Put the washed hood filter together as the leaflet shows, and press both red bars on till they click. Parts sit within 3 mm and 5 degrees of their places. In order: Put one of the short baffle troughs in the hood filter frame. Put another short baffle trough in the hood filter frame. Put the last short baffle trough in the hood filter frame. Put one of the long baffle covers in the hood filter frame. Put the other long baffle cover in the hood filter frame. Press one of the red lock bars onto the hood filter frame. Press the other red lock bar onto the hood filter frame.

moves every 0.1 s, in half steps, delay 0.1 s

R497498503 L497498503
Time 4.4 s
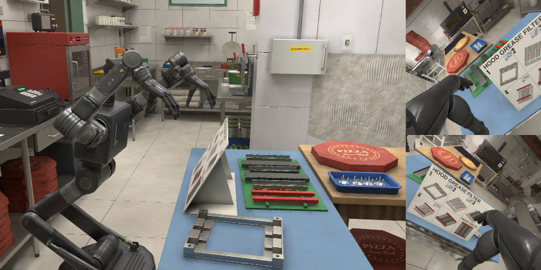C515 R461576590500600500599500484096t515488623i521606624m504606625r487607622l472604602e387579564 L497582672500600500401500516096t515512623i521394624m504394625r487393622l472396602e461559751

R497490503 L497490503e505504496
R495476502499500498500e517500499 L495476502499500498500e513508490
R493458503e528492498 L493458503e515502484
R493446503e531480501 L493446503e511492480
R495436504e529466506 L495436502e506484475
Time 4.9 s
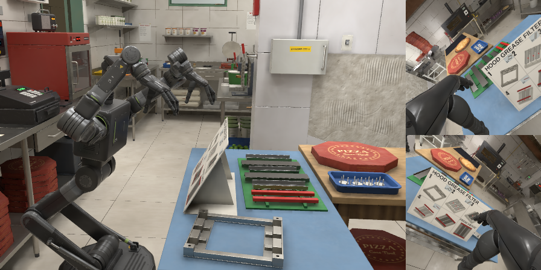C515 R460571590501600500599499484096t515488623i521606624m504606625r487607622l472604602e389579563 L496577672501600500401501516096t515512623i521394624m504394625r487393622l472396602e463560750

R497440503e525464506 L497442503e503482477
R501448502e519464507 L500448504e500478480
R501456502e513468505 L501458502e500478485
R501454502e513468505 L501456502e499478483
R501456502e514468507 L501458502e499480483
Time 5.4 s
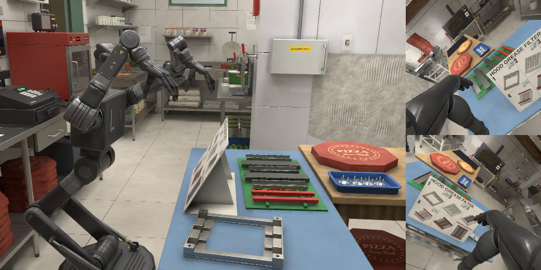C515 R460557590501600500599499484096t515488623i521606624m504606625r487607622l472604602e396568565 L496562672500600500401500516096t515512623i521394624m504394625r487393622l472396602e463554745

R502462504e516476506 L501464502e501486482
R502470504e518484505 L501472502e505494482
R502482504501500502500e514492502 L502482504e507504481
R501494502e507498501 L501494502e507510486
Re504506500 L499502503501500502500
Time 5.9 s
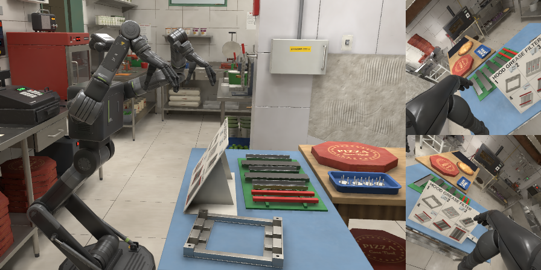C515 R461551590500600500599500484096t515488623i521606624m504606625r487607622l472604602e399564566 L496557672500600500401500516096t515512623i521394624m504394625r487393622l472396602e464553742

hold
L497496503
hold
hold
B500500504
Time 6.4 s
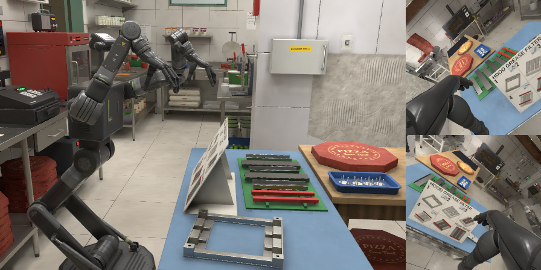C515 R461551590500600500599500484096t515488623i521606624m504606625r487607622l472604602e400565566 L497557672499600500401499516096t515512623i521394624m504394625r487393622l472396602e464554741

B501499511
B502499518
B503499525
B503499531
B504498538
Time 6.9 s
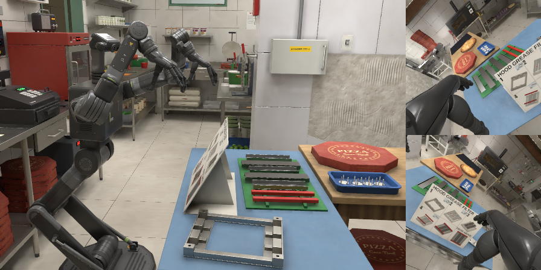C515 R468551595500600501600500490096t515488623i521606624m504606625r487607622l472604602e407565567 L499557679500600500400500510096t515512623i521394624m504394625r487393622l472396602e462554745

B505498544
B505498550
B506497555
B507497560
B507497565
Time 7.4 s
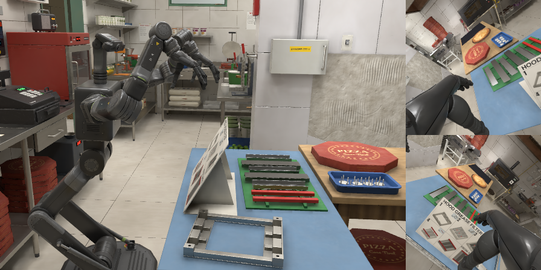C515 R487551612500600500600500508096t515488623i521606624m504606625r487607622l472604602e430565574 L502557701500600500400500492096t515512623i521394624m504394625r487393622l472396602e455554758

B507497570
B508497573
B508497577
B509496580
B509496581
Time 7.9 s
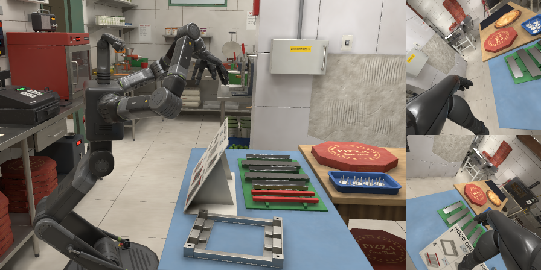C515 R510551644499600500594500535096t515488623i521606624m504606625r487607622l472604602e465565591 L501557733499600500406499465096t515512623i521394624m504394625r487393622l472396602e440554775

B509496584
B509497585
B509496586
B509496585
B509496587
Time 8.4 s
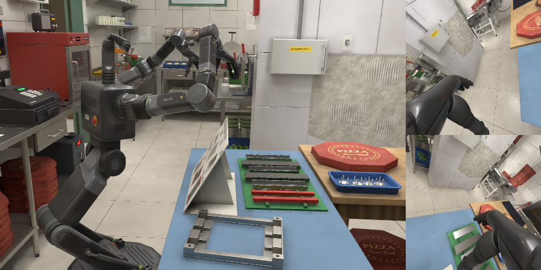C515 R524551687499600500578501562096t515488623i521606624m504606625r487607622l472604602e497565622 L488557769500600500422499438096t515512623i521394624m504394625r487393622l472396602e418554790

B509497584
B509497584
B509496580
B509496578
B508497575
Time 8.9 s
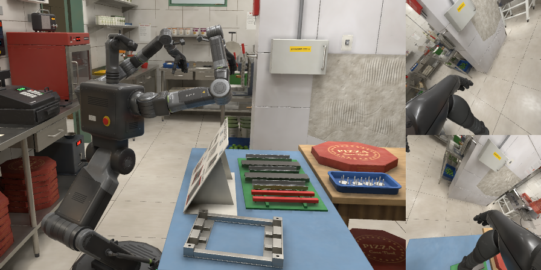C515 R524551732499600500556501583096t515488623i521606624m504606625r487607622l472604602e519565662 L465557798500600500444499417096t515512623i521394624m504394625r487393622l472396602e391554797

B508497572
B507497568
B507497563
B506497557
B505498553
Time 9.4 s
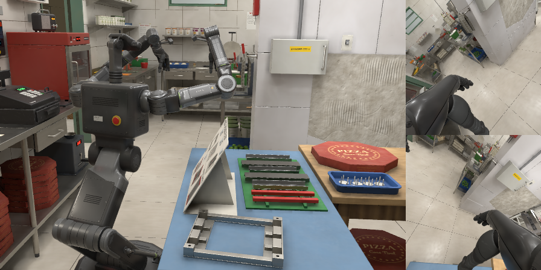C515 R515551767499600500533501594096t515488623i521606624m504606625r487607622l472604602e527565699 L440557816500600500467499406096t515512623i521394624m504394625r487393622l472396602e369554796

B505498547
B505498541
B504498535
B503499529
B502499522
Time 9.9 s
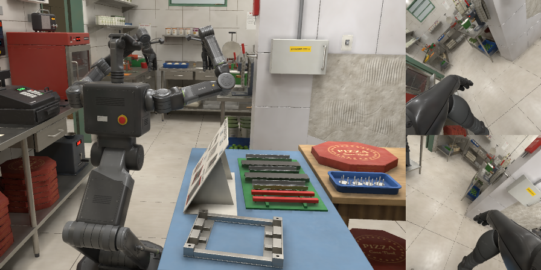C515 R504551787500600500518501598096t515488623i521606624m504606625r487607622l472604602e527565723 L423557824500600499482499402096t515512623i521394624m504394625r487393622l472396602e354554793

B501499515
B501499508
hold
hold
hold
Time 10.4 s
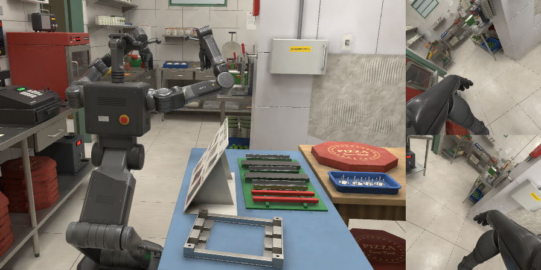C515 R501551791500600500514500599096t515488623i521606624m504606625r487607622l472604602e526565731 L418557825500600500486500401096t515512623i521394624m504394625r487393622l472396602e350554791

hold
E498500
E483504
E456511
E422520
E391528
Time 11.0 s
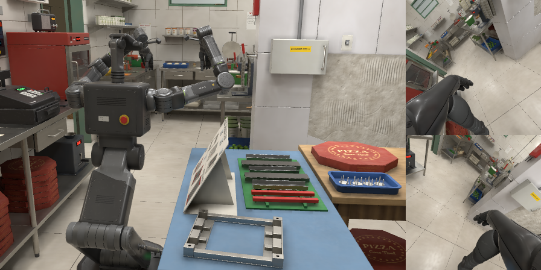C515 R501551791500600500514500599096t515488623i521606624m504606625r487607622l472604602e526565730 L418557825500600500486500401096t515512623i521394624m504394625r487393622l472396602e351554791

E369533
E359536
E365534
E383530
E414522
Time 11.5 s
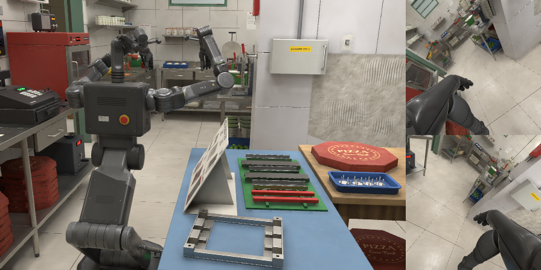C515 R501551791500600500514500599096t515488623i521606624m504606625r487607622l472604602e526565730 L418557825500600500486500401096t515512623i521394624m504394625r487393622l472396602e351554791

hold
hold
hold
hold
hold
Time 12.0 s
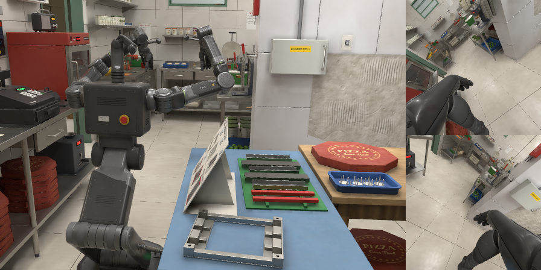C515 R501551791500600500514500599096t515488623i521606624m504606625r487607622l472604602e526565730 L418557825500600500486499401096t515512623i521394624m504394625r487393622l472396602e351554791

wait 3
R500500500
R503506505502502502500
R508516511501504506500
R513524518503504510500
R519534525504506513500
R526542528506508515500
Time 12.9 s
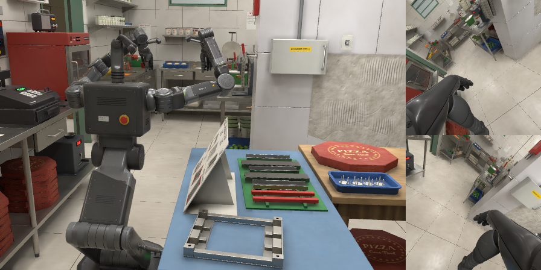C515 R503554794496600500516500599096t515488623i521606624m504606625r487607622l472604602e527567729 L418557825500600500486500401096t515512623i521394624m504394625r487393622l472396602e351554791

R532550531506512517500
R539556534506514517500
R546562533508516517500e515546470 Le502502500
R552570532510518518500
R560574529510520516500
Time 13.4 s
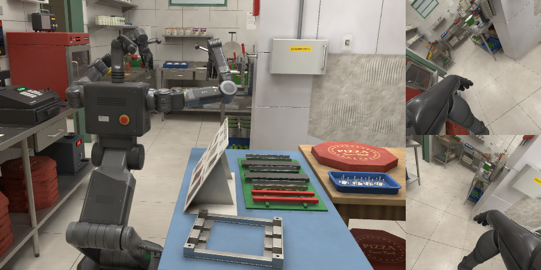C515 R511567802482598506525498597096t515488623i521606624m504606625r487607622l472604602e531576723 L418557825500600500486500401096t515512623i521394624m504394625r487393622l472396602e351554791

R568576522510522514500
R573578515510524512500e512530443
R577578509513526510500e511526439
R582574504513528506500e508518432
R586568494512528502500e506504432
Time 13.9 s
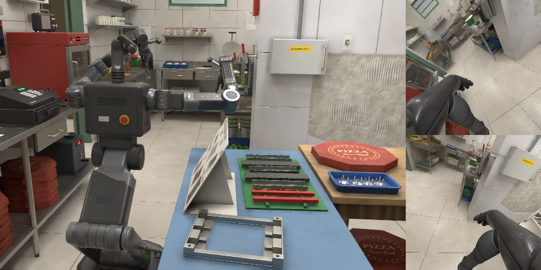C515 R528587808473595519543494590096t515488623i521606624m504606625r487607622l472604602e534585710 L418557825500600500486500401096t515512623i521394624m504394625r487393622l472396602e351554791

R587562487512526498500e502496434
R585556482511522494500
R580544479511520492500
R576536479512518488500
R568528478510516485500
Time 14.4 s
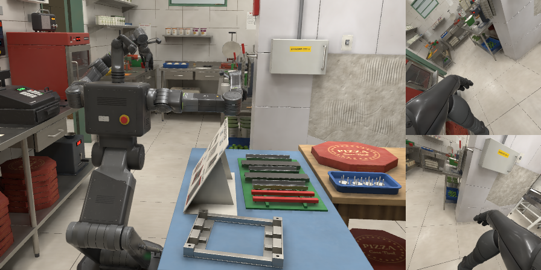C515 R550602806480592533560485579096t515488623i521606624m504606625r487607622l472604602e534583696 L418557825500600500486500401096t515512623i521394624m504394625r487393622l472396602e351554791

R560520478509510483500e495458465 Le506498499
R551512481509508483500e494454473
R542506486509504483500e493448481
R532500491508502485500e494456489
R525496494506498485500e493458493
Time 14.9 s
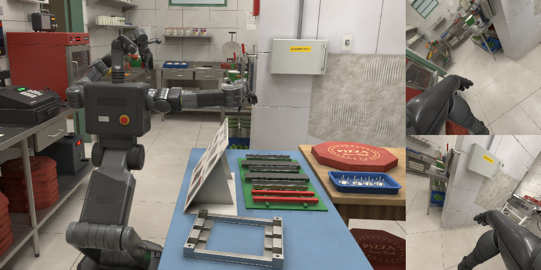C515 R565607801495591541564471571096t515488623i521606624m504606625r487607622l472604602e533573687 L418557825500600500486499401096t515512623i521394624m504394625r487393622l472396602e351554791

R519496497504498486500e494464501
R512496498504496486500e493466503
R506496501503496490500e495474505
R502496502503496492500e495476505
R502496502501498494500
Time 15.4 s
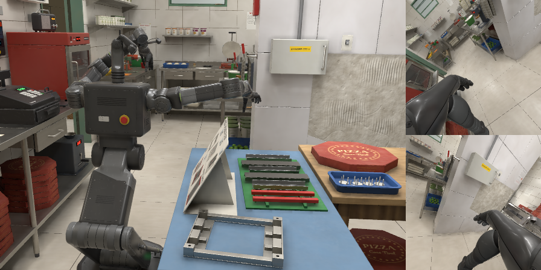C515 R570607801504589545558461572096t515488623i521606624m504606625r487607622l472604602e532564687 L418557825500600500486500401096t515512623i521394624m504394625r487393622l472396602e351554791

R500496500501498494500e497490504
R498496500e498494500
hold
hold
hold
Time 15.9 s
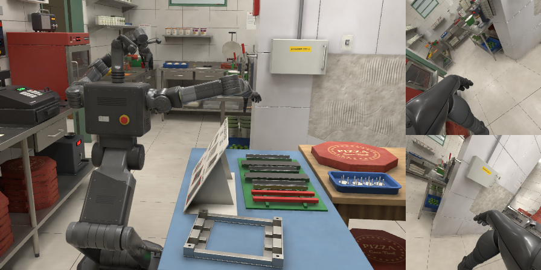C515 R571606802507589546556459572096t515488623i521606624m504606625r487607622l472604602e531561688 L418557825500600500486500401096t515512623i521394624m504394625r487393622l472396602e351554791

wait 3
R496496499
R494494499
hold
hold
R496496497
hold
hold
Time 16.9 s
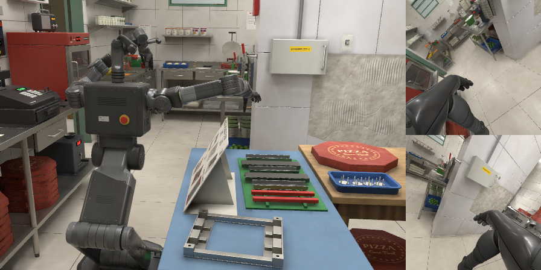C515 R571606802507589546556459572096t515488623i521606624m504606625r487607622l472604602e531561688 L418557825500600500486500401096t515512623i521394624m504394625r487393622l472396602e351554791

R498498498
R505502495500500498500
R516508488501500494500
R527514480501500490500e498494498
R539518471500498486500e496488497
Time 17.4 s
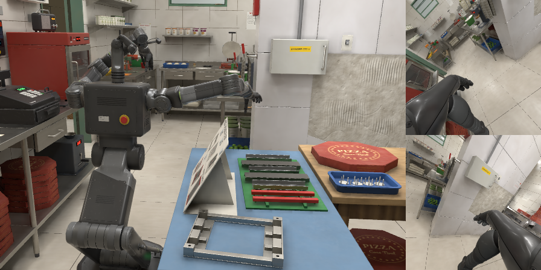C515 R573607800509588546555457572096t515488623i521606624m504606625r487607622l472604602e531561688 L418557825500600500486500401096t515512623i521394624m504394625r487393622l472396602e351554791

R548526461499498482500e495486495
R556530448497496477500
R556534433497492477500
R557538417493488477500e492480489
R553542403489486476500
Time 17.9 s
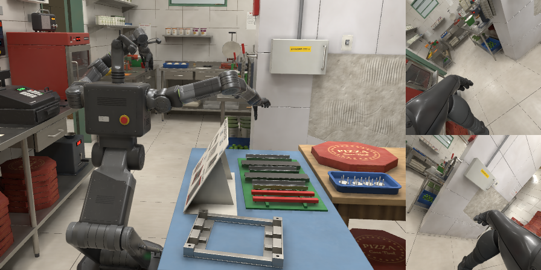C515 R587615788521587545544450575096t515488623i521606624m504606625r487607622l472604602e530558686 L418557825500600500486499401096t515512623i521394624m504394625r487393622l472396602e351554791

R547542388485482480500
R537542372482478483500e490476488
R527542356477476489500e488476486
R513542346473474494500e488482482
R500538334470476500500e488480484
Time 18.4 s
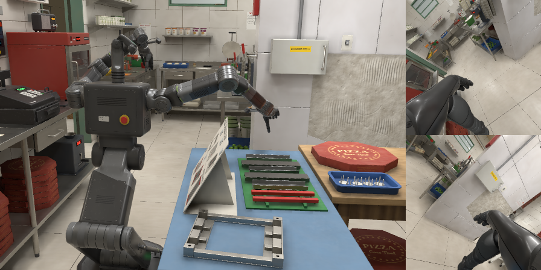C515 R597626758527589537523457587096t515488623i521606624m504606625r487607622l472604602e527552682 L418557825500600500486500401096t515512623i521394624m504394625r487393622l472396602e351554791

R489530331469476506500e488480484
R477524327468478511500e488482486
R470514334467482515500e490484486
R464508345469486520500e490488488
R462498359471490520500e491488491
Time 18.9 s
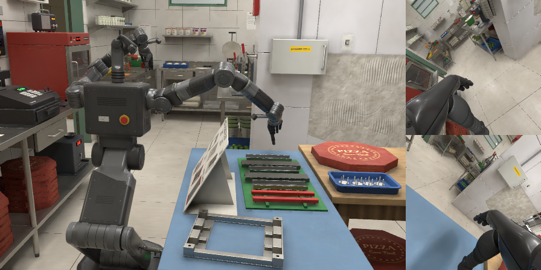C515 R592633716515597517508481598096t515488623i521606624m504606625r487607622l472604602e523547677 L418557825500600500486500401096t515512623i521394624m504394625r487393622l472396602e350554791

R461494379475492519500e493492493
R466492404481494517500e495496495
R472492431486496514500e499500496
R482492459491498509500
R490496482
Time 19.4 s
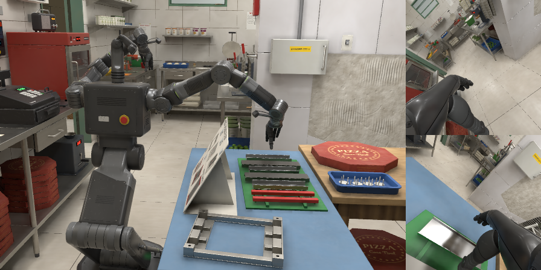C515 R583632690501600501504498600096t515488623i521606624m504606625r487607622l472604602e521544674 L418557825500600500486500401096t515512623i521394624m504394625r487393622l472396602e350554791

R494498497
hold
hold
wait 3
R499498504
hold
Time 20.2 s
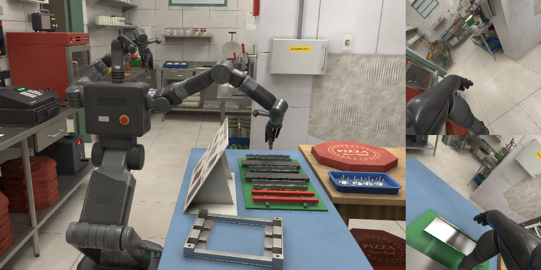C515 R582632689500600500504500600096t515488623i521606624m504606625r487607622l472604602e521544674 L418557825500600500486500401096t515512623i521394624m504394625r487393622l472396602e350554791

hold
hold
R498502502t500504501i500496501m500496500r500496500l500497502
R498506502t500510501i500490501m500490500r500490500l500493504
R498510502t500511501i500488501m500488500r500488500l500491504
R498510502t500513500i500488500m500488500r500488500l501491504
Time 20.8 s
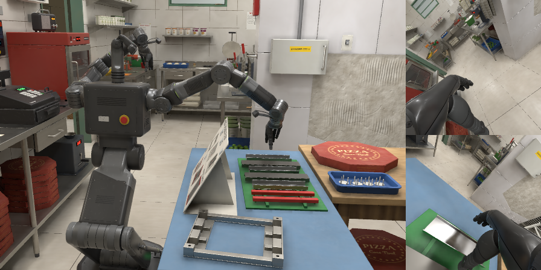C515 R583633689500600500504500600094t515492624i521601625m504602625r488602622l472601604e521544674 L418557825500600500486500401096t515512623i521394624m504394625r487393622l472396602e350554791

R498510502t500503500i500501500m500499500r500494500l501495502
R498510502t500506500i500497500m500498500r500494500l500495502
R498510502m500498500r500498500
R498510502i500496500m500495500r500497500
R498510502i500496500m500495500
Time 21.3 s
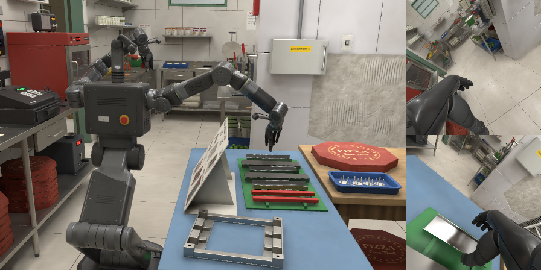C515 R583636689500600500504500600073t515504624i521591626m504593625r488589622l472591608e522546674 L418557825500600500486500401096t515512623i521394624m504394625r487393622l472396602e350554791

R498510500t500504500i500498500m500499500
R498510500t500510500i500496500m500499500
R498510502t500501500i500500499m500499500
R498510502t500497500i500499500m500498500
R498514502498500500500i500501500
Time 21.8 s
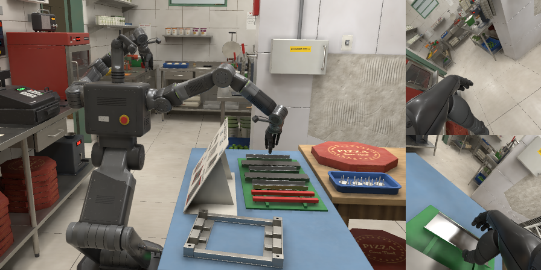C515 R583639689500600500504500600061t515512624i521587625m504589625r488588622l472590609e523548674 L418557825500600500486500401096t515512623i521394624m504394625r487393622l472396602e350554791

R498522502
R498532502t500503500i500497500m500497500r500497500l500496500
R498534502t500503500i500499500m500499500r500496500
R498532502t500508500i500496500m500498500
R498518502t500501500i500499500r500498500l500499500
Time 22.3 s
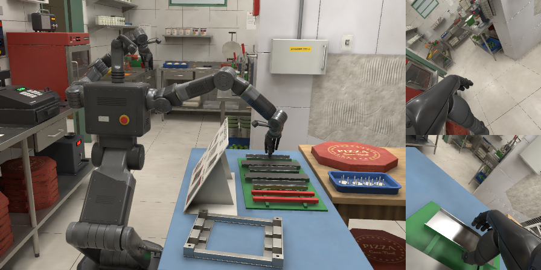C515 R583646689500600500504500600062t515509624i521586625m504586625r488586622l472587609e524552674 L418557825500600500486500401096t515512623i521394624m504394625r487393622l472396602e350554791

Rt500505500i500496500m500497500
Rt500498500i500499500m500498500
Rt500502500i500498500m500498500r500497500l500496500
R498498500t500504500i500495500m500495500r500495500l500494500
Rt500504500m500495500r500495500l500494500
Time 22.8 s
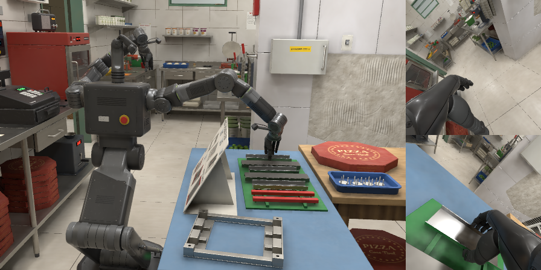C515 R583648689500600499504501600056t515512625i521582625m504583625r488583622l472583609e525553674 L418557825500600500486500401096t515512623i521394624m504394625r487393622l472396602e350554791

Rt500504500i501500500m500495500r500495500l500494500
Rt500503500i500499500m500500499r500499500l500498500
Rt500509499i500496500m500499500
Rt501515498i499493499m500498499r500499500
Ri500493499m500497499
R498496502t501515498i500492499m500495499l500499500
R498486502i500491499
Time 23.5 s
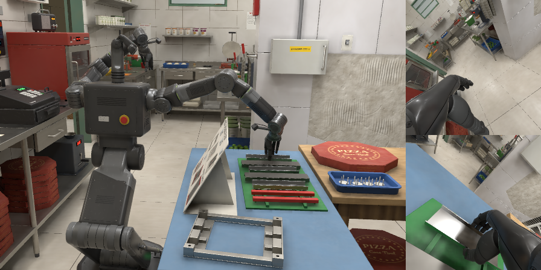C515 R583648689500600499504501600051t515515624i521580625m504581625r488581622l472578609e525553674 L418557825500600500486500401096t515512623i521394624m504394625r487393622l472396602e350554791

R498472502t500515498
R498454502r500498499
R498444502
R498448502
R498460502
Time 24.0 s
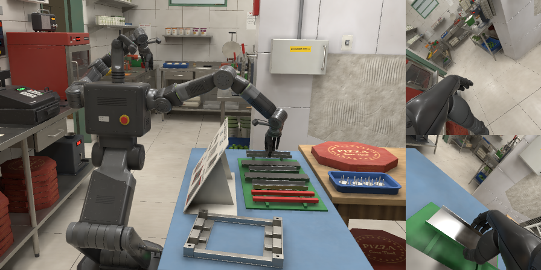C515 R583640689500600499504501600050t515515624i521580625m504580625r488579621l472577609e523547674 L418557825500600500486500401096t515512623i521394624m504394625r487393622l472396602e350554791

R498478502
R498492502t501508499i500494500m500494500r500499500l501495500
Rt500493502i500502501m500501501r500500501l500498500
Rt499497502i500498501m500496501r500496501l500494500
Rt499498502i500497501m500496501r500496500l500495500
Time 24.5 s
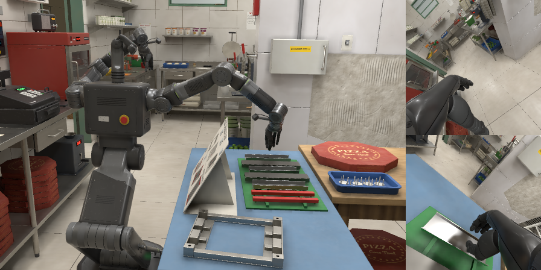C515 R583637689500600499504501600027t516530623i521570625m504574625r488578621l472574609e522546674 L418557825500600500486500401096t515512623i521394624m504394625r487393622l472396602e351554791

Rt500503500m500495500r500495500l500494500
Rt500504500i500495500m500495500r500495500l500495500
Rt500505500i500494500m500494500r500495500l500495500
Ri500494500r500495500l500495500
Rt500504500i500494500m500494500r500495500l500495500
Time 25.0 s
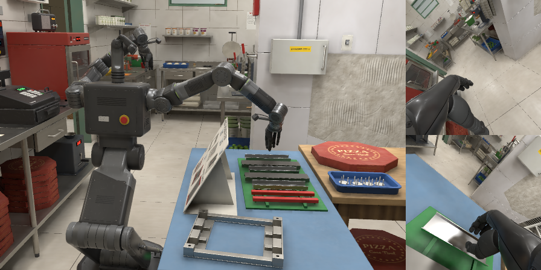C515 R583637689500600499504501600022t515530624i521565626m504568626r488571622l472566609e522546674 L418557825500600500486500401096t515512623i521394624m504394625r487393622l472396602e350554791

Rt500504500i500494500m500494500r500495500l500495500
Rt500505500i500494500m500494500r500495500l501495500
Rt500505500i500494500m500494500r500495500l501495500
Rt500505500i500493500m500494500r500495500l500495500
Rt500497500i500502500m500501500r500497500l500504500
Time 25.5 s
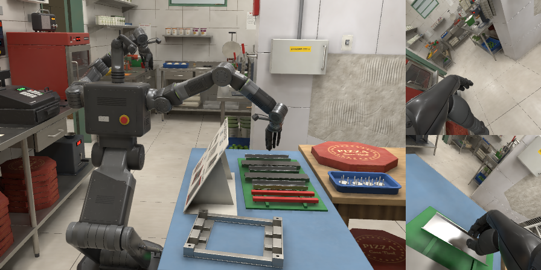C515 R583637689500600499504501600006t515536625i521556626m504559626r488564622l473559609e522546674 L418557825500600500486500401096t515512623i521394624m504394625r487393622l472396602e350554791

R498500502t500490499i500511499m500509499r500504500l501508500
R496502501t500484500i500517500m500513499r500510500l500512500
R496504501500498500500t500482500i500520500m500517500r500514500l499515501
R496504501t500481500i500519500m500517500r500516500l499516500
R496506501t500482500i500518499m500518500r500514500l499520500
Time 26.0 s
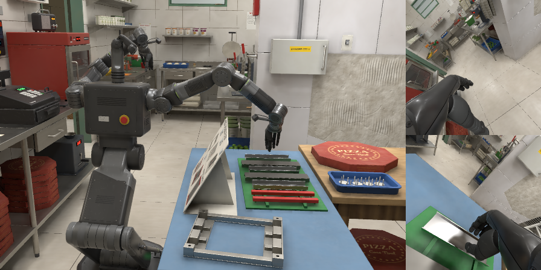C515 R582638689500600499503501600030t515524625i521569626m504569625r488570622l472569609e522547674 L418557825500600500486500401096t515512623i521394624m504394625r487393622l472396602e350554791

R496506501m500513500r500513500l501514499
R496506501m500507500
R496504501i500502500l501502499
R496504501500498500500
R496508501l500501500
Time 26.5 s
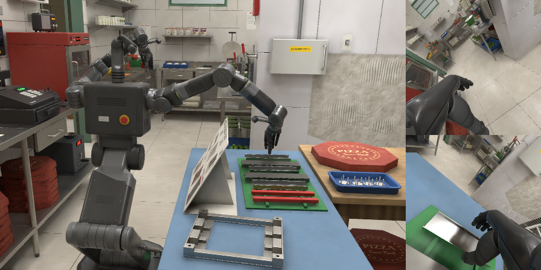C515 R582640689500600500503500600066t515506625i521587625m504587625r488587622l473589609e523547674 L418557825500600500486500401096t515512623i521394624m504394625r487393622l472396602e350554791

R496518501
R496530501t500503500i500497500m500497500r500497500l500496500
R498536502i500498500m500499500r500496500
R500536502t500508500i500495500m500498500l500497500
R498522502t500503500i500498500m500498500
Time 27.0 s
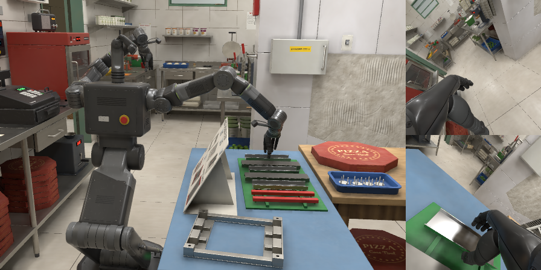C515 R582645690500600500502500600063t515508625i521585625m504585625r488586622l473586609e524551674 L418557825500600500486500401096t515512623i521394624m504394625r487393622l472396602e350554791

Rt500505500i500496500
Rt500499500i500501500
Rt500501500i500497500m500498500r500497500l500497500
Rt500504500i500495500m500495500r500495500l500495500
Rr500495500l500495500
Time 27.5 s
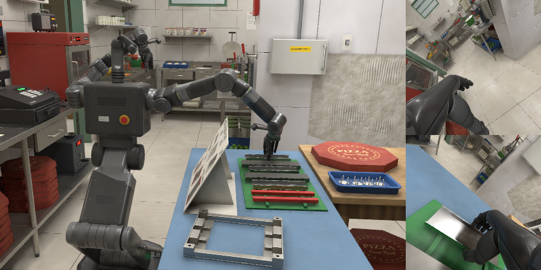C515 R582648690500600500502500600055t515512625i521582625m504583625r488583622l472584609e525553674 L418557825500600500486500401096t515512623i521394624m504394625r487393622l472396602e350554791

Rt500499500i500501500m500495500r500495500l500495500
Rt500503500i500499500m499500500r500499500
Rt500511499i500495500m500499500r500499500
Rt501519497i500491499m500498499r500498500
Rt501519497i500491499m500496499
Rt500519497i500490499m500494499l500498500
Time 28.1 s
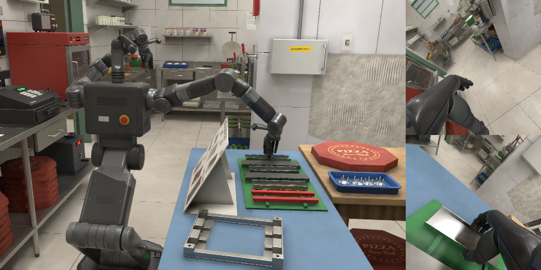C515 R582648689500600499502501600051t516514625i521580625m504580625r488580622l472578609e525553674 L418557825500600500486500401096t515512623i521394624m504394625r487393622l472396602e350554791

R498498502t500518497i500489499r500497499
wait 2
R498486502
R498472502
R498454502
R498444502
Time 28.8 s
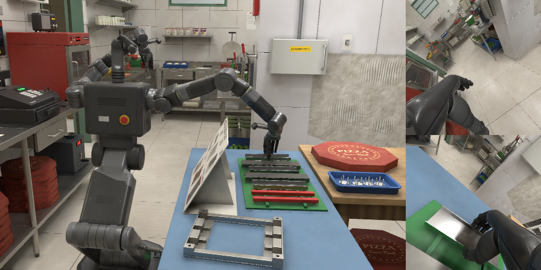C515 R582647690500600499502501600050t516515624i521580626m504580625r487580621l472576609e524552674 L418557825500600500486500401096t515512623i521394624m504394625r487393622l472396602e350554791

R498448500
R498460500
R498478502
hold
R498496502
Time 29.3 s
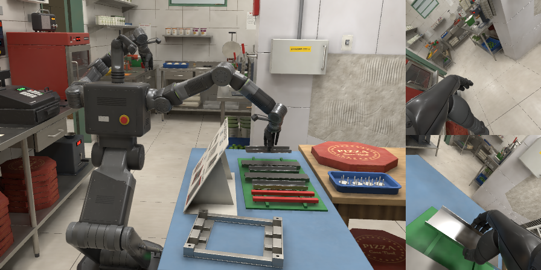C515 R582637690500600500502500600050t516515624i521580626m504580625r487580621l472576609e522546674 L418557825500600500486500401096t515512623i521394624m504394625r487393622l472396602e350554791

hold
hold
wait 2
B495498496
B486493488
Rt499518497 B476488480
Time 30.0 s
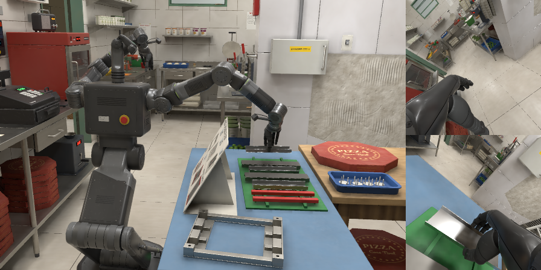C515 R582637688500600499503501600050t516515624i521580626m504580625r487580621l472576609e522546670 L419557824500600499485499401096t515512623i521394624m504394625r487393622l472396602e353554789

B467484472
B458480465
B451477460
B445475455
B441474451
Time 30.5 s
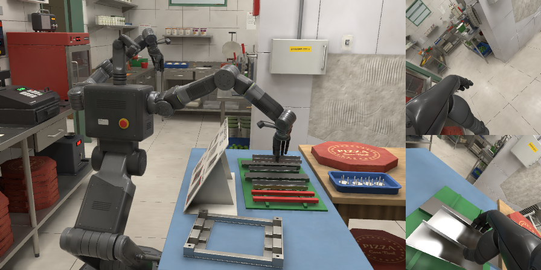C515 R585637648500600500513501599050t515515624i521579626m504580625r487580621l472576609e524546639 L439557801500600500475500403096t515512623i521394624m504394625r487393622l472396602e367554775

B439473450
B438472449
B439472450
B442474452
B447476456
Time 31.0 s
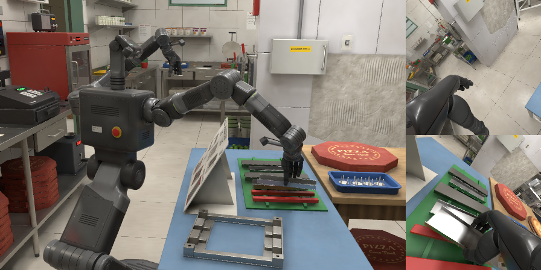C515 R580637579500600500531500595050t515515624i521579626m504580625r487580621l472576609e518546582 L464557756500600500457500409096t515512623i521394624m504394625r487393622l472396602e389554745

B453479462
B460481467
B469485474
B479490482
B488494490
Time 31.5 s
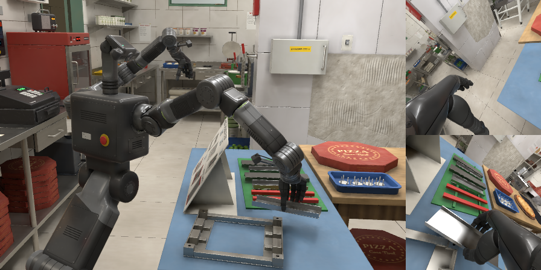C515 R568637530500600500544500590050t515515624i521579626m504580625r487580621l472576609e508545542 L477557721500600500446500416096t515512623i521394624m504394625r487393622l472396602e402554720

hold
hold
hold
hold
hold
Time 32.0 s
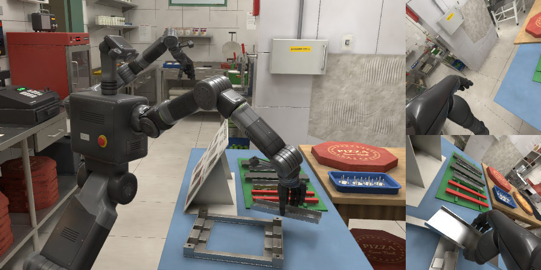C515 R567637525500600499545501589050t515515624i521579626m504580625r487580621l472576609e506545537 L479557718500600499444499417096t515512623i521394624m504394625r487393622l472396602e403554717

hold
hold
hold
hold
R480496504502496499500 L499500503
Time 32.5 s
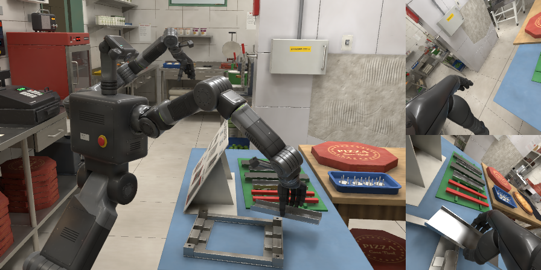C515 R567637524500600500546500589050t515515624i521579626m504580625r487580621l472576609e506546536 L479557717500600500444500417096t515512623i521394624m504394625r487393622l472396602e403554717

R461498502505492496500
R432498503511484494500
R409496504515480493500
R392496505517476493500
R388496504518474492500
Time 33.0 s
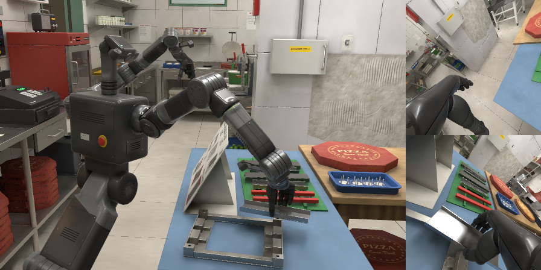C515 R555637525503600506537494593050t515515624i521579626m504580625r487580621l472576609e500543533 L479557717500600500444500417096t515512623i521394624m504394625r487393622l472396602e404554717

R390498505518474492500
R401500504517478493500
R428510506511484494500
R459518504506490498500
R484514503
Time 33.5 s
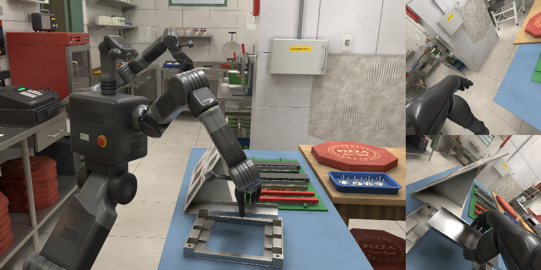C515 R531638526508598520518479596050t515515624i521579626m504580625r487580621l472576609e487540527 L479557717500600500444500417096t515512623i521394624m504394625r487393622l472396602e404554717

hold
hold
Ri499489498m501494499r501498500
hold
R499500503
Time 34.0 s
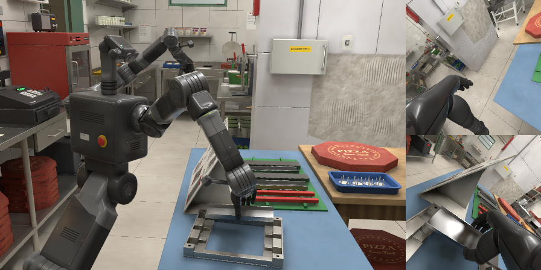C515 R530640526507597521516478596050t515515624i521579625m504580625r487580621l472576609e488542526 L479557717500600500444500417096t515512623i521394624m504394625r487393622l472396602e404554717

R499504503499500498500
R501512504
R499518504499500498500
R499520503
R496512501
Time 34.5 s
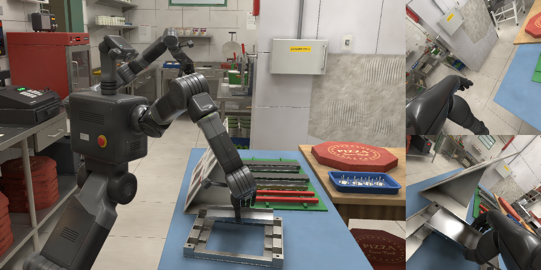C515 R530643527508597521516478596050t515514624i521579625m504580625r488580622l472576609e488543525 L479557717500600500444500417096t515512623i521394624m504394625r487393622l472396602e404554717

R497508503499500503500
R499508503500500506500
R501512504501500508500
R503514501501500508500t501518497i499490499r500498500
R503516503
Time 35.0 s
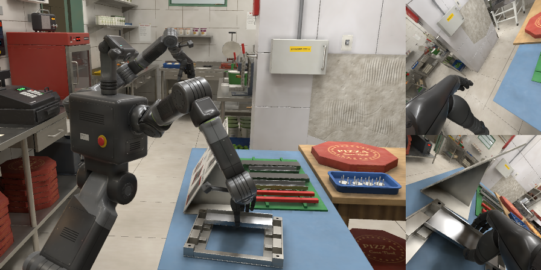C515 R529647526505598521517478596050t515514624i521579625m504580625r488580622l472576609e490546525 L479557717500600500444500417096t515512623i521394624m504394625r487393622l472396602e404554717

R503516501501500504500
R501510502
R499504503
hold
hold
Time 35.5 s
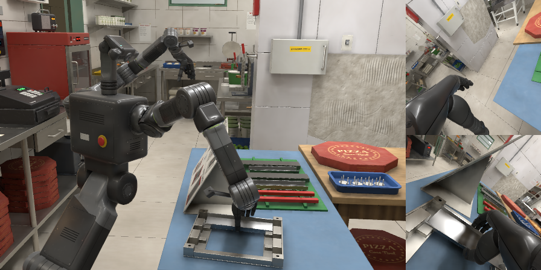C515 R530650527502598522518478596050t515515624i520579625m504580625r488580622l472576609e493550524 L479557717500600500444500417096t515512623i521394624m504394625r487393622l472396602e404554717

hold
Rt501509499i500495499m500497499r500499500
Rt499500500i500499500m500499500r500499500
Rt500499500i500501500m500501500r500501500l500501500
Rt500499500i500502500m500502500r500502500l500502500
Rt500498500i500502500m500503500r500503500l500503500
Rt500497500i500503500m500503500r500503500l500504500
R499498503t500495500i500503500m500503500r500504500l500508500
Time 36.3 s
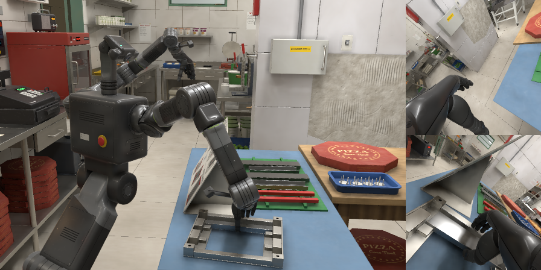C515 R530650526502598522518478596054t515513624i520582625m504582625r488582622l472578609e493549524 L479557717500600500444500417096t515512623i521394624m504394625r487393622l472396602e404554717

Rl501506500
Rt500498500
Ri501501500m500501500l500502500
R499488503l500502500
R499470503l500502500
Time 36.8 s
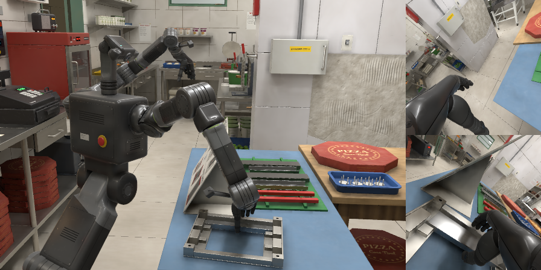C515 R530650526502598522518478596062t515508624i521585625m504585625r488586622l473586609e493550524 L479557717500600500444500417096t515512623i521394624m504394625r487393622l472396602e404554717

R507448508
R518428517497500499500
R539432536496498499500t500498500i500502500m500502500r500502500l500502500
R564458555494496500500
R582484573494496502500
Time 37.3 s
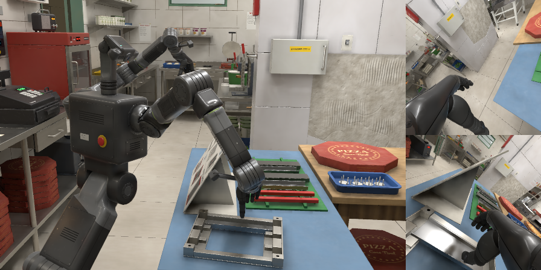C515 R535637530502598520517480597064t515507624i521586625m504586625r488587622l473589609e491541528 L479557717500600500444500417096t515512623i521394624m504394625r487393622l472396602e404554717

R589496577494496500500
R586498580494496500500
R578498586491496499500
R568498594491496499500
R561496600493494498500
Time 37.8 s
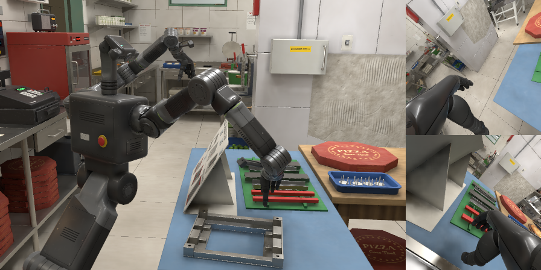C515 R556637549500599513513487598066t515506624i521587625m504587625r488587622l473589609e502541536 L479557717500600500444500417096t515512623i521394624m504394625r487393622l472396602e404554717

R554498604493494498500
R547498607493496498500
R539498609494496500500
R535498611494496500500
R533498611493496498500
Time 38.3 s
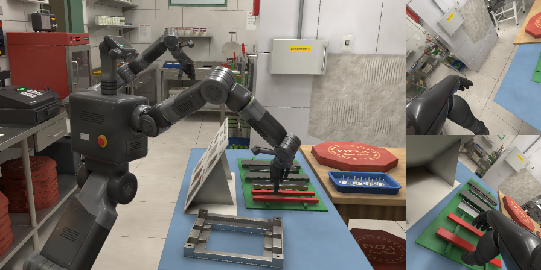C515 R568637574500600507509493599066t515506624i521587625m504587625r488587622l473589609e510541545 L479557717500600500444500417096t515512623i521394624m504394625r487393622l472396602e404554717

R533496611493496498500
R535496609493494498500
R533498603494496500500
R527506584496496499500
R514518552497498499500
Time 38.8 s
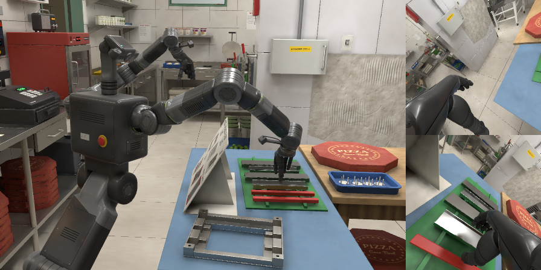C515 R577637600499600500505500600066t515506624i521587625m504587625r488587622l473589609e519543557 L479557717500600500444500417096t515512623i521394624m504394625r487393622l472396602e404554717

R505518523
R500510506
hold
hold
hold
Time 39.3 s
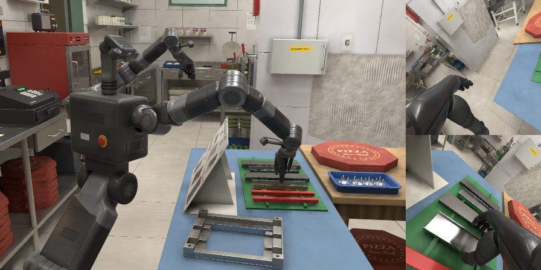C515 R579641605500600500504500600066t515506624i521587625m504587625r488587622l473589609e523546560 L479557717500600500444500417096t515512623i521394624m504394625r487393622l472396602e404554717

hold
hold
R497498497
R496496495
hold
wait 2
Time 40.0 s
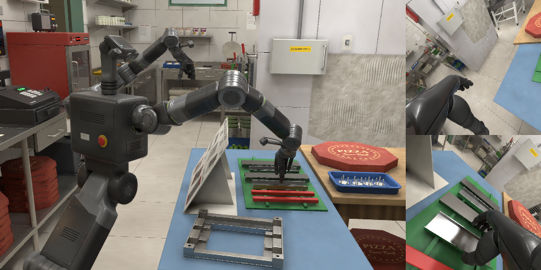C515 R579641604500600500504500600066t515506624i521587625m504587625r488587622l473589609e523546560 L479557717500600500444500417096t515512623i521394624m504394625r487393622l472396602e404554717

R498514501
R500528500t500503500i500497500m500497500r500497500l500499500
R499538498i500498500m500499500l500496500
R499534498t500509500i500495500m500498500r500497500l500497500
R497522499t500501500i500499500
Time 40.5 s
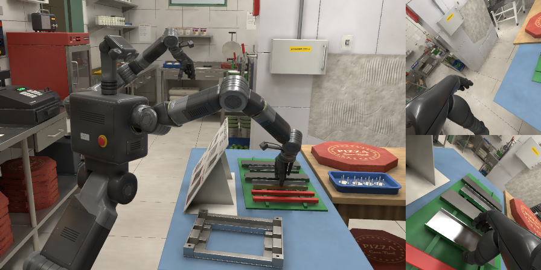C515 R579646604500600500504500600062t515509624i521585625m504586625r488585622l473586609e524550560 L480557717500600500444500417096t515512623i521394624m504394625r487393622l472396602e404554717

Rt500507500i500496500m500497500
Rt500498500i499500500m500498500
Rt500502500i500497500m500498500r500497500l500498500
Rt500504500i500499500m500495500r500495500l500495500
R498498501t500504500i501500500
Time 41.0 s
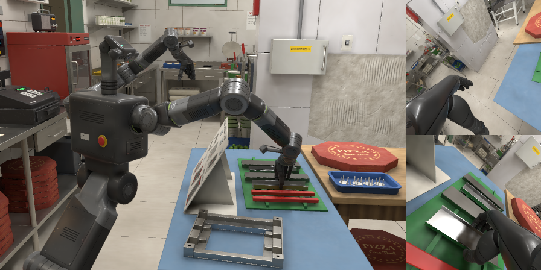C515 R579648604500600500504500600055t515513624i521582625m504583625r488583622l473585609e525552559 L479557717500600500444500417096t515512623i521394624m504394625r487393622l472396602e404554717

Rt500499500m500495500r500495500l500496500
Rt500504500i500498500m500500499r500499500l500497500
Rt500511499i499494500m500499500r500499500
Rt501519497i499491499m500498499r500498500
Ri500492499m500496499
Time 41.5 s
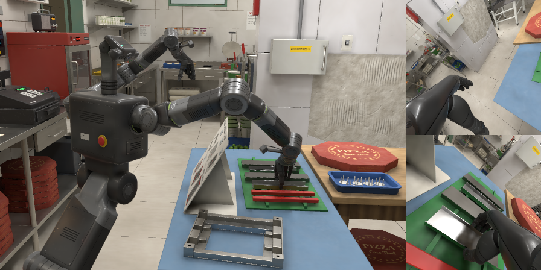C515 R579648604500600500504500600052t515514625i521581625m504581625r488580622l473579609e525552559 L479557717500600500444500417096t515512623i521394624m504394625r487393622l472396602e404554717

R498494501t501518497i500490499m500494499r500497499l500498500
R498478501
R496458495t500517497
R491442471
R484442442497502499500
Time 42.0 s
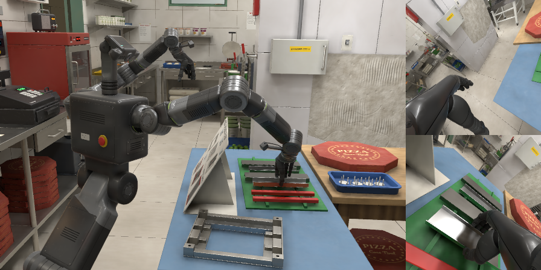C515 R579644604500600500504500600050t516515624i521581625m504581625r488580621l473577609e524550559 L480557717499600500444499417096t515512623i521394624m504394625r487393622l472396602e404554717

R478458411496502499500
R474480391494504500500
R471494383494504500500
R473496381494504500500
R469498382494502500500
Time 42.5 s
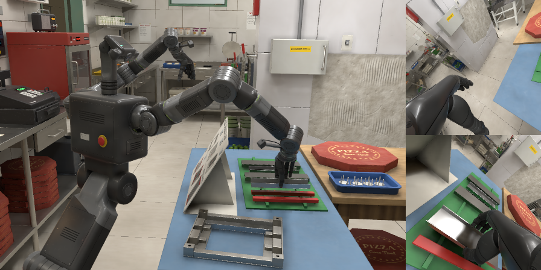C515 R574638580501600496507503600050t516515624i521580625m504581625r488580621l473577609e516541552 L479557717500600500444500417096t515512623i521394624m504394625r487393622l472396602e404554717

R467496383494504500500
R460496387494504500500
R456496388492504501500t499517497r500498500 L496498501
R450496390491504499500
R446496391
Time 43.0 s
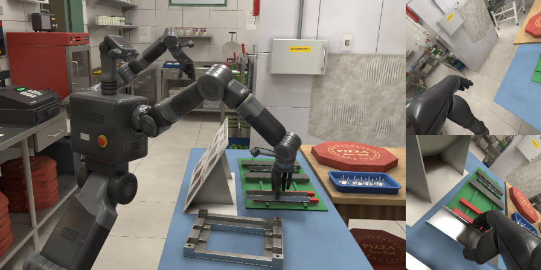C515 R565638552501600491510508599050t516515624i521580625m504581625r488580621l473577609e508539544 L479557717500600500444500417096t515512623i521394624m504394625r487393622l472396602e404554717

R439496395494504500500
R436496397494504500500
R431496400492504501500
R429496403494502500500
R428498405494502500500
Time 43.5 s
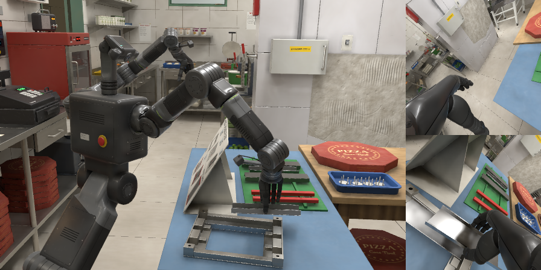C515 R549637526502599487513513598050t515515624i521580625m504581625r487581622l473577609e499536538 L479557717500600500444500417096t515512623i521394624m504394625r487393622l472396602e404554717

R428496405494504500500
R426496406494504500500
R426496406494504500500
R429498409494504500500
R435498416494504500500
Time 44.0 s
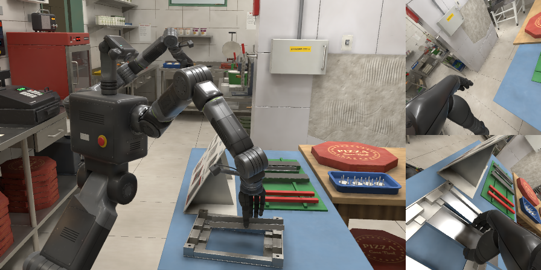C515 R531638502502598483516517597050t515515624i521580625m504581625r487581622l473577609e491537531 L479557717500600500444500417096t515512623i521394624m504394625r487393622l472396602e404554717

R452508440494502500500
R470516465
R488514489
R497504499
hold
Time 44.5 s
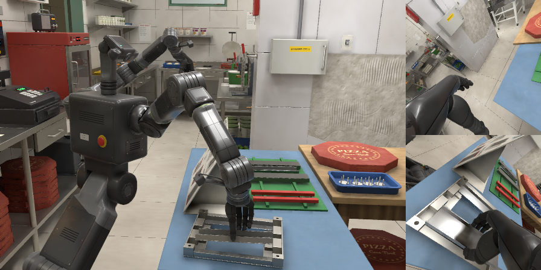C515 R523641491502598480518520596050t515515624i521580625m504581625r487581622l473577609e486541525 L479557717500600500444500417096t515512623i521394624m504394625r487393622l472396602e404554717

hold
hold
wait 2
R502496506
Rt498517497
hold
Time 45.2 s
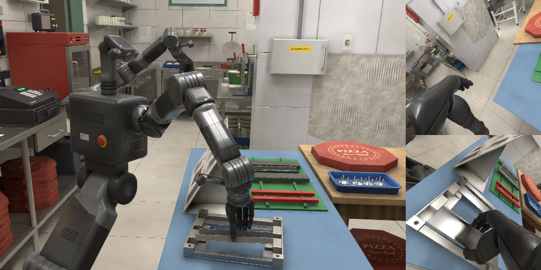C515 R523641491502598479518520596050t515515624i521580625m504581625r487581622l473577609e486541526 L479557717500600500444500417096t515512623i521394624m504394625r487393622l472396602e404554717

hold
R499496504500502500500
R498498507500504500500
R497502505t501517497
R497506505499502498500
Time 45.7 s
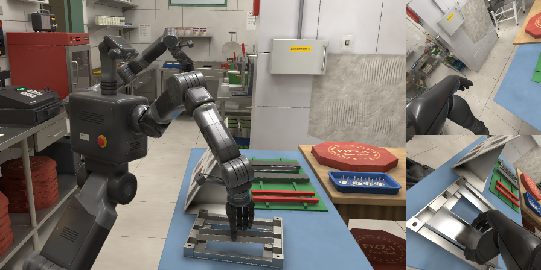C515 R523641491501598480519520596050t514515624i521580625m504581625r487581622l473577609e486541526 L479557717500600500444500417096t515512623i521394624m504394625r487393622l472396602e404554717

R499512504
R499518504
R497516503
R497510503
R499508503501500504500
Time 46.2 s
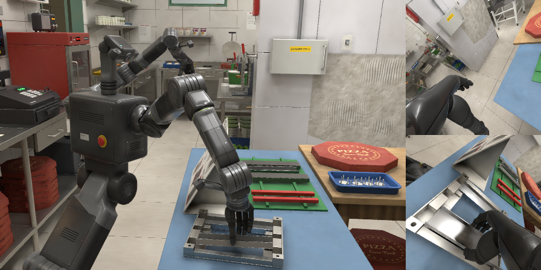C515 R522645491502598479520520596050t514515624i521580625m504581625r487581622l473577609e486543525 L479557717500600500444500417096t515512623i521394624m504394625r487393622l472396602e404554717

R501510504501500508500
R503514503501500508500
R503516501500500506500
R501516502501500504500
R501512502
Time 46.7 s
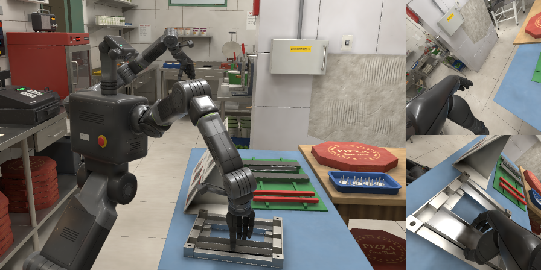C515 R523649491497598480519520596050t514515624i521580625m504581625r487581622l473577609e490546524 L479557717500600500444500417096t515512623i521394624m504394625r487393622l472396602e404554717

R499506504
R499500503498500501500
hold
Rt502518497
hold
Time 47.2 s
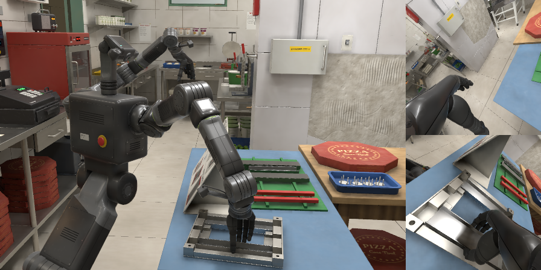C515 R523650491496598480519520596050t514515624i521580625m504581625r487581622l473577609e491548524 L479557717500600500444500417096t515512623i521394624m504394625r487393622l472396602e404554717

Rt501509499i500495500m500497500r500499500
Rt499500500i500499500m500499500r500500501
Rt500499500i500501500m500501500r500501500l500501500
R499498503500500500500t500499500i500502500m500502500r500502500l500502500
Rt500499500i500503500m500503500r500503499l500503500
Rt500497500i500503500m500503500r500503500l500504500
Rt500495500i500503500m500503500r500503500l500507500
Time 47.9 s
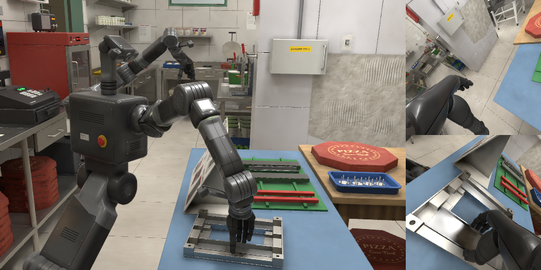C515 R523651491496598481518520596055t515513624i521582625m504583625r487583622l473579609e491548524 L479557717500600500444500417096t515512623i521394624m504394625r487393622l472396602e404554717

hold
hold
Rl500503500
R499486504
R499468504
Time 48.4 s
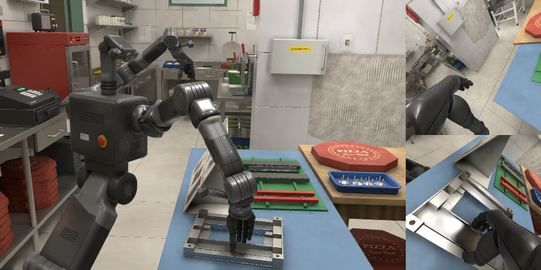C515 R523650491496598481518520596062t514508624i521585625m504585625r487586622l472588609e491548524 L479557717500600500444500417096t515512623i521394624m504394625r487393622l472396602e404554717

R504446511
R514426525
R528430550502498499500t501501500m500499500
R546456578504498501500
R558484597504498501500
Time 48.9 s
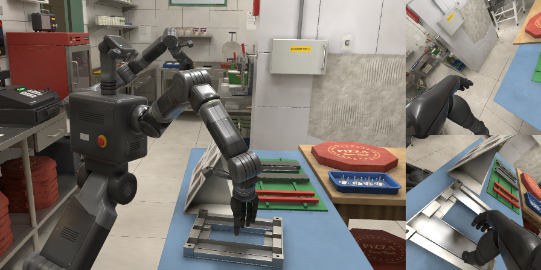C515 R526637497497598481518519596062t515508624i521585625m504585625r487586622l472588609e490539529 L479557717500600500444500417096t515512623i521394624m504394625r487393622l472396602e404554717

R564498603504498501500
R564498603504496499500
R562498604506496498500
R562496602
R562498604506498498500
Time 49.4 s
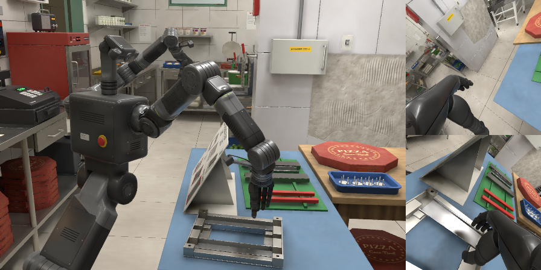C515 R544637524497599484515516598061t515509624i521585625m504585625r487586622l472588609e498534539 L479557717500600500444500417096t515512623i521394624m504394625r487393622l472396602e404554717

R564498601504496499500
R562498602506496498500
R562498602
R560498603506498498500
R556498604
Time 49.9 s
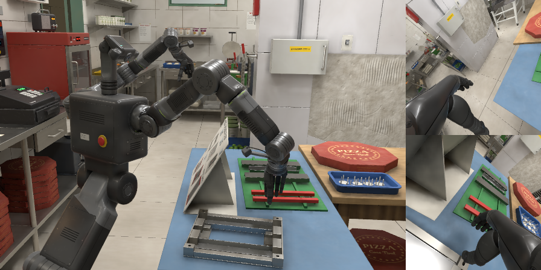C515 R559637547497599487513513598061t515509624i521585625m504585625r487586622l472588609e504534545 L479557717500600500444500417096t515512623i521394624m504394625r487393622l472396602e404554717

R553498607506496498500
R549496608
R543498610506496498500
R536496612
R532498614506498498500
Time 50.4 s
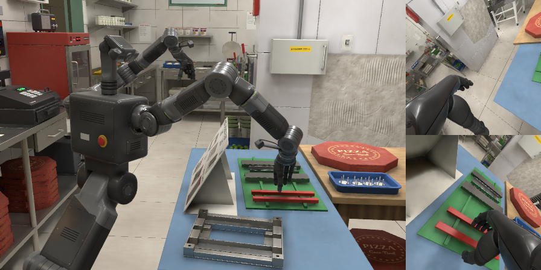C515 R572637576498600491510509599061t515509624i521585625m504585625r487586622l472588609e514538554 L479557717500600500444500417096t515512623i521394624m504394625r487393622l472396602e404554717

R526496615506496498500
R520498617
R514498617504498499500
R510498618506498498500
R508496617506496498500
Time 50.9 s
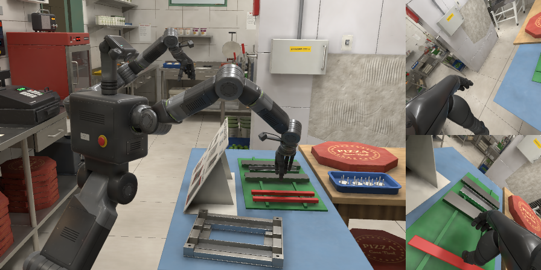C515 R578637602498600494508506599061t515509624i521585625m504585625r487586622l472588609e520540562 L479557717500600500444500417096t515512623i521394624m504394625r487393622l472396602e404554717

R506496618506496498500e523510560
R504496618506496498500
R502498619506498498500
R503498616506498498500
R504498612506498498500
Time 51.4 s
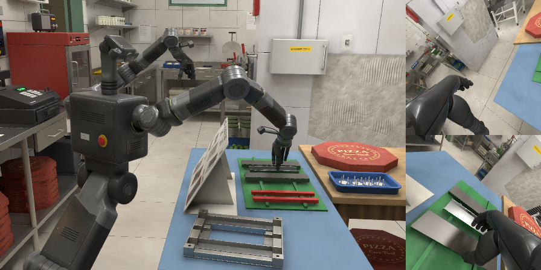C515 R580637631499600497505503600061t515509624i521585625m504585625r487586622l472588609e526543577 L479557718500600500444500417096t515512623i521394624m504394625r487393622l472396602e404554717

R504504591
R501516556
R500518525
R498510507
hold
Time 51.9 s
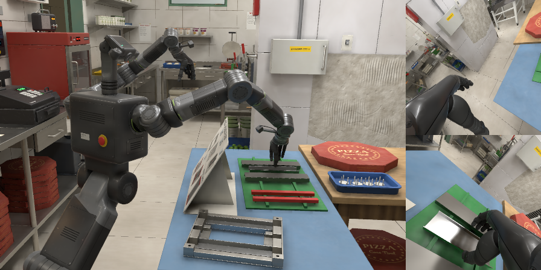C515 R581641647499600499504501600061t515509624i521585625m504585625r487586622l472588609e529548590 L480557718500600500444499417096t515512623i521394624m504394625r487393622l472396602e404554717

R496498499502498499500
hold
R497496499
R497498499
R496512495
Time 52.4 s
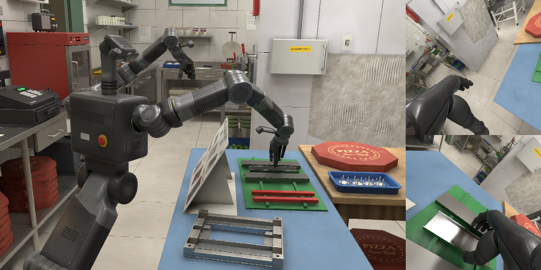C515 R581641647500600500504500600061t515509624i521585625m504585625r487586622l472588609e530548589 L479557718500600500444500417096t515512623i521394624m504394625r487393622l472396602e404554717

R496528495499500498500t500501500i500498500m500499500r500498500l500498500
R496536495t500505500
R497532497t500501500
R497520499
hold
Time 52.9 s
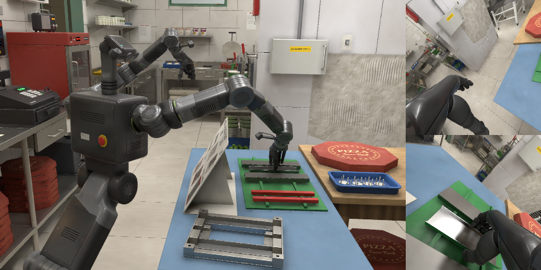C515 R581648646500600500504500600058t515511624i521584625m504584625r487584622l472586609e531552589 L480557718500600500444499417096t515512623i521394624m504394625r487393622l472396602e404554717

hold
Rt500503500i500497500r500497500l500498500
Rt500505500i500495500r500495500l500496500
Rr500495500l500496500
Rt500504500i500501500r500495500l500496500
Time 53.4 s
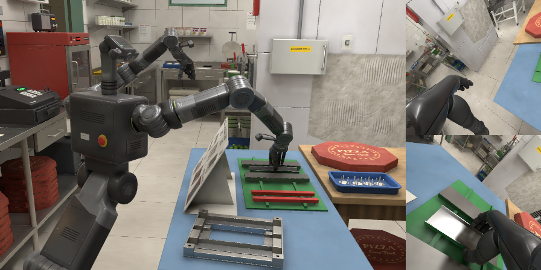C515 R581648646500600500504500600054t515513624i521581626m504583625r487581622l472583609e532553589 L479557718500600500444500417096t515512623i521394624m504394625r487393622l472396602e404554717

Ri500498500m500499500r500499500l500497500
Rt500511499i500495499m500497499r500499500
Rt501517498i500491499m500495499r500497499
Rt501517497
R496494501t501518497i499490499m500496500l500498500
R496478501m500496500
R496458495
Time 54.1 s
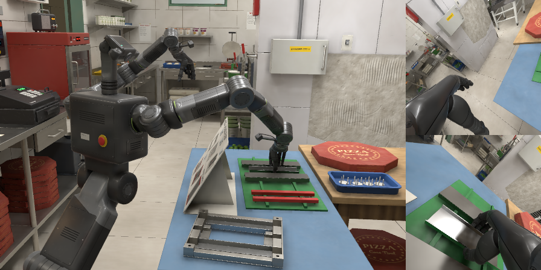C515 R581648646500600500504500600050t516515624i521580625m504581625r487580621l472578609e531553589 L480557717500600500444499417096t515512623i521394624m504394625r487393622l472396602e404554717

R496442468502502499500i500489499
R494442435
R492460402499504498500
R491480385
R490494377500502500500
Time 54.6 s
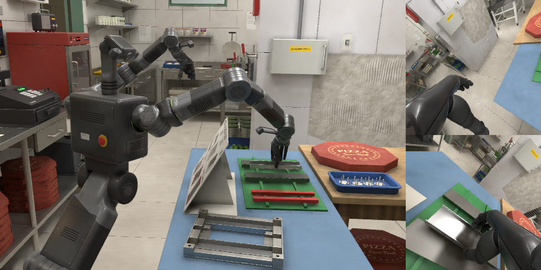C515 R580638633501600500505500600050t516515624i521580625m504581625r487580621l472577609e527545580 L479557717500600500444499417096t515512623i521394624m504394625r487393622l472396602e404554717

R490498377502502499500
R490500377
R490498377499502498500
R490496375500504500500e475496447
R488496376
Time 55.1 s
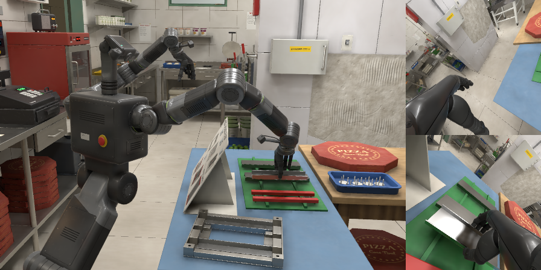C515 R578638603502600502507498600050t516515624i521580625m504581625r487580621l472577609e521544559 L480557717500600500444499417096t515512623i521394624m504394625r487393622l472396602e404554717

R486496376499502498500t499517497
R482496376499502498500
R474496378499504498500
R466496381
R459496383499502498500
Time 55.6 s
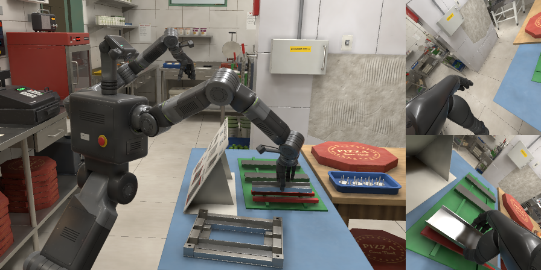C515 R573638573504600503510497599050t515515624i521580625m504581625r487580621l472577609e514542548 L479557717500600500444499417096t515512623i521394624m504394625r487393622l472396602e404554717

R452496387500502500500
R442496390500504500500
R435498395500504500500
R428498399
R423498403499502498500
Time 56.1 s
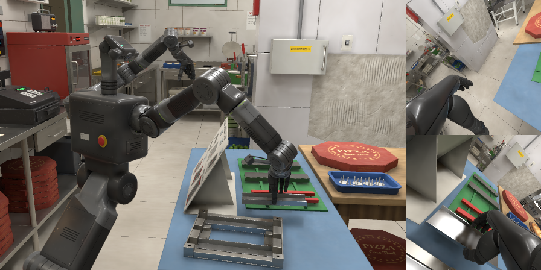C515 R560638546505600504513496599050t515515624i521580625m504581625r487580621l472577609e505540539 L479557717500600500444500417096t515512623i521394624m504394625r487393622l472396602e404554717

R418498408499504498500
R415498410
R415496412500502500500
R417496411500502500500
R420498414502502499500
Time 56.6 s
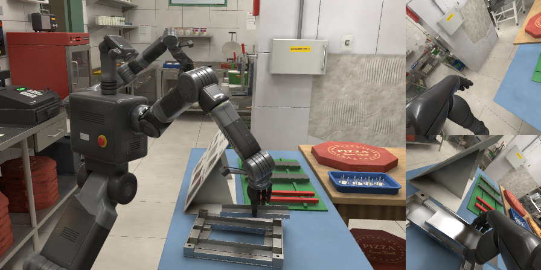C515 R540638523506600504515495599050t515515624i521580625m504581625r487580621l472577609e494539532 L479557717500600500444500417096t515512623i521394624m504394625r487393622l472396602e404554717

R425500421500502500500
R444510442500502500500
R466518467
R486516490
hold
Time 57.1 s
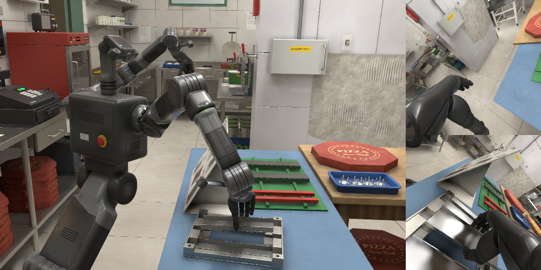C515 R526641508507600505517493598050t515515624i521580625m504581625r487580621l472577609e487542525 L479557717500600500444500417096t515512623i521394624m504394625r487393622l472396602e404554717

hold
hold
hold
hold
hold
R501496502
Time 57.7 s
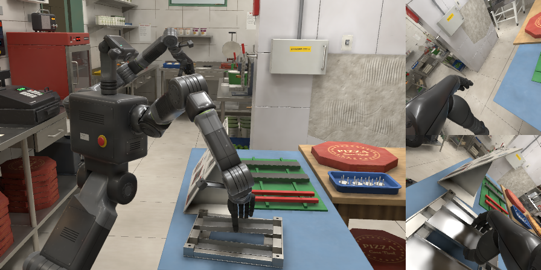C515 R526642508507600505517494598050t515515624i521580625m504581625r487580621l472577609e487543525 L479557717500600500444500417096t515512623i521394624m504394625r487393622l472396602e404554717

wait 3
R499500504
R500504506498502501500
R500514506
R500518506
R499516504
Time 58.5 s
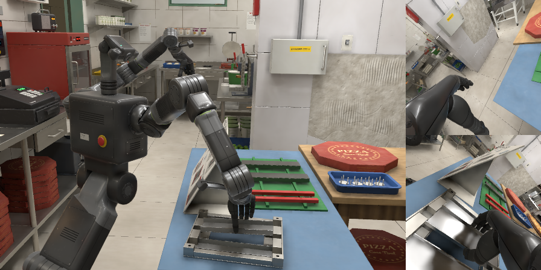C515 R526643509506600504518495598050t515515624i521580625m504581625r487580621l472577609e488543525 L479557717500600500444500417096t515512623i521394624m504394625r487393622l472396602e404554717

R497510503
R499508503501500504500
R499510503501500508500
R503512503501500508500
R503516503500500506500
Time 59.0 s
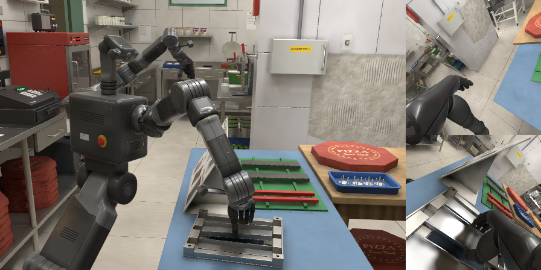C515 R526648509503600505518495598050t515515624i521580625m504581625r487580621l472577609e490547524 L479557717500600500444500417096t515512623i521394624m504394625r487393622l472396602e404554717

R501516504501500504500
R501514502
hold
R499500503
hold
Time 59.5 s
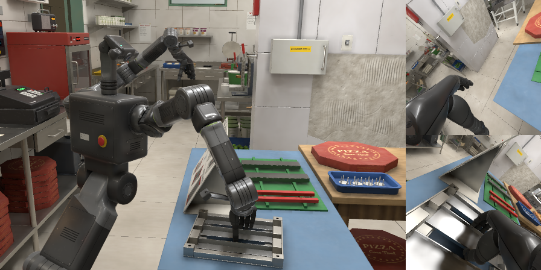C515 R527651509501600506518494598050t515515624i521580625m504581625r487580621l472577609e492550523 L479557717500600500444500417096t515512623i521394624m504394625r487393622l472396602e404554717

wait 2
R501498502t500509499i500495499m500498499r500499500
Rt500499500i500499500m500499500r500499500
Ri500501500m500501500r500501500l500501500
Rt500499500i500502500m500502500r500502500l500502500
Rt500499500i500502500m500503500r500503500l500503500
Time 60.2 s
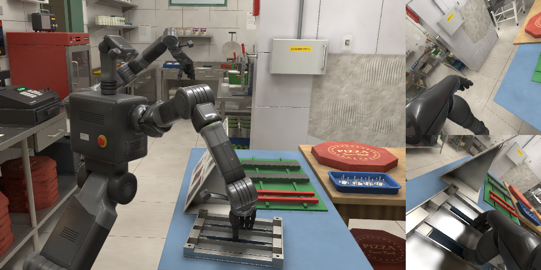C515 R526651509501600505518495598053t515513624i521581625m504581625r487581621l472578609e492550523 L479557717500600500444500417096t515512623i521394624m504394625r487393622l472396602e404554717

Rt500498500i500503500m500503500r500503500l500504500
Rt500498500m500501500
Rt500497500i500501500l500504500
R499488503t500498500l500504500
R499470503l500504500
R502444508
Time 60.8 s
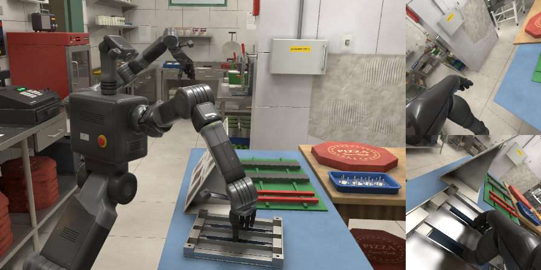C515 R526649509501600505518495598059t515510624i521584625m504584625r487584621l472586609e492549524 L479557717500600500444500417096t515512623i521394624m504394625r487393622l472396602e404554717

R510422520
R528426542500498500500t500496500i500503500m500504500r500504500l501501500
R549452568498496501500
R566480588t500497500l501502500
R573494597500496500500l500503500
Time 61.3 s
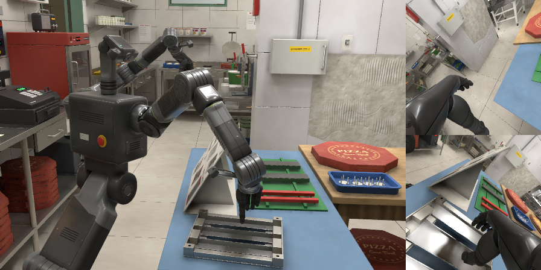C515 R533637518501600504516496599065t515507624i521587625m504587625r487587621l473587609e491539529 L479557717500600500444500417096t515512623i521394624m504394625r487393622l472396602e404554717

R571498597500496500500
R569500598
R566498596499498498500
R565498599499496498500
R563498600
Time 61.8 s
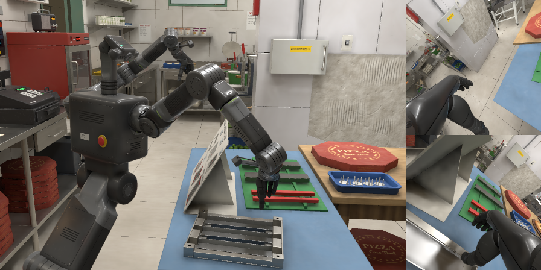C515 R553637543500600504513497599066t515506624i521587625m504588625r487588621l473588610e502537539 L479557717500600500444500417096t515512623i521394624m504394625r487393622l472396602e404554717

R560498603498496501500
R554496604
R549496608499496498500
R543496608499496498500
R540498611499496498500
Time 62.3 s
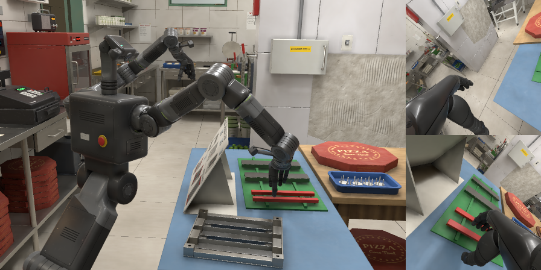C515 R565637566500600502510498599066t515506624i521587625m504588625r487588621l473588610e508538545 L479557717500600500444500417096t515512623i521394624m504394625r487393622l472396602e404554717

R536498612
R530498614499496498500
R526498615
R522498615499496498500
R520496615
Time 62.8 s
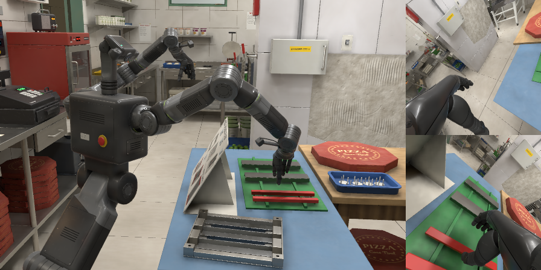C515 R574637593500600501507499600066t515506624i521587625m504588625r487588621l473588610e516540555 L479557717500600500444500417096t515512623i521394624m504394625r487393622l472396602e404554717

R518496616499496498500
R517496612e531512566
R518498610500496500500
R513506588
R507516556
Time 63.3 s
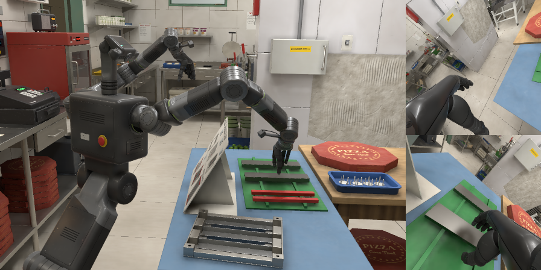C515 R580638623499600499504501600066t515506624i521587625m504588625r487588621l473588610e526544573 L479557718500600500444500417096t515512623i521394624m504394625r487393622l472396602e404554717

R502518525501500497500
R499510504
hold
hold
hold
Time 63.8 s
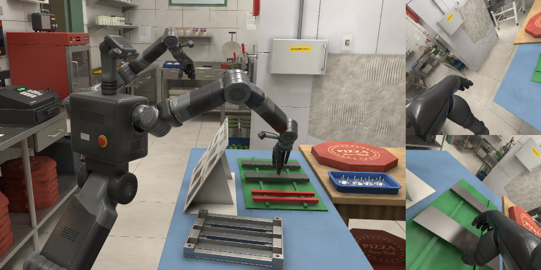C515 R580641626500600500504500600066t515506624i521587625m504588625r487588621l473588610e527546574 L479557717500600500444500417096t515512623i521394624m504394625r487393622l472396602e404554717

hold
hold
hold
R497496497
hold
R495496497
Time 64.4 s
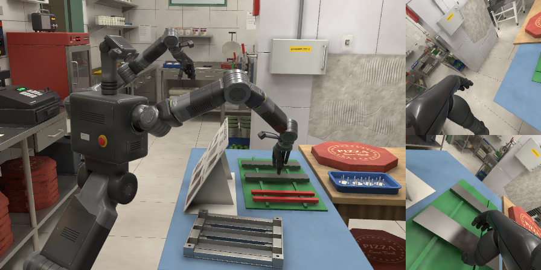C515 R580640626500600500504500600066t515506624i521587625m504588625r487588621l473588610e527546574 L479557717500600500444499417096t515512623i521394624m504394625r487393622l472396602e404554717

hold
hold
R497514499
R496530499t500504500i500497500m500497500r501497500l499500500
R496540499i500498500m500499500r501496500l500498500
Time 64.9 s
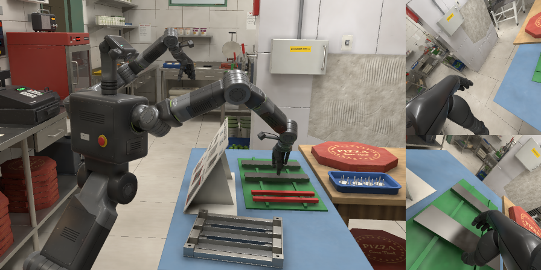C515 R580642625500600500504500600066t515506624i521587625m504588625r487588621l473588610e527546574 L479557718500600500444500417096t515512623i521394624m504394625r487393622l472396602e404554717

R498536501t500509500i500495500m500498500l500498500
R497522499t500501500i500499500r500498500l500500499
Rt500506500i500496500m500497500l499502499
Rt500498500i500501500l499503498
Rt500502500i500497500r500497500l499506498
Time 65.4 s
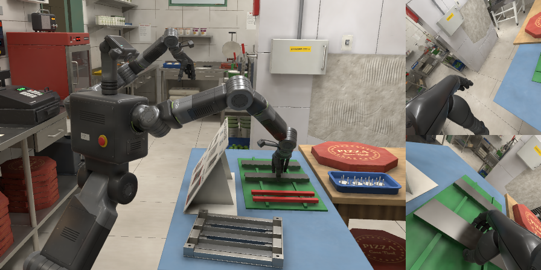C515 R580649625500600500504500600055t515513624i521583625m504584625r488584621l473582611e529551574 L480557717500600500444500417096t515512623i521394624m504394625r487393622l472396602e404554717

Rt500504500i500499500m500495500r500495500l499504498
Ri500499500r500495500l499503498
Rt500499500i500501500m500495500r499500500l499502499
Rt500504500i500498500m501500500r500499500l499498498
Rt500511499i500494500m500499500l499496498
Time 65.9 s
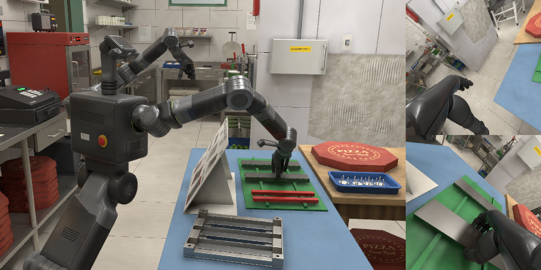C515 R580649625500600500504500600054t515513624i521582625m504581625r487581622l473582611e529551574 L479557718500600500444499417096t515512623i521394624m504394625r487393622l472396602e404554717

Rt501519497i500491499m500497499r500498500
Ri500491499m500496499
R498494501t501518497i500490499m500494499r500497500l500499500
R498478501
R497460497
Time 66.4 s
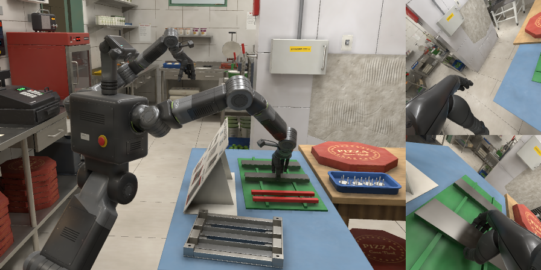C515 R580649625500600500504500600050t515516624i521581625m504581625r487581622l472578609e529551574 L480557717500600500444499417096t515512623i521394624m504394625r487393622l472396602e404554717

R498442473
R499440446
R502456413500502500500
R502480394
R503496384498504501500
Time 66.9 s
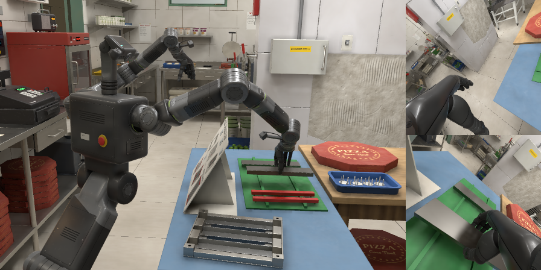C515 R581638613501600500505500600050t516516624i521581625m504581625r487581622l473577609e525545568 L479557718500600500444499417096t515512623i521394624m504394625r487393622l472396602e404554717

R504498381
R502496382
R498496381499502498500
R490496383499504498500
R486496383
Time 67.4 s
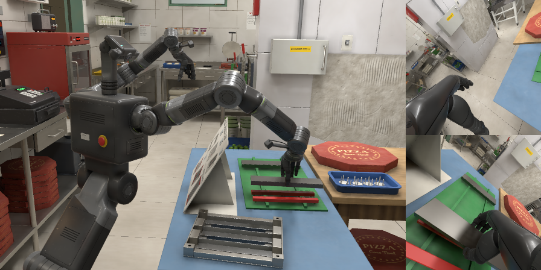C515 R581638585501600500507500600050t516516624i521581625m504581625r487581622l473577609e520546555 L480557717500600500444499417096t515512623i521394624m504394625r487393622l472396602e404554717

R478496385498504501500e485500473
R468496386498504501500
R459496391
R452496394499502498500
R443496399499504498500
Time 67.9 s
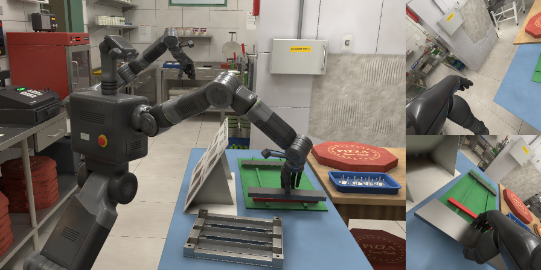C515 R574638557501600500510500599050t516516624i521581625m504581625r487581622l473577609e514545547 L479557717500600500444500417096t515512623i521394624m504394625r487393622l472396602e404554717

R433496402t499517497
R427496408498504501500
R422498412
R420496414498504501500
R418496415
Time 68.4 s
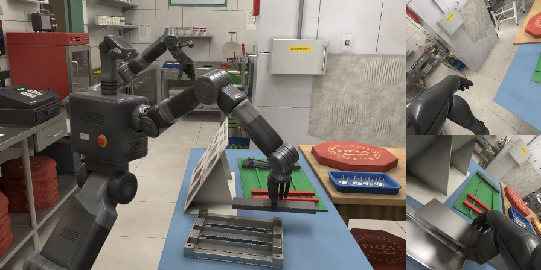C515 R557638533502600500513500599050t515516624i521581625m504581625r487581622l473577609e506542539 L479557717500600500444500417096t515512623i521394624m504394625r487393622l472396602e404554717

R418496415
R416498415500502500500
R419496417500504500500
R421496416498504501500
R424498419498504501500
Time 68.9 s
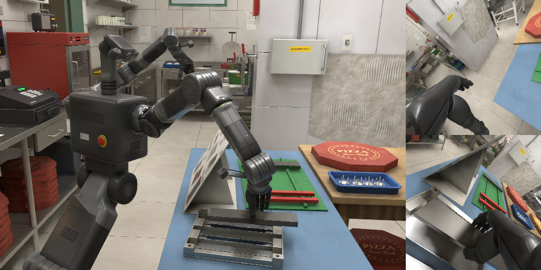C515 R537638512503600500516499599050t515516624i521581625m504581625r487581622l473577609e497541532 L479557717500600500444500417096t515512623i521394624m504394625r487393622l472396602e404554717

R428502426
R448512449
R473522475
R492518494
hold
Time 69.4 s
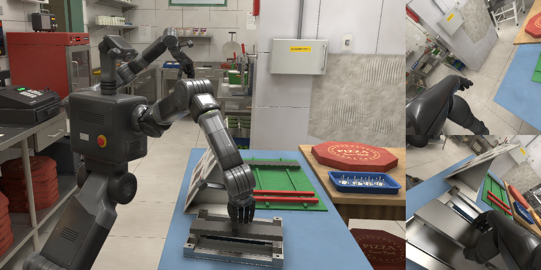C515 R524642499503600500517500599050t515516624i521581625m504581625r487581622l473577609e492545526 L479557717500600500444500417096t515512623i521394624m504394625r487393622l472396602e404554717

hold
R497496505
hold
hold
hold
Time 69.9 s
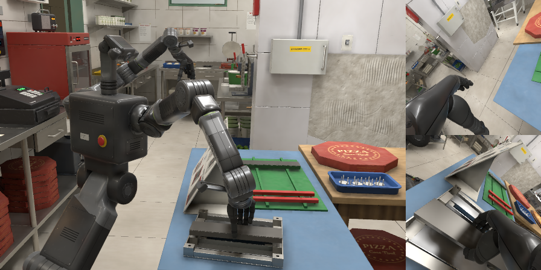C515 R524642499503600499517500599050t515516624i521581625m504581625r487581622l473577609e492546525 L479557717500600500444500417096t515512623i521394624m504394625r487393622l472396602e404554717

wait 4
R500496506
hold
hold
hold
R501498502499502498500
R501500504
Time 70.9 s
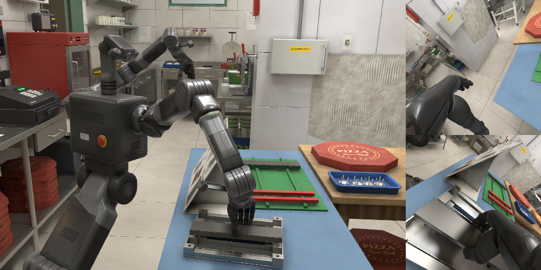C515 R524642499503600499517500599050t515516624i521581625m504581625r487581622l473577609e492546525 L479557717500600500444500417096t515512623i521394624m504394625r487393622l472396602e404554717

R499506504
R499512504499500498500
R497512503
R495508504500500500500
R497508503501500502500
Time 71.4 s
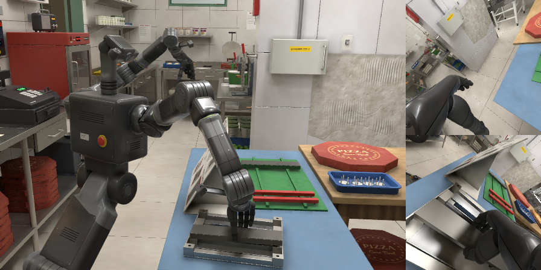C515 R525645499504600499518500598050t515516624i521581625m504581625r487581622l473577609e492547525 L479557717500600500444500417096t515512623i521394624m504394625r487393622l472396602e404554717

R499510504501500504500
R501514504499500504500
R503514501499500504500
R501510502
hold
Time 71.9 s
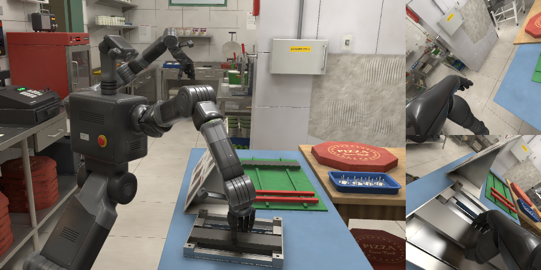C515 R525649499501600500518500598050t515516624i521581625m504581625r487581622l473577609e493550524 L479557717500600500444500417096t515512623i521394624m504394625r487393622l472396602e404554717

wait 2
Rt500509499i500495500m500497500r500498500
Rt499500500i500499500m500499500r500499500
Rt500499500i500501500m500501500r500501500l500501500
Rt500499500i500502500m500502500r500502500l500502500
Rt500499500i500503500m500503500r500503500l500503500
Rt500498500i500503500m500503500r500504500l500504500
Rt500498500i500501500m500501500r500502500
Rt500497500l500503500
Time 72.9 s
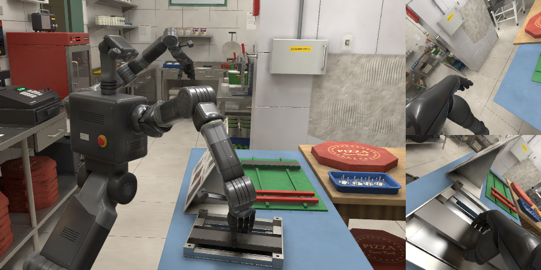C515 R524649500501600500518500598056t515513624i521584625m504584625r487584622l472580609e494551524 L479557717500600500444500417096t515512623i521394624m504394625r487393622l472396602e404554717

R499488503l500504500
R499470503
R506448513l500503500
R516432531
R532438555500498500500t500496500i500503500m500503500r500503500l500504500
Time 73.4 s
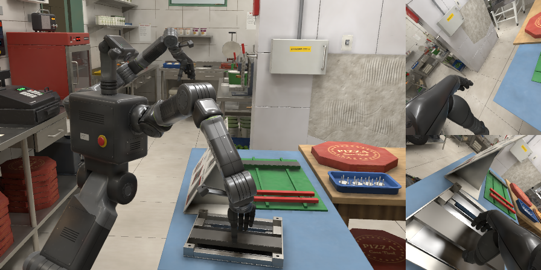C515 R525644500501600500518500598059t515510624i521584625m504584625r487585622l472586609e493547525 L479557717500600500444500417096t515512623i521394624m504394625r487393622l472396602e404554717

R550462579
R562486596
R568498600500498500500
R568498600
R565498599502498499500
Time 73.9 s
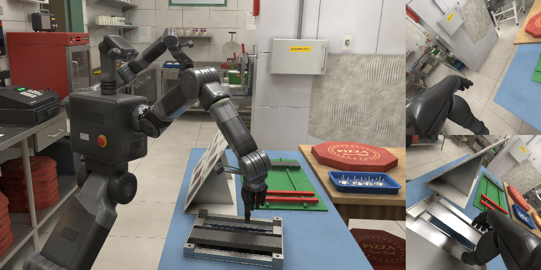C515 R537637518501600499517501599066t515506625i521587625m504587625r487588622l472590609e497537535 L479557717500600500444500417096t515512623i521394624m504394625r487393622l472396602e404554717

R564498601502498499500
R564498601
R566498601500498500500
R566498601502496499500
R561498600
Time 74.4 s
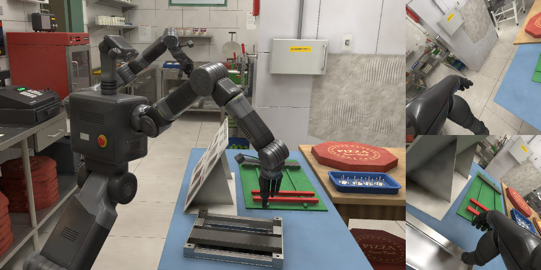C515 R555637544500600499514501599066t515506625i521587625m504587625r487588622l472590609e506536544 L479557717500600500444500417096t515512623i521394624m504394625r487393622l472396602e404554717

R558496603
R553496607499498498500
R549496608
R541498611500498500500
R536498614502498499500
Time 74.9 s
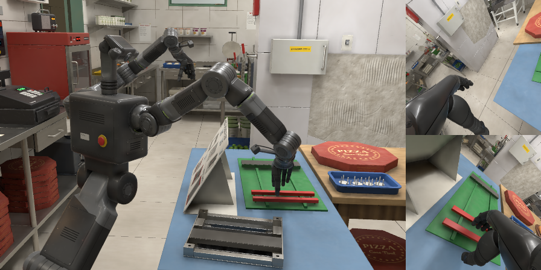C515 R568637567500600499512501599066t515506625i521587625m504587625r487588622l472590609e512537550 L479557717500600500444500417096t515512623i521394624m504394625r487393622l472396602e404554717

R531498616e531510545
R526496615501498497500
R518496616
R512496616502496499500
R507498620
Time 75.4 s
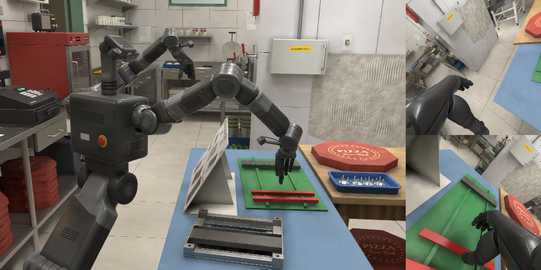C515 R577637595500600499511501599066t515506625i521587625m504587625r487588622l472590609e519539561 L479557717500600500444500417096t515512623i521394624m504394625r487393622l472396602e404554717

R504498618
R504498618499498498500
R503496616
R502496617502498499500
R502496617502498499500
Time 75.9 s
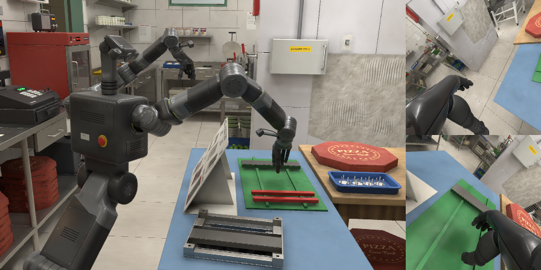C515 R579637624500600499508501600066t515506625i521587625m504587625r487588622l472590609e524541576 L479557717500600500444500417096t515512623i521394624m504394625r487393622l472396602e404554717

R502496617502498499500
R503496616
R501498615502498499500e511528574
R502498613e512536563
R501504588501498497500e513538540
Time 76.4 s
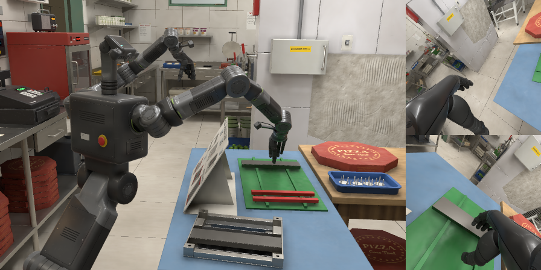C515 R580637653499600499507501600066t515506625i521587625m504587625r487588622l472590609e528545596 L479557718500600500444500417096t515512623i521394624m504394625r487393622l472396602e404554717

R501516554501498497500e514538523
R499520523
hold
hold
hold
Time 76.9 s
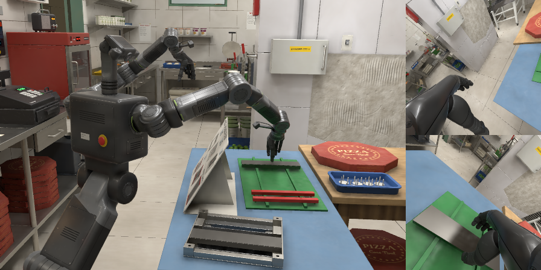C515 R581641666500600499505501600066t515506625i521587625m504587625r487588622l472590609e530552602 L480557717500600500444500417096t515512623i521394624m504394625r487393622l472396602e404554717

hold
hold
hold
R497498497
R496496495
hold
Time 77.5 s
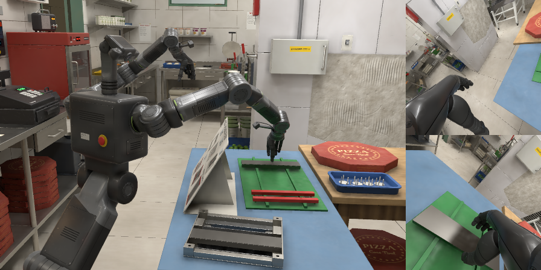C515 R581641666500600500505500600066t515506625i521587625m504587625r487588622l472590609e530552602 L479557718500600500444499417096t515512623i521394624m504394625r487393622l472396602e404554717

hold
hold
R496514499
R496530501t500503500i500497500m500497500r500498500l500498500
R496540499i500499500m500499500r500496500l500496500
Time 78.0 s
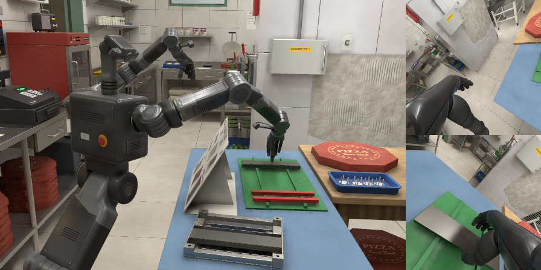C515 R581641665500600500505500600066t515506625i521587625m504587625r487588622l472590609e530552602 L479557717500600500444500417096t515512623i521394624m504394625r487393622l472396602e404554717

R498534501t501509500i500496500m501498500
R497520499t501500500i499500500
R497506499t500506500i500496500m500497500
Rt499498500i500499500m500498500
Rt499502500i500498500m500497500r500497500l500497500
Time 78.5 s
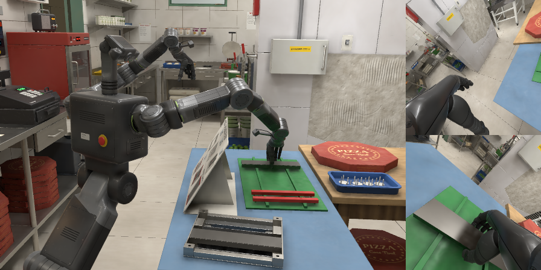C515 R581649665500600500505500600058t516511625i521584625m504584625r487584622l472586609e532556602 L480557717500600500444499417096t515512623i521394624m504394625r487393622l472396602e404554717

Rt500504500i500500499m500495500r500495500l500494500
Rt500504500i500500499m500495500r500495500
Rt500504500i500501500m500498500r500495500l500495500
Rt500505499i500497500r500499500l500498500
Rt501512498i500493500m500497499r500498499
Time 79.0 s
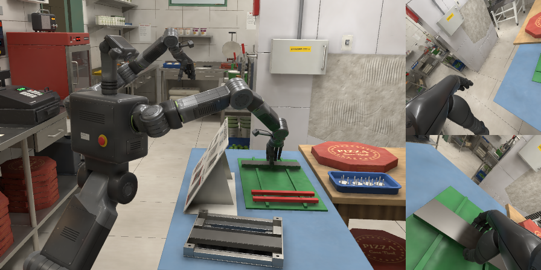C515 R581649665500600500505500600054t515513625i521583625m504581626r487580622l472580609e532557602 L479557718500600500444499417096t515512623i521394624m504394625r487393622l472396602e404554717

R497494499t501518497i500490499m500495498
R496478501i500492500m500495499
R497458497t500518497i500490499m500493499l500498500
R495442472
R495440439500502500500
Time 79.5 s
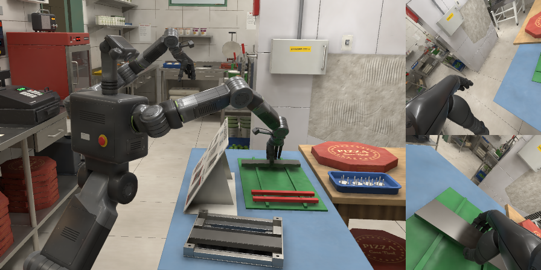C515 R581646665500600500505500600050t516515624i521581625m504581625r487580621l472578609e531554602 L480557718499600500444499417096t515512623i521394624m504394625r487393622l472396602e404554717

R494458408
R494478389500502500500
R493494380500502500500
R493496378
R491496379498502501500
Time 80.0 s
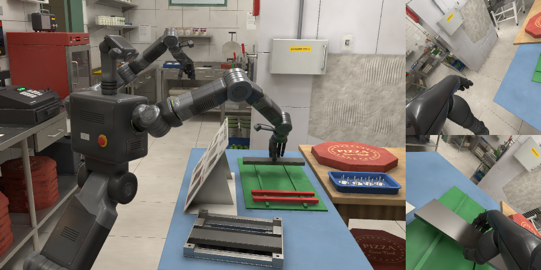C515 R580638644501600500507500600050t515515624i521580625m504580625r487580621l472577609e528546583 L480557717500600500444500417096t515512623i521394624m504394625r487393622l472396602e404554717

R491496379498502501500
R491496379
R490496377499502498500
R491496379497502499500
R492496377
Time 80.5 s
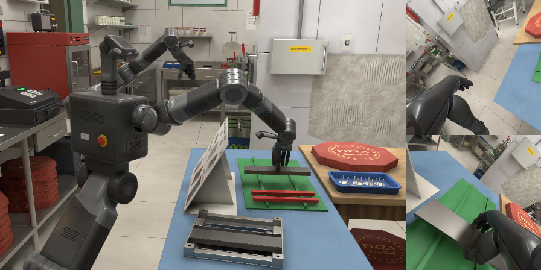C515 R578638615501600501509499600050t515515624i521580625m504580625r487580621l472577609e523544562 L479557717500600500444499417096t515512623i521394624m504394625r487393622l472396602e404554717

R494496376498502501500
R493496378
R493496378498502501500
R494494376497504499500
R495494378t499518497r501498500
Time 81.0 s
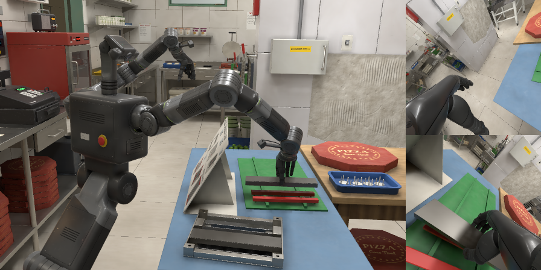C515 R576638585501600500510500599050t515515624i521580625m504580625r487580621l472577609e516544549 L479557717500600500444499417096t515512623i521394624m504394625r487393622l472396602e404554717

R493496378
R489496380500502500500
R485496381
R474496385498502501500
R459496391497502499500
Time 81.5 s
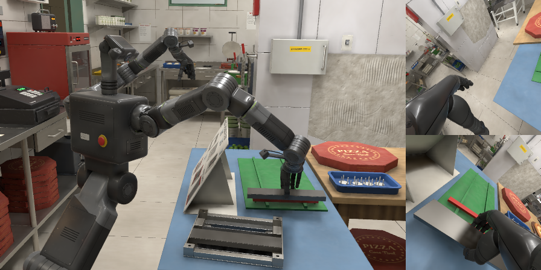C515 R574638555502600501513499599050t515515624i521580625m504580625r488581621l472577609e511546541 L479557717500600500444500417096t515512623i521394624m504394625r487393622l472396602e404554717

R440496397497504499500
R425496408
R409496424498502501500
R400496435
R391496447500502500500
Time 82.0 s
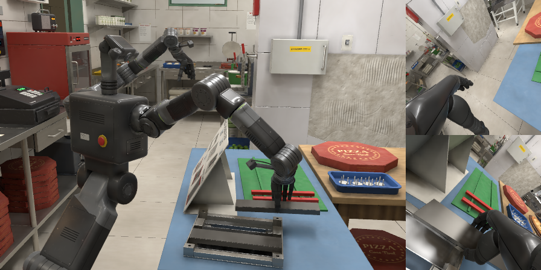C515 R559638531503600500515500599050t515515624i521580625m504580625r488581621l472577609e503544535 L479557717500600500444500417096t515512623i521394624m504394625r487393622l472396602e403554717

R388498452500502500500
R392498457500502500500
R402500462498502501500
R429512474
R460522487
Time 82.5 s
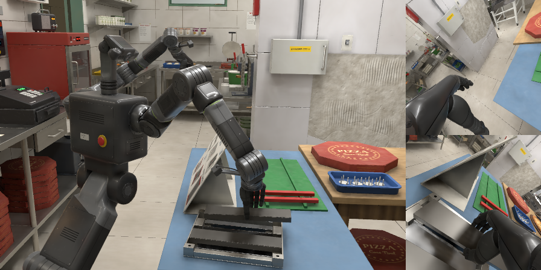C515 R533638519504600500517500599050t515515624i521580625m504580625r488581621l472577609e489537530 L479557717500600500444500417096t515512623i521394624m504394625r487393622l472396602e404554717

R487520498
hold
hold
hold
Rt501518497i499491499r500498500
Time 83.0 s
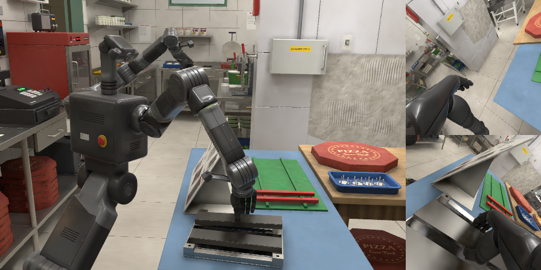C515 R528642517503600499517500599050t515515624i521580625m504580625r488581621l472577609e488538528 L479557717500600500444500417096t515512623i521394624m504394625r487393622l472396602e404554717

R499496503
hold
R499498504
hold
R500496506
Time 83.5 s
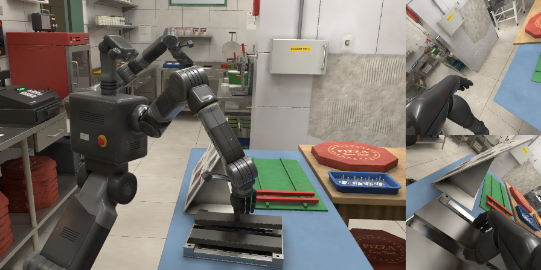C515 R528642517503600499517500599050t515515624i520580625m504580625r488580622l472577609e488538528 L479557717500600500444500417096t515512623i521394624m504394625r487393622l472396602e404554717

hold
hold
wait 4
R501498502501502502500
R501502504
R501508504
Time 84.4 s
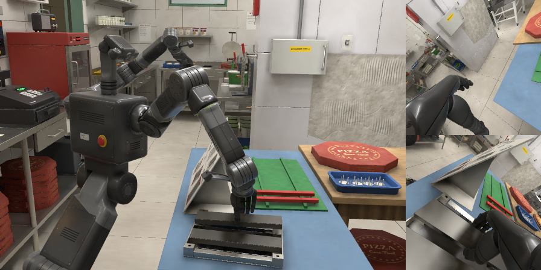C515 R528642518503600499517500599050t515515624i520580625m504580625r488580622l472577609e488538528 L479557717500600500444500417096t515512623i521394624m504394625r487393622l472396602e404554717

R501512502
R497510503
R495508504
R495508504501500502500
R499510503501500504500
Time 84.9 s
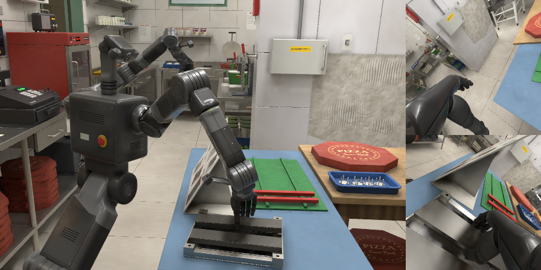C515 R528645518502600500518500598050t515515624i520580625m504580625r488580622l472577609e489540527 L479557717500600500444500417096t515512623i521394624m504394625r487393622l472396602e404554717

R503514501502500506500
R503516501
R501510502
R499502503
hold
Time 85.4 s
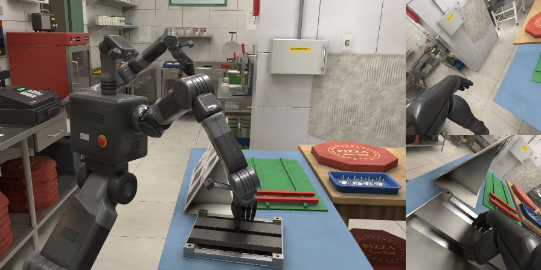C515 R528649518499600501518499598050t515515624i520580625m504580625r488581622l472577609e491543527 L479557717500600500444500417096t515512623i521394624m504394625r487393622l472396602e404554717

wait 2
R499498503t500509499i500495500m501497499r500499500
Rt499500500i500499500m500499500r500499500
Rt500499500i500501500m500501500r500501500l500501500
Rt500498500i500502500m500502500r500502500l500502500
Ri500502500m500503500r500503500l500503500
Rt500498500i500503500m500503500r500504500l500504500
Rt500498500r500502500
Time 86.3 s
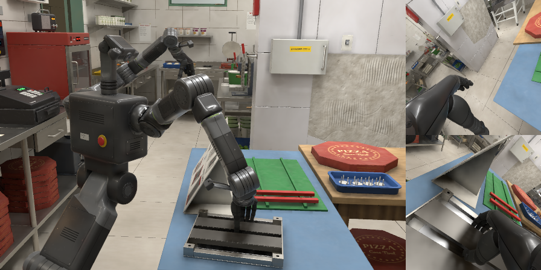C515 R528649518499600501518500598055t515513624i521583625m504583625r487583622l472579609e491543527 L479557717500600500444500417096t515512623i521394624m504394625r487393622l472396602e404554717

Rt500497500i500501500l500505500
R499488503l501504500
R499470503m500499500
R507450510l500502500
R518432524500498500500l500502500
R537436545500496500500t500506500i500494500m500495500r500494500l500494500
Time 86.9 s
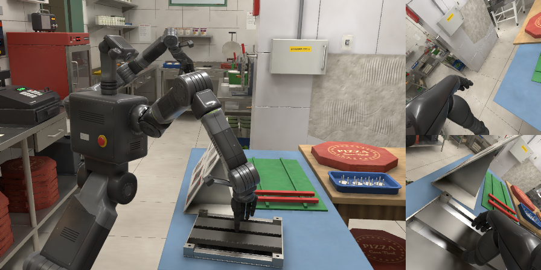C515 R528645518499600501518499598059t515510624i521584625m504584625r487584622l473585609e490540528 L479557717500600500444500417096t515512623i521394624m504394625r487393622l472396602e404554717

R557462566500494500500t500512500i500489500m500489500r500489500l500488500
R572486580500494500500t500512500i500488500m500488500r500488500l500488500
R578498586500494500500t500501500i500499500m500499500r500494500l500496500
R577500585500496500500t501506499i500497500m500499499r500495500l500497500
R576498587499496498500t500502500i500496500m500497500
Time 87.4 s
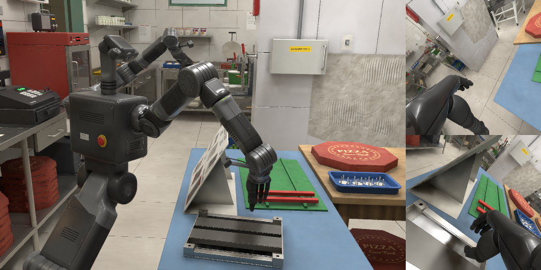C515 R542637533499600500513500599038t515520624i521573625m504573626r487573622l472574609e496535535 L479557717500600500444500417096t515512623i521394624m504394625r487393622l472396602e404554717

R576498587499494498500i500495500r500498500
R576498587499494498500i501500500m500500501
R575498585501494497500t501508498i500497499m500499499
R576498587501494497500t500502500i500499500m500499500
R573498584501494497500t500504499i500497500m500497499
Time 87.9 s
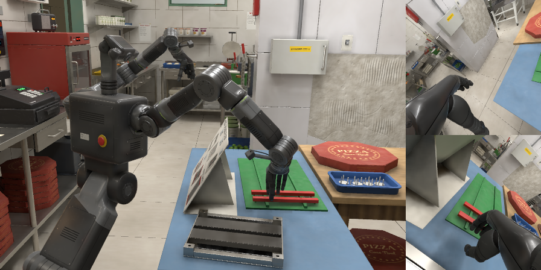C515 R562637553499600500509500600033t515523624i521571625m504572626r487570622l472572609e507539542 L479557717500600500444500417096t515512623i521394624m504394625r487393622l472396602e404554717

R570500581499496498500t500508498i500495499m500496499
R555506562499496498500t500498501i500501500m500499500
R534518542
R514520519m500502501
hold
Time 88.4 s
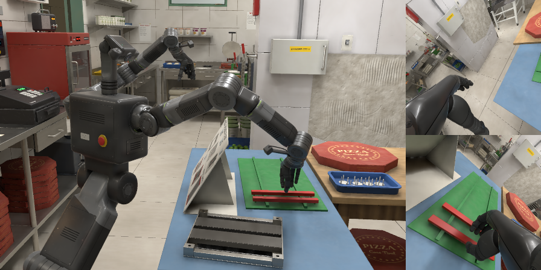C515 R577639570500600499505501600027t515526624i521569625m504569625r487570622l472572609e516547548 L479557717500600500444500417096t515512623i521394624m504394625r487393622l472396602e404554717

Rt500499500
hold
hold
R498498501
hold
hold
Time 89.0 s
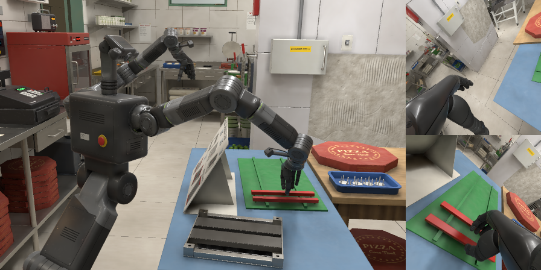C515 R578641571500600500505500600031t515524625i521570625m504570625r487570622l472572609e517548548 L479557717500600500444500417096t515512623i521394624m504394625r487393622l472396602e404554717

R497498499
hold
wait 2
R496508501
R496520501500498500500
R496530501
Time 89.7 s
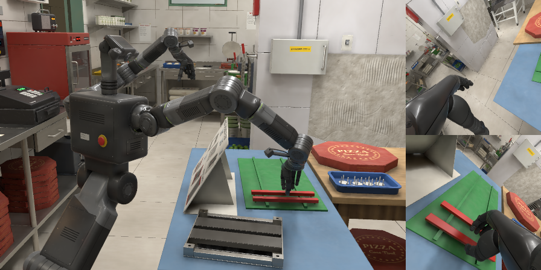C515 R578642571500600500505500600031t515524625i521570625m504570625r487570622l472572609e518550547 L479557717500600500444500417096t515512623i521394624m504394625r487393622l472396602e404554717

R498530501t500503500i500498500m500497500r500497500l500497500
R498528501t500504500i500496500m500496500r500496500l500496500
R498524501
Rt500504499i500499500
R496504501t500501500i500499500
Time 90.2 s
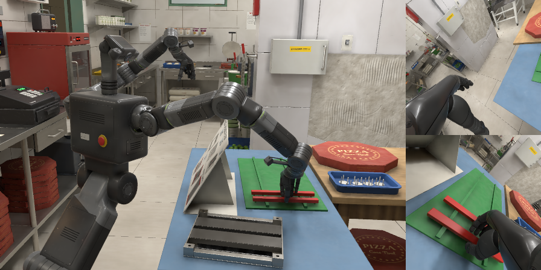C515 R578649570500600500504500600025t515527625i521567625m504567625r487567622l472569609e519554547 L479557717500600500444500417096t515512623i521394624m504394625r487393622l472396602e404554717

hold
Rt500503500i500496500m500495500r500495500l500495500
Rt500504500
Rt500505500i500496500m500495500r500495500l500495500
Rt500499500i500496500m500501499r500495500l501494500
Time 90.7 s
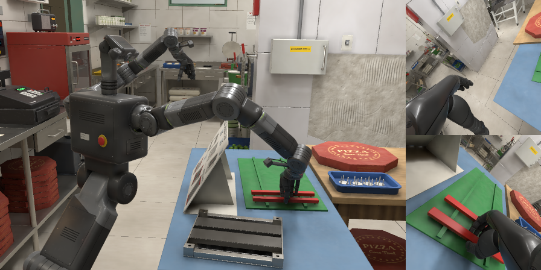C515 R578650571500600500504500600019t515530624i521564625m504563626r487563622l472565609e519554547 L479557717500600500444500417096t515512623i521394624m504394625r487393622l472396602e404554717

Rt500501499i501500500m500499499r500499500
Rt500506498i500499499m500497499r500499499
Rt501512497i500498499m500496499r500498499l500499500
Rt501513497i499495498m500496499
R499486503
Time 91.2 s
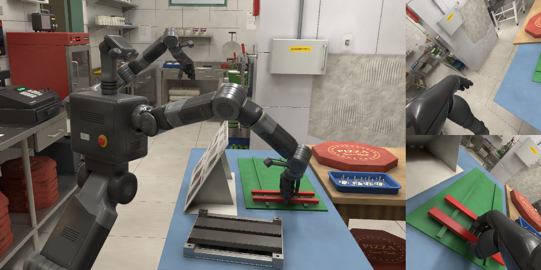C515 R578650570500600500504500600017t515531624i521563625m504562625r487561622l473559609e519554547 L479557717500600500444500417096t515512623i521394624m504394625r487393622l472396602e404554717

R499466503i500494498
R499444490500504500500t499510497
R500428468500512500500
R503436436500522500500m500496499
R504462408502534499500
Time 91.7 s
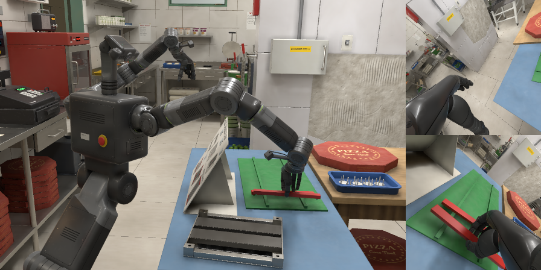C515 R578641568500600500507500600016t516532624i521563625m504562625r487560622l473559609e517549547 L479557717500600500444500417096t515512623i521394624m504394625r487393622l472396602e404554717

R507488389500540500500
R509498382500542500500
R509500384500542500500
R506498387500544500500
R502498394498544501500
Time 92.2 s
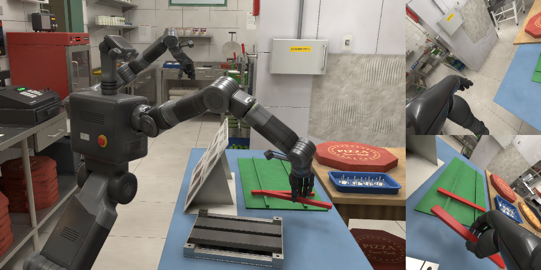C515 R580637542500600501538499593016t516531624i521563625m504561625r487560622l473559609e513548542 L479557717500600500444500417096t515512623i521394624m504394625r487393622l472396602e404554717

R496496403498542501500
R494498414498542501500
R490498423498542501500
R485498433498544501500
R480496443497544499500
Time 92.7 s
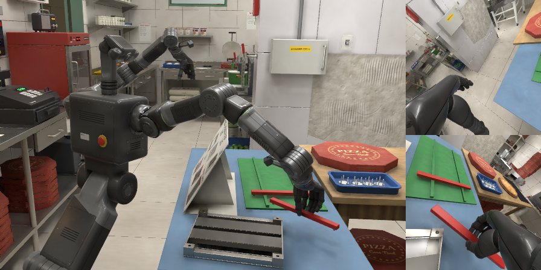C515 R579637519500600501569500573016t516531624i521563625m504561625r487560622l473559609e510551537 L479557717500600500444500417096t515512623i521394624m504394625r487393622l472396602e403554717

R473496456497542499500
R470496465498542501500t498510497i500495499m501495498
R466498473500542500500
R463498482500544500500
R460498487500542500500
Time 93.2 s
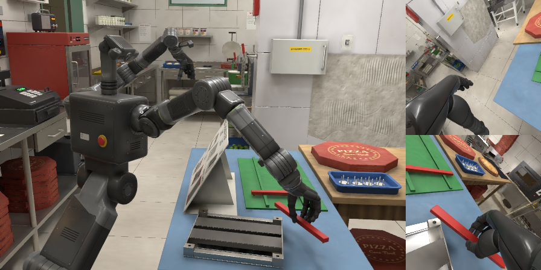C515 R572637507500600501592500540016t516531624i521563625m504561625r487560622l473559609e503543535 L479557717500600500444500417096t515512623i521394624m504394625r487393622l472396602e404554717

R459496490498542501500
R459496490498542501500
R460496492500542500500
R460498492500542500500
R462498491500542500500
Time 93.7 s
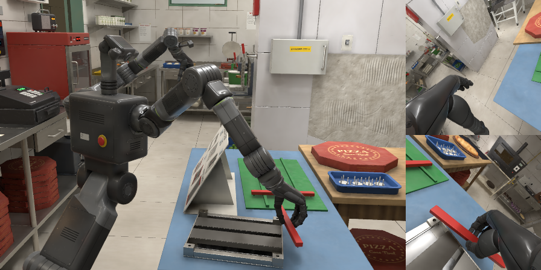C515 R563637504500600500600500508016t516531624i521562625m504561625r487560622l473559609e496536536 L479557717500600500444500417096t515512623i521394624m504394625r487393622l472396602e404554717

R468506491498534501500
R478520497500522500500
R487524500500510500500
R496516501
hold
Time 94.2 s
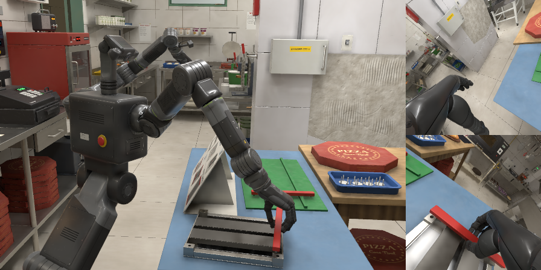C515 R557641503500600501599500484016t516531624i521562625m504561625r487560622l473559609e490534532 L479557717500600500444500417096t515512623i521394624m504394625r487393622l472396602e404554717

hold
hold
hold
hold
R499496503
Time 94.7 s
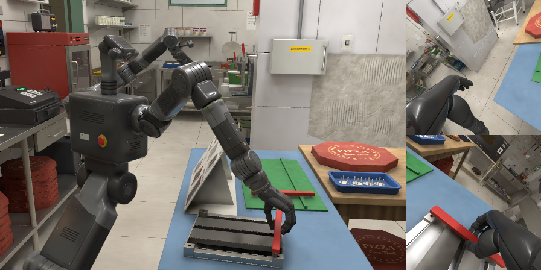C515 R557642502500600500599500484016t516531624i521562625m504561625r487560622l473559609e490535532 L479557717500600500444500417096t515512623i521394624m504394625r487393622l472396602e404554717

hold
R499494504
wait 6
R499500504498498501500
R500502506498492501500
R501504508
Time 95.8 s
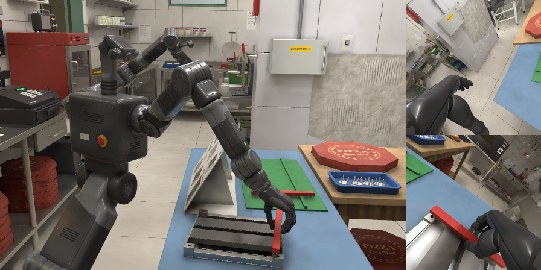C515 R557641503500600500599500484016t516531624i521562625m504561625r487560622l473559609e490534532 L479557717500600500444500417096t515512623i521394624m504394625r487393622l472396602e404554717

R499504504500494500500
R499506504500498500500t497511497m500494497
R499508503
R499508503
R499508503
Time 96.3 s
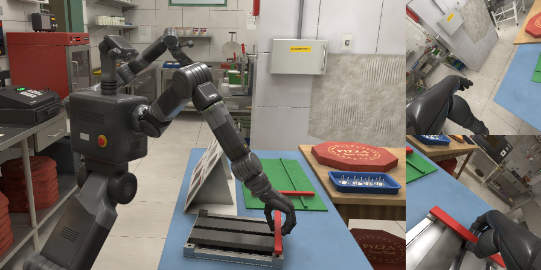C515 R557644503500600500599500488016t515531624i521562625m504561625r487560622l473559609e490536531 L479557717500600500444500417096t515512623i521394624m504394625r487393622l472396602e404554717

R501508502
R499508503
R499506503
hold
R499502503
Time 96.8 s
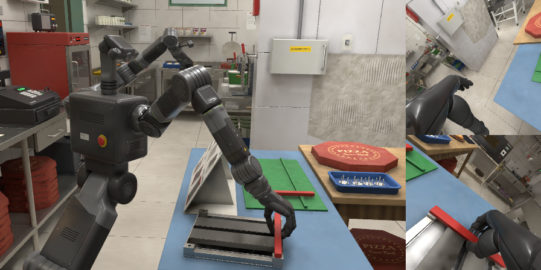C515 R557646503500600500599500488016t515531624i521562625m504561625r487560622l473559609e490538529 L479557717500600500444500417096t515512623i521394624m504394625r487393622l472396602e404554717

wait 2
Rt500521492i499491497m500492496r501498499
Rt502534485i499483494m501489495r501496499
R499504503t504540480i499480492m501487494r501495499
R499508503t504540480i499480492m501486494
R499514503
R499518503r500494498
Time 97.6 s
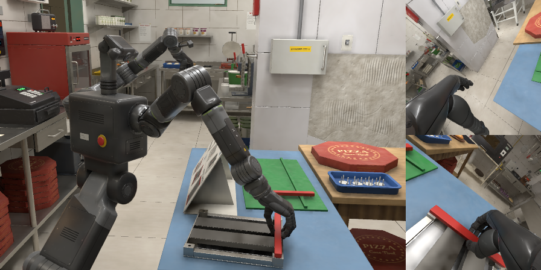C515 R557646503500600500599500488014t515532624i521561625m504561624r488560622l473559609e490538529 L479557717500600500444500417096t515512623i521394624m504394625r487393622l472396602e404554717

R499522503i499480492
R499526503
R499532503t505540479m500489496
R498534501
R498538501
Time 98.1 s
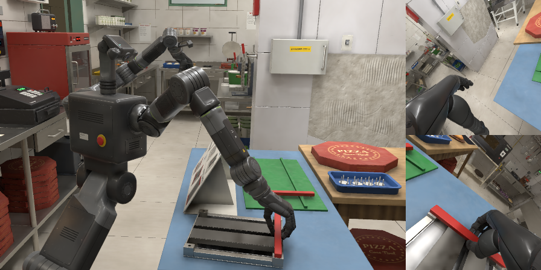C515 R557646504501600499599499488013t515533624i520561625m503561624r487560622l473559609e489540528 L478557718500600500444500417096t515512623i521394624m504394625r487393622l472396602e404554716

R500544500
R500548500
R505504496500500500500
hold
hold
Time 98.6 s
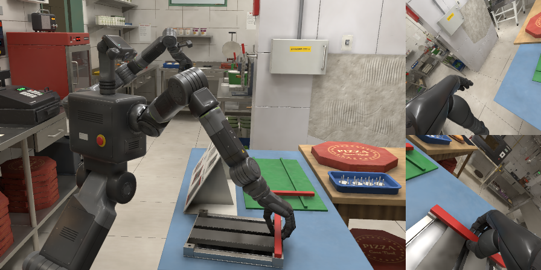C515 R557646503502600499599498489014t516532624i520561625m503560625r487560622l473559609e489541527 L478557718500600500444500417096t515512623i521394624m504394625r487393622l472396602e404554716

hold
hold
hold
R501506502
R501500502
R501494502
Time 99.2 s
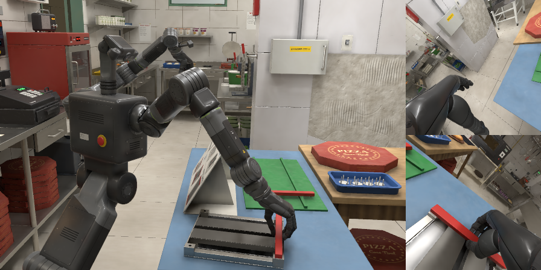C515 R558647503502600499599498488014t516532624i520561625m503560625r487559622l473559609e488540527 L479557717500600500444500417096t515512623i521394624m504394625r487393622l472396602e404554716

R501494502
hold
hold
R501492502
R501490502
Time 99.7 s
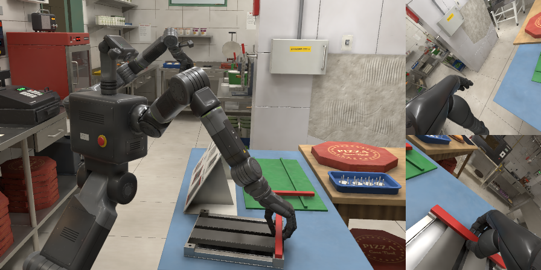C515 R558646503502600499599498488014t516532624i520561625m503560625r487559622l473559609e488539528 L479557717500600500444500417096t515512623i521394624m504394625r487393622l472396602e404554717

hold
hold
hold
R499496503500500500500
hold
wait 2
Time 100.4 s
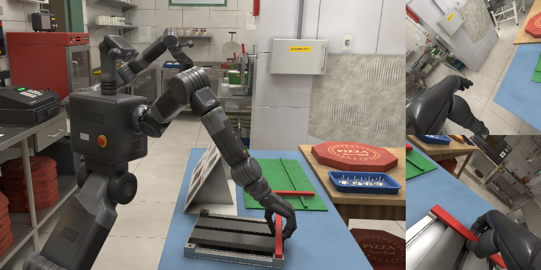C515 R558646503501600500599498489014t516532624i520561625m503561625r487559622l473559609e488539528 L479557717500600500444500417096t515512623i521394624m504394625r487393622l472396602e404554717

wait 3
R499496503500500500500
Rt502530487i500485494m501492496r501496498
Rt500509498i500496499m500497499r500499500
Rt500499500i500501500m500501500r500501500l500501500
Rt500499500i500501500m500501500r500502500l500502500
R499498503t500499500i500502500m500502500r500502500l500503500
Rt500499500i500502500m500502500r500503500l500503500
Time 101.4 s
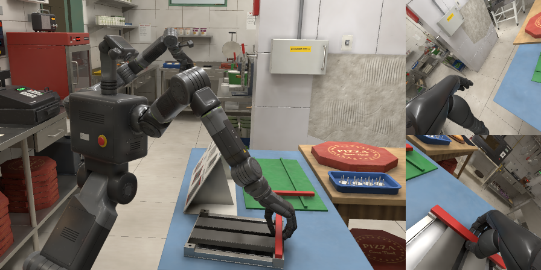C515 R558646503502600500599498489018t516530624i520563625m503562625r487561622l473560609e489539528 L479557717500600500444500417096t515512623i521394624m504394625r487393622l472396602e404554717

Rt500494500i500506500m500506500r500508500l500508500
Rt500493499i500507500m500506500r500508500l500509500
Rt500495500i500504500m501505500l500508500
Rt500499500i501500500
R499492504i501499500
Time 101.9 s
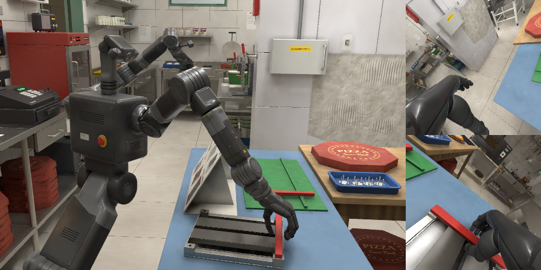C515 R558646503501600500599498489031t516524624i520570625m503569625r487569622l472570609e489539528 L479557717500600500444500417096t515512623i521394624m504394625r487393622l472396602e404554717

R499474504
R502454508t499500500l500501500
R510446524498488501500
R519454546500476500500
R526472561500466500500
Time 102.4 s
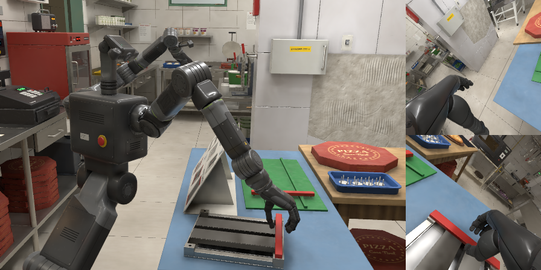C515 R559639504502600499600498491030t515524624i521569625m504569625r487570622l472572609e490534533 L479557717500600500444500417096t515512623i521394624m504394625r487393622l472396602e404554717

R530488568500462500500i500501500
R531498570500460500500
R531500572501460502500
R531498572500460500500
R531496572500458500500
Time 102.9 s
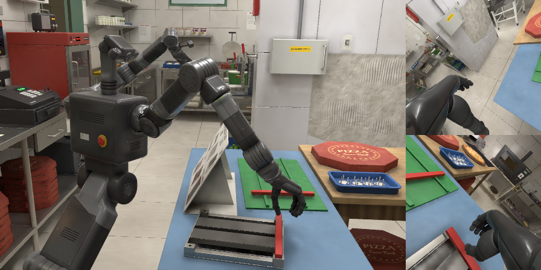C515 R566636520501600500597499522031t515524624i521570625m504569625r487570622l472572609e496532538 L479557717500600500444500417096t515512623i521394624m504394625r487393622l472396602e404554717

R531498572500458500500
R531498572500458500500
R531498572500460500500
R531498572500460500500
R531498572500460500500
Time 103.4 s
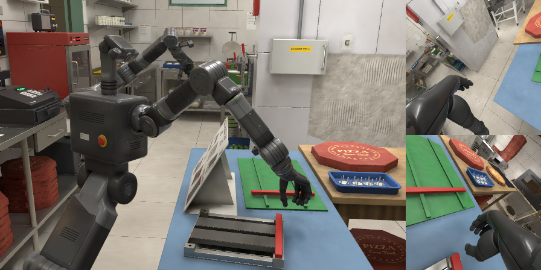C515 R574636537501600499584500555031t515524624i521570625m504569625r487570622l472572609e503535543 L479557717500600500444500417096t515512623i521394624m504394625r487393622l472396602e404554717

R529498573500460500500
R527498571502460499500
R523498572502458499500
R515498573500458500500
R508496573500460500500
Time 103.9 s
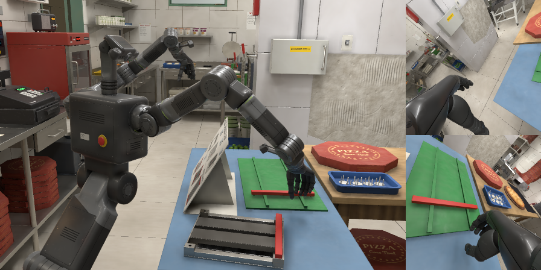C515 R582637554501600500560500580031t515524624i521570625m504569625r487570622l472572609e511540547 L479557717500600500444500417096t515512623i521394624m504394625r487393622l472396602e404554717

R500496573500460500500
R494498573500460500500
R486498574500460500500
R481498573501460502500
R479498572501462502500
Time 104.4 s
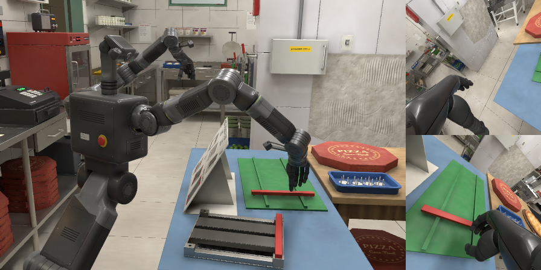C515 R582637572500600499529500596031t515524624i521570625m504569625r487570622l472572609e516543552 L479557717500600500444500417096t515512623i521394624m504394625r487393622l472396602e404554717

R481502565502464499500
R485512547502474499500
R490520526502486499500
R495518510
hold
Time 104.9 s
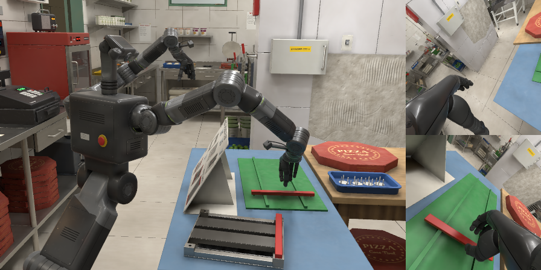C515 R579639585500600500504500600031t515524624i521570625m504569625r487570622l472572609e520546555 L479557718500600500444500417096t515512623i521394624m504394625r487393622l472396602e404554717

R497498499500500500500
hold
hold
R496504499
R494514500
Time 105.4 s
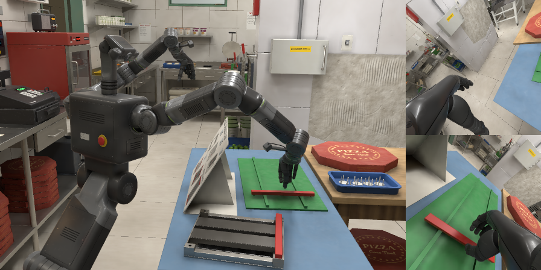C515 R579641586500600500504500600031t515524624i521570625m504569625r487570622l472572609e520546555 L479557717500600500444500417096t515512623i521394624m504394625r487393622l472396602e404554717

R493526498
R496532499t500501500m500499500r500498499l500499500
R497532499i500498500r500496499l500496500
R498528501t501505499
R496518501t500503500m500497500l500498500
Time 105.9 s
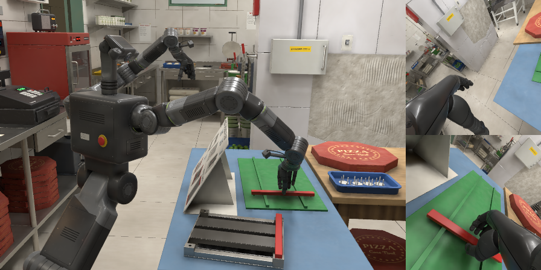C515 R578648585500600500504500600029t515525624i521569625m504569625r487567621l472570609e522550554 L479557717500600500444500417096t515512623i521394624m504394625r487393622l472396602e404554717

R496506501t500502500m500499500l500499500
Rt500504499i500498499m500498499
Rt500499500i499500500m500499500r500498500l500498500
Rt500504499i500498500m500498500r500496500l500496500
Rt500500501i500500501r500498500l500497500
Rt500502500i500496500m500495500r500501500l500494500
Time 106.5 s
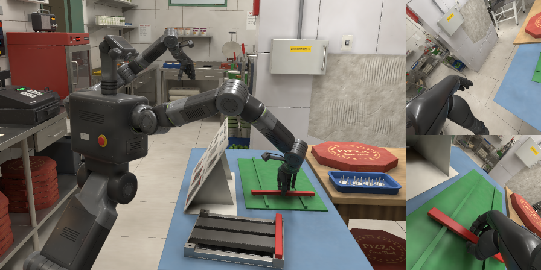C515 R578649585500600500504500600023t515529624i521568625m504566625r487565621l472567609e522552553 L479557717500600500444500417096t515512623i521394624m504394625r487393622l472396602e404554717

Rt500502501i500496500m500495500r500501500l500494500
Rt500503500i500495500m500495500l500494500
Rt500499500i500496500m500501500l501494500
Ri500495500l501494500
Rt500505499i500499499m500498499l501500500
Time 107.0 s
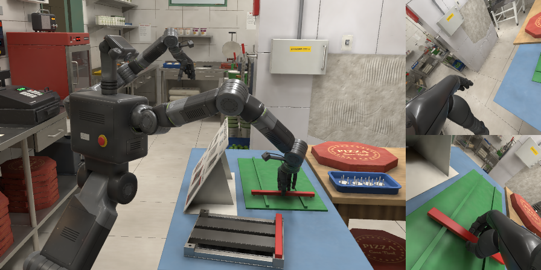C515 R578649586500600500504500600018t515530625i521563626m504562626r487565621l472558610e522552553 L479557717500600500444500417096t515512623i521394624m504394625r487393622l472396602e404554717

Rt501511498i500498499m500496499
Rt501515496i500497498m500495498r500499500
R498486501t501512497i500495499m500496499
R498466501i500494498m500495498
R494442489500496500500
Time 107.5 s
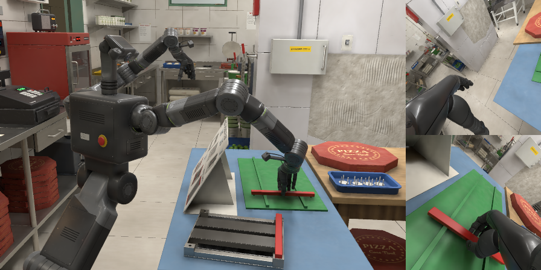C515 R578649585500600500504500600016t515532624i521563625m504563626r487564621l473558610e522552553 L479557717500600500444500417096t515512623i521394624m504394625r487393622l472396602e404554717

R488426470498488501500r500499500
R483436438498478501500
R475464409500468500500
R469490390500460500500
R469500384500458500500
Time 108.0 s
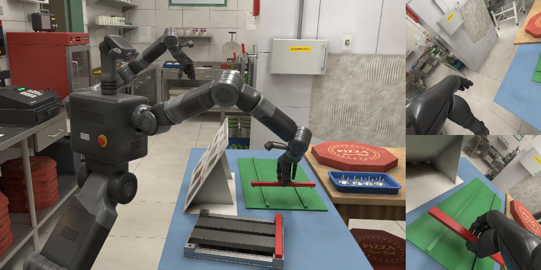C515 R575636575500600500491500600016t516532624i521563625m504562625r487563621l473558610e518545552 L479557718500600500444499417096t515512623i521394624m504394625r487393622l472396602e404554717

R467500384500458500500
R462500388499458503500
R454498395498456501500
R448498401498456501500
R435498409498456501500
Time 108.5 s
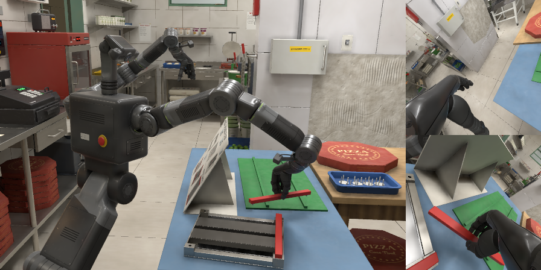C515 R567636548500600500457500590016t516532624i521563625m504562625r487563621l473558610e517551546 L479557717500600500444500417096t515512623i521394624m504394625r487393622l472396602e404554717

R428500418499458503500
R416498428498458501500e486478496
R404498436498458501500
R393498446498458501500
R386498459501460502500
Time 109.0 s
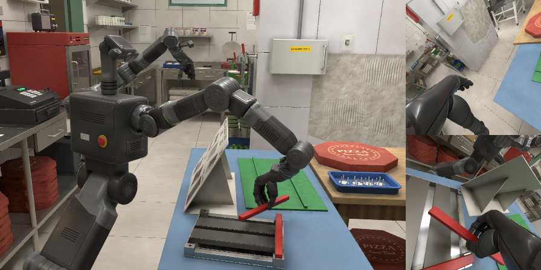C515 R549637528501600500428501570016t516532624i521563625m504562625r487563621l473558610e513546544 L479557717500600500444500417096t515512623i521394624m504394625r487393622l472396602e404554717

R382496466501460502500
R380498471498462501500
R378498474498462501500
R381498475501464502500
R383498476501464502500
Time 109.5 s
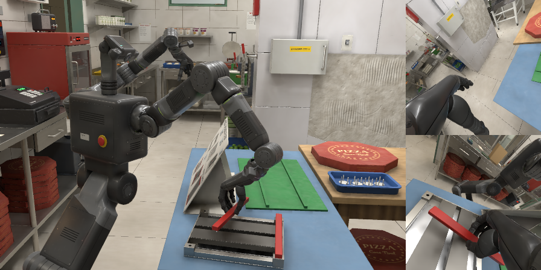C515 R520637519501600500409501542016t516532624i521563625m504562625r487563621l473558610e502533544 L479557717500600500444500417096t515512623i521394624m504394625r487393622l472396602e404554717

R388498477498466501500
R410508482498472501500
R444520490501482502500
R476522497501492502500
R494512500
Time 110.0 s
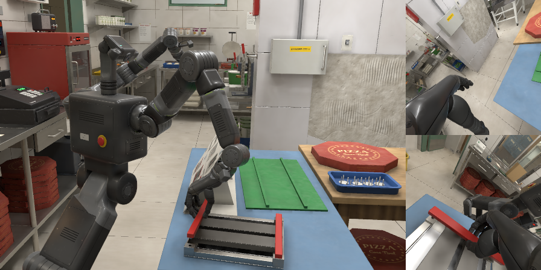C515 R497639514500600500402500519016t516532624i521563625m504562625r487563621l473558610e495526544 L479557717500600500444500417096t515512623i521394624m504394625r487393622l472396602e404554717

hold
R499498503
hold
hold
Rt499510497m501494498r500499500
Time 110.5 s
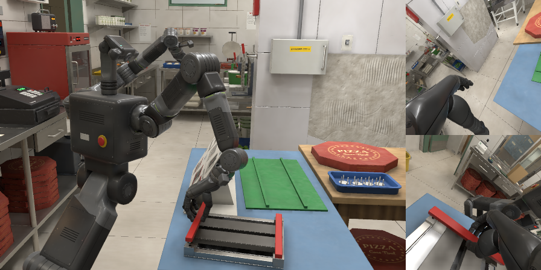C515 R496641514500600500402500518016t516532624i521563625m504562625r487563621l473558610e496527544 L479557717500600500444500417096t515512623i521394624m504394625r487393622l472396602e404554717

hold
hold
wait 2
R499500504502500499500
R500502506
R500504506502500499500
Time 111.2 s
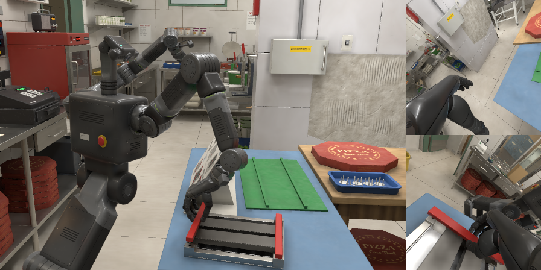C515 R496641514500600501402500518016t515532624i521562625m504562625r487563621l473558610e496528544 L479557717500600500444500417096t515512623i521394624m504394625r487393622l472396602e404554717

R499504504
R499506503
R499508503
R499508503
R501508502
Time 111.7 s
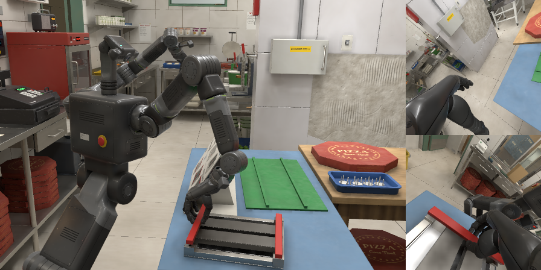C515 R496644515500600501402500518016t515532624i521562625m504562625r487563621l473558610e497529543 L479557717500600500444500417096t515512623i521394624m504394625r487393622l472396602e404554717

R500508500
R499508503
hold
hold
Rt501516495i499492498m500494497r501498500
Rt503529488i499486495m500490496r501497499
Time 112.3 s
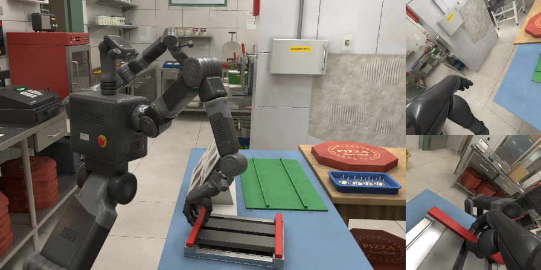C515 R496645515500600501402500518015t515532624i521562625m504562625r488562621l473558610e498530542 L479557717500600500444500417096t515512623i521394624m504394625r487393622l472396602e404554717

R499502503t505540480i499479492m500487494r501495498
R499506503t505540479
R499510503m501486494
R499514503r500496499
R499518503i497479491
R499522503m500488495
R499528503
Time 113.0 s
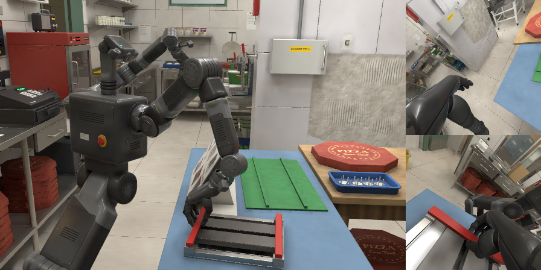C515 R496646515500600501402500518014t516533624i522561625m504561625r488561621l473558610e498531542 L479557718500600500444500417096t515512623i521394624m504394625r487393622l472396602e404554717

R499530503
R499534504
R501536504
R501538504
R501500497500500500500
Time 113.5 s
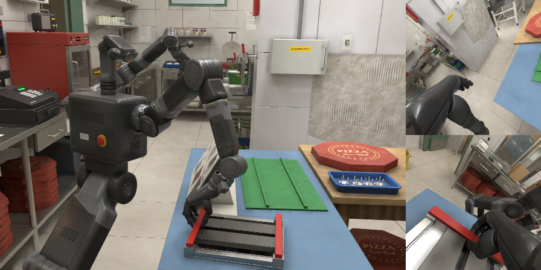C515 R496647514500600500402500518013t514532624i518560624m503560624r488561621l473558610e499532541 L479557718500600500444500417096t515512623i521394624m504394625r487393622l472396602e404554716

hold
hold
R499504498m501488495r501495498
hold
hold
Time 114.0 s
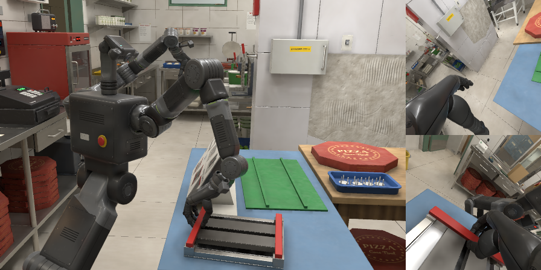C515 R496647514499600501402499518014t514532624i518561624m503561625r488561621l473558610e499532542 L479557717500600500444500417096t515512623i521394624m504394625r487393622l472396602e404554716

R499496498
R499488498
hold
hold
hold
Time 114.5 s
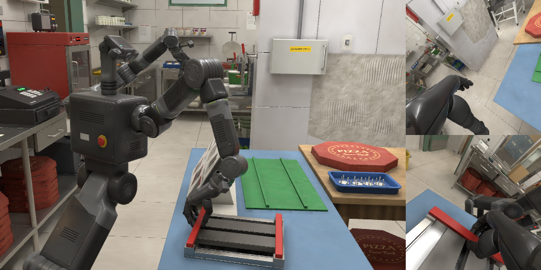C515 R496646514499600501402499517014t514533624i518561624m503561625r488561621l473558610e499531542 L480557717500600500444500417096t515512623i521394624m504394625r487393622l472396602e404554717

hold
hold
R499496503500500500500
hold
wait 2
R499496503500500500500
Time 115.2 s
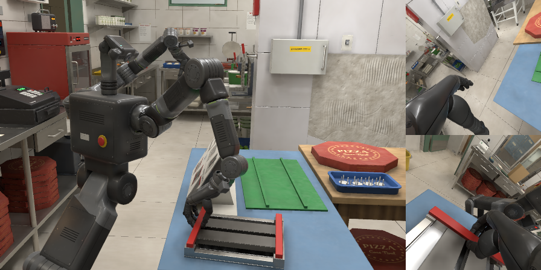C515 R496646514499600501401499517014t514532624i518561624m503561625r488561621l473558610e499531542 L479557717500600500444500417096t515512623i521394624m504394625r487393622l472396602e404554717

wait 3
R499496503500500500500 L499500503
hold
hold
Rm501487494r500496499
R499498503t505532486i501483494m501489496
Rt502513496i501493498m501496498r500499500
Rt500499500i500501500m500501500r500501500
Rl500502500
Rt500499500i499502500m500502500r500502500l500503500
Rt500499500i499502500m500502500r500503500l500503500
Rt500495499i500505500m500505500r500506500l500506500
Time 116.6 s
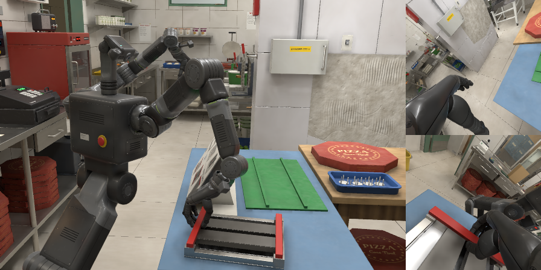C515 R496646514499600501401499517019t514529624i518564625m504563625r488563622l473561610e499531542 L479557717500600500444500417096t515512623i521394624m504394625r487393622l472396602e404554717

Rt500493500i501508500m500506500r500506500l500511500
Rt500495500i502506500l500508500
Ri502502500l500506500
R499494503t501500500
R499476503500502500500
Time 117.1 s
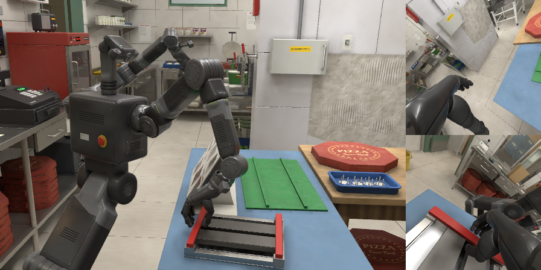C515 R496646514499600501401499517031t514524624i520570625m503569625r488569622l473571610e499531542 L479557717500600500444500417096t515512623i521394624m504394625r487393622l472396602e404554717

R499454498
R503430484499502498500
R508416466t500497500i501503500m501504500r500504500l500504500
R515414443t500491500i501509500m501509500r500510500l500510500
R519422422t500486500i500514500m500514500r500513500l500513500
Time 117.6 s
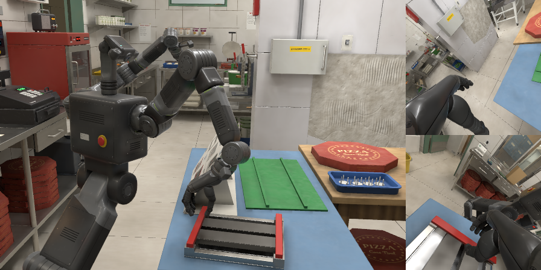C515 R497632510500600501402500518034t515523624i521571625m504571625r488571622l473574610e494525545 L479557717500600500444500417096t515512623i521394624m504394625r487393622l472396602e404554717

R521432416r500512500l500509500
R520438418r500507500l500506499
R515450436
R511462455
R505478477l500501500
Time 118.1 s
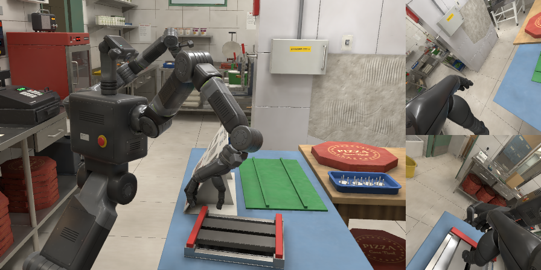C515 R502618491500600501402500518059t515510624i521584625m504584625r488585622l473586609e491526541 L479557717500600500444500417096t515512623i521394624m504394625r487393622l472396602e404554717

R502490493
hold
hold
hold
hold
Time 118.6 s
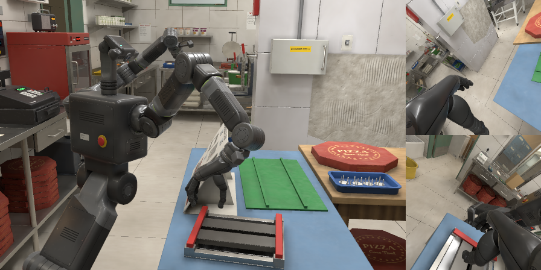C515 R502616489500600501402500518060t515509624i521584625m504584625r488585622l473587609e491527540 L479557717500600500444500417096t515512623i521394624m504394625r487393622l472396602e404554717

hold
hold
hold
hold
hold
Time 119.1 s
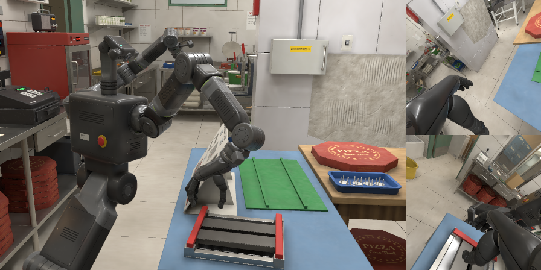C515 R502616489500600501402500518060t515509624i521584625m504584625r488585622l473587609e491527540 L479557717500600500444500417096t515512623i521394624m504394625r487393622l472396602e404554717

done
